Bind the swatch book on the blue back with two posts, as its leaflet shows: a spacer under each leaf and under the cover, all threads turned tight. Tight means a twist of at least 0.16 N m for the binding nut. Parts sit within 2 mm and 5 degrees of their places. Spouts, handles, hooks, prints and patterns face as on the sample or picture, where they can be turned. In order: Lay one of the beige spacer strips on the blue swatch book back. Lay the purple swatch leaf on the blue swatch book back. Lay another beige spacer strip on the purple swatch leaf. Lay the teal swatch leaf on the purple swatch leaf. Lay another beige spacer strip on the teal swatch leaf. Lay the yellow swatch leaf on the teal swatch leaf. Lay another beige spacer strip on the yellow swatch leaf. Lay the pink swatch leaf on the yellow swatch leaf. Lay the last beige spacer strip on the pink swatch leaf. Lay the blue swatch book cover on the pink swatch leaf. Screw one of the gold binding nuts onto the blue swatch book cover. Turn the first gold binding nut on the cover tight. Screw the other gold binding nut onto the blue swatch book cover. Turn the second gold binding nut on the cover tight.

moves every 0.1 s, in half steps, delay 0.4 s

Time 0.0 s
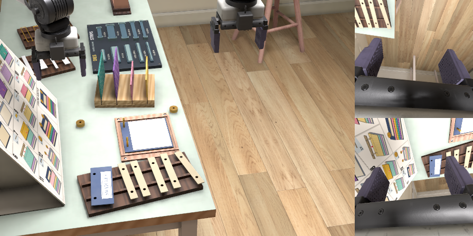C538 R433688537500600500598500518094e377635596 L537666534500600500598500518094e547623615

hold
B503500500
B512500500
B524500500
B536500500
B546501499
B554501499
B560500499
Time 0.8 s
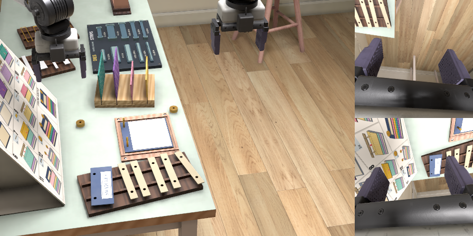C538 R434688534500600500598500518094e378635594 L538666531500600500598500518094e548623613

B564500499
B565501499
B563501500
B560501500
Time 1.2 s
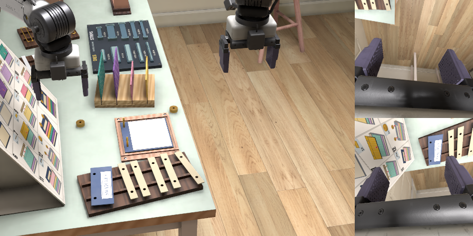C538 R438688513500600500598500518094e381635576 L542666510500600500598500518094e551623594

B554501499
B546500499
B537500500
B526501500
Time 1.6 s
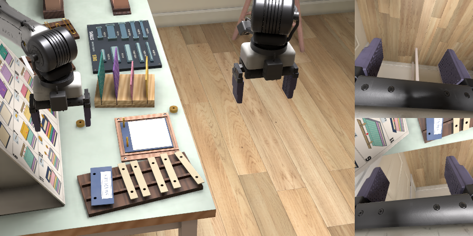C538 R443688485500600500598500518094e386635548 L547666482500600500598500518094e556623566

B514501500
hold
hold
hold
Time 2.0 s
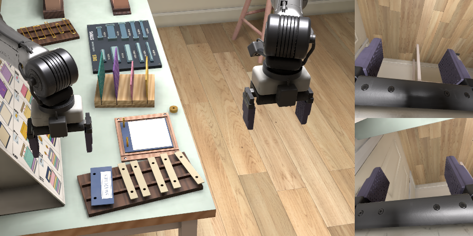C538 R446688466500600500598500517094e390635528 L550666463500600500598500517094e560623546

hold
hold
hold
hold
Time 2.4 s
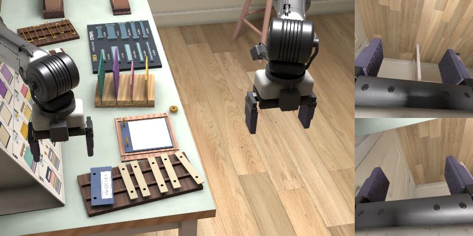C538 R446688465500600500598500517094e391635524 L550666461500600500598500517094e561623542

R500508500e500508500 L500508500e500508500
R500524500e500524500 L500524500e500524500
R501540502e500538500 L500542500e500538500
R501550502e502544501 L500550500e498544501
R500550500e502544501 L500550500e498544501
R500544500e500542500 L500544500e500542500
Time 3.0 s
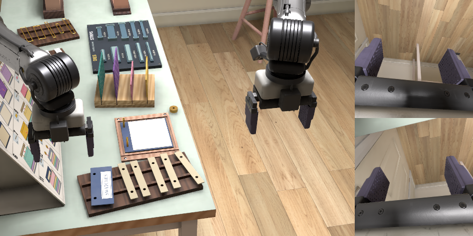C538 R446688465500600500598500517094e391636524 L551666461500600500598500517094e561623542

R500532500e498540499 L500532500e502540499
R500514500e498526499 L500514500e502526499
R499502498
hold
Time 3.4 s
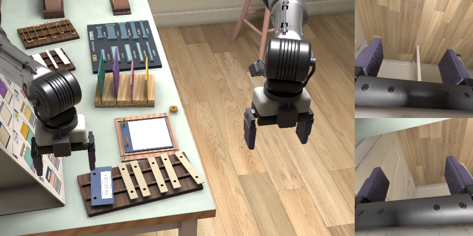C538 R446699465500600500598500517094e391645525 L551677461500600500598500517094e561632542

hold
hold
L484514527500496500460
L469528556500490500460
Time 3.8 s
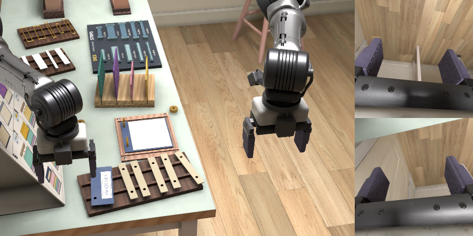C538 R446703465500600500598500517094e391650524 L551681461500600500598500517094e561638542

L459540579500488500460
L454542584500486500500
L452544585500486500460
L452544585501486502460
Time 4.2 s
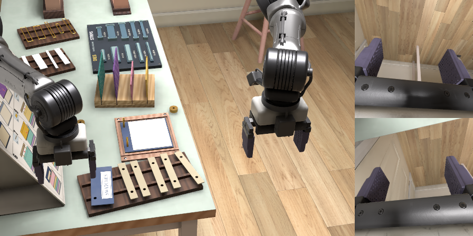C538 R447703464500600500598500517094e391650524 L549681463500600500598500519094e561639544

L452544587502486501462
L452544587502486499500
L452544585500486500500
L454542584500486500500
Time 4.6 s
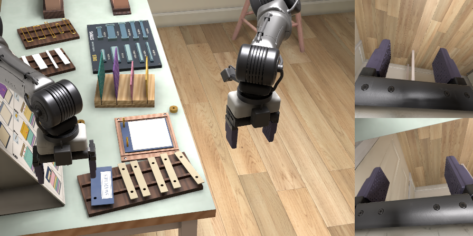C538 R446703465500600500598500517094e391650524 L540690481501600499596500529066e560649560

L460538575500488500500
L468530558501492502500
L482518534501494502500
L493508514
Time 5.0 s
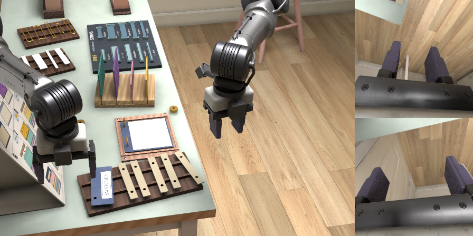C538 R446703465500600500598500517094e391650524 L529700499500600500592500539038e557656577

L499502502
hold
hold
L492526500
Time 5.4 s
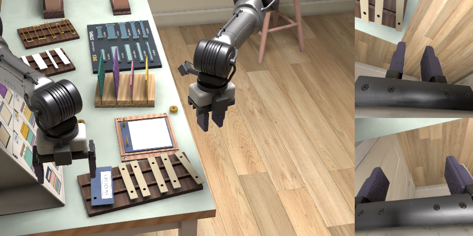C538 R446703465500600500598500517094e391650524 L522706513500600500589500545028e553658588

L482552501
L473570501
L471578499
L473580499
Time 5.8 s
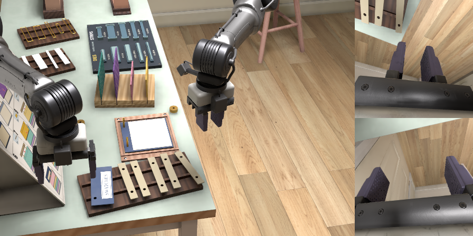C538 R446703465500600500598500517094e391650524 L522707513500600500589501546028e553658589

L471578499500498500500e468508481
L475568498
L481552499
L488532501
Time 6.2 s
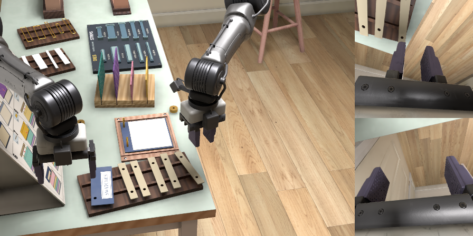C538 R446703465500600500598500517094e391650524 L517721513500600500589500545028e547661588

L494516502
hold
hold
hold
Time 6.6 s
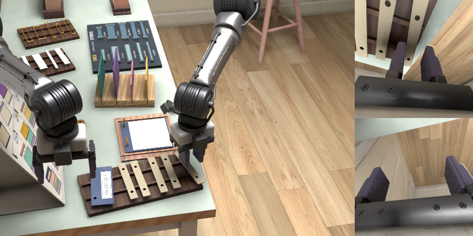C538 R446703465500600500598500517094e391650524 L512736513500600500589500546028e541662584

L500506500
L500512500
L500514500
L500512500499502498500
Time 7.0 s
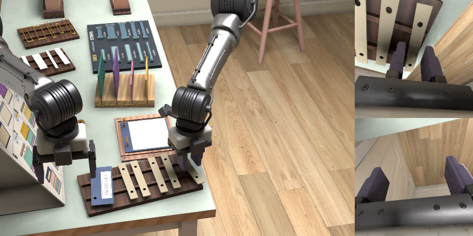C538 R446703465500600500598500517094e391650524 L511738513500600500589500546028e539662584

L500508500
L498502501500500500500
hold
L500500500500500500485
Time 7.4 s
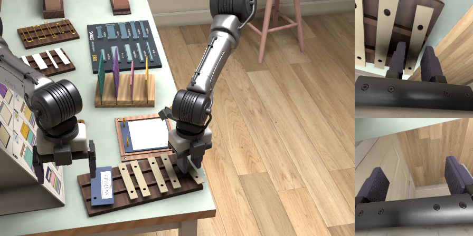C538 R446703465500600500598500517094e391650524 L511740513500600500589500546028e539662583

hold
hold
hold
hold
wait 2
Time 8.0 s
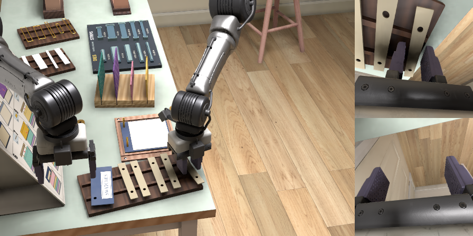C538 R446703465500600500598500517094e391650524 L511741513500600500589500545028e538662583

hold
L500500500500500500494
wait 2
L490482511
L479466524
L467466542500504500500
L458472552500508500500
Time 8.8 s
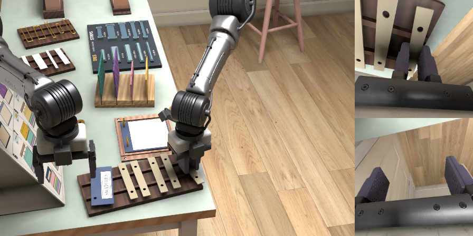C538 R446703465500600500598500517094e391650524 L511741513500600500589500545018e538662583

L448482561500512500500
L441492567500516500500
L438498570500518500500
L436498572502518499500
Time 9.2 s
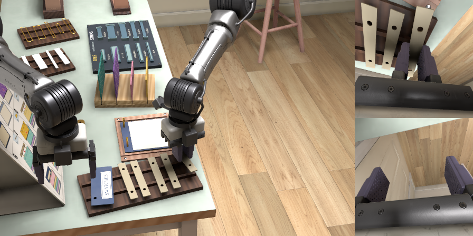C538 R446703465500600500598500517094e391650524 L506735519500600500590500544018e539663588

L438498572502518499500e487500537
L440500569501516502500e488500532
L449500559501514502500
L460500546500512500500
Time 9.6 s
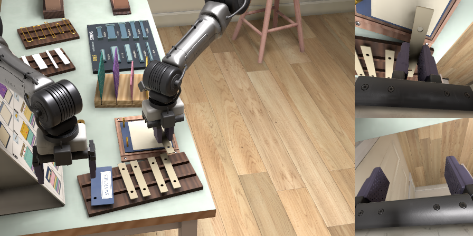C538 R446703465500600500598500517094e391650524 L493733534500600500595500533018e536663598

L476500527
L489500513500502500500
hold
hold
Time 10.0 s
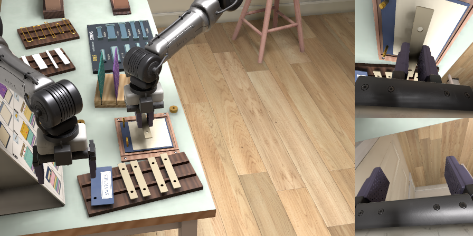C538 R446703465500600500598500517094e391650524 L481733548500600500598500521018e533663606

hold
L481504492
L463508485
L453510479500502500500
L460510480
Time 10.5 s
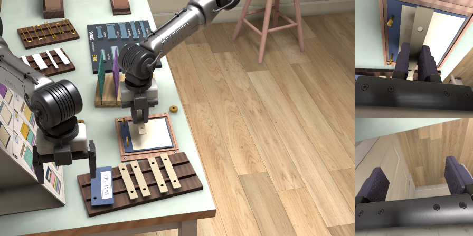C538 R446703465500600500598500517094e391650524 L478733551500600500598500519018e532663608

L477510490
L493510498
L500510500
L502514499
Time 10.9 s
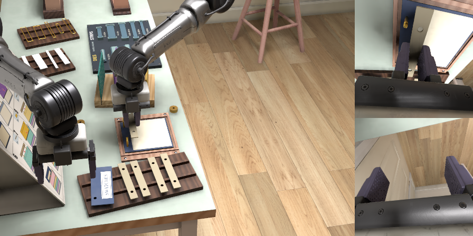C538 R446703465500600500598500517094e391650524 L472734548500600500598500519018e526664604

L500520500
L500526500
L500528500
L500524500
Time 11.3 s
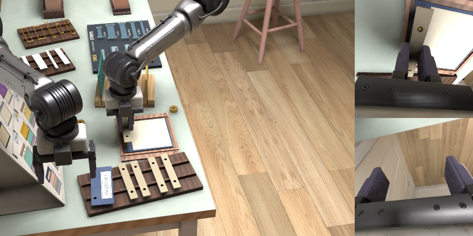C538 R446703465500600500598500517094e391650524 L469736547500600500598500519018e523665602

L500514500
hold
hold
hold
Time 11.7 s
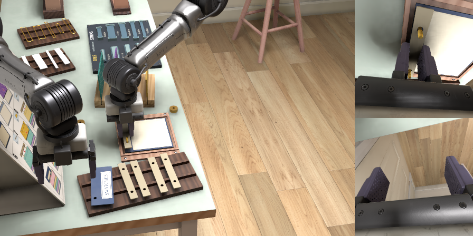C538 R446703465500600500598500517094e391650524 L469742546500600500598500519018e521665601

L501500502500500500513
hold
L500500500
hold
hold
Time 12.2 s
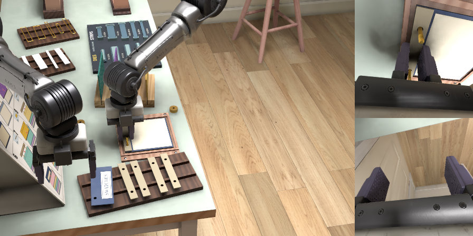C538 R446703465500600500598500517094e391650524 L469743546500600500598500519018e521665600

hold
L500482500500500500507
L500448500e517498510
L499422511
L497414528
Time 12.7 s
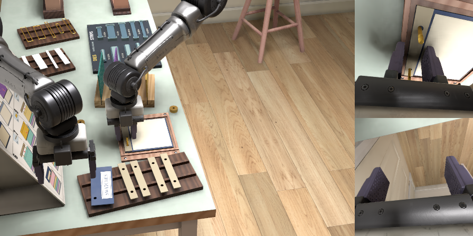C538 R446703465500600500598500517094e391650524 L469744547500600500598500519031e521665601

L491420554
L487434578
L485444593
L483448600e514480571
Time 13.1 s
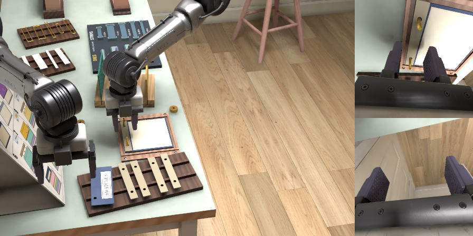C538 R446703465500600500598500517094e391650524 L469734547500600500598500519038e524664603

L484456603500504500500e515478566
L484472605500510500500e515476564
L483486610502514499500e516476560
L482496612500516500500e516474554
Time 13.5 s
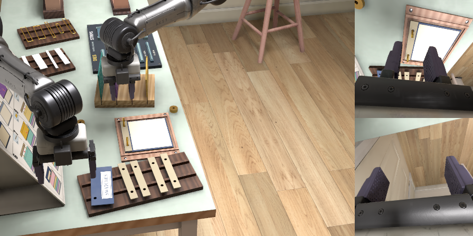C538 R446703465500600500598500517094e391650524 L466718562500600500598500519038e526662617

L482500606500516500500e515476548
L485502595500516500500
L489502567500512500500
L494500531
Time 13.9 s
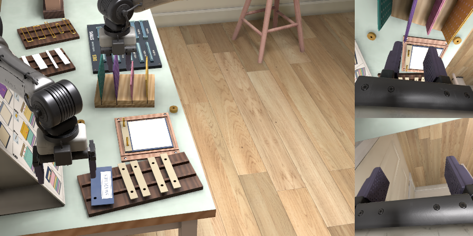C538 R446703465500600500598500517094e391650524 L462711585500600500599500512038e530657631

L499500504
hold
hold
L500518500500500500478
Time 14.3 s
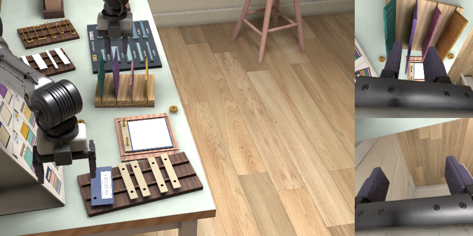C538 R446703465500600500598500517094e391650524 L459712605500600500600500501038e532652640

L500536500500498500500
L499542498
L499538498500496500500
L499522498
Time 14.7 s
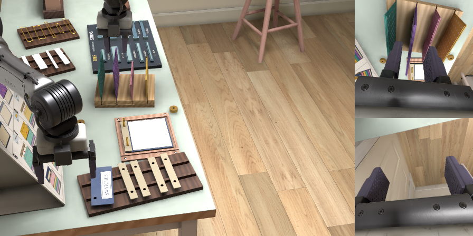C538 R446703465500600500598500517094e391650524 L459712606500600500600500501038e532652640

hold
L500500500
L500500500500500500484
hold
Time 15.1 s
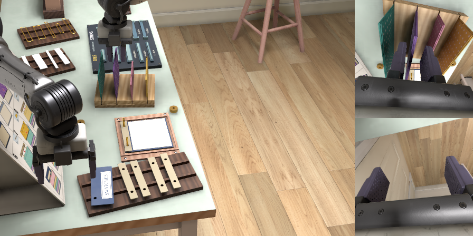C538 R446703465500600500598500517094e391650524 L459720606500600500600500503022e531653639

hold
hold
hold
hold
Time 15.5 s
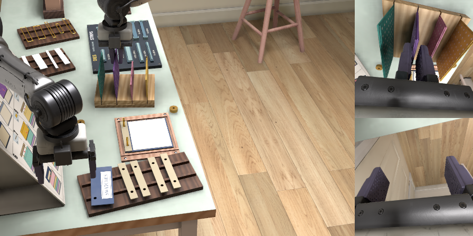C538 R446703465500600500598500517094e391650524 L459721606500600500600500503007e531653638

L500486500
L501470496502500501500
L506466482504498509500
L511470464506496515500e531504484
L521480445510494522500
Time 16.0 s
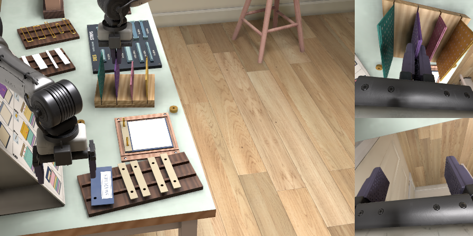C538 R446703465500600500598500517094e391650524 L459720606500600500600500503004e531653639

L523488430514494529500
L525492423515492533500
L525494423515492533500
L524496424513492534500
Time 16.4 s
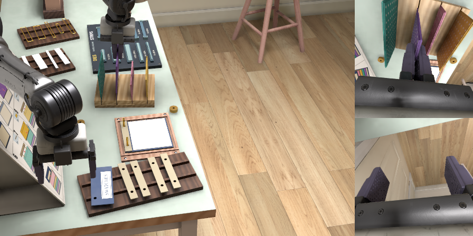C538 R446703465500600500598500517094e391650524 L461713600492600503600508505004e534653638

L524498426513490534500
L526498431513490536500
L528498439511490534500
L531498451505488534500
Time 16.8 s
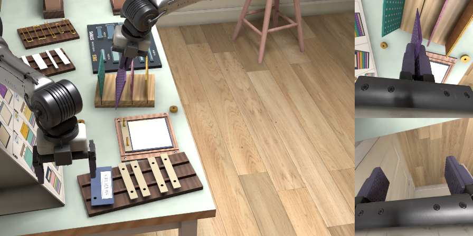C538 R446703465500600500598500517094e391650524 L466712584468594513594531513004e544655628

L532496465499486535500
L535498474495486534500
L532498479490488534500
L528500482485490531500
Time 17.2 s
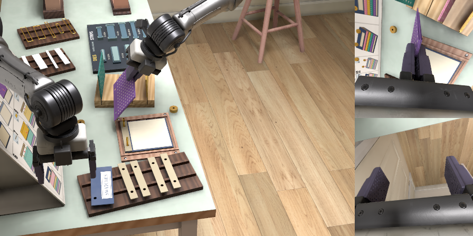C538 R446703465500600500598500517094e391650524 L472711569444581517582552523004e553655619

L527502485481490530500
L525504485478490528500
L524506481477490529500
L522508482477490529500
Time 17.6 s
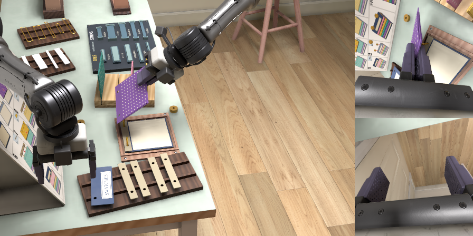C538 R446703465500600500598500517094e391650524 L479711563424564507563573526004e562651619

L520508482476490527500
L515506486479492524500
L511504487484494519500
L506502490490498511500
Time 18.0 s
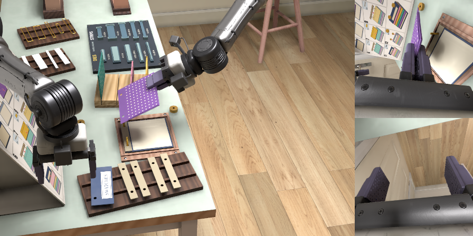C538 R446703465500600500598500517094e391650524 L485712560412546492544588517004e565648621

L503502495495500505500
hold
hold
hold
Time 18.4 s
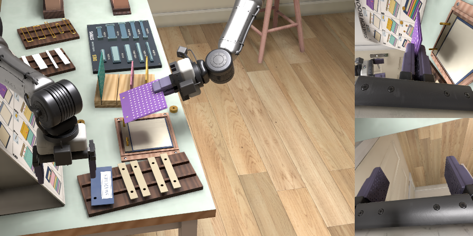C538 R446703465500600500598500517094e391650524 L488713557406529481529596506004e559650625

hold
L500530500
L498562499
L496574499
L498570499
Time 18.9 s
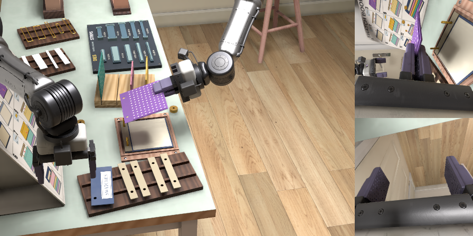C538 R446703465500600500598500517094e391650524 L488713556406528481527596505004e558651624

L500548500
L500524500
L502510499500500500500
L501506498
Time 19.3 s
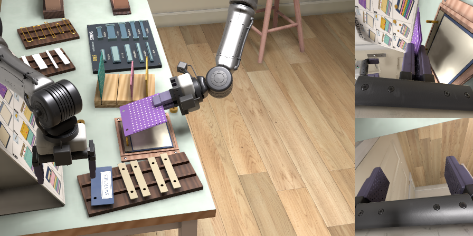C538 R446703465500600500598500517094e391650524 L488726556406527481527596505004e552655621

L500504500
L499504502
L499506502
L498506501
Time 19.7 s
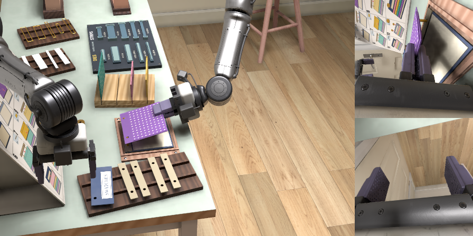C538 R446703465500600500598500517094e391650524 L488731556406527481527596505004e548658617

L499510498
L499516498
L500520500
L500518500
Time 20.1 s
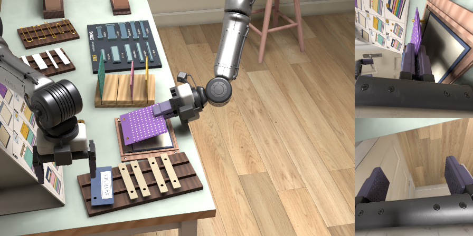C538 R446703465500600500598500517094e391650524 L488732556406527481527596505004e547658616

L500510500
hold
hold
L500500500500500500524
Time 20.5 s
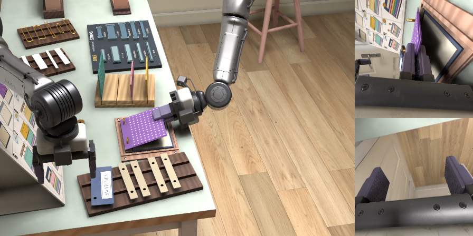C538 R446703465500600500598500517094e391650524 L488736556406527481527596505004e545659614

hold
hold
hold
hold
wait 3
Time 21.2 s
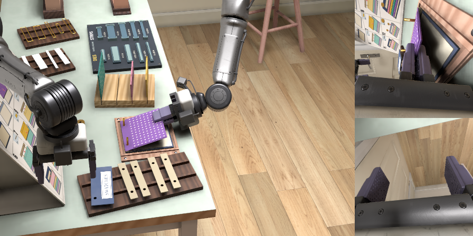C538 R446703465500600500598500517094e391650524 L488737556406527481527596505004e544660613

L502500501
L516500504
L530500505
L537500501501498496500
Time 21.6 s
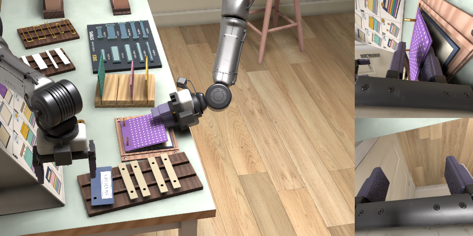C538 R446703465500600500598500517094e391650524 L487737556406527481527596505028e544660613

L538498494501498489500
L528496480501498479500e538486504
L518494464500496469500
L511490454501496465500
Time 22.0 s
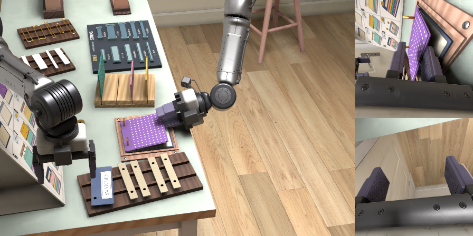C538 R446703465500600500598500517094e391650524 L492737557406528481527596505028e546659614

L508490452503496462500
L510490452501494463500
L510490450501494463500
L506490453503496462500
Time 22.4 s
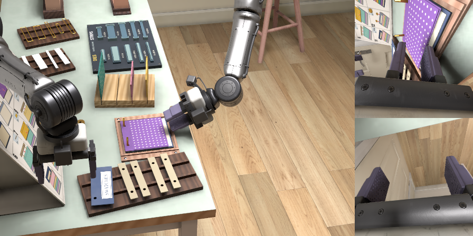C538 R446703465500600500598500517094e391650524 L497736551413545479544589507028e553656615

L506492451503496462500
L503498450507494463500
L501504450511494462500
L501508450513494463500
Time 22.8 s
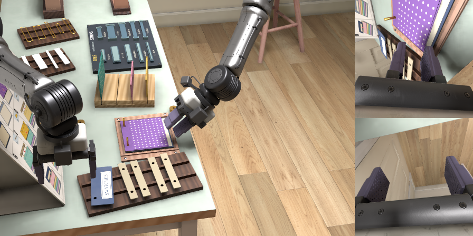C538 R446703465500600500598500517094e391650524 L499733541430567477567573510028e562653610

L501512450516494465500
L500514451518494464500
L498512451518496464500
L498512451518496464500
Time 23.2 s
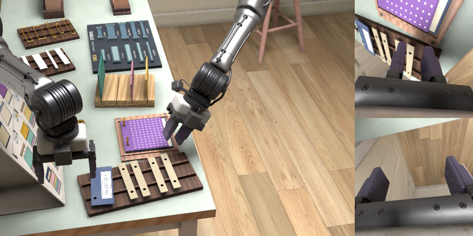C538 R446703465500600500598500517094e391650524 L500733530452585479585551516028e559656604

L500514451518496464500
L499512455514496467500
L497508464512496474500
L499504482507498486500
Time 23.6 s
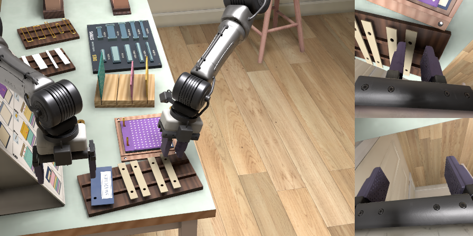C538 R446703465500600500598500517094e391650524 L499736519477597490594525524028e548660592

L500502494502500493500
hold
hold
L500506500
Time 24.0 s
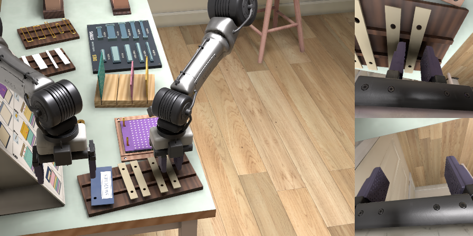C538 R446703465500600500598500517094e391650524 L499738510499600499596501529028e538662577

L502512499
L500512500
L500510500
L500508500
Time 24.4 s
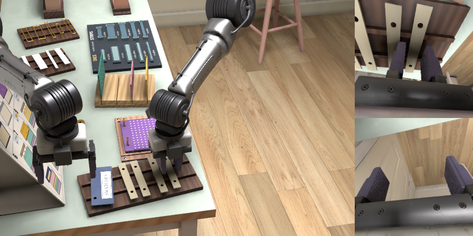C538 R446703465500600500598500517094e391650524 L499739510500600500596500529028e537662576

hold
hold
L500498500501498502485
hold
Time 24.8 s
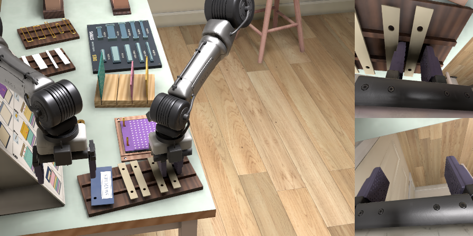C538 R446703465500600500598500517094e391650524 L499741510500600500596500529028e536662575

L500500500500500500500
hold
hold
hold
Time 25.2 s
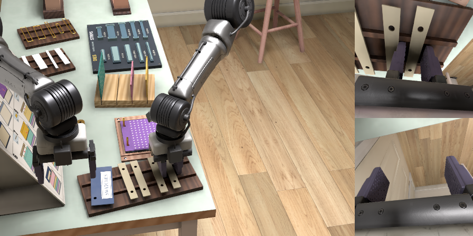C538 R446703465500600500598500517094e391650524 L499741510500600500596500529028e536662575

hold
L500500500500500500494
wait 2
L492482517
L482466536
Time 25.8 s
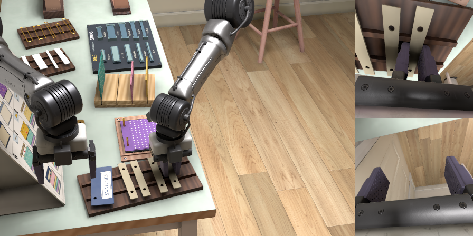C538 R446703465500600500598500517094e391650524 L499741510500600500596500529018e536662575

L471466557500502500500
L463474572500506500500
L455484582500506500500
L453494591500506500500
L452498593500508500500
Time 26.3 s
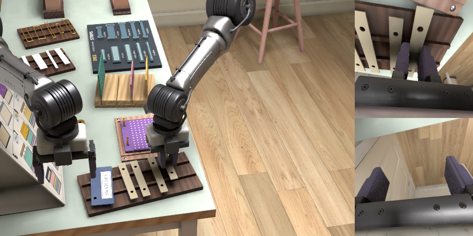C538 R446703465500600500598500517094e391650524 L497736515500600500596500529018e537662579

L454500593502508499500
L459500579502508499500
L467498562500506500500
L481500538
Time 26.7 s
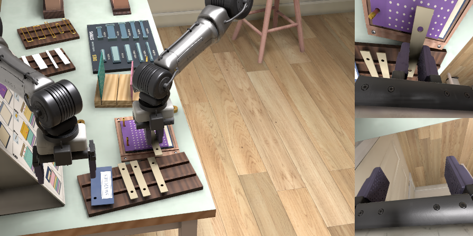C538 R446703465500600500598500517094e391650524 L487733533500600499597500524018e537663592

L490500517
L497500503
hold
hold
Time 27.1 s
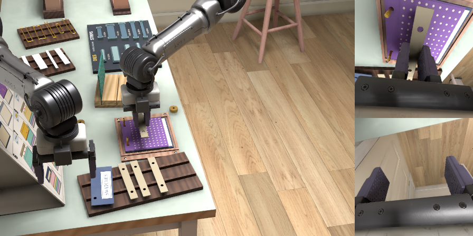C538 R446703465500600500598500517094e391650524 L479733549500600500598500519018e534663603

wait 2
L481504492
L463506485
L454506481
L461508483
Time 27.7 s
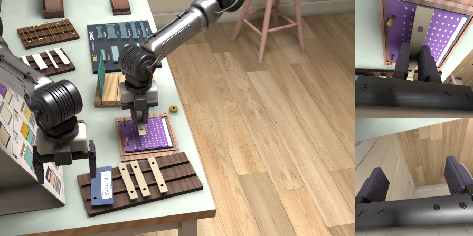C538 R446703465500600500598500517094e391650524 L478733550500600500598500519018e534663605

L477508491e482502480
L491508498
L500510500
L500512500
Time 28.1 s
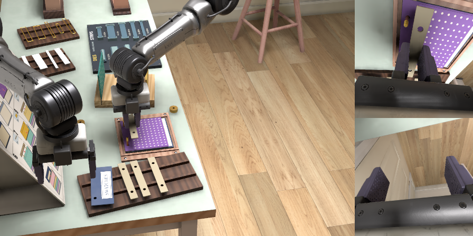C538 R446703465500600500598500517094e391650524 L472734547500600500598500519018e528664602

L500516500
L502520499
L500524500
L500522500
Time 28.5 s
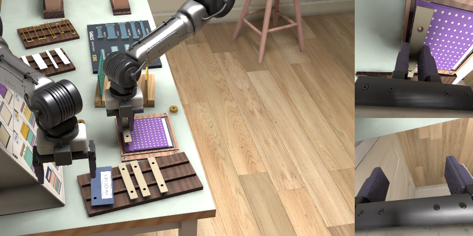C538 R446703465500600500598500517094e391650524 L469736546500600500598500519018e526665599

L500512500
L500504500
hold
hold
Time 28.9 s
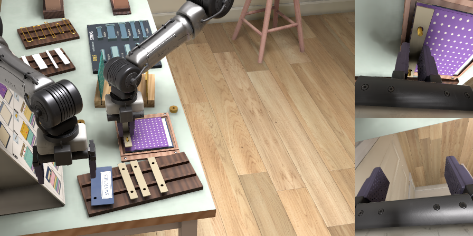C538 R446703465500600500598500517094e391650524 L469741546500600500598500519018e524665598

L500500500501500502513
hold
hold
hold
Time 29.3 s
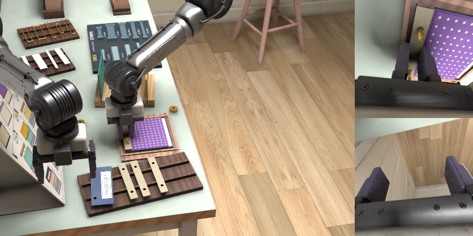C538 R446703465500600500598500517094e391650524 L469742546500600500598500519018e524665598

hold
hold
L501494502502500499507
L499468504
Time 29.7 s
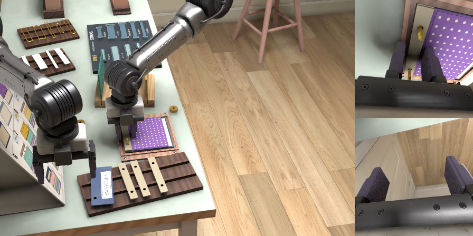C538 R446703465500600500598500517094e391650524 L469742546499600500598501519031e524665598

L495440512
L488430532
L481432555
L475440577
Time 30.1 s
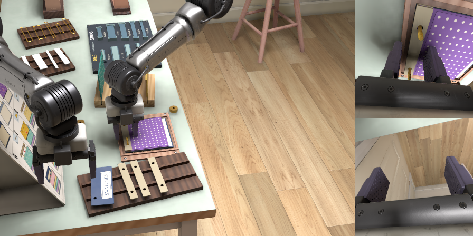C538 R446703465500600500598500517094e391650524 L469741546499600501598500519038e524665598

L469448589e502490562
L465454596499502498500e499488560
L465458596499504498500
L466470598500506500500
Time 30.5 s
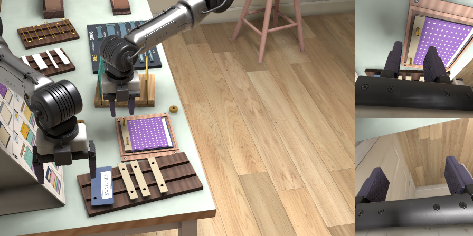C538 R446703465500600500598500517094e391650524 L466726555499600501598501519038e526664606

L464484600500510500500
L465494602500514500500
L462498601500516500500e494484541
L468502591500514500500e494486533
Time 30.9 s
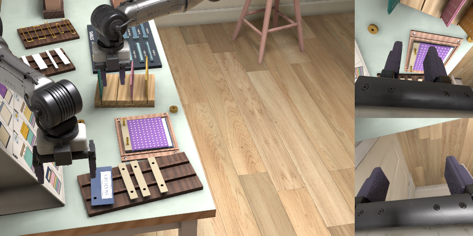C538 R446703465500600500598500517094e391650524 L458716575500600500598500517038e526661619

L474502575500512500500e493488527
L484500543
L493500514
hold
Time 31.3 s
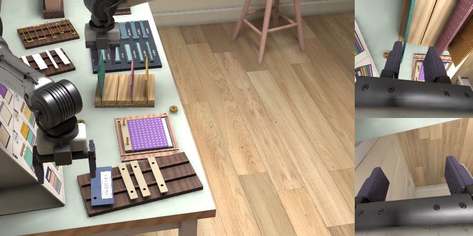C538 R446703465500600500598500517094e391650524 L450715598500600500600500507038e524657630

hold
L502518499500500500478
L502534499
L500542500
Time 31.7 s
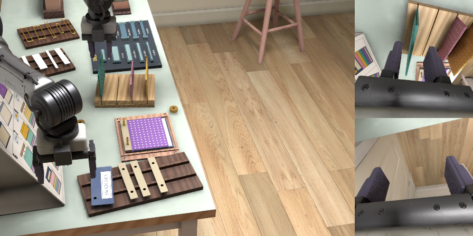C538 R446703465500600500598500517094e391650524 L448715605500600500600500503038e523656634

L500538500
L500524500
hold
hold
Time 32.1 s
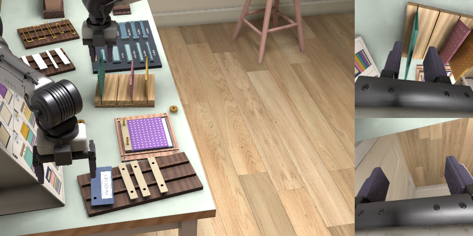C538 R446703465500600500598500517094e391650524 L448720605500600500600500503038e523656634

L500498500500500500484
hold
hold
hold
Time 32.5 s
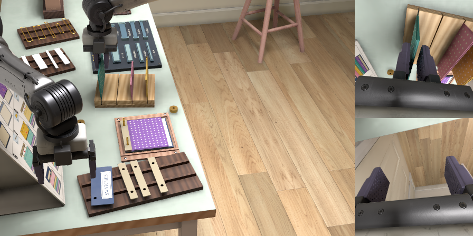C538 R446703465500600500598500517094e391650524 L448725605500600500600500503016e522657632

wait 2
L502486499
L503472495501500502500
L511466480504500507500
L522468459506498515500e539504484
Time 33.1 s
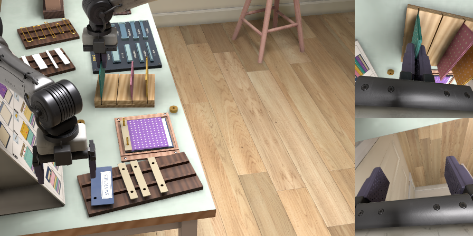C538 R446703465500600500598500517094e391650524 L448724605500600500600500503004e522657633

L537474437510494522500e558508470
L546480422514494529500
L550484415514494531500
L550486413514492531500
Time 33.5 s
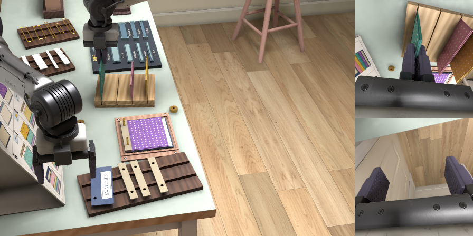C538 R446703465500600500598500517094e391650524 L449719604497600501600502503004e524656633

L547490419513492534500
L545494428511492534500
L541502444509490535500
L536508456507488535500
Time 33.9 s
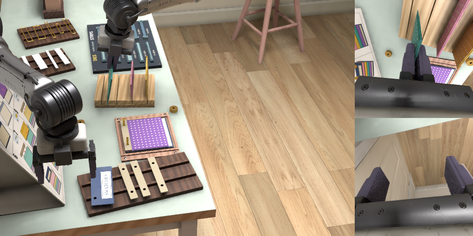C538 R446703465500600500598500517094e391650524 L458714588477597510597522509004e538658625

L532510465505486534500
L529512470503486534500
L526516475498486533500
L527516476494488533500
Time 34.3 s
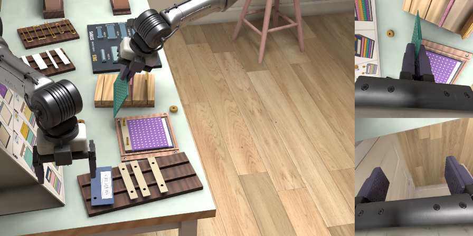C538 R446703465500600500598500517094e391650524 L468713572453587516588544517004e551656617

L526516479487490530500
L524518481481490530500
L521520484478490528500
L521520484477492529500
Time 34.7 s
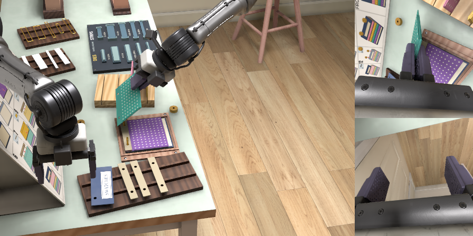C538 R446703465500600500598500517094e391650524 L475716565431571511571565526004e560653615

L518520481477492529500
L516522481478490526500
L512518482479492524500
L509514487482494519500
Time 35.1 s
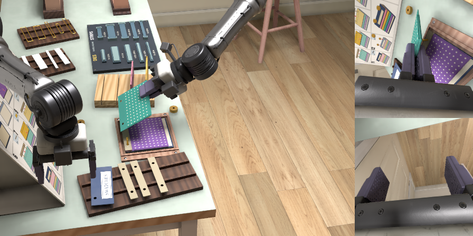C538 R446703465500600500598500517094e391650524 L480720561416555497553582522004e563651615

L506508490488496511500
L503504495495498505500
L501502498
hold
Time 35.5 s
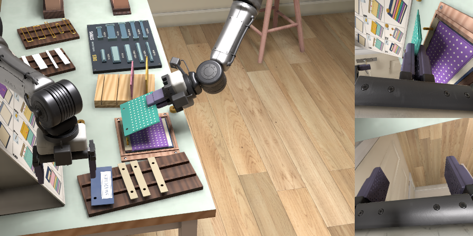C538 R446703465500600500598500517094e391650524 L484725557408535484534594510004e556654618

hold
hold
L498516499
L496532499
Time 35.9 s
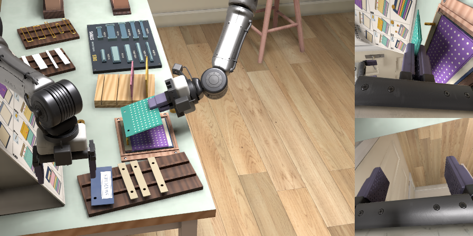C538 R446703465500600500598500517094e391650524 L485726556406529481528596506004e552656618

L494530500
L498518501
L501510498
L501506498
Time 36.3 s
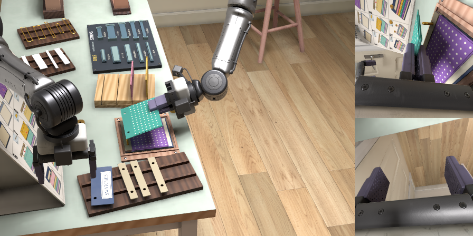C538 R447703465500600500598500517094e391650524 L485728555406529481528596505004e551656618

L500504500
L499504504
L499506502
L499506498
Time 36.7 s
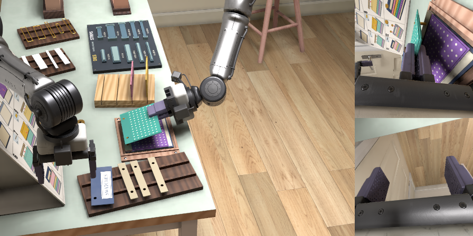C538 R446703465500600500598500517094e391650524 L484732555406529481528596506004e548658615

L499510498
L500512500
L498514501
L498514501
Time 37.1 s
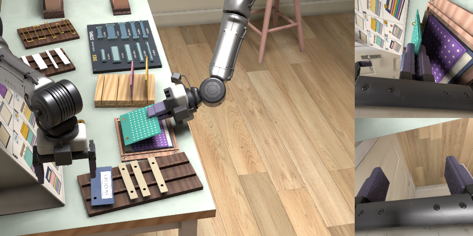C538 R446703465500600500598500517094e391650524 L484733556406529481528596506004e547658615

L500508500
hold
hold
L500500500500500500518
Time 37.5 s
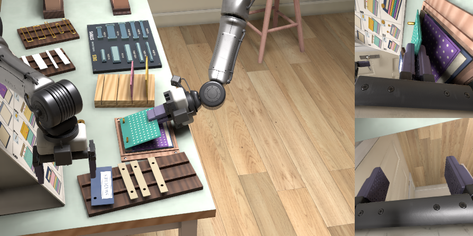C538 R446703465500600500598500517094e391650524 L484736555406529481528596505004e545659613

hold
hold
hold
hold
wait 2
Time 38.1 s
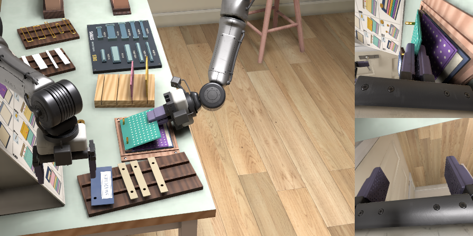C538 R446703465500600500598500517094e391650524 L484736555406529481528596506004e545660613

hold
L508500500
L524500504
L536500503499500498500
L539498500500498494500
L529496486500498485506
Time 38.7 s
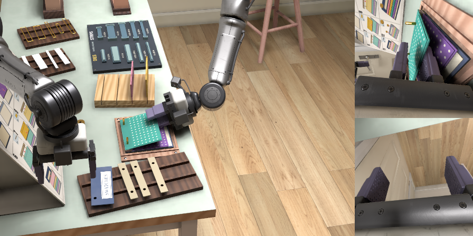C538 R446703465500600500598500517094e391650524 L484736555406529481528596506022e545660613

L519496470502498475500e540486496
L509494456502496467500
L508490450501496463500
L505490449501496463500
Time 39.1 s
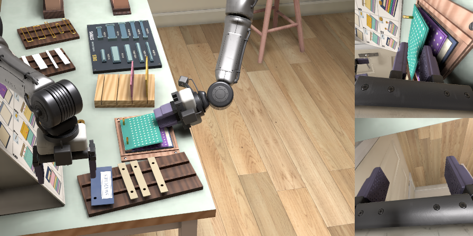C538 R446703465500600500598500517094e391650524 L490736556407531481530595506022e548658614

L505490447501496463500
L503490448503496462500
L501490450503494462500e499504473
L501496450504494462500
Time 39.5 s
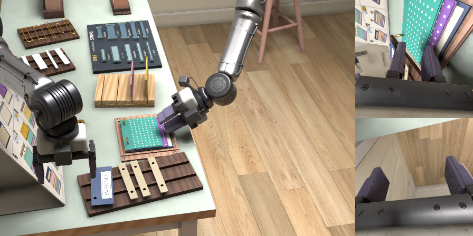C538 R446703465500600500598500517094e391650524 L493735547417552479551585508028e557655611

L500504451509496463500
L498508445511496464500
L497510443513494463500
L497512447516494465500
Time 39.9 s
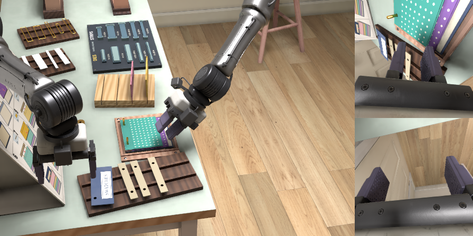C538 R447703464500600500598500517094e391650524 L494732536436573477573567510028e562654603

L495514448518496464500
L495514448518496464500
L495512448516496465500
L496512452516496467500
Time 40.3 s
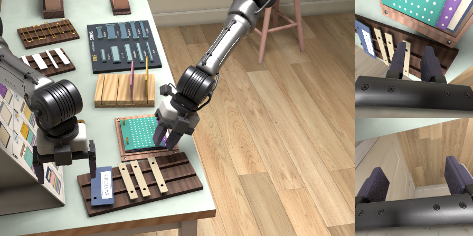C538 R446703465500600500598500517094e391650524 L494734524459589482588544518028e552659596

L495512456515496471500
L496508468509498479500
hold
L502500499501500498500
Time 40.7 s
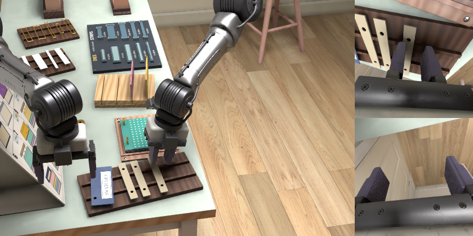C538 R446703465500600500598500517094e391650524 L492737513484598493595517525028e540662581

hold
hold
hold
hold
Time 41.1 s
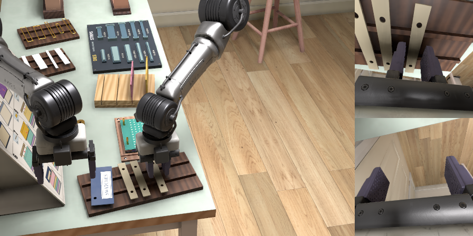C538 R446703464500600500598500517094e391650524 L492738506500600500596500527028e532661570

L499500502
L499500502
hold
hold
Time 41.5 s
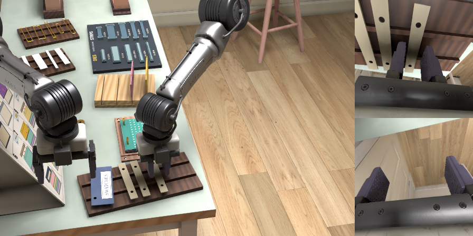C538 R446703465500600500598500517094e391650524 L492738506500600500596500527028e532661570

hold
L500506500500498500500
L499512502
L499512502500498500500
L499512502500498500500
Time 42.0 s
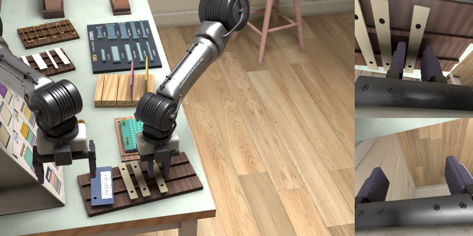C538 R446703465500600500598500517094e391650524 L492738506500600500596500527028e532661571

hold
L500502500
L500500500500500500485
hold
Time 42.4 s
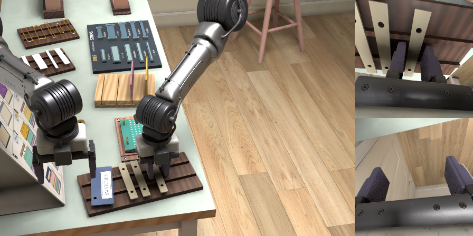C538 R446703465500600500598500517094e391650524 L491741507500600500596500529028e531661570

hold
hold
hold
hold
L500500500500500500494
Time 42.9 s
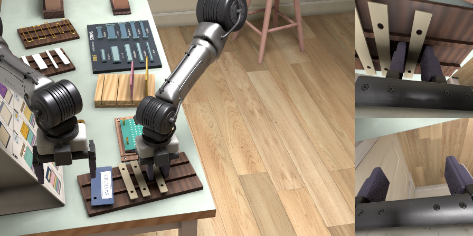C538 R446703465500600500598500517094e391650524 L491741507500600500596500529026e530661570

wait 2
L496482517
L489464538
L483466562500502500500
L475474579500504500500
L472486592500506500500
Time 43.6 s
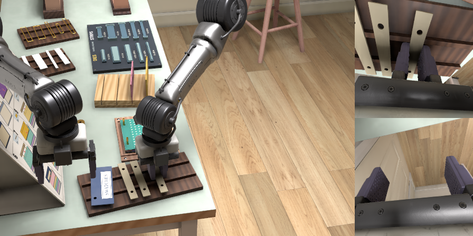C538 R446703465500600500598500517094e391650524 L491741507500600500596500529018e530661570

L470494601500508500500e513504567
L469498603500508500500e513500565
L470500599500508500500
L473500588502506499500
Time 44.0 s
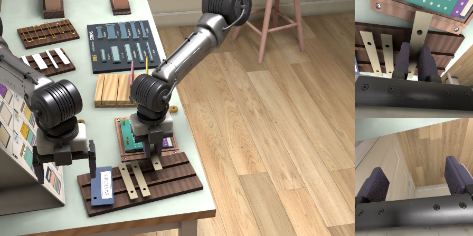C538 R446703465500600500598500517094e391650524 L487734521500600500596500527018e534663581

L479500570502506499500
L488500540
L494500518
L499500504
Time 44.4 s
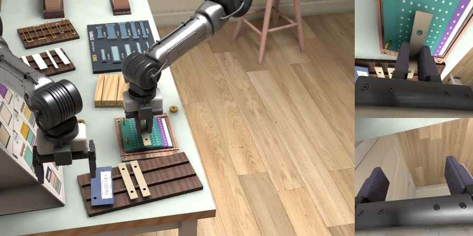C538 R446703465500600500598500517094e391650524 L481733543500600500598500521018e537663596

hold
hold
L481504492
L463506485
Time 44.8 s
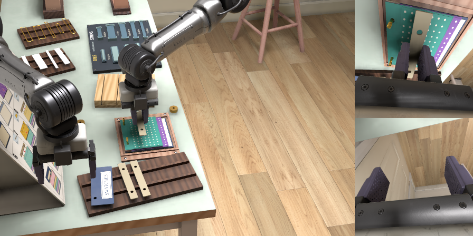C538 R446703465500600500598500517094e391650524 L478733551500600500598500519018e536663603

L454506481
L461508483
L477508491
L491506496
L500508500
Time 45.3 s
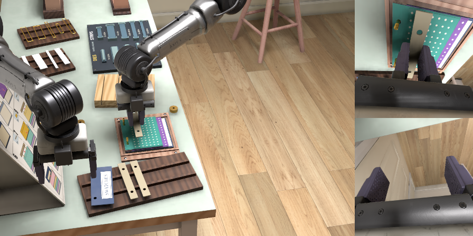C538 R446703465500600500598500517094e391650524 L474734550500600500598500519018e533664601

L500510500
L500514500
L500516500
L500518500
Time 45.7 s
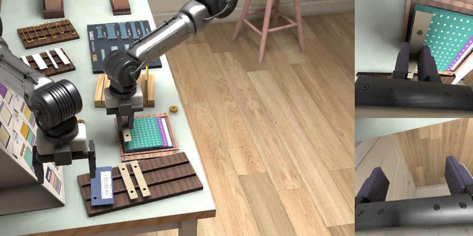C538 R446703465500600500598500517094e391650524 L469736547500600500598500519018e527664598

L500520500
hold
L502516499
hold
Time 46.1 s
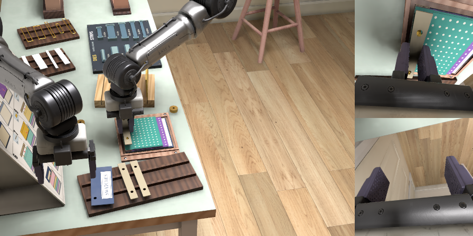C538 R446703465500600500598500517094e391650524 L469739547500600500598500519018e526665598

hold
L498500501
hold
hold
L502500499
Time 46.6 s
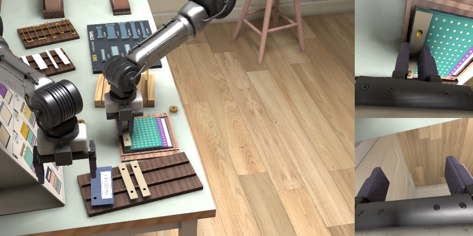C538 R447703465500600500598500517094e391650524 L468739547500600500598500519018e526665598

hold
L502500499500500500513
L500500500
hold
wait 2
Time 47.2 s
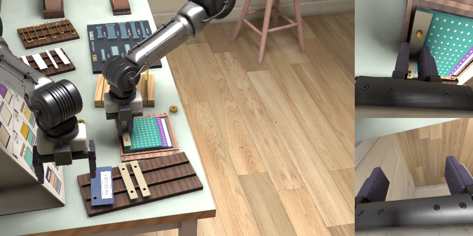C538 R446703465500600500598500517094e391650524 L468739547500600500598500519018e526665598

hold
L501492504500500500507
L505472511
L509456527
L511448549
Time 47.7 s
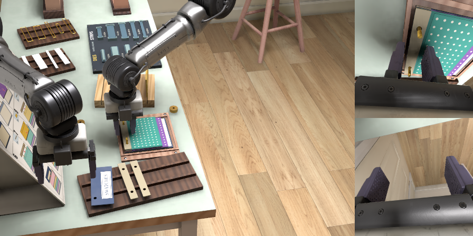C538 R446703465500600500598500517094e391650524 L468739547500600500598500519031e526665598

L514448571
L518452584
L520458592e542478567
L518464594500502500500e544474565
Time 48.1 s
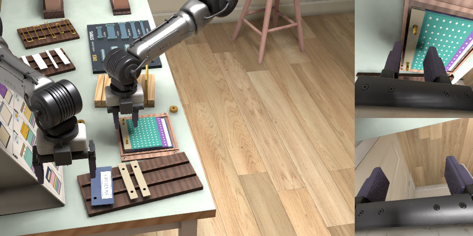C538 R446703465500600500598500517094e391650524 L469734550500600500598500519038e528664601

L518472594500506500500e541472564
L519484598500510500500e542470559
L520494600500512500500e543468553
L522498600500514500500
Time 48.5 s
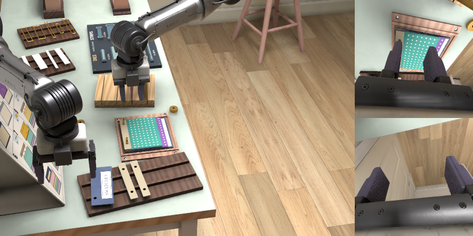C538 R446703465500600500598500517094e391650524 L473723567500600500598500519038e537661615

L520500594500514500500
L518502584500512500500
L512502561500510500500
L506502530
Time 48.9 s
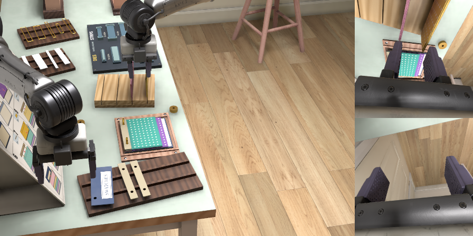C538 R446703465500600500598500517094e391650524 L477719588500600500599500513038e546654628

hold
L499500498
hold
hold
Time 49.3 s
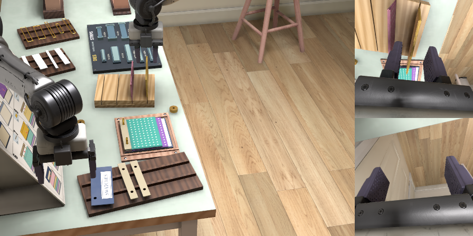C538 R446703465500600500598500517094e391650524 L481719606500600500600500503038e552648637

hold
L501500498
hold
hold
hold
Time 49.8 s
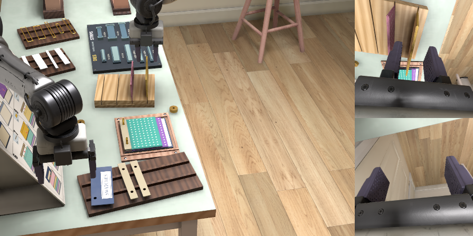C538 R446703465500600500598500517094e391650524 L481719607500600500600500503038e553647637

L499518498500500500478
L499536498
L498542499
L498536501e493510487
L501522502
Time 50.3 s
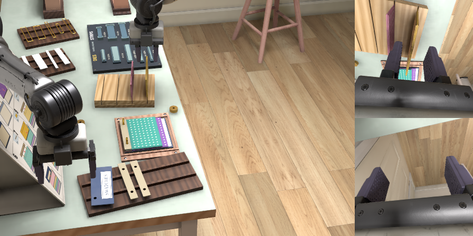C538 R446703465500600500598500517094e391650524 L481719606500600500600500503038e553647637

hold
hold
L500500500500500500484
hold
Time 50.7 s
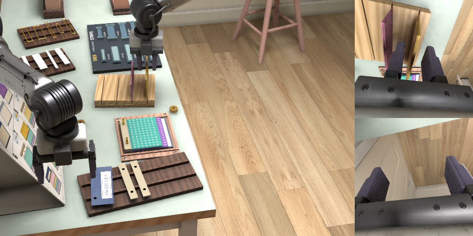C538 R446703465500600500598500517094e391650524 L481727606500600500600500503026e551649635

hold
hold
hold
hold
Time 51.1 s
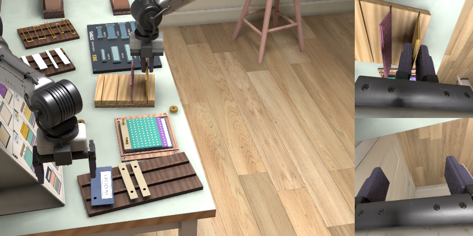C538 R446703465500600500598500517094e391650524 L481728606500600500600500503007e551649635

L499486498
L501470496502500501500
L503460481506498507500
L506456459507498513500
L510454435513496519500
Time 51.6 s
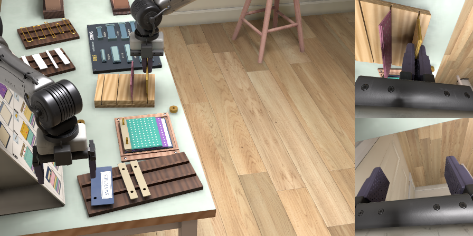C538 R446703465500600500598500517094e391650524 L481728606500600500600500503004e551649635

L514456420517496525500
L513462414518494528500e542506438
L510470421518492530500
L506486434516490531500
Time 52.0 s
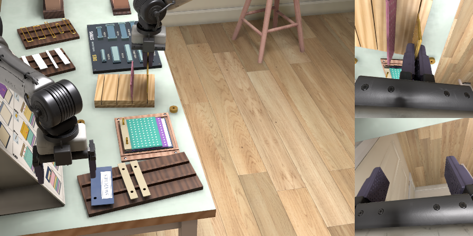C538 R446703465500600500598500517094e391650524 L482719600493600505600507504004e554649633

L503498450512488532500
L502508458512486532500
L500512461512486532500
L498512461511486532500
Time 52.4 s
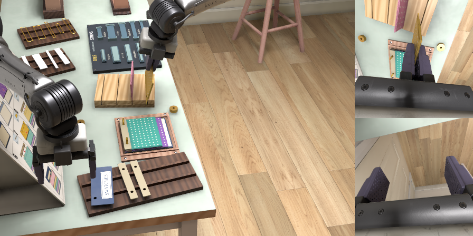C538 R446703465500600500598500517094e391650524 L485711582472594517596527512004e563650621

L499512463511486532500
L499514465509486533500
L497516466506486531500
L496516470497488528500
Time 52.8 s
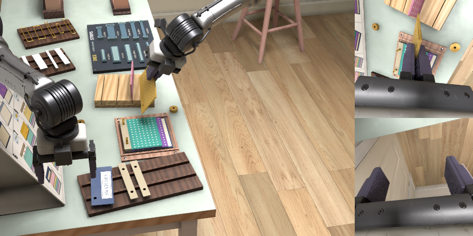C538 R446703465500600500598500517094e391650524 L485713573448583521585547524004e567649615

L496516476486488526500
L495518481477488524500
L495518481473490522500
L493520481473490522500
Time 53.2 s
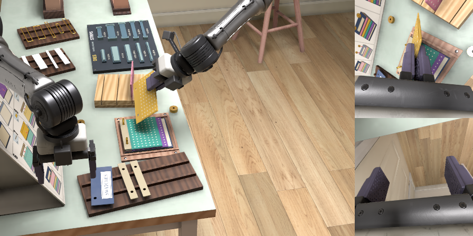C538 R446703465500600500598500517094e391650524 L484717565428567519568564535004e568650611

L493520481473490522500
L491520482471490522500
L491520480473490522500
L491518482476492519500
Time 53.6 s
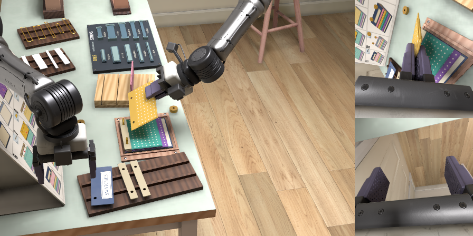C538 R446703465500600500598500517094e391650524 L483720561416554502553580527004e565651613

L492514486481494513500
L496510491487496507500
L498506494493498504500
hold
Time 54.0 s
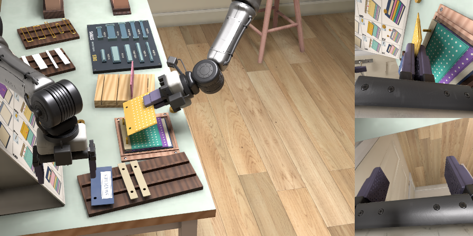C538 R446703465500600500598500517094e391650524 L482725556409538486537592513004e556654617

hold
hold
L496516501
L494532500
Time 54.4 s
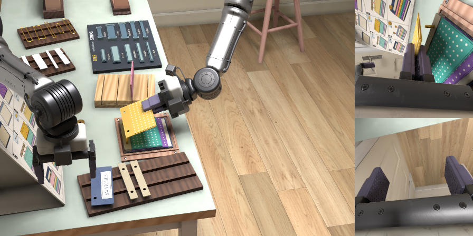C538 R446703465500600500598500517094e391650524 L481727555407532481531595506004e550656618

L494528500
L500518500
L504510499
L501506498
L498504501
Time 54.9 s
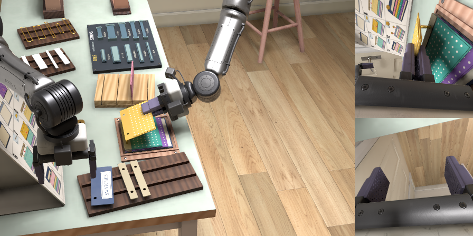C538 R446703465500600500598500517094e391650524 L480730555407532481531595506004e547658616

L499504502
L501506502
L499506498
L499510498
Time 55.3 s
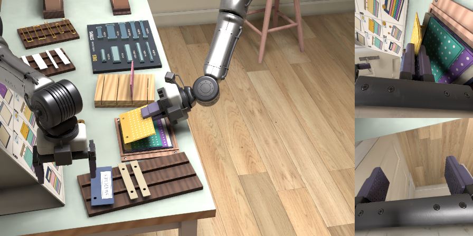C538 R446703465500600500598500517094e391650524 L480733554407532481531595506004e545659615

L498514501
L498510501
hold
hold
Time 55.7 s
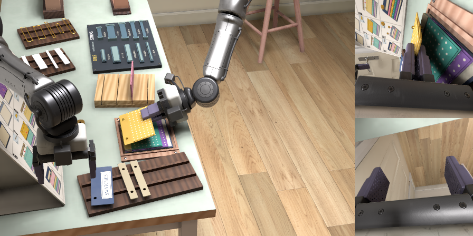C538 R446703465500600500598500517094e391650524 L480734555407532481531595506004e544659615

hold
L500500500500500500512
hold
hold
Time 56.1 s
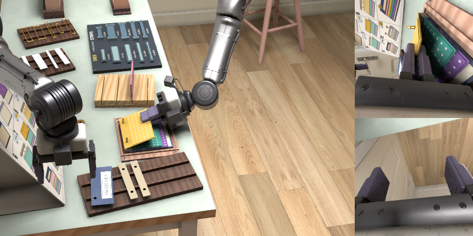C538 R446703465500600500598500517094e391650524 L480736554407532481531595506004e543660613

hold
hold
hold
L509502502
L522502505
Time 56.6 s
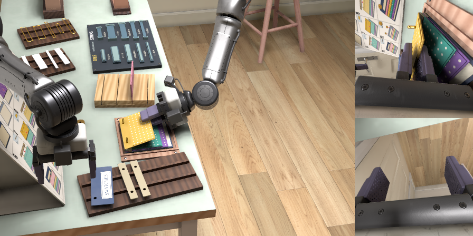C538 R446703465500600500598500517094e391650524 L480736554407532481531595506014e543660613

L534500504
L537498499501500496500
L529496486502498485512
L517494469502496475500
L505492455502496468500
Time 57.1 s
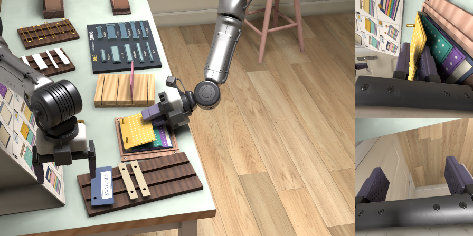C538 R446703465500600500598500517094e391650524 L482736555407532481531595506016e544659614

L499492447501496465500
L498492445501494463500
L496490445501494463500
L496490445503494464500
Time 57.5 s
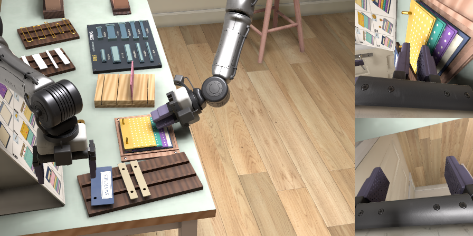C538 R446703465500600500598500517094e391650524 L488735552411542480541591508016e550657614

L496492445503494464500
L494496446505494464500
L494502444509494463500
L493506442513494463500
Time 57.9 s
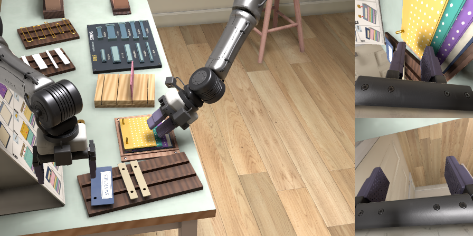C538 R446703465500600500598500517094e391650524 L487734540427564477564576510028e557656607

L491510442516494465500
L488514445516494465500
L488514445518494464500
L486514446518494466500
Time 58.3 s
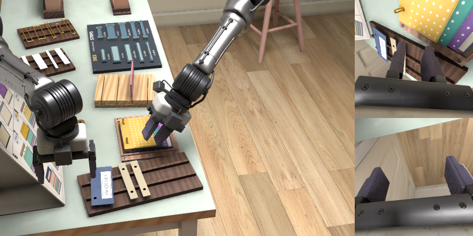C538 R446703465500600500598500517094e391650524 L486732528448582478581556516028e550660601

L488514445516496467500
L489512449517496469500
L490510453515496471500
L491506467509496479500
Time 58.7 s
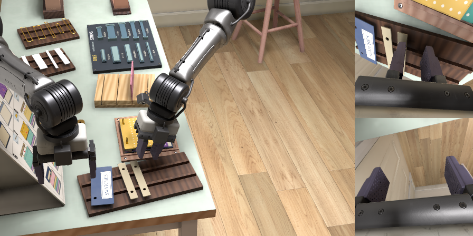C538 R446703465500600500598500517094e391650524 L484735516472595487592530525028e536663588

L496502486504498491500
hold
hold
hold
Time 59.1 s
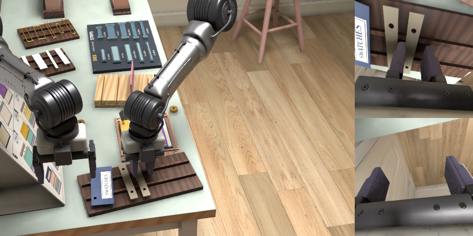C538 R446703465500600500598500517094e391650524 L481738504496600498595505531028e523662570

L498506501
L501512502
L499514502
L499512502
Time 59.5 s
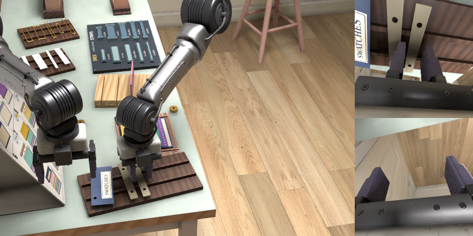C538 R446703465500600500598500517094e391650524 L481738503500600500595500532028e521661567

hold
L501506502500500500486
hold
hold
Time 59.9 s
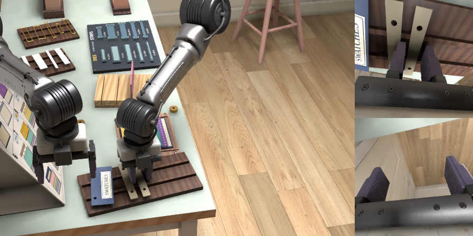C538 R446703465500600500598500517094e391650524 L481740503500600500595500532028e520661567

hold
hold
hold
hold
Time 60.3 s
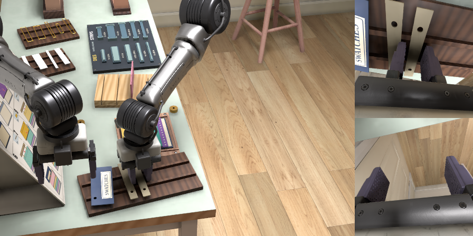C538 R446703465500600500598500517094e391650524 L480740503499600499595501532024e520661567

hold
L510506506
L516506506
L519506508
L519504508
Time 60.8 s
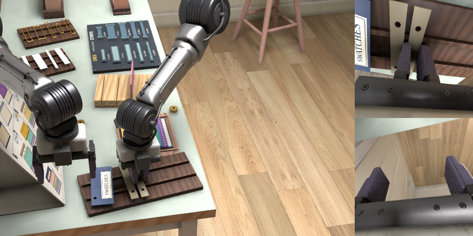C538 R446703465500600500598500517094e391650524 L480740503499600499595501532014e520661567

L512500507
L505494505501500498513
L496490499
L491490496500500500500
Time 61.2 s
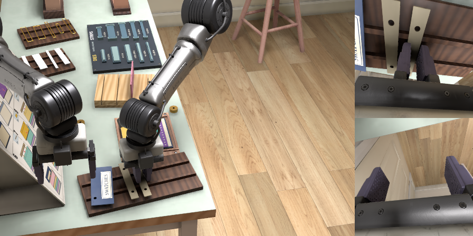C538 R446703465500600500598500517094e391650524 L482740503499600499595501532014e521661568

L493494496
hold
L500498500
hold
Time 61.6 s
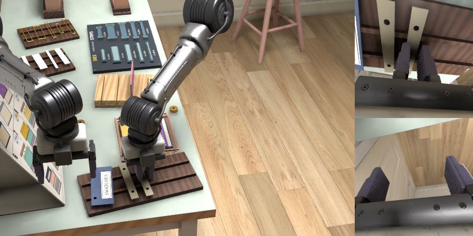C538 R446703465500600500598500517094e391650524 L483739504500600500595500532020e522661568

hold
hold
L500506500
L500512500
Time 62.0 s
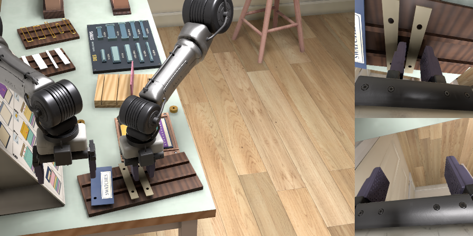C538 R446703465500600500598500517094e391650524 L482738503500600500595500532027e522661568

L500512500
L500510500
L500506500
hold
hold
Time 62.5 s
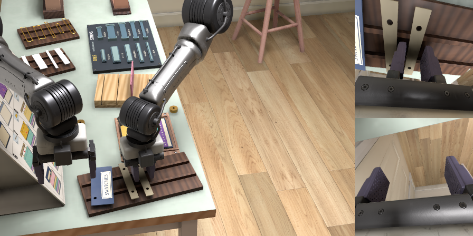C538 R446703465500600500598500517094e391650524 L482740504500600500595500532027e521661568

L500500500500500500487
hold
hold
hold
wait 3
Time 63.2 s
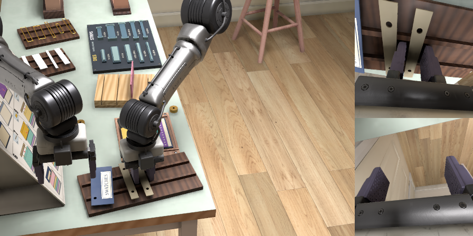C538 R446703465500600500598500517094e391650524 L482741503500600500595500532027e521661567

hold
L497482519500500500494
L496464540
L494464566500504500500e534512559
L493474583500506500500e534510568
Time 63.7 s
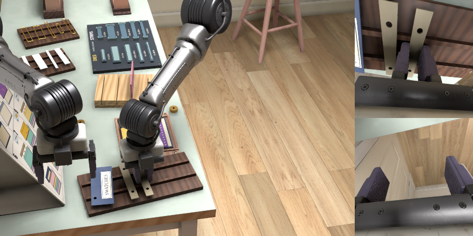C538 R446703465500600500598500517094e391650524 L482741503500600500595500532018e521661567

L492486597500508500500e530508577
L490494606500508500500e525506580
L489498608500510500500e525502578
L488500606502510499500
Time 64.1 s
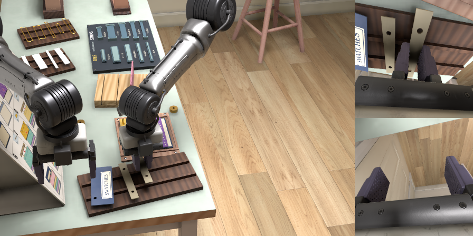C538 R446703465500600500598500517094e391650524 L481735511500600500595500531018e525663576

L493500593502508499500
L494500574500506500500
L495500545500504500500
L498500517500502500500
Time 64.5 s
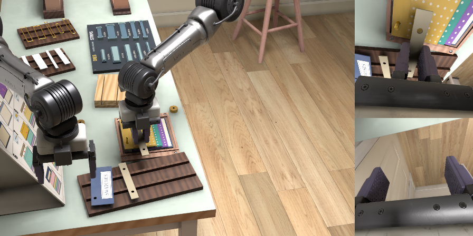C538 R446703465500600500598500517094e391650524 L479733533500600500597500524018e531664593

L499500502
hold
hold
hold
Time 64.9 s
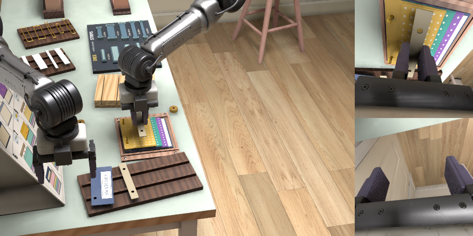C538 R446703465500600500598500517094e391650524 L478733550500600500598500520018e534663604

L481502492
L463506485
L454508481
L459508484
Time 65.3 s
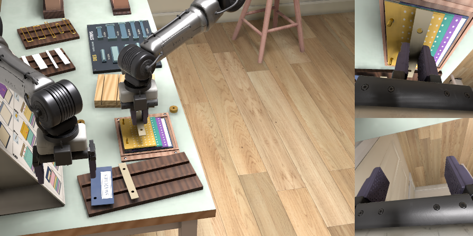C538 R446703465500600500598500517094e391650524 L478733550500600500598500519018e534663605

L475508492
L491510498
L500512500
L502514499
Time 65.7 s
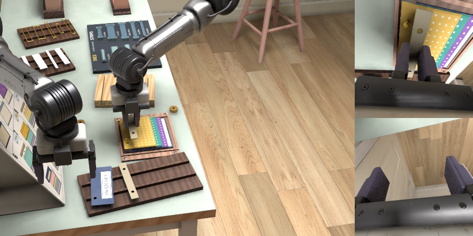C538 R446703465500600500598500517094e391650524 L471734547500600500598500519018e528664601

L500518500
L500520500
L500514500
hold
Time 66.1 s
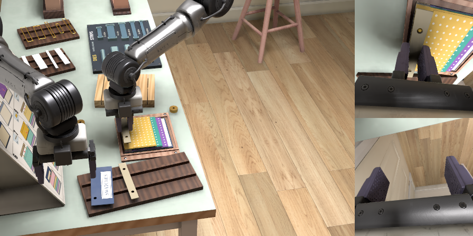C538 R446703465500600500598500517094e391650524 L468737547500600500598500519018e525664600

hold
hold
L500500500500500500513
hold
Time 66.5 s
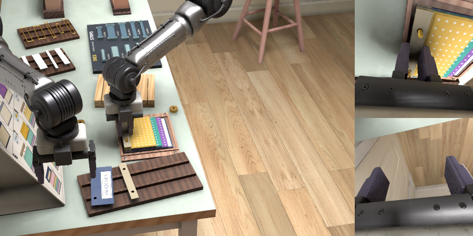C538 R446703465500600500598500517094e391650524 L468740546500600500598500519018e524665599

hold
hold
hold
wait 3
L499486504500500500507
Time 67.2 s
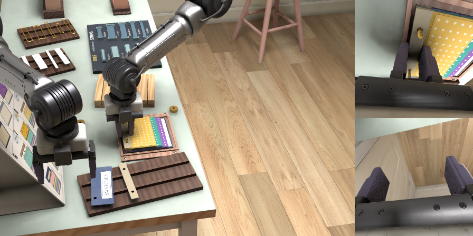C538 R446703465500600500598500517094e391650524 L468740546500600500598500519025e524665599

L499464513e516498512
L502452531
L503452553
L503458576
L502464588
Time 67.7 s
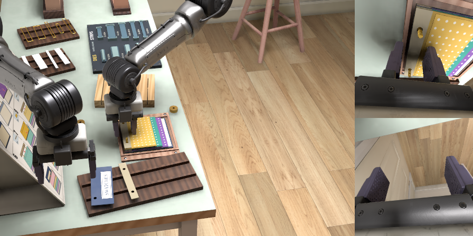C538 R446703465500600500598500517094e391650524 L468739547500600500598500519038e524665599

L503470592502502499500
L502476595502504499500e529480563
L502482597500506500500e530478558
L502490597500510500500e527476555
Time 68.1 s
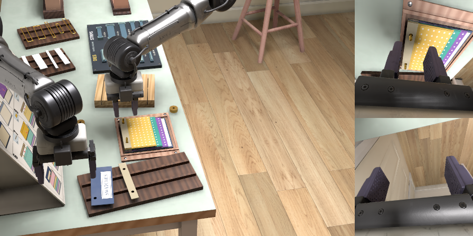C538 R446703465500600500598500517094e391650524 L469729557500600500598500519038e529663609

L502498597500512500500e526476551
L502502597500514500500e525476547
L503502592500514500500e521476542
L503500582500512500500e518478537
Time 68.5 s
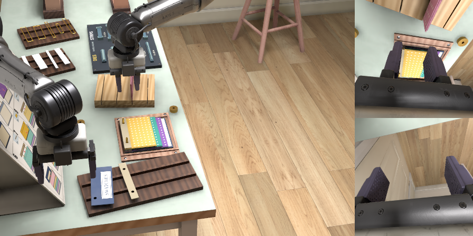C538 R446703465500600500598500517094e391650524 L469723578500600500599500517038e535659623

L502500555500508500500
L500500523
hold
hold
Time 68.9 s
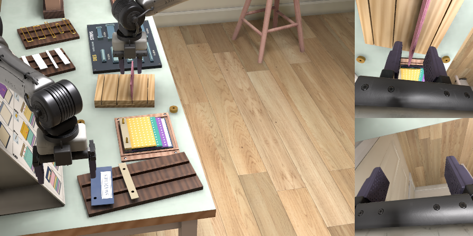C538 R446703465500600500598500517094e391650524 L470723599500600500600500507038e540653633

hold
L500518500500500500478
L500536500
L502542499
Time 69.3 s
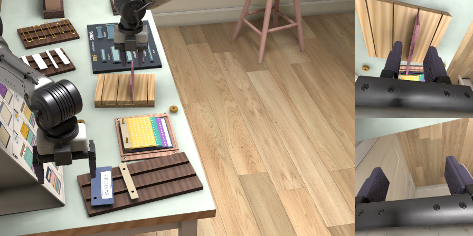C538 R446703465500600500598500517094e391650524 L470723606500600500600500503038e542651637

L502538499
L500524500
hold
hold
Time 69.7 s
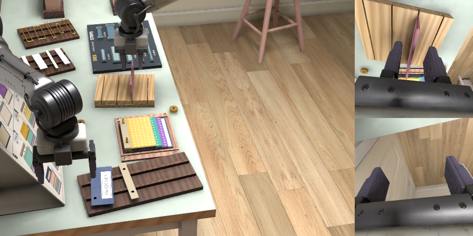C538 R446703465500600500598500517094e391650524 L470727606500600500600500503038e541652636

L502500499500500500484
hold
hold
hold
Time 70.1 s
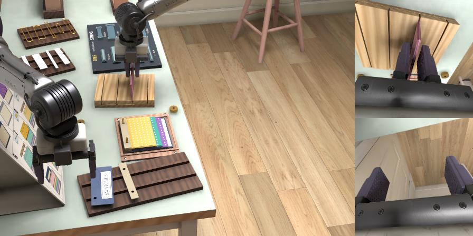C538 R446703465500600500598500517094e391650524 L470732606500600500600500503015e539653635

hold
hold
L499484498
L501470496501500502500
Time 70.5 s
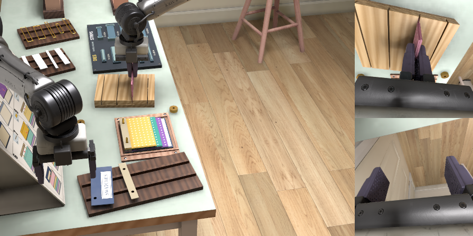C538 R446703465500600500598500517094e391650524 L470732606500600500600500503004e539653635

L501464481504500507500
L504462462507498513500e528502480
L508462434510494522500e536506462
L511466416513494528500e541510450
L513468408514494531500e541510442
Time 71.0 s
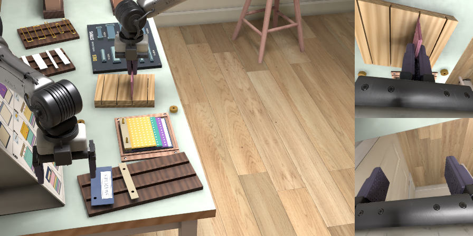C538 R446703465500600500598500517094e391650524 L470729605499600500600501503004e540652635

L511470406515492533500
L510476413513492534500
L509484425511492532500
L508494442509490533500
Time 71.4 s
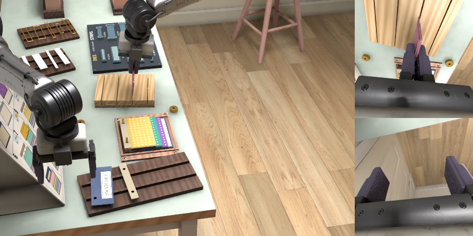C538 R446703465500600500598500517094e391650524 L472721593484598507599515507004e548654628

L508504459507488533500
L508510467505486534500
L507514471503486534500
L506516474498488533500
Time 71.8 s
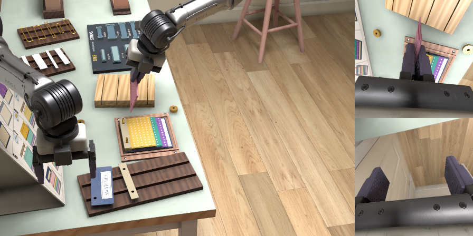C538 R446703465500600500598500517094e391650524 L474716574460590515591538515004e555655616

L504516476494488533500
L505516478487490530500
L503518481482490527500
L503520481478490526500
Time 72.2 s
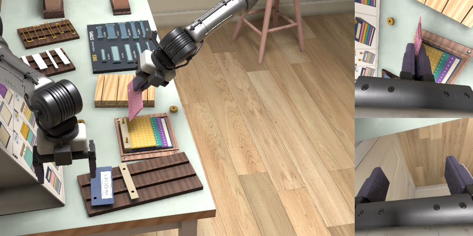C538 R446703465500600500598500517094e391650524 L476718566437577513577559525004e560653613

L501520481478492526500
L501520479478492526500
L500520477478492526500
L499516482479492522500
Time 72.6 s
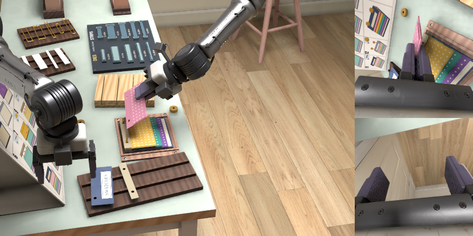C538 R446703465500600500598500517094e391650524 L477721561421561502559577524004e562653612

L498512486482494517500
L498508492490496511500
L499504496495498505500
hold
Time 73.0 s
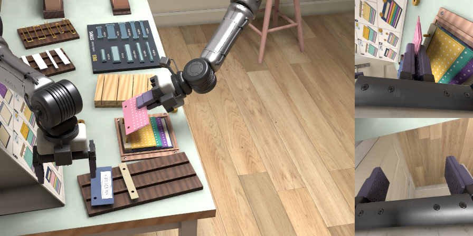C538 R446703465500600500598500517094e391650524 L477726556410543488541590513004e555655614

hold
hold
L498518499
L495532497501500502500
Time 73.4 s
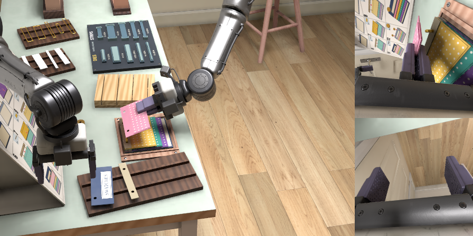C538 R446703465500600500598500517094e391650524 L477728554407533481532594506004e549657616

L493528498
L498518499
L502510499
L501506498
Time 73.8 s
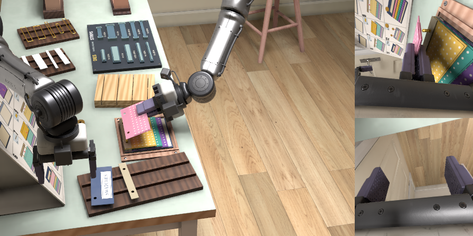C538 R447703465500600500598500517094e391650524 L477730554407533481532595506004e548658615

L500504500
L499504502
L499504502
L499506498
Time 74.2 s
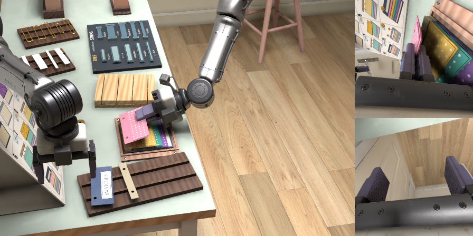C538 R446703465500600500598500517094e391650524 L476734554407532482532595506004e544660613

L499508498
L500508500
hold
L500502500
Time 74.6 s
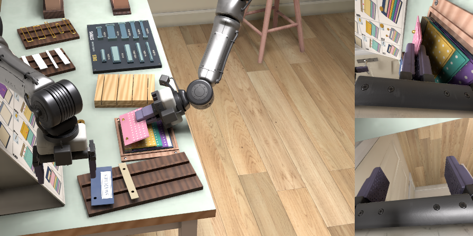C538 R446703465500600500598500517094e391650524 L476735554407532481532595506004e543660612

hold
hold
L500500500500500500510
hold
hold
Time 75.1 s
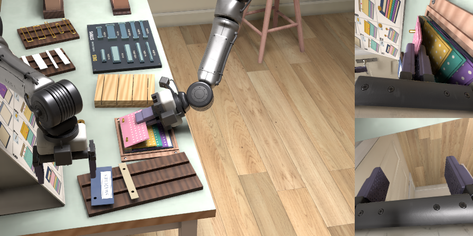C538 R446703465500600500598500517094e391650524 L476736554407532481532595506004e542660611

hold
hold
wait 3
L502500501
L516500504
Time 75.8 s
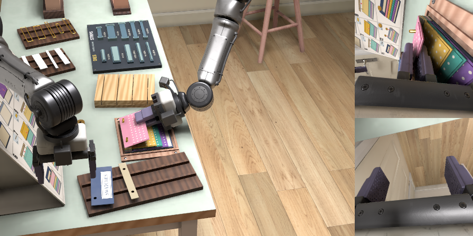C538 R446703465500600500598500517094e391650524 L476736553407532481532595506012e542660611

L530500505499500498500
L537500501501500496500
L533498493504500493514
L519494477510500483500e540490486
L506494461514500474500e546490469
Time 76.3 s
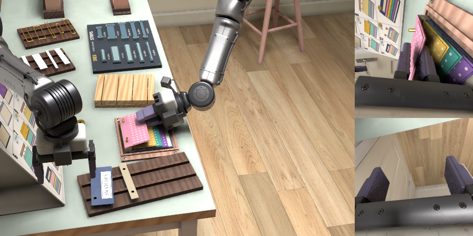C538 R446703465500600500598500517094e391650524 L478736554407532482532595506014e543660612

L500492451515500469500e544492453
L495490448517500469500
L494490446516498467500
L494490444518498466500
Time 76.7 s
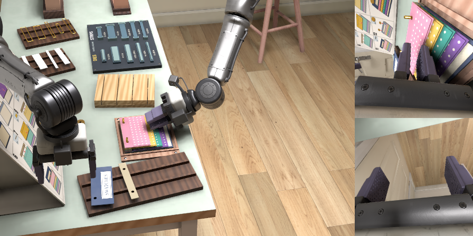C538 R446703465500600500598500517094e391650524 L484736551411542484541591511017e549658611

L494492444518498466500
L494494444516498467500
L492498446514498465500
L488502445511498464500
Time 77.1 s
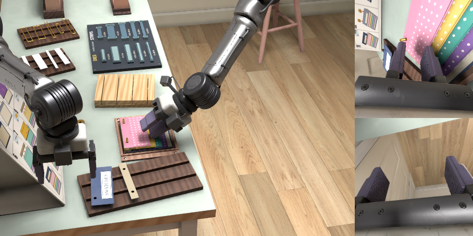C538 R446703465500600500598500517094e391650524 L483734539424564489561576521028e558657599

L487508441506498461500
L484512440503500462500
L482512441503500462500
L483512442503500462500
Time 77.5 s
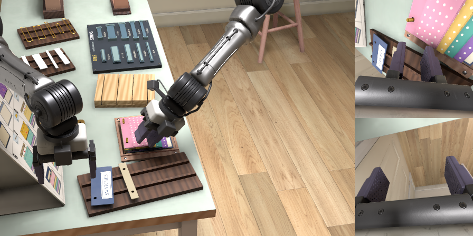C538 R446703465500600500598500517094e391650524 L481733527443582497578555530028e555657586

L482514441503498462500
L485514442501498463500
L484512448501500465500
L489510457501500471500
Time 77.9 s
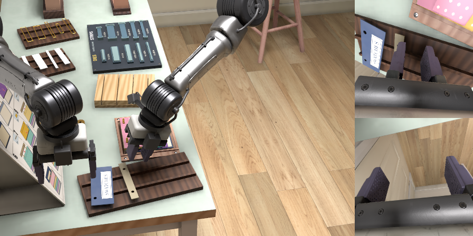C538 R446703465500600500598500517094e391650524 L478735514469595499590530531028e543659573

L493504475500500484500
hold
hold
hold
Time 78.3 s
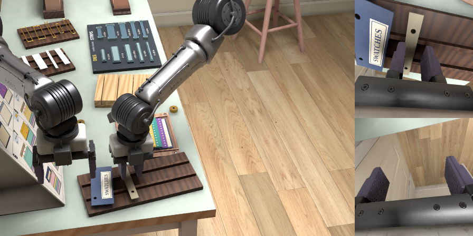C538 R446703465500600500598500517094e391650524 L474738502495600500595504532028e528658559

hold
hold
L500506500
L498512501
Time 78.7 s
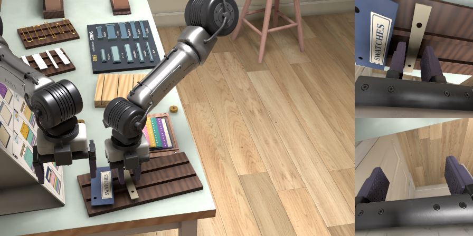C538 R446703465500600500598500517094e391650524 L474738500500600500595500532028e523657555

L498514501
L498512501
hold
L500502500
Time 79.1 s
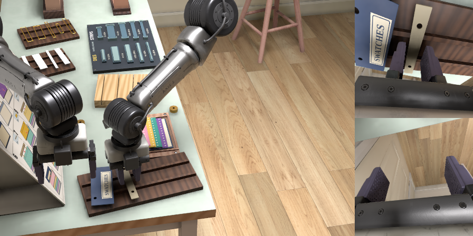C538 R446703465500600500598500517094e391650524 L474739500500600500595500532028e523657555

L502500499500500500485
hold
hold
hold
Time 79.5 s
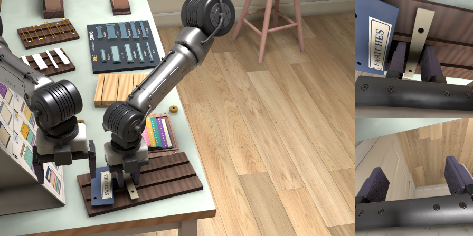C538 R446703465500600500598500517094e391650524 L473741500500600500595500532028e521656555

hold
hold
hold
hold
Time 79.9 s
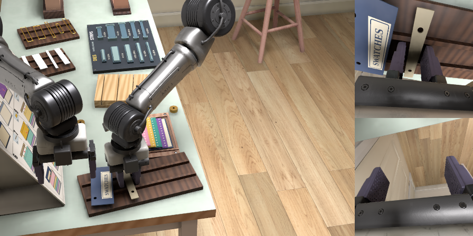C538 R446703465500600500598500517094e391650524 L474741500500600500595500532025e521656555

L500500500500500500494
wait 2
L501480520
L503462545500502500500
L508466572500504500500e556514549
L507476589502506499500e556514558
L508486603502508499500e551514567
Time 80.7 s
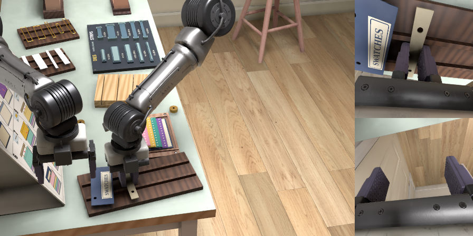C538 R446703465500600500598500517094e391650524 L474741501500600500595500532018e521656555

L508496611500510500500e548512572
L511500615500510500500e544506573
L510500611502510499500e539504569
L509498597502508499500e532500560
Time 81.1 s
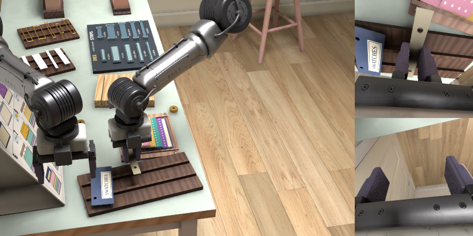C538 R446703465500600500598500517094e391650524 L475734517500600500596500529018e532659565

L506500579500506500500e525498547
L504500547500504500500
L503500518
L499500504
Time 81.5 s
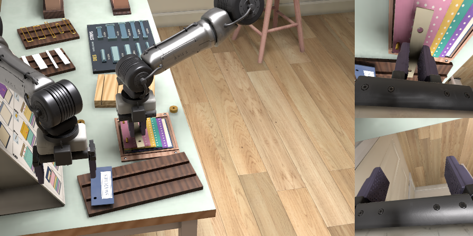C538 R446703465500600500598500517094e391650524 L477733541500600500598500522018e542661581

hold
hold
hold
L483502490
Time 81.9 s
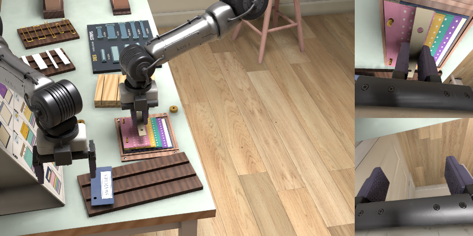C538 R446703465500600500598500517094e391650524 L478733550500600500598500519018e546661588

L465506484
L454508481500502500500
L459508484
L477508490
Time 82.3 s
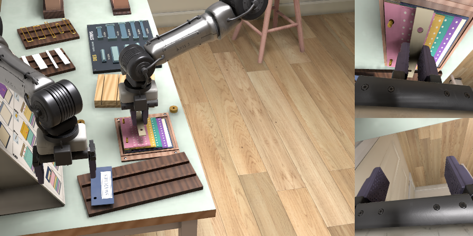C538 R446703465500600500598500517094e391650524 L478733550500600500598500519018e545661588

L493508496
L500510500
L500510500
L500514500
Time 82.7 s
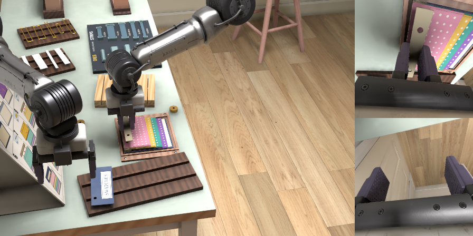C538 R446703465500600500598500517094e391650524 L469735546500600500598500519018e537663584

L500516500
L500510500
hold
hold
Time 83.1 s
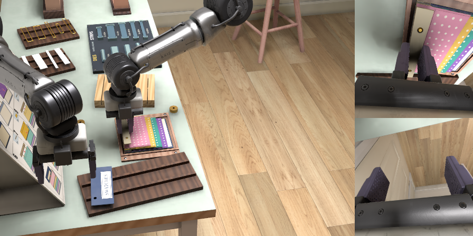C538 R446703465500600500598500517094e391650524 L468737546500600500598500519018e535663584

L500500500500500500513
hold
hold
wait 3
L499498498
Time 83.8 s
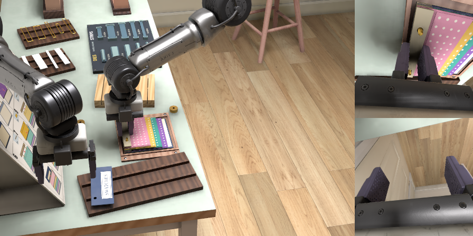C538 R446703465500600500598500517094e391650524 L468739546500600500598500519018e534663584

L497482490
L496466476500500500531
L491468451500502500500e497496464
L485478427e482496445
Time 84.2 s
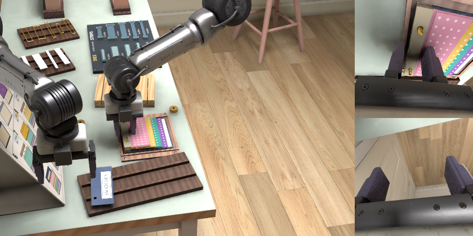C538 R446703465500600500598500517094e391650524 L468739546500600500598500519031e534663584

L481492412500502500500e467494438
L480502408500504500500e458490434
L480510406e451486432
L481512404500502500500e447482431
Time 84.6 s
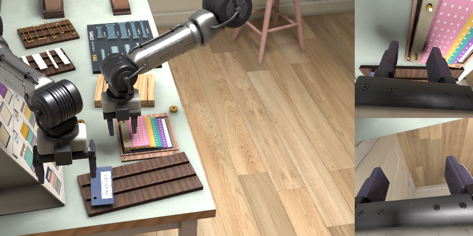C538 R446703465500600500598500517094e391650524 L467733538500600500598500518053e534663580

L482514406500502500500e441476433
L481516410500504500500e437470434
L483514418
L486510431498502501500
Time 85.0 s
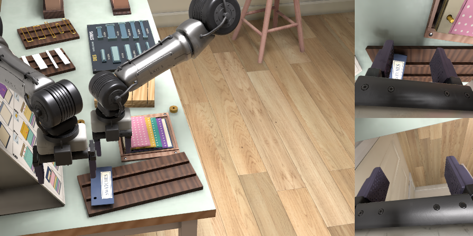C538 R446703465500600500598500517094e391650524 L463734518500600500599500516062e526660566

L492506463
hold
L502502501
hold
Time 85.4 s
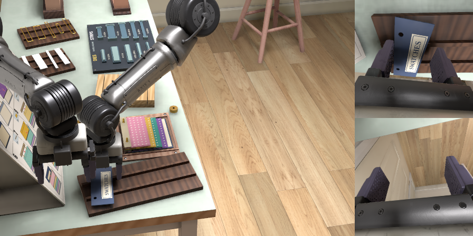C538 R446703465500600500598500517094e391650524 L459737499500600501599500514062e512654551

hold
L500504500
L500510500
L499512498
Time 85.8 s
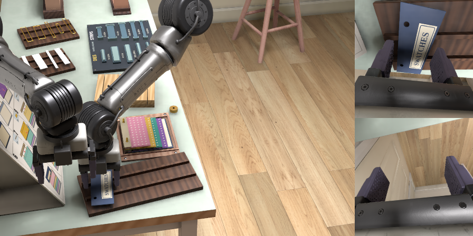C538 R446703465500600500598500517094e391650524 L458738496500600500599500513062e507652548

L499512498
L500506500
hold
L502500499500498500486
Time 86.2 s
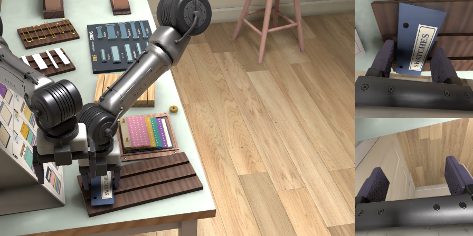C538 R446703465500600500598500517094e391650524 L458740496500600500599500513062e506652547

hold
L500500500500500500500
hold
hold
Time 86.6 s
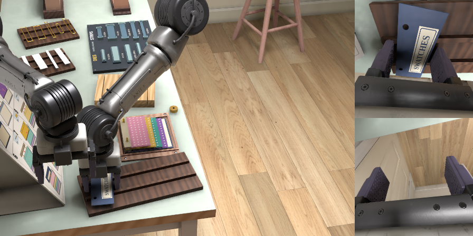C538 R446703465500600500598500517094e391650524 L458741496500600500599500513062e505651547

hold
hold
L500500500500500500494
hold
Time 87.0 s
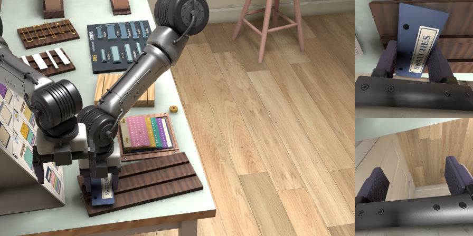C538 R446703465500600500598500517094e391650524 L458741496500600500599500514052e505651547

hold
L506482517
L512466538
L522466560
L526474576500498500500
L531486589e572524562
L534496599502498499500e569520565
L534500601502496499500
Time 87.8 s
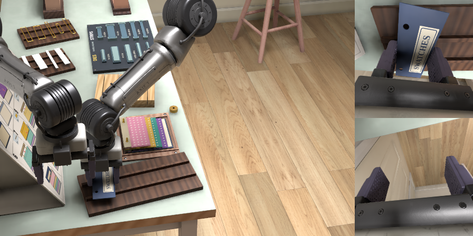C538 R446703465500600500598500517094e391650524 L460737499500600500599500514052e512654551

L534500601
L534500601500496500500
L533500597
L528500584500498500500
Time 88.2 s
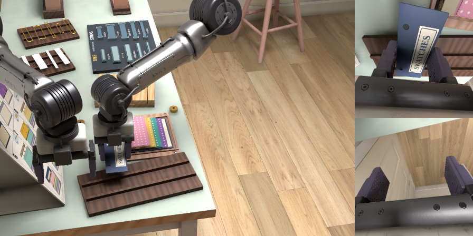C538 R446703465500600500598500517094e391650524 L466733517500600500599500515052e528660564

L523500566502498499500e534496543
L514500540e522496521
L506500517
hold
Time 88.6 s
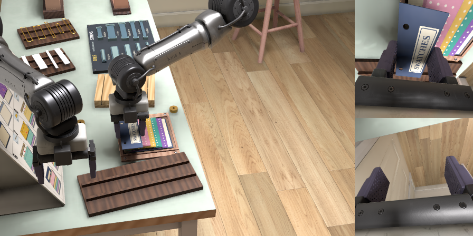C538 R446703465500600500598500517094e391650524 L473733539500600500598500518052e540662581

hold
hold
L492502494
L485506489
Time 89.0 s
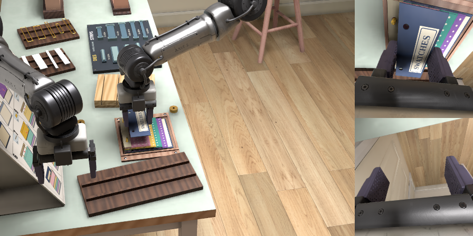C538 R446703465500600500598500517094e391650524 L477733549500600500598500519052e545661587

L480508489
L480508489
L490508492
L497508497
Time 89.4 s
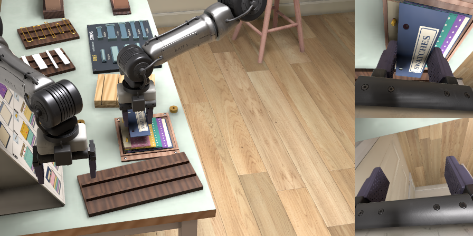C538 R446703465500600500598500517094e391650524 L476733549500600501598500519052e544661587

L500510500
L501512502
L500514500
L500516500
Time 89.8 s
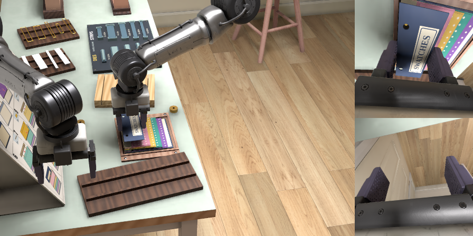C538 R446703465500600500598500517094e391650524 L473735546500600501598500519052e540662585

L500510500
hold
hold
L500500500500500500513
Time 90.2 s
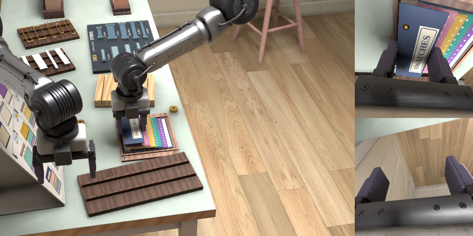C538 R446703465500600500598500517094e391650524 L473738546500600501598500519052e539662585

hold
hold
hold
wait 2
L498498501
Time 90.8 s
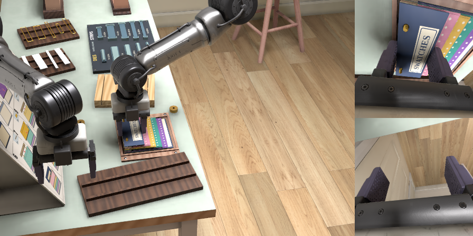C538 R446703465500600500598500517094e391650524 L473739546500600501598500519052e538662585

L487480505
L470464512500500500470
L442470523
L417484532e443510504
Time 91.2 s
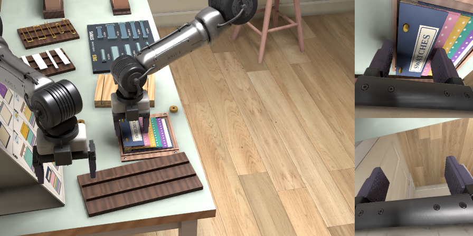C538 R446703465500600500598500517094e391650524 L473739546500600501598500519065e538662585

L402494536e426508503
L404500535e419506507
L410512534500502500500e419502507
L423524530e427500505
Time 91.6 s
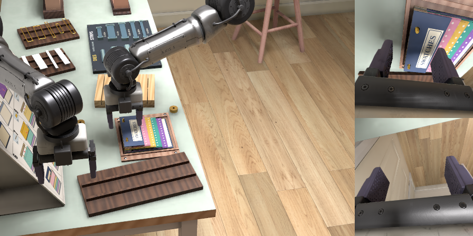C538 R447703465500600500598500517094e391650524 L466733549500600500598500519061e535663586

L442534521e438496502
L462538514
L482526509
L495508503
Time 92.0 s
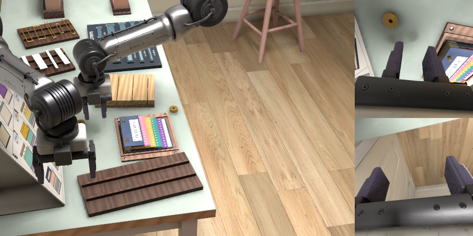C538 R446703465500600500598500517094e391650524 L445734557500600500598500518035e518665587

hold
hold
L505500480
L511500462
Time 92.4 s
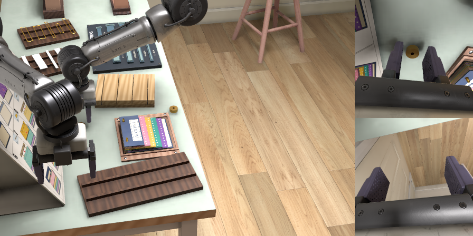C538 R446703465500600500598500517094e391650524 L436741560500600500598500518035e507664587

L513498447
L512498443
L511500448
L512502458
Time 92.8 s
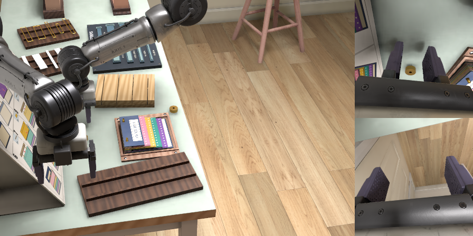C538 R446703465500600500598500517094e391650524 L436741559500600500598500518035e507664586

L508508475
L504516493
L500520500
L500520500
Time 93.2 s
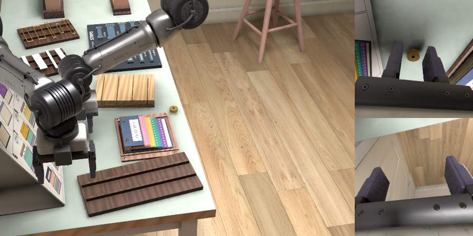C538 R446703465500600500598500517094e391650524 L439741548500600500598500518035e507663580

hold
hold
L500500500
L500502500500500500483
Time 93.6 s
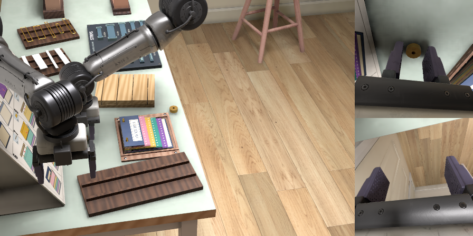C538 R446703465500600500598500517094e391650524 L440744545500600501598500518035e506663578

L500500500
hold
hold
hold
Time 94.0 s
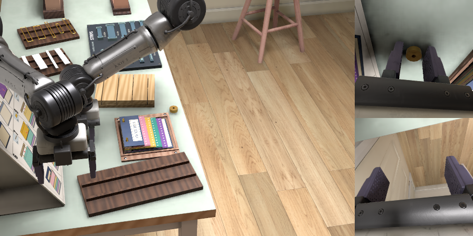C538 R446703465500600500598500517094e391650524 L440745544500600500598500518035e505662578

hold
L500500500500500500493
hold
L500500500500500500504
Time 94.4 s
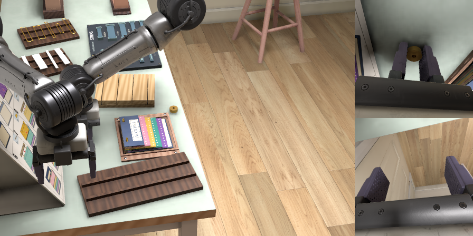C538 R446703465500600500598500517094e391650524 L440745544500600500598500518023e505662578

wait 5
L512474497500496500500e527504499
L525450493500492500500e549506504
L542442487500486500500e556506510
L550446487500480500500e557506514
L559462482499474498500
L569478480499470498500
L573488479500468500500
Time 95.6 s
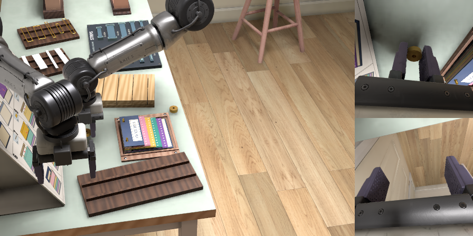C538 R446703465500600500598500517094e391650524 L444738543500600500598500522023e511663578

L573490479500468500500
L565492481500472500500
L554494484500472500500
L529498492500452500500e506500521
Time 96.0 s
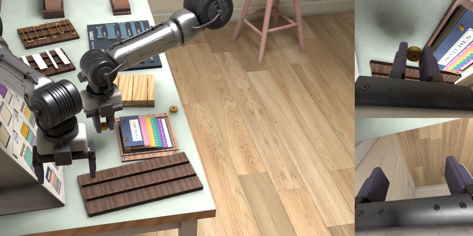C538 R446703465500600500598500517094e391650524 L457731539500600500591500541023e523664582

L510500497499428498500e478504533
L498500499499418498500e461506541
L498500501500422500500
L501500502500452500500
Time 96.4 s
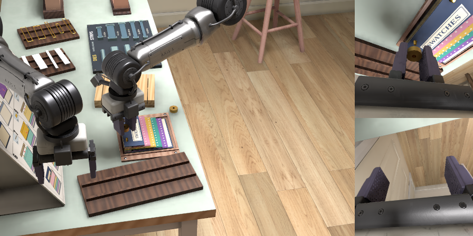C538 R446703465500600500598500517094e391650524 L471729535500600500579500562023e531664586

hold
hold
hold
L502518499
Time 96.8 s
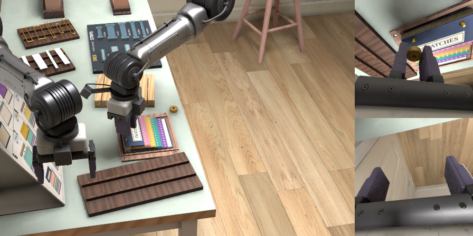C538 R446703465500600500598500517094e391650524 L471729535500600500533500594023e525665594

L501534498500500500500
L499528498
L500514500
L500508500
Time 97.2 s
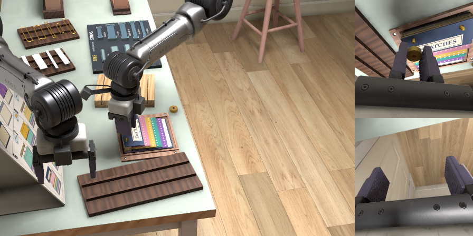C538 R446703465500600500598500517094e391650524 L471730535500600500530500595023e524665595

L500508500
L500508500
L500508500
hold
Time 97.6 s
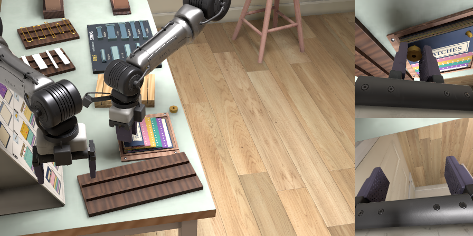C538 R446703465500600500598500517094e391650524 L471735535500600500530500595023e522665594

hold
L500500500
hold
L500500500500508500490
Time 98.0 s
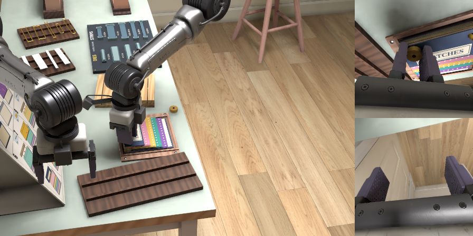C538 R446703465500600500598500517094e391650524 L471737535500600500530500595023e522665594

L500500500500546500500e526498475
L499500498500588500500
L501500498500606500500
L499500498500610500500e545490441
L498500501500610500500
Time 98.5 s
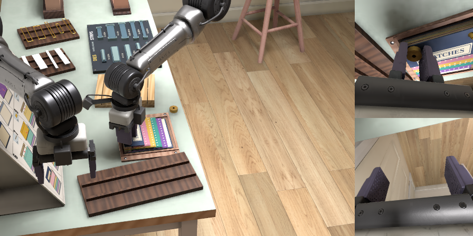C538 R446703465500600500598500517094e391650524 L471737535500600500537500593023e522665594

L500500500500610500500
L500500500501610502500
L500500500501610502500e527480437
L498500501500610500500
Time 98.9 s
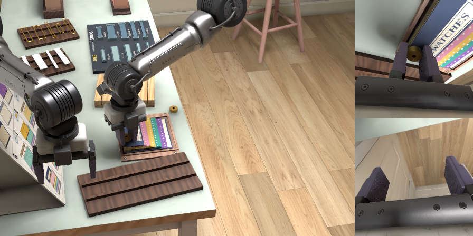C538 R446703465500600500598500517094e391650524 L470737535500600500592500539023e531663583

L498500501500608500500
L500500500500610500500
L500500500500610500500e509472438
L500500500500610500500
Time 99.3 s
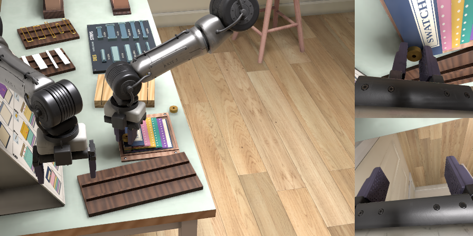C538 R446703465500600500598500517094e391650524 L470737535500600500591500458023e538660570

L500500500500610500500
L501500502500608500500
L501500502500610500500e491468440
L501500502500610500500
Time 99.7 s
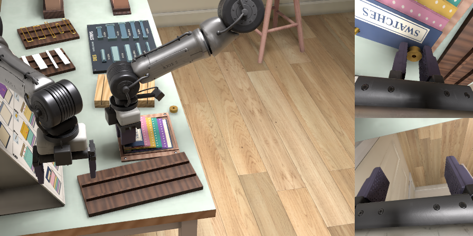C538 R446703465500600500598500517094e391650524 L470737535500600500529500404023e540655557

L500500500500610500500
L501500502500610500500
L500500500500610500500
L500500500500610500500e484480471
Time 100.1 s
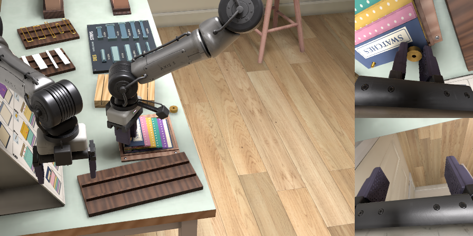C538 R446703465500600500598500517094e391650524 L470737536500600500449500414023e540648544

L502500499500610500500e496494493
L502500501500610500500e501500502
L500500500500610500500e501500502
L500500500500608500500e497498495
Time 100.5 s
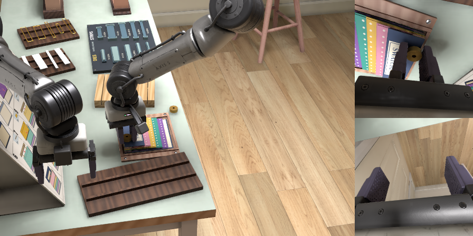C538 R446703465500600500598500517094e391650524 L470737536500600500402500480023e535641533

L500502500500608500500e493492487
L499502498500612500500e484484479
L499502498500608500511
L499502498500584500500
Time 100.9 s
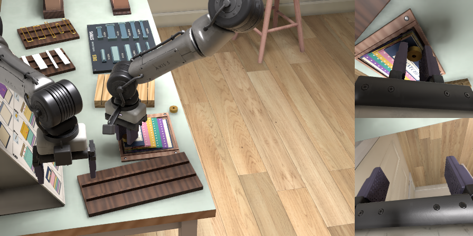C538 R446703465500600500598500517094e391650524 L471737536500600500419500559023e535640532

L501502498500558500500
L502502499500530500500
hold
hold
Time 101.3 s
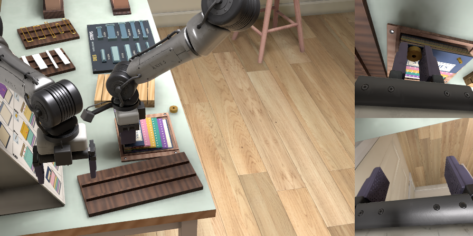C538 R446703465500600500598500517094e391650524 L471737535500600500486500599023e531636528

hold
hold
hold
L500500500500454500500
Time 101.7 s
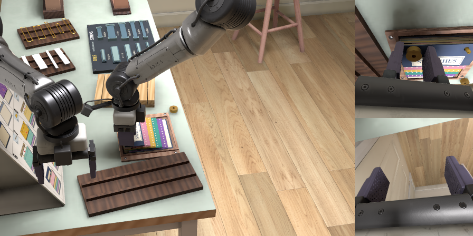C538 R446703465500600500598500517094e391650524 L471737535500600500505500600034e528634524

L498498501502406499500
L501500502502390499500
L500500500500390500500
L500500500498390501500
L500500500499390498500
L500502500499390498500
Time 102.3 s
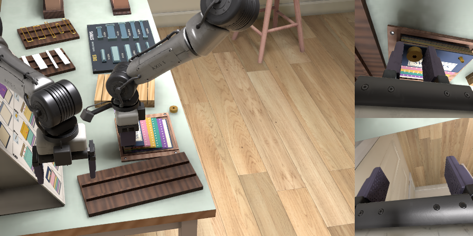C538 R446703465500600500598500517094e391650524 L471737535500600500471500596034e532637528

L498502501500392500500
L501500502500392500500
L500500500500390500500
L498500501499390498500
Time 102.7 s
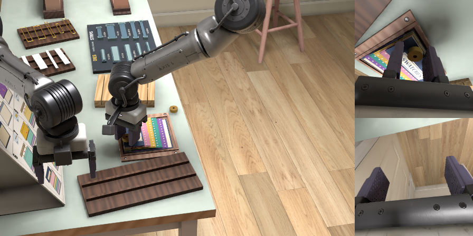C538 R446703465500600500598500517094e391650524 L471737535500600501409500542034e538645539

L498500501499390498500
L500500500498390501500
L500502500498390501500
L500502500499390498500
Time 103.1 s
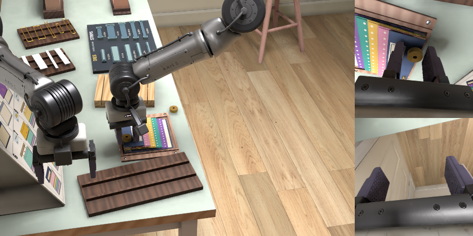C538 R446703465500600500598500517094e391650524 L471737535500600501407500462034e541652551

L498500501500390500500
L498500501500390500500
L500500500500390500500
L498500499500390500500
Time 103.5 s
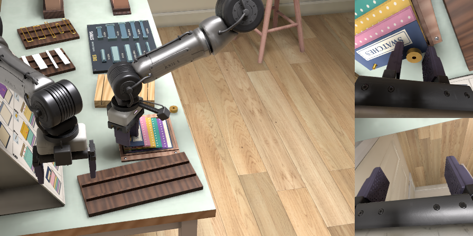C538 R446703465500600500598500517094e391650524 L471737535499600500466500406034e540658565

L500500500499392498500
L500500500499390498500
L498500501500390500500
L498500501500390500500e452504548
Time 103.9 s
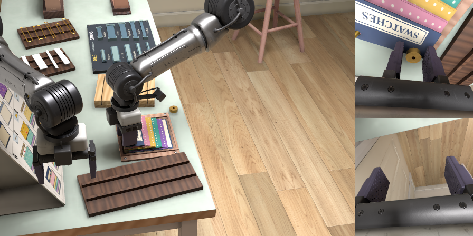C538 R446703465500600500598500517094e391650524 L471737535499600500548501412034e535662578

L500500500499392498500
L499500498499390498500
L498500501500390500500
L498500501500392500500
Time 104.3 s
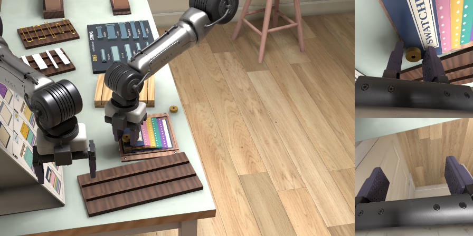C538 R446703465500600500598500517094e391650524 L471737535499600500597501476034e525665590

L500500500499390498500e434490534
L500500500499390498500
L500498500499390498500e447486520
L498498501500390500500e477494508
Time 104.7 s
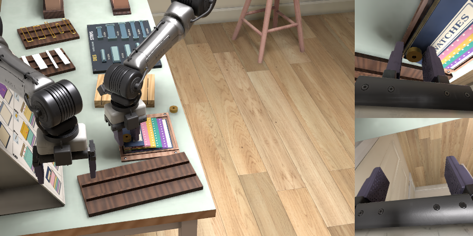C538 R446703465500600500598500517094e391650524 L470737535500600500583500556034e512664600

L499500498500392500500e494498502
L501500498499392498500e502500499
L500500500499398498500e500500500
L500500500500436500500
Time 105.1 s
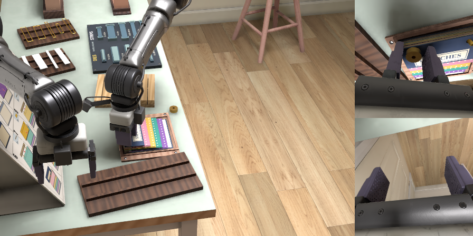C538 R446703465500600500598500517094e391650524 L470737535500600501514499599034e499662606

L500500500500478500500e500500500
hold
L502500499500500500481
hold
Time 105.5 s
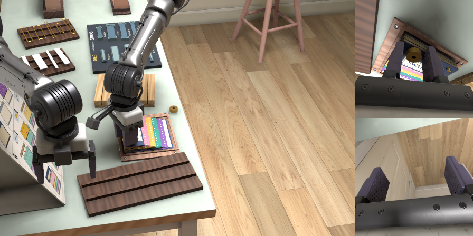C538 R446703465500600500598500517094e391650524 L470737535500600500439500579034e498661606

hold
hold
hold
hold
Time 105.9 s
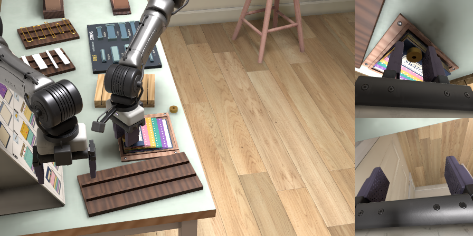C538 R446703465500600500598500517094e391650524 L471737535500600500431500572034e498661606

hold
hold
L498500501500548500500
L498500501500594500500e562514478
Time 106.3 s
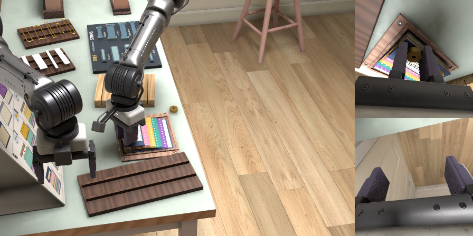C538 R446703465500600500598500517094e391650524 L471737535500600500431500572023e498661606

L502500499500608500500
L501500498501610502500
L499500498501610502500e568508460
L500500500501610502500
L502500499501610502500
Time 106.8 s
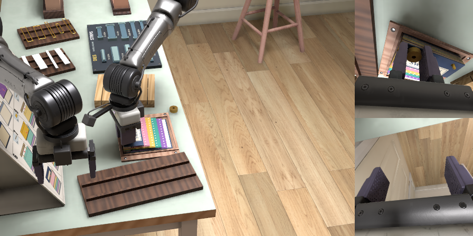C538 R446703465500600500598500517094e391650524 L470737535501600500469500595023e504663604

L500500500501610502500e557498448
L500500500500610500500
L500500500500610500500
L500500500501610502500e543488441
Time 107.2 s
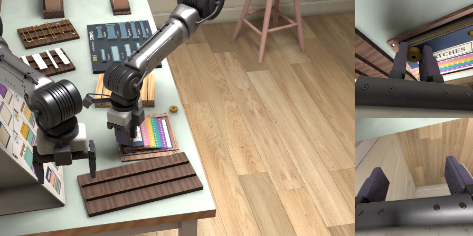C538 R446703465500600500598500517094e391650524 L470737535500600500550500587023e519665596

L500500500501610502500
L502500499501610502500
L500500500500610500500
L500500500500608500500e525480436
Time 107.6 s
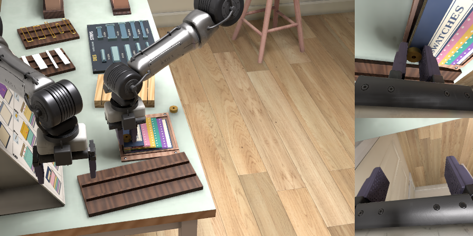C538 R446703465500600500598500517094e391650524 L470737535500600500598500521023e529664585

L499500498501608502500
L499500498501610502500
L500500500500610500500
L500500500500610500500
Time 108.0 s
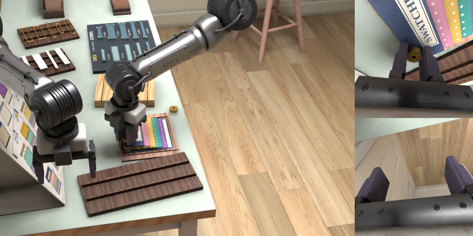C538 R446703465500600500598500517094e391650524 L470737535500600500581500442023e537661572

L500500500500610500500
L500500500500610500500e496470437
L500500500500610500500
L500500500500610500500
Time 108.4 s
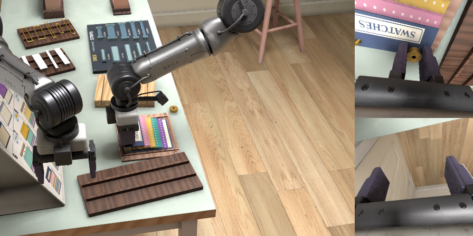C538 R446703465500600500598500517094e391650524 L470737535500600500512500401023e540656559

L500502500500610500500
L498502501500610500500
L498502501500610500500
L500502500500610500500e477472459
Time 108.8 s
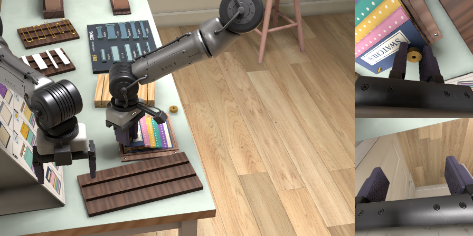C538 R446703465500600500598500517094e391650524 L471737535500600500434500425023e540649546

L500502500500610500500e488484478
L500502500500608500500e497498497
L500502500500610500500e501502504
L500502500500610500500e494494491
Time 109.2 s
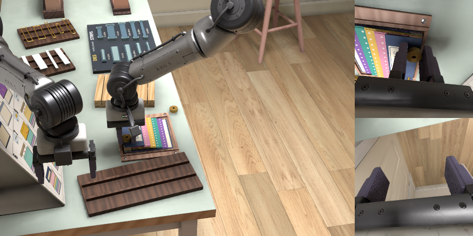C538 R446703465500600500598500517094e391650524 L470737535500600500400500498023e536642535

L500502500501610502511
L500502500501610502500
L500502500500600500500
L498500501500564500500
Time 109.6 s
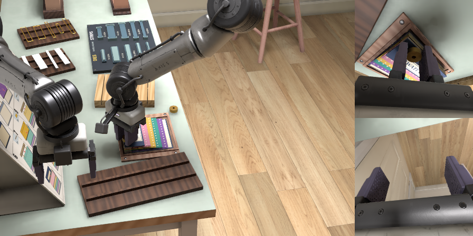C538 R446703465500600500598500517094e391650524 L470737535500600500431500573023e534640532

L498498501
hold
hold
hold
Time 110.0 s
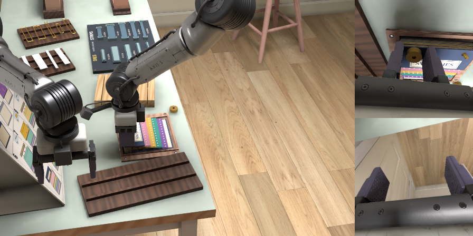C538 R446703465500600500598500517094e391650524 L471738535500600500501500600034e528634525

hold
hold
L500500500500454500500
L498500501500408500500
L502502501501392498500
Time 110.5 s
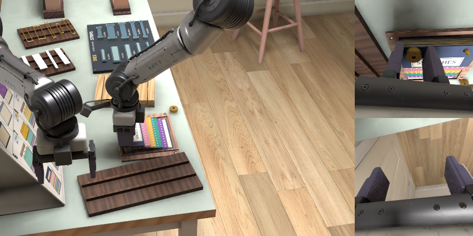C538 R446703465500600500598500517094e391650524 L470737535500600500504500600034e527633523

L500502500499390498500
L499500498500390500500
L501500502500390500500
L501500502499390498500
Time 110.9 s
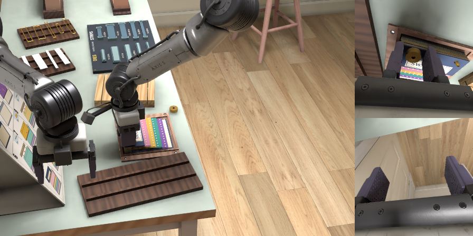C538 R446703465500600500598500517094e391650524 L470737535500600500461500592034e531636527

L498500501499390498500
L500500500498390501500
L502500499498390501500
L500502500499390498500
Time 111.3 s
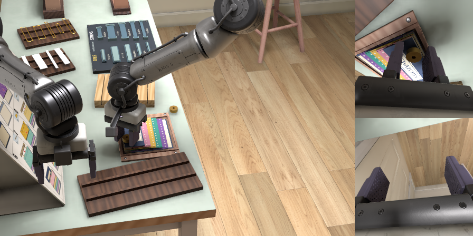C538 R446703465500600500598500517094e391650524 L471738535500600501406500533034e537644538

L498502501499390498500
L498500501500390500500
L500500500500392500500
L500500500499392498500
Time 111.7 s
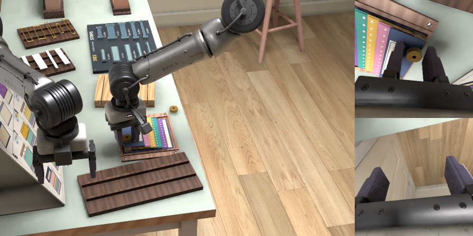C538 R446703465500600500598500517094e391650524 L471737535500600500412500452034e541652550

L498500501499390498500
L500500500498390501500
L500500500498390501500
L498500501499390498500
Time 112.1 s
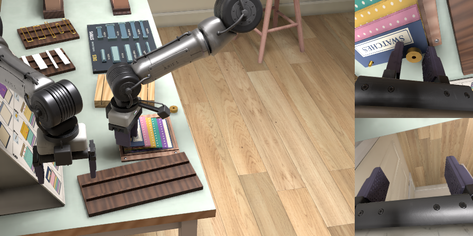C538 R446703465500600500598500517094e391650524 L471738535500600501476501403034e539658563

L498500501499390498500
L500500500500392500500
L500500500500392500500e459506550
L500500500499390498500
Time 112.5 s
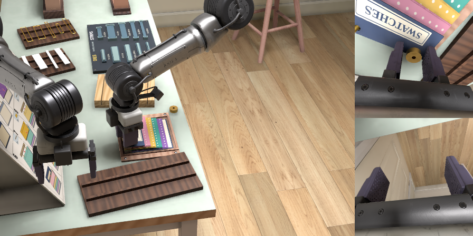C538 R446703465500600500598500517094e391650524 L471737535500600500556500417034e535662576

L499500498499390498500
L498500501500390500500
L500500500500392500500
L500500500499390498500e440494538
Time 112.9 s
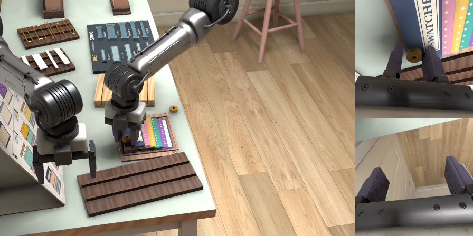C538 R446703465500600500598500517094e391650524 L471737535500600501599500486034e526665589

L500500500499390498500
L500500500499392498500
L498500501499392498500e436486525
L498500501499390498500e462490514
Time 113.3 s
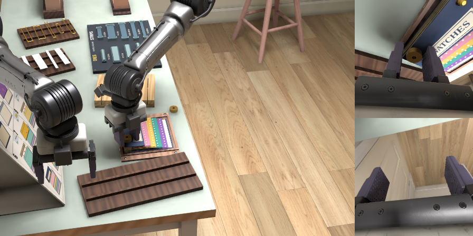C538 R446703465500600500598500517094e391650524 L471738535499600501577500564034e514664599

L500500500499390498500e495498503
L501500498499392498500e504500499
L501500498500398500500e498500501
L498498501500436500500e497498503
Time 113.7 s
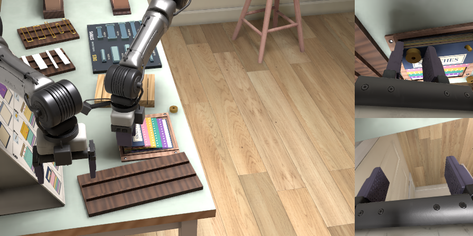C538 R446703465500600500598500517094e391650524 L470738535500600501504499600034e499662606

L498500501500478500500
L500500500
L502500499500500500481
hold
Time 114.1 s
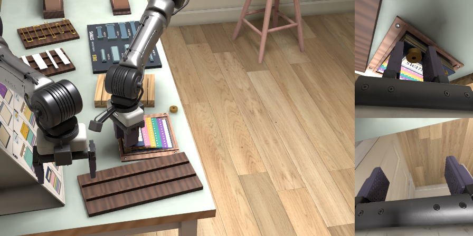C538 R446703465500600500598500517094e391650524 L470738535500600501434499575034e498662606

L500500500
hold
hold
hold
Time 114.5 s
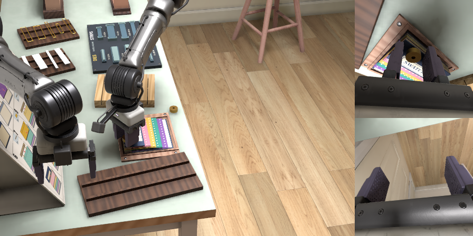C538 R446703465500600500598500517094e391650524 L471738535500600501431500572034e498661606

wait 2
L500500500498546501490
L499500498498594501500e563516479
L502500499500610500500
L502500499500610500500e573512462
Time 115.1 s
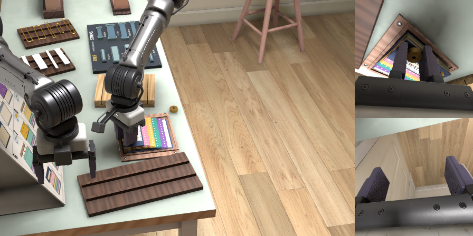C538 R446703465500600500598500517094e391650524 L470738535500600501431500573023e498661606

L500500500501610502500
L502500499501610502500
L500500500501610502500
L500500500501610502500e556498446
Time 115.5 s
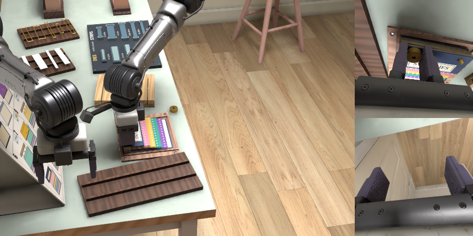C538 R447703465500600500598500517094e391650524 L470738535500600500490500599023e508664602

L500500500501610502500
L502500499501610502500
L500500500501610502500e543488441
L500500500501610502500
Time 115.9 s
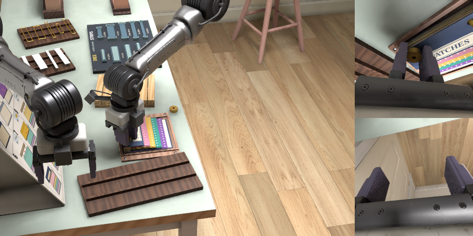C538 R446703465500600500598500517094e391650524 L470738535500600500567500574023e521665593

L499500498501610502500
L500500500501610502500
L500500500501608502500e523480438
L500500500501610502500
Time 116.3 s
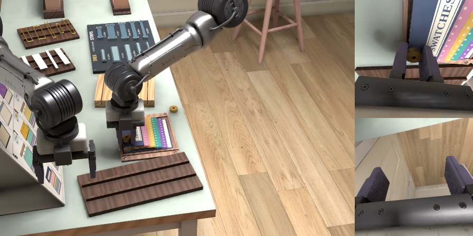C538 R446703465500600500598500517094e391650524 L470738535500600500600500500023e532663581

L499500498501610502500
L500500500500610500500
L500500500500610500500
L500500500502610499500e502472437
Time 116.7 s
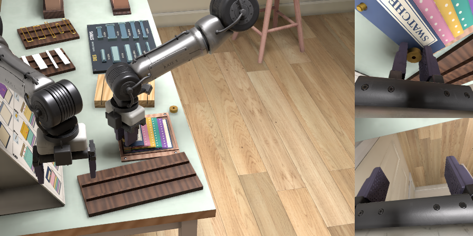C538 R446703465500600500598500517094e391650524 L470738535500600500567500426023e538659569

L500500500502610501500
L500500500501610502500
L498500501500610500500
L498500501500610500500
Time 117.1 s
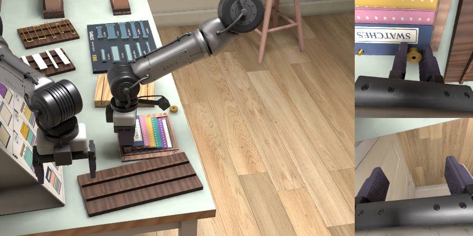C538 R446703465500600500598500517094e391650524 L470738535500600500491500400023e540654556

L499500498500610500500e479464443
L500500500500610500500
L502500499500610500500e479472460
L500500500500610500500e489486482
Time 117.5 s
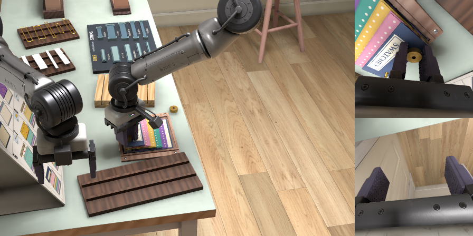C538 R446703465500600500598500517094e391650524 L470738535500600500420500440023e539648544

L500500500501610502500e497498497
L500500500501610502500e501502502
L500500500501610502500e493494489
L500500500501610502511
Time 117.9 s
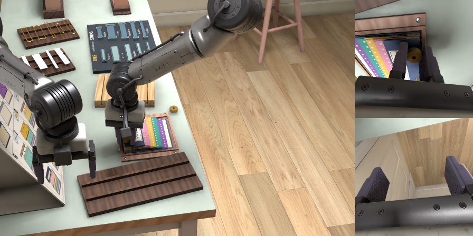C538 R446703465500600500598500517094e391650524 L471738535500600500402500519023e535641533

L499500498501610502500
L499500498502602499500
L500500500502564499500
hold
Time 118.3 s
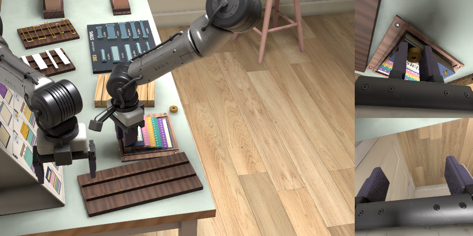C538 R446703465500600500598500517094e391650524 L471738535500600500448500585023e534640532

L501500502500502500500
hold
hold
hold
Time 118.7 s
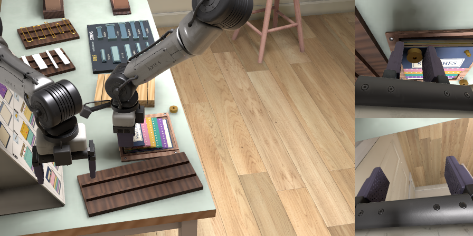C538 R446703465500600500598500517094e391650524 L470738535500600500505500600034e527633524

hold
L500500500500454500500
L500500500500408500500
L502502501500390500500
L500500500500390500500
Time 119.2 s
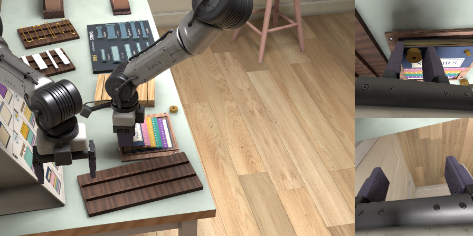C538 R446703465500600500598500517094e391650524 L470738535500600500505500600034e526633524

L500500500499390498500
L500500500499390498500
L500500500499390498500
L500500500499390498500
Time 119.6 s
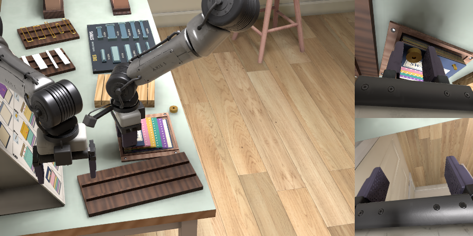C538 R446703465500600500598500517094e391650524 L470738535500600500452500588034e532639530

L500500500498390501500
L500502500498390501500
L501500502499390498500
L498500501499390498500
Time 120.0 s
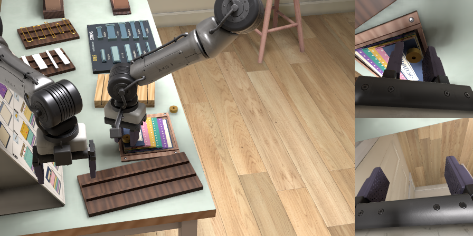C538 R446703465500600500598500517094e391650524 L470738535501600501403500523034e538646541

L498500501500390500500
L500500500500390500500
L500500500499390498500
L498500501499390498500
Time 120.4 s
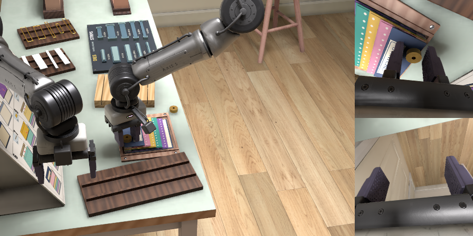C538 R446703465500600500598500517094e391650524 L471738535501600501418501443034e540653553

L498500501499390498500
L500500500499390498500
L500500500498390499500
L500500500498392499500
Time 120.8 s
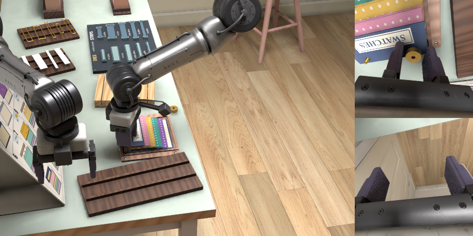C538 R446703465500600500598500517094e391650524 L471738535500600501487501401034e538659566

L498500501500392500500
L498500501500390500500
L500500500499390498500e455506549
L500500500499390498500
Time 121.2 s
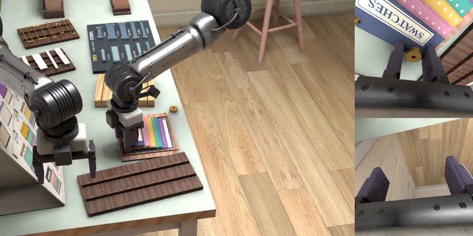C538 R446703465500600500598500517094e391650524 L471738535500600501565500424034e533663579

L499500498499390498500
L498500501500390500500
L498500501500392500500e440494540
L500498500499392498500
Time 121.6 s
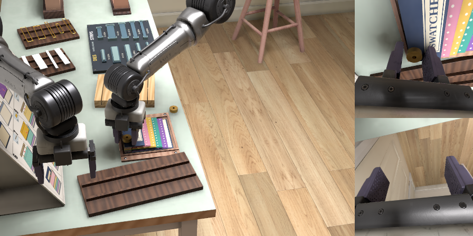C538 R446703465500600500598500517094e391650524 L470738535500600501600500496034e523665591

L499498498499390498500
L498500501499390498500e438486524
L500500500499392498500e464490513
L502500499499390498500e493498504
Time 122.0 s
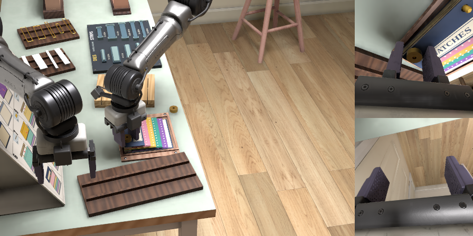C538 R446703465500600500598500517094e391650524 L470738535499600501570500572034e510664601

L500500500499390498500e504500499
L500500500499398498500e500500500
L499500498500438500500
L500500500500478500500
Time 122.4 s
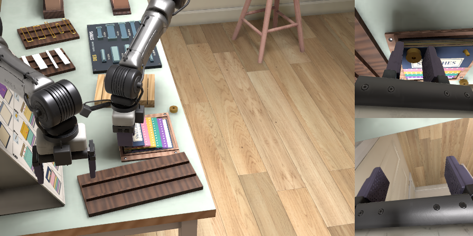C538 R446703465500600500598500517094e391650524 L470738535500600501494499600034e498662606

hold
L500500500500500500481
hold
hold
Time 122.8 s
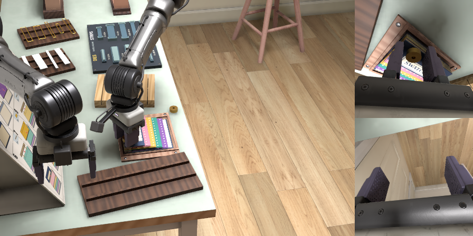C538 R446703465500600500598500517094e391650524 L470738535500600500432500574034e498661606

hold
hold
hold
hold
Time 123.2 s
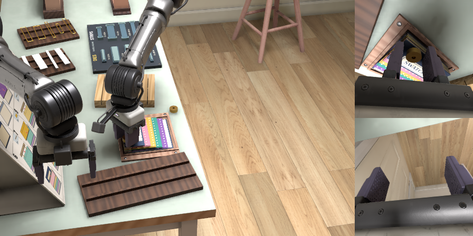C538 R446703465500600500598500517094e391650524 L470738535500600500431500572034e497661606

hold
L500498500500546500500e538510488
L499498498498594501500
L504500499500612500500
L500500500501612502500e571510463
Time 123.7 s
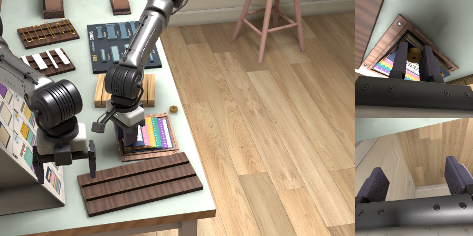C538 R446703465500600500598500517094e391650524 L470738535500600500431500573023e497661606

L500500500501610502500
L501500498501612502500
L499500498501612502500e562502451
L500500500501612502500
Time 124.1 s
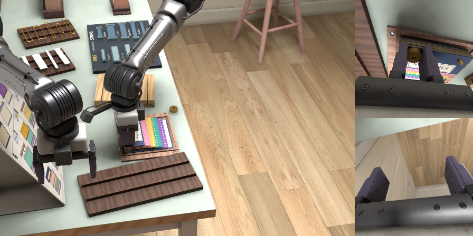C538 R446703465500600500598500517094e391650524 L470738535500600500489500599023e508664603

L502500499500612500500
L500500500501612502500e549492442
L499500498501610502500
L501500498501612502500
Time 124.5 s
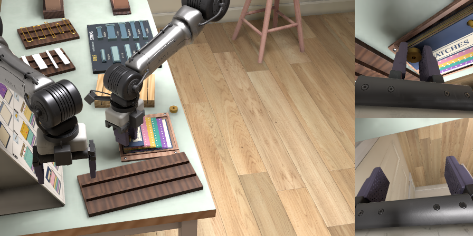C538 R446703465500600500598500517094e391650524 L470738535500600501566500575023e522665593

L500500500501612502500
L500500500501612502500e529480437
L501500498501612502500
L501500496499608502500
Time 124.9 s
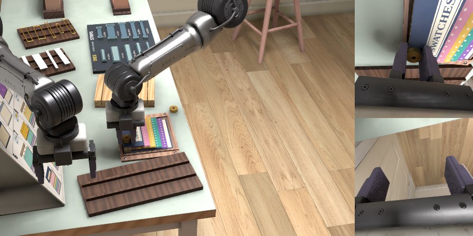C538 R446703465500600500598500517094e391650524 L470738535500600501600500502023e532663581

L502500499500582500500
L502500501500478500500
hold
hold
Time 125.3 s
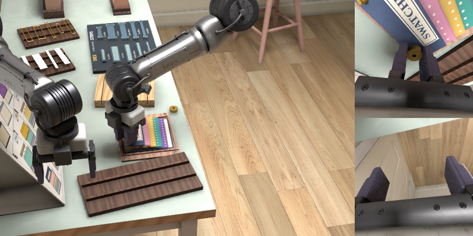C538 R446703465500600500598500517094e391650524 L470738535500600501569501428024e538659569

L498500499
hold
hold
L500502500500546500500
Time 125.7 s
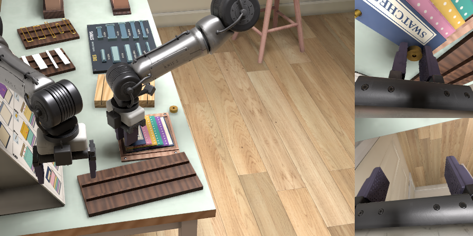C538 R446703465500600500598500517094e391650524 L470738536500600501569500428023e538659568

L500502500500590500500e509480446
L501504498500598500500
L503504497500588500500
L504504499500564500500
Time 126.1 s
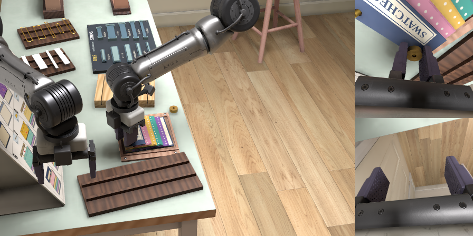C538 R446703465500600500598500517094e391650524 L470738536500600501566501425023e538659568

L503502497500536500500
L502502499500516500500
hold
hold
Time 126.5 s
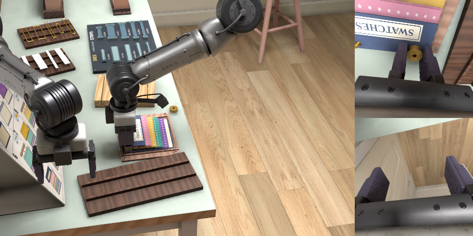C538 R446703465500600500598500517094e391650524 L470738536500600500505500400023e540655558

L501502498500502500515
hold
hold
hold
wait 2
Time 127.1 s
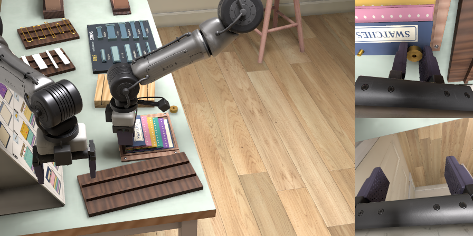C538 R446703465500600500598500517094e391650524 L470738536500600500495500400023e540654555

L501492502
L501478504
L510472516500498500497
L525476533500494500500
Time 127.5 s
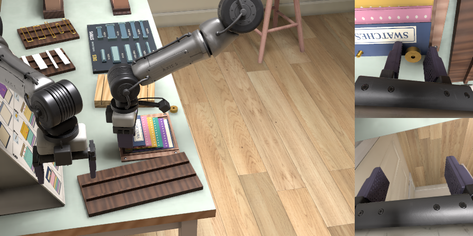C538 R446703465500600500598500517094e391650524 L470738535500600500495500400038e540654555

L541486555500490500500
L554494573500486500500
L560498581500486500500
L561500583500486500500e562492554
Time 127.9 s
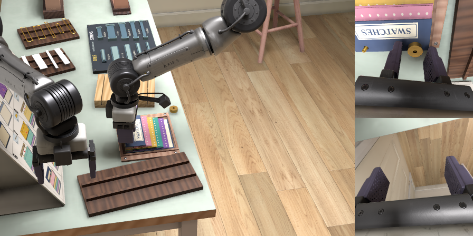C538 R446703465500600500598500517094e391650524 L471734537500600500495500400038e543653556

L561502583500484500500
L561502583500484500500
L558508580500488500500
L551520567500492500500
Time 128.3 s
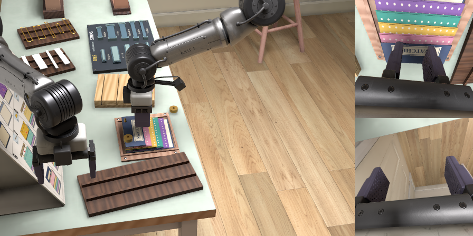C538 R446703465500600500598500517094e391650524 L482732551500600500504500400035e555653566

L538532552500494500500
L529540538
L519532524
L509514510
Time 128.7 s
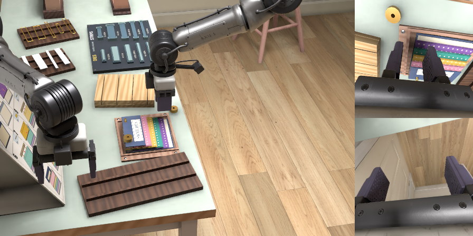C538 R446703465500600500598500517094e391650524 L495733569500600500515500401035e568650579

L501502502
hold
hold
hold
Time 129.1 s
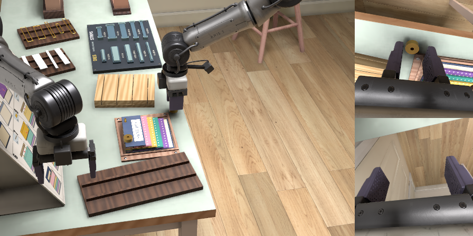C538 R446703465500600500598500517094e391650524 L502740578500600500518500402035e570649586

L500510500
L499518498
L500520500
L500518500
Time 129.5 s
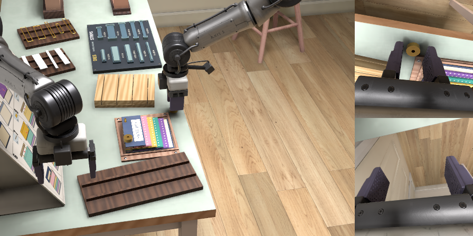C538 R446703465500600500598500517094e391650524 L502741578500600500518500402035e570650586

L500512500
hold
hold
L500500500500500500483
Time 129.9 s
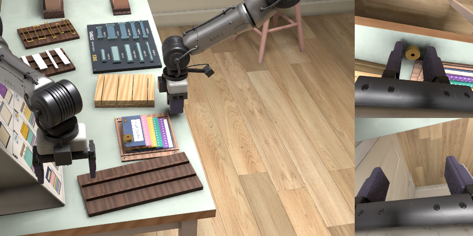C538 R446703465500600500598500517094e391650524 L502744578500600500518500402035e569650586

hold
hold
hold
hold
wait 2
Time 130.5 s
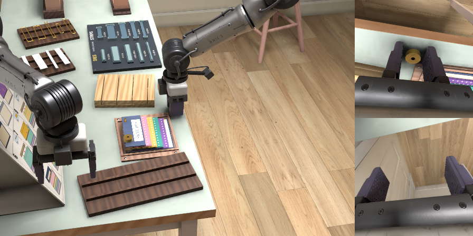C538 R446703465500600500598500517094e391650524 L502745578500600500518500402035e568651586

hold
L500500500500500500493
hold
L500500500500500500504
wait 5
L487470491500494500500
L473442482500488500500e505494488
L459438471500480500500
L445448465500474500500
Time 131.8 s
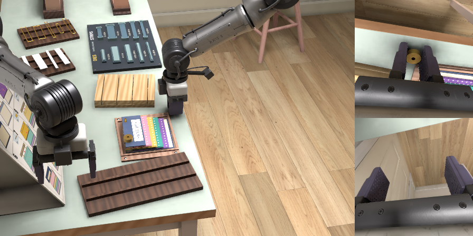C538 R446703465500600500598500517094e391650524 L502745578500600500518500402023e568651586

L431466458502470499500
L423482452500466500500
L420490448500464500500
L423492450500464500500
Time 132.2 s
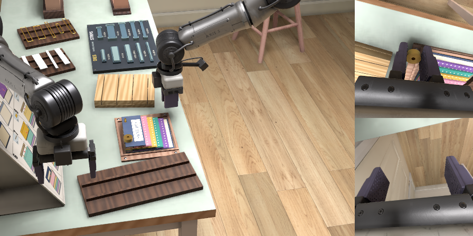C538 R446703465500600500598500517094e391650524 L497736575500600500526500404023e568650584

L430492454500468500500e431524481
L442494461500466500500
L467496478500438500500
L488498495500408500500
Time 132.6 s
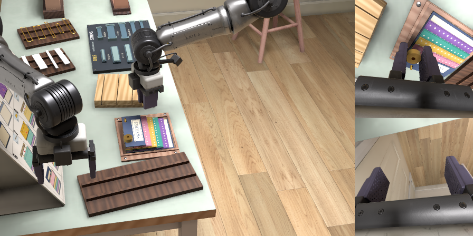C538 R446703465500600500598500517094e391650524 L481730565500600500549500413023e556656582

L499500504499394498500
L501500502499392498500e471510570
L499500498498390501500
L501500498498398501500
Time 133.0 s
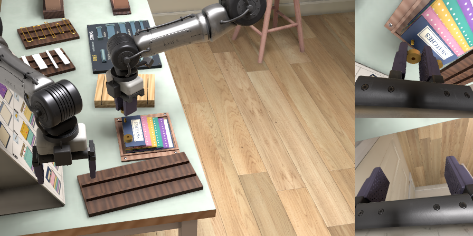C538 R446703464500600500598500517094e391650524 L468729556500600501576501435023e543661582

L502502501499436498500
hold
hold
hold
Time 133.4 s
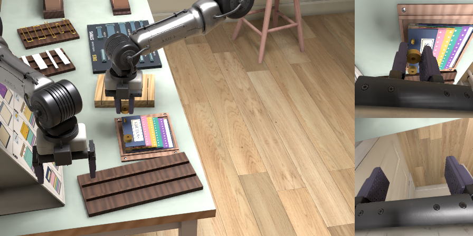C538 R446703465500600500598500517094e391650524 L468729556499600500599501510023e536663597

L495518503
L493532504
L494526502
L498514501e500500492
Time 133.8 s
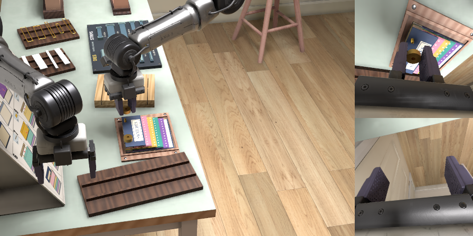C538 R446703465500600500598500517094e391650524 L469729556500600500593500538023e533663603

L500510500
L500510500
L500508500
L499506498
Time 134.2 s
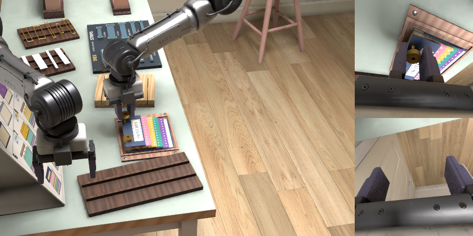C538 R446703465500600500598500517094e391650524 L468734557500600500593500538023e531664603

hold
L500502500
hold
hold
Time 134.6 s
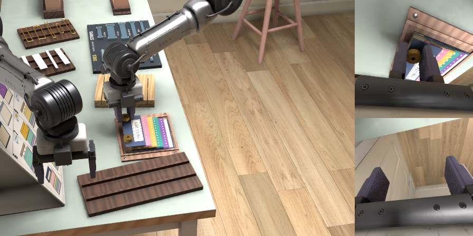C538 R446703465500600500598500517094e391650524 L467736557500600500593500537023e531664601

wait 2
L502500501500544500490
L502500501500592500500
L505500497500610500500e542494429
L503500497502610499500
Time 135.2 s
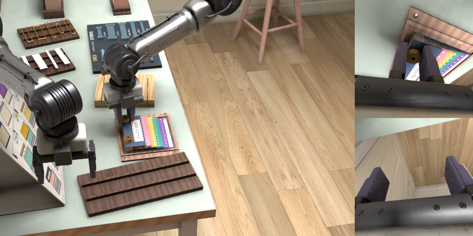C538 R446703465500600500598500517094e391650524 L467737557500600500593500537023e531664601

L503500497502610499500
L504500499501610502500e524486426
L503500497501610502500
L501500498500610500500
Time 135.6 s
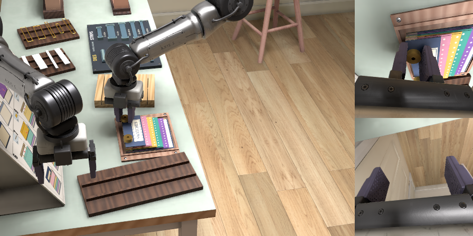C538 R446703465500600500598500517094e391650524 L468737557500600500597500474023e537663592

L499500496500610500500
L499500496500610500500e501478423
L499500496500610500500
L499500496500610500500
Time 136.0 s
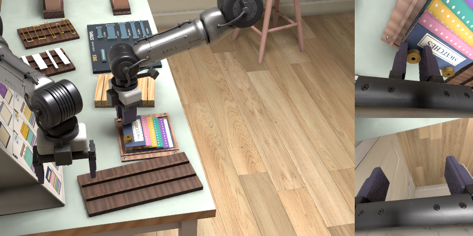C538 R446703465500600500598500517094e391650524 L469737556500600500546500411023e542660576

L499500496500610500500
L499500496500610500500
L498500499500610500500e471466429
L498500499500610500500
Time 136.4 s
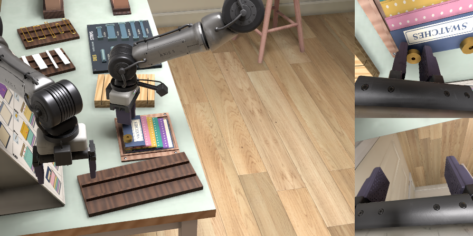C538 R446703465500600500598500517094e391650524 L469737556500600500465500406023e542656560

L498500499500610500500e478480462
L498500499500610500500e491496488
L497500503500610500500e499504504
L497500503500610500500e500504506
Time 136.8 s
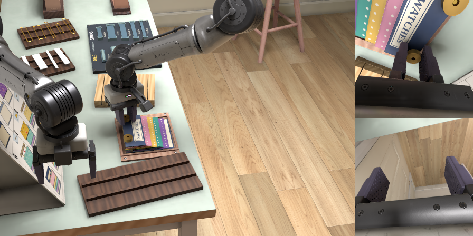C538 R446703465500600500598500517094e391650524 L468737555500600500407500464023e538649545

L497500503500610500500e496500501
L499500502500610500500e495500497
L499500502500610500500e487492483
L499502502500608500511
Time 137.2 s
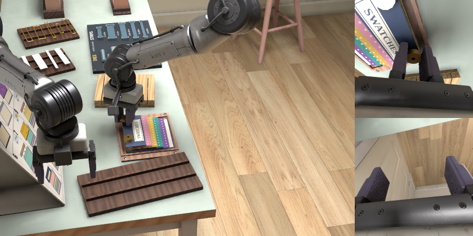C538 R446703465500600500598500517094e391650524 L468737555500600499410500544023e535647541

L499502502500600500500
L501500502500584500500
L500500500500548500500
L500500500500518500500
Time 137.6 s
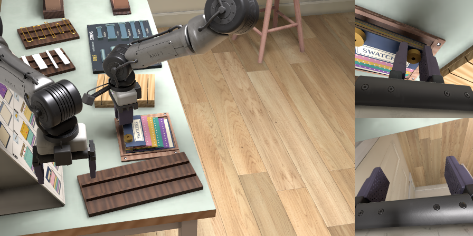C538 R446703465500600500598500517094e391650524 L467737556500600499472500596023e534646539

L501500502502502499500
L500500500
hold
hold
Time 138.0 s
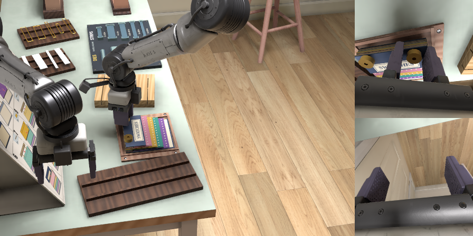C538 R446703465500600500598500517094e391650524 L467737556500600499522501598034e526640531

hold
L500500500500454500500
L500500500500408500500e547536552
L503500503500390500500
L501500502499388498500
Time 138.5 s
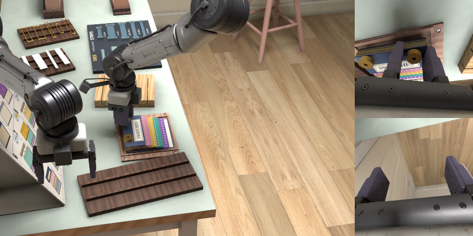C538 R446703465500600500598500517094e391650524 L467737556500600500522500598034e526640530

L500500500499390498500
L500502500498390501500
L502502501498392501500
L501500502500390500500
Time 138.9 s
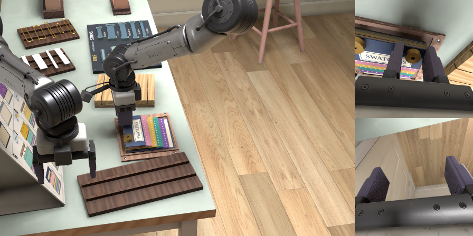C538 R446703465500600500598500517094e391650524 L467737556500600500468500595034e533646539

L500500500500390500500
L500500500499390498500
L500500500499392498500
L498500501498390501500
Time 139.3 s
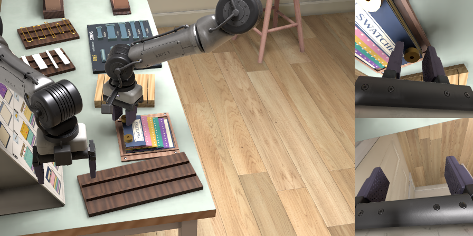C538 R446703465500600500598500517094e391650524 L467737556500600500408500539034e540653554

L500500500498390501500
L502500501499390498500
L500500500499390498500
L498500501500390500500
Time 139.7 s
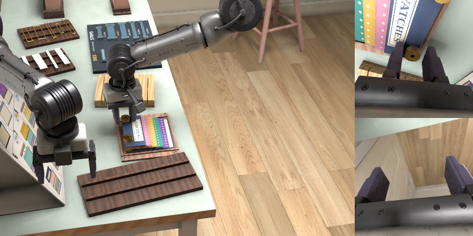C538 R446703465500600500598500517094e391650524 L467737556500600500409501459034e541659569

L500500500500392500500
L500500500500392500500
L498500499498390499500
L500500500498390499500
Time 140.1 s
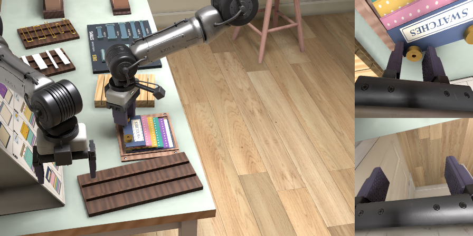C538 R446703465500600500598500517094e391650524 L467737556501600500470500405034e538662584

L500500500500392500500
L500500500500390500500
L498500501500390500500
L498500501499390498500
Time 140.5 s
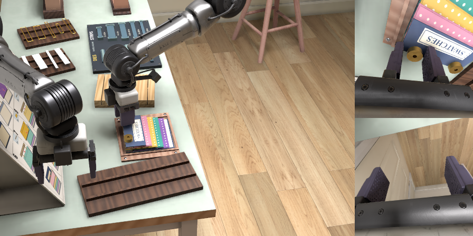C538 R446703465500600500598500517094e391650524 L468737556500600500550500414034e531664599

L500500500499390498500e435486546
L500500500500390500500
L501498498500392500500
L500500500499392498500
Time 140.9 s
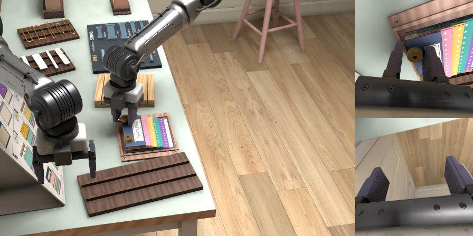C538 R446703465500600500598500517094e391650524 L468737556499600501598501479034e519663613

L498500501499390498500e443482521
L498500501499390498500e475492508
L503500497499390498500e494498502
L500500500500390500500e499498502
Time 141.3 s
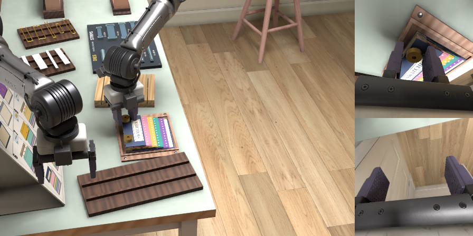C538 R446703465500600500598500517094e391650524 L468737556499600501581500558034e504659622

L500500500500394500500e506500500
L500500500500402500500e504500501
L500500500500440500500e501500502
L498500501500478500500
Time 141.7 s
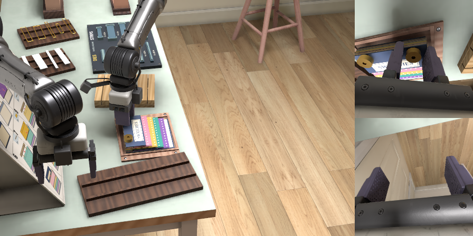C538 R446703465500600500598500517094e391650524 L468737556500600500511500599034e496656625

hold
L500500500500502500481
hold
hold
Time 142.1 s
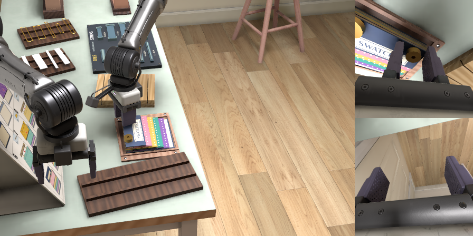C538 R446703465500600500598500517094e391650524 L468737556500600500448500585034e496656625

hold
hold
hold
hold
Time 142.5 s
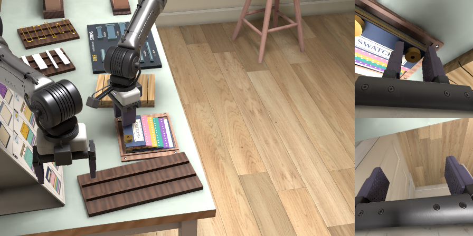C538 R446703465500600500598500517094e391650524 L468737557500600500447500585034e496656625

hold
L500500500500546500500
L499500498498592501500e573522477
L503500497498608501500
L504500499500610500500
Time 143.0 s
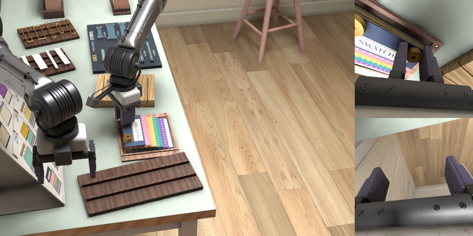C538 R446703465500600500598500517094e391650524 L468737557500600500447500585023e496656625

L500500500500612500500e579520453
L500500500500610500500
L502500499500610500500
L500500500501612502500e563506440
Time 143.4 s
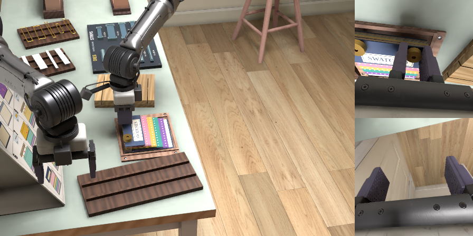C538 R446703465500600500598500517094e391650524 L468737556500600500498500600023e508660621

L500500500501610502500
L501500498500610500500
L499500498500610500500e546498430
L500500500501610502500
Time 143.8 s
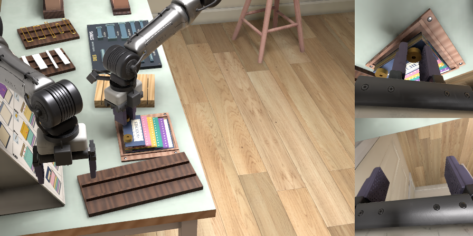C538 R446703465500600500598500517094e391650524 L468737557500600500573500569023e523663611

L500500500501610502500
L500500500501610502500
L499500498501610502500e524488426
L499500498500610500500
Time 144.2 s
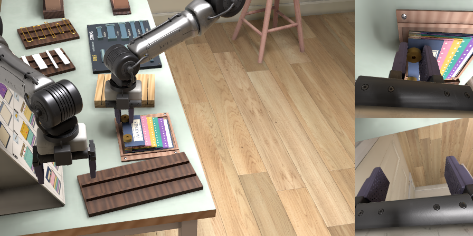C538 R446703465500600500598500517094e391650524 L468737557500600500600500492023e534664596

L499500498500610500500
L500500500500610500500
L500500500500612500500e503478425
L500500500501610502500
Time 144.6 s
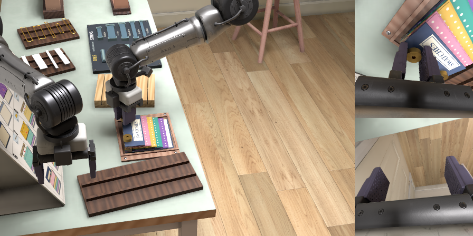C538 R446703465500600500598500517094e391650524 L468737557500600500561500421023e540662581

L500500500500610500500
L500500500500610500500
L498500501500608500500
L500500500500610500500e475468428
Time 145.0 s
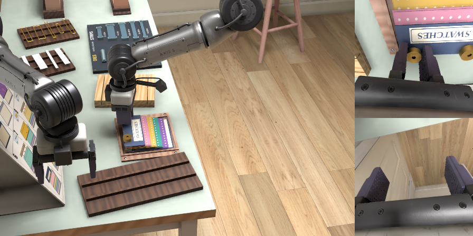C538 R446703465500600500598500517094e391650524 L468737557500600500482500402023e542658566

L499500498500610500500
L499500498500610500500e481478459
L500500500500610500500e493494489
L501500502500610500500e499498498
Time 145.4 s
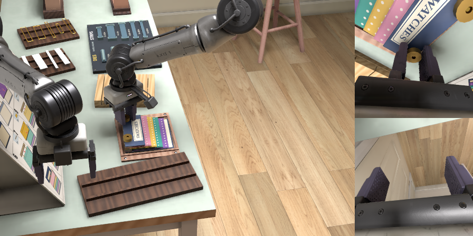C538 R446703465500600500598500517094e391650524 L468737557500600500415500447023e539652551

L500500500500610500500e499498496
L500500500500610500500e503500503
L500500500500610500500e494494491
L500500500500610500511
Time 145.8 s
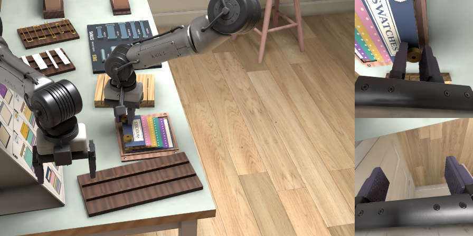C538 R446703465500600500598500517094e391650524 L468737556500600499404500528023e535647542

L500500500502608499500
L502500499502598499500
L502500499500560500500
L500500500
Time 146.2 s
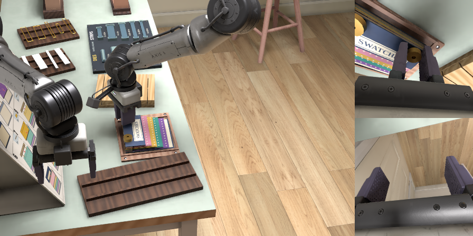C538 R446703465500600500598500517094e391650524 L468737556500600499456501590023e534647541

hold
hold
L499500498500500500500
L500500500
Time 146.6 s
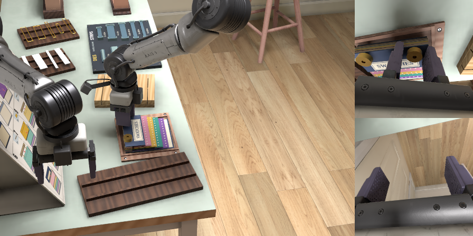C538 R446703465500600500598500517094e391650524 L468737556500600499521501598034e526640531

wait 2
L498500501500454500500
L498500501500408500500
L502500501500390500500
L502500499500390500500e546540566
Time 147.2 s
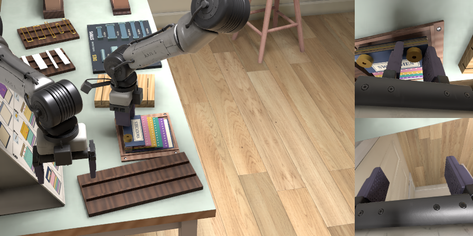C538 R446703465500600500598500517094e391650524 L468738556500600500522500598034e526640531

L500500500500390500500
L501502502500390500500
L500500500500390500500
L500500500499390498500
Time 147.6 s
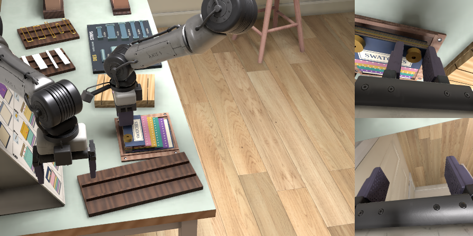C538 R446703465500600500598500517094e391650524 L468737556500600500468500595034e533645538

L500500500499390498500
L500500500498390501500
L500500500498392501500
L500500500500392500500
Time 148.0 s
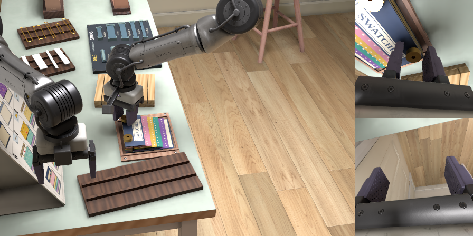C538 R446703465500600500598500517094e391650524 L468737556500600500408500539034e540653553

L500500500500390500500
L501500502499390498500
L499500502499390498500
L498500501500390500500
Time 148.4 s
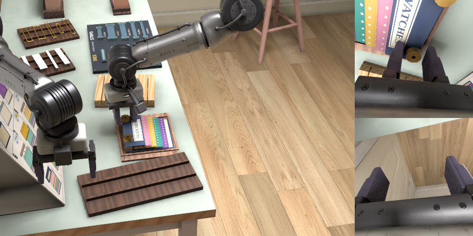C538 R446703465500600500598500517094e391650524 L468737556500600500409500459034e542659569

L499500498500390500500
L500500500500390500500
L498500501499390498500
L498500501499392498500
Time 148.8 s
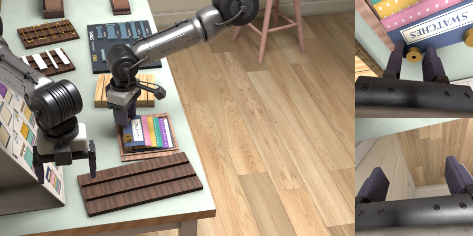C538 R446703465500600500598500517094e391650524 L468737557500600500469501405034e539662584

L498500499498390501500
L500500500498390501500
L500498500499392498500
L500498500499392498500e438490549
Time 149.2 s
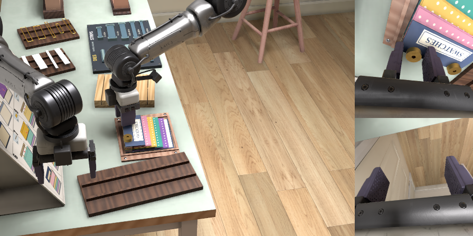C538 R446703465500600500598500517094e391650524 L468737556500600501550501414034e532664599

L498500499500390500500
L500500500500390500500
L498500501500390500500
L498500501500390500500e423476530
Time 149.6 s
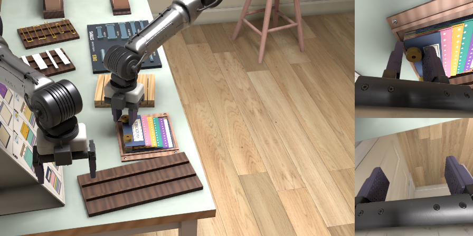C538 R446703465500600500598500517094e391650524 L468737556500600500598500479034e520663613

L500500500499390498500e441480519
L502498499499390498500e471490508
L499498498500392500500e496498501
L500500500500392500500e502500499
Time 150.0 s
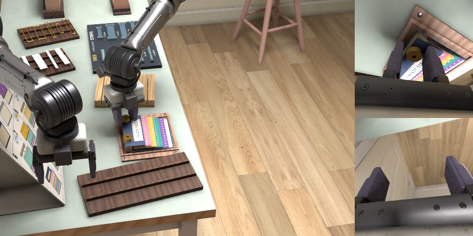C538 R446703465500600500598500517094e391650524 L468737556499600500581501559034e504659623

L500500500500392500500e496500501
L500500500500402500500e502502499
L500500500500440500500e506502498
L500500500500478500500
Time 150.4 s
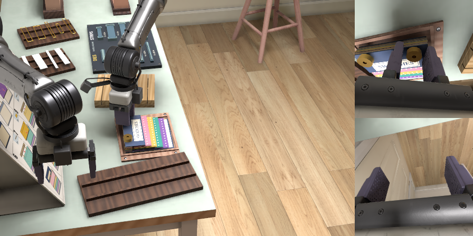C538 R446703465500600500598500517094e391650524 L468737556500600500512500599034e496656625

hold
L500500500500500500481
hold
hold
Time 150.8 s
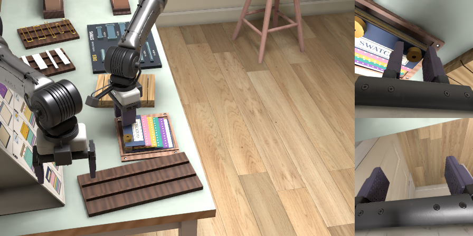C538 R446703465500600500598500517094e391650524 L468737556500600500448500585034e497656625

hold
hold
hold
hold
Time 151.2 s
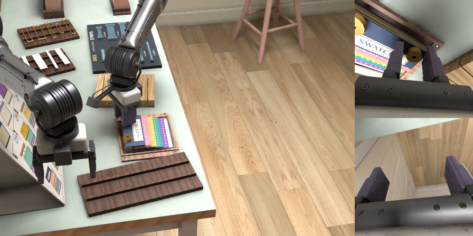C538 R446703465500600500598500517094e391650524 L468737556500600500446500584034e496656625

hold
L500500500500546500500
L500500500500594500500e572524475
L502500499500610500500
L501500498500610500500e580522458
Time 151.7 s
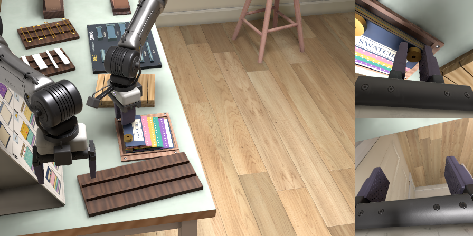C538 R446703465500600500598500517094e391650524 L468737556500600500446500584023e496656625

L499500498500610500500
L502500499498610501500
L500500500498612501500e568512443
L500500500500612500500
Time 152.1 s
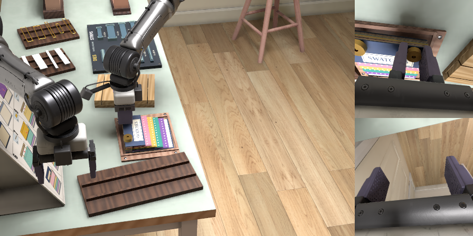C538 R447703465500600500598500517094e391650524 L468737556500600500498500600023e508660621

L501500498500610500500
L500500500500610500500e551500433
L500500500500610500500
L501500498500610500500
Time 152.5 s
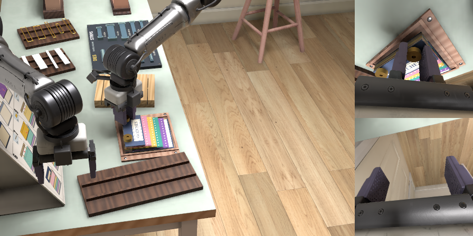C538 R446703465500600500598500517094e391650524 L468737557500600500573500568023e523663610

L499500498500610500500
L500500500500610500500e528490426
L500500500500610500500
L500500500500610500500
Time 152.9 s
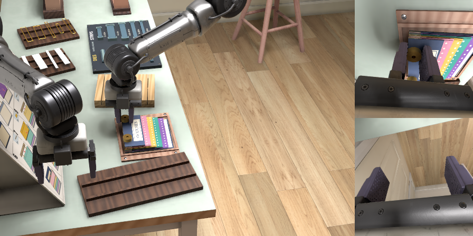C538 R446703465500600500598500517094e391650524 L468737557500600499600500492023e534663596

L499500498500610500500
L499500498500610500500
L499500498500610500500e501478423
L500500500500610500500
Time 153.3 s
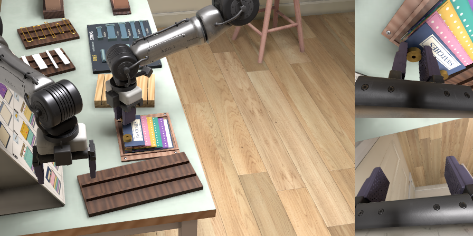C538 R446703465500600500598500517094e391650524 L468737557500600500561500421023e540661581

L500500500500610500500
L500500500500610500500
L498500501500608500500
L500500500500610500500e473468428
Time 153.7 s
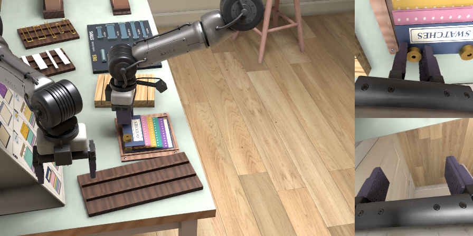C538 R446703465500600500598500517094e391650524 L468737556500600500482500402023e542657565

L500500500500610500500
L499500498500610500500e482480461
L500502500500610500500e493494489
L501502502500610500500e497498497
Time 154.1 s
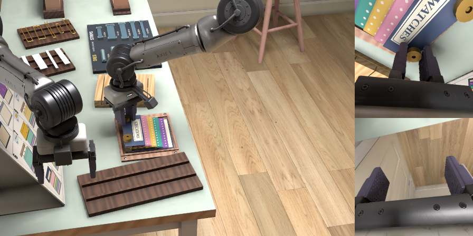C538 R446703465500600500598500517094e391650524 L468737556500600500415500447023e539652551

L501502502500610500500e501502504
L500502500500610500500e503502505
L500502500500610500500e492492486
L500502500501610502511
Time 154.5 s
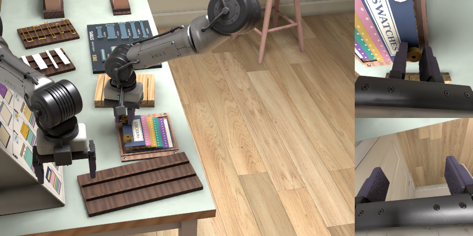C538 R446703465500600500598500517094e391650524 L468737556500600500404500528023e535647541

L500502500501608502500
L500502500500598500500
L502502499500560500500
L502502499500520500500
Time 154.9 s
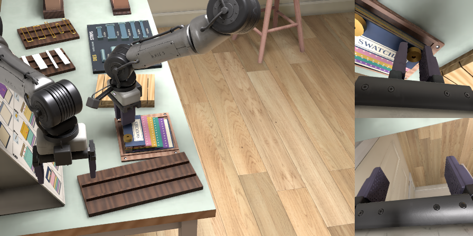C538 R446703465500600500598500517094e391650524 L468737556500600500455500590023e534646540

hold
L498498501500500500500
hold
hold
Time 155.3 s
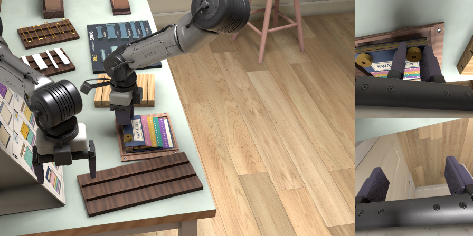C538 R446703465500600500598500517094e391650524 L468738556500600500521500598030e526640530

hold
L498500501500454500500
L498500501500408500500
L502502501500390500500
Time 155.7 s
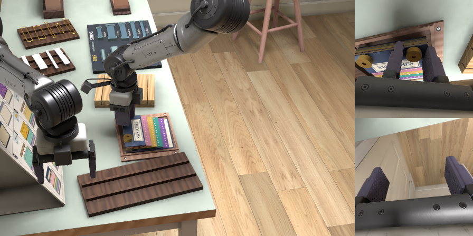C538 R446703465500600500598500517094e391650524 L468738556500600500522500598034e526640530

L500500500500390500500e547540568
L500500500500390500500
L501500502500390500500
L500500500499390498500
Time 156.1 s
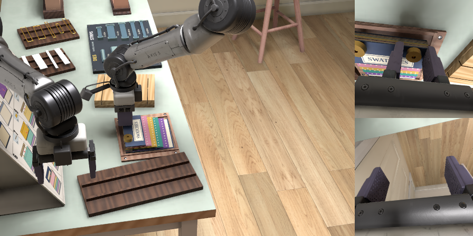C538 R446703465500600500598500517094e391650524 L468737556500600500478500598034e530643535

L500500500500390500500
L500502500498390501500
L500502500498390501500
L498500501500392500500
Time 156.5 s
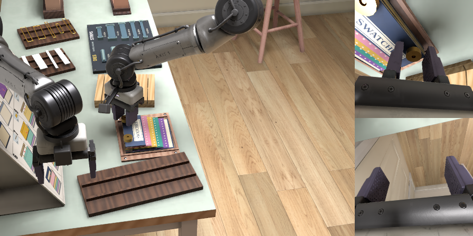C538 R446703465500600500598500517094e391650524 L468737556500600500413500549034e539651549

L498500501500390500500
L500500500500390500500
L500500500500390500500
L500500500500390500500
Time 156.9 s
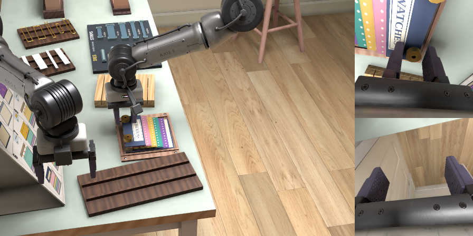C538 R446703465500600500598500517094e391650524 L468738556499600500405499468034e542657565

L498500501500392500500
L498500501500390500500
L500500500499390498500
L500500500499392498500
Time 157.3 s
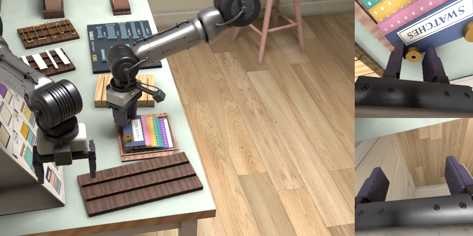C538 R446703465500600500598500517094e391650524 L468738556499600500460500408034e540661580

L498500501500392500500
L498500501500390500500
L500500500500390500500e451496556
L500500500500390500500
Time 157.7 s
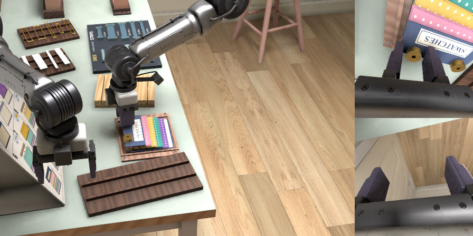C538 R446703465500600500598500517094e391650524 L468737556500600500541500409034e534664596

L499500498500390500500
L498500501499390498500
L498500501499392498500
L500498500500392500500
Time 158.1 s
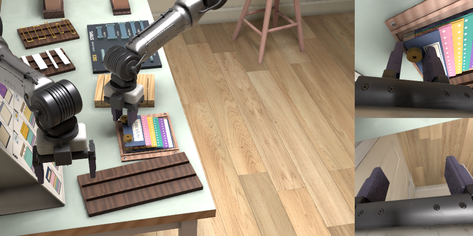C538 R446703465500600500598500517094e391650524 L468738556499600500595501469034e524663609

L499498498500392500500e427478529
L500500500499402498500e445482518
L500500500499420498500e470490510
L500500500500456500500
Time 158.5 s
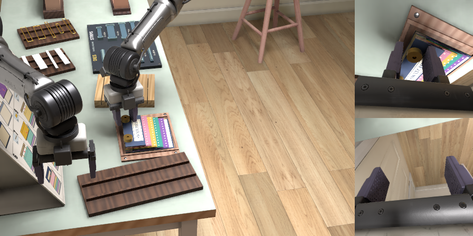C538 R446703465500600500598500517094e391650524 L468738556500600500587500549034e508660620

L499500498500486500500
hold
L500500500500500500481
hold
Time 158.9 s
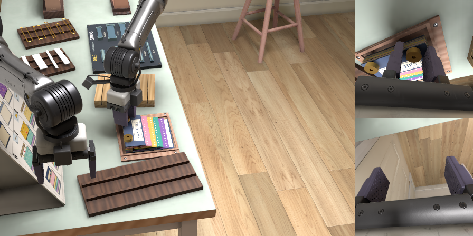C538 R446703465500600500598500517094e391650524 L468738556500600500538500593034e497657625

hold
hold
hold
hold
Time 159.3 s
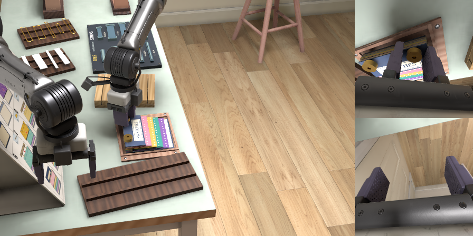C538 R446703465500600500598500517094e391650524 L468738556500600500535500594034e496656625

hold
L500500500500500500490
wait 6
L500500500498546501500
L499500498498592501500
L501500498498608501500e584526466
L499500498500610500500
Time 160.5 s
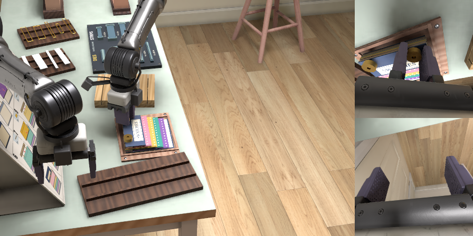C538 R446703465500600500598500517094e391650524 L468738556500600500536500593023e496656625

L500500500500610500500
L500500500501610502500
L502500499501608502500
L502500499501608502500e567508439
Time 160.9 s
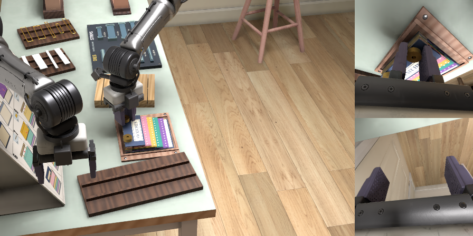C538 R446703465500600500598500517094e391650524 L468738556500600500584500554023e507660621

L499500498499610502500
L501500498498610501500
L500500500500610500500
L500500500500610500500
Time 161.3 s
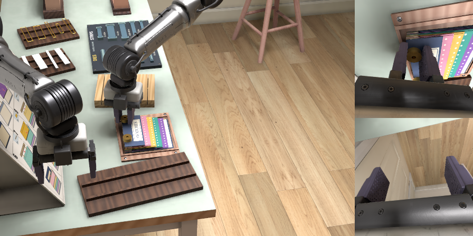C538 R446703465500600500598500517094e391650524 L468738557500600500597500476023e522663611

L501500498500610500500
L501500498500610500500
L501500498500610500500
L502500499500604500500
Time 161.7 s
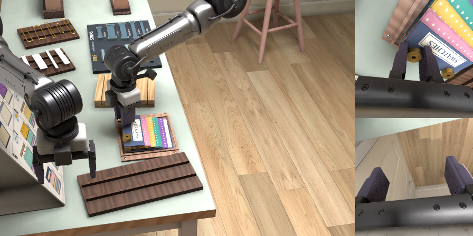C538 R446703465500600500598500517094e391650524 L468738557500600500548500412023e533664597

L502500499500578500500
L499500498500552500500
L499500498500540500500
L499500498500536500500
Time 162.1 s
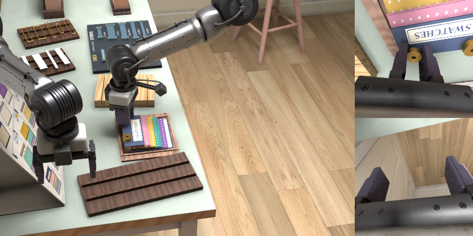C538 R446703465500600500598500517094e391650524 L468738557500600500469500405023e539662583

L499500498500536500500
L499500498500542500500e504490466
L499500498500568500500
L499500498500594500500
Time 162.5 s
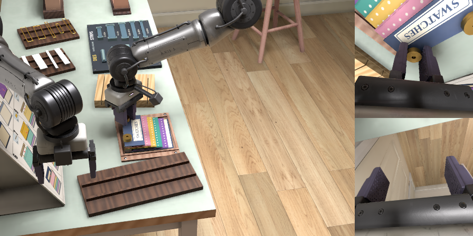C538 R446703465500600500598500517094e391650524 L468738557500600500435500424023e541660575

L499500498500606500500
L499500498501604502500
L502500499500580500500
L500500500500500500500
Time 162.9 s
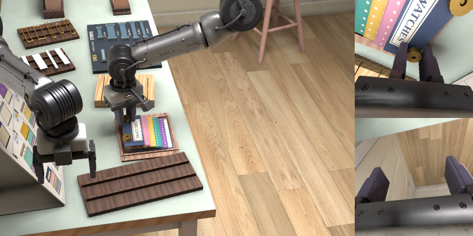C538 R446703465500600500598500517094e391650524 L468738557500600500409500458023e542658567

hold
hold
hold
L499500498
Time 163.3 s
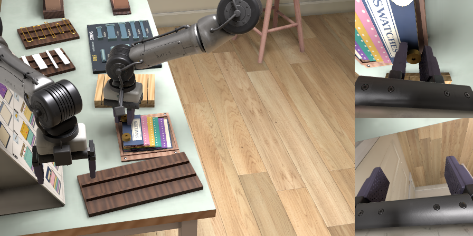C538 R446703464500600500598500517094e391650524 L467738556500600500402500518023e540653554

hold
hold
L500502500500532500500
L500502500500576500500
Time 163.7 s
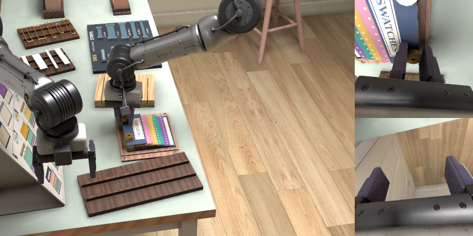C538 R446703465500600500598500517094e391650524 L468738557500600500400500506023e541654557

L501504498500596500500
L504504499500594500500
L508504500500572500500
L510504497499544498500
L508504498499522498500
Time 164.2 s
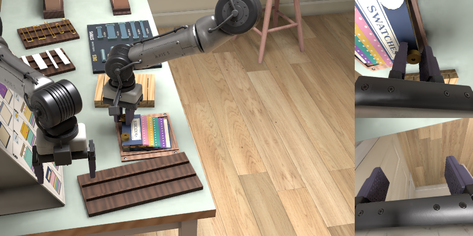C538 R446703465500600500598500517094e391650524 L467738557500600500408500540023e539653552

L508502498499510498500
hold
hold
L502500499500500500500
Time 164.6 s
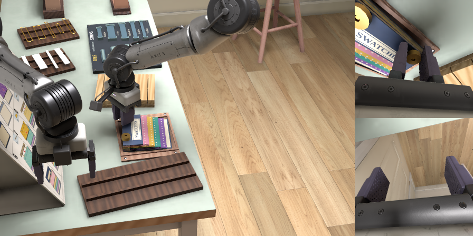C538 R446703465500600500598500517094e391650524 L467738557500600500434500575023e535648543

hold
hold
hold
L502500499500500500515
hold
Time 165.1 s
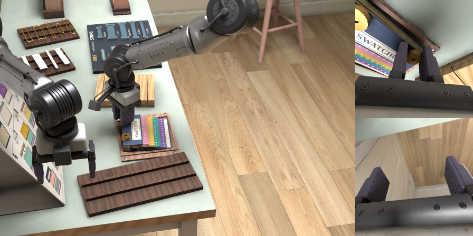C538 R446703465500600500598500517094e391650524 L467738557500600500435500576023e535648543

hold
hold
hold
hold
L500496500500500500532
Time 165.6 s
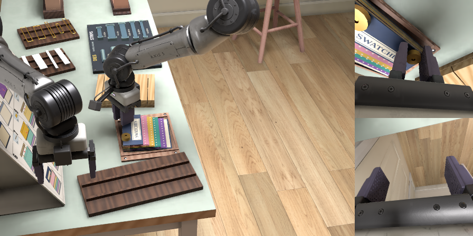C538 R446703465500600500598500517094e391650524 L467738557500600500435500576023e535648543

L504476499500502500500
L505452497
L505432497
L500422500
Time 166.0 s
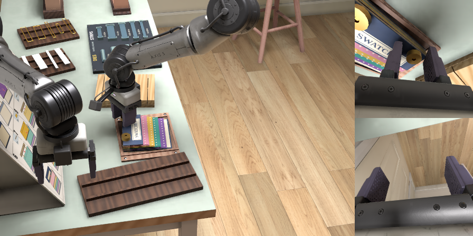C538 R446703465500600500598500517094e391650524 L467738557500600500435500576038e535648543

L498428501
L500440500
L500466500
hold
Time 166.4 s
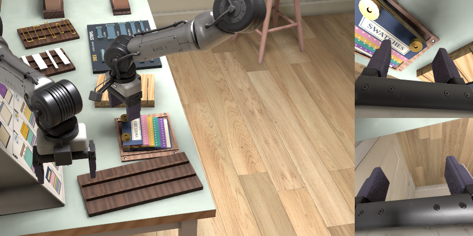C538 R446703465500600500598500517094e391650524 L468728557500600500436500577070e539645539

L498500501
hold
hold
hold
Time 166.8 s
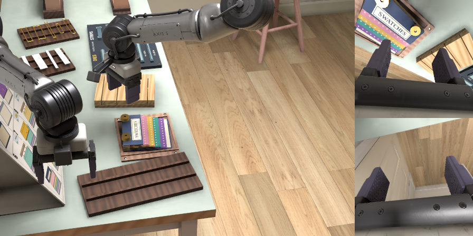C538 R446703465500600500598500517094e391650524 L468716556500600500436500577070e541641535

hold
hold
hold
hold
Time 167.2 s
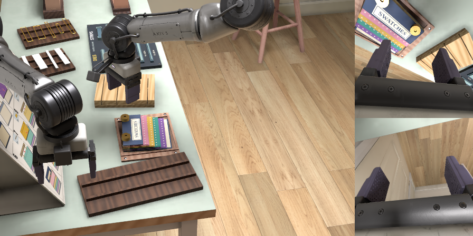C538 R446703465500600500598500517094e391650524 L468716556500600500436500577070e541641535

hold
hold
hold
hold
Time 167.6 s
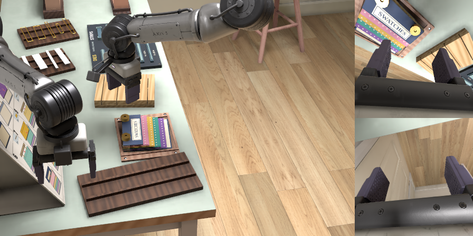C538 R446703465500600500598500517094e391650524 L468716556500600500436500577070e541641535

done
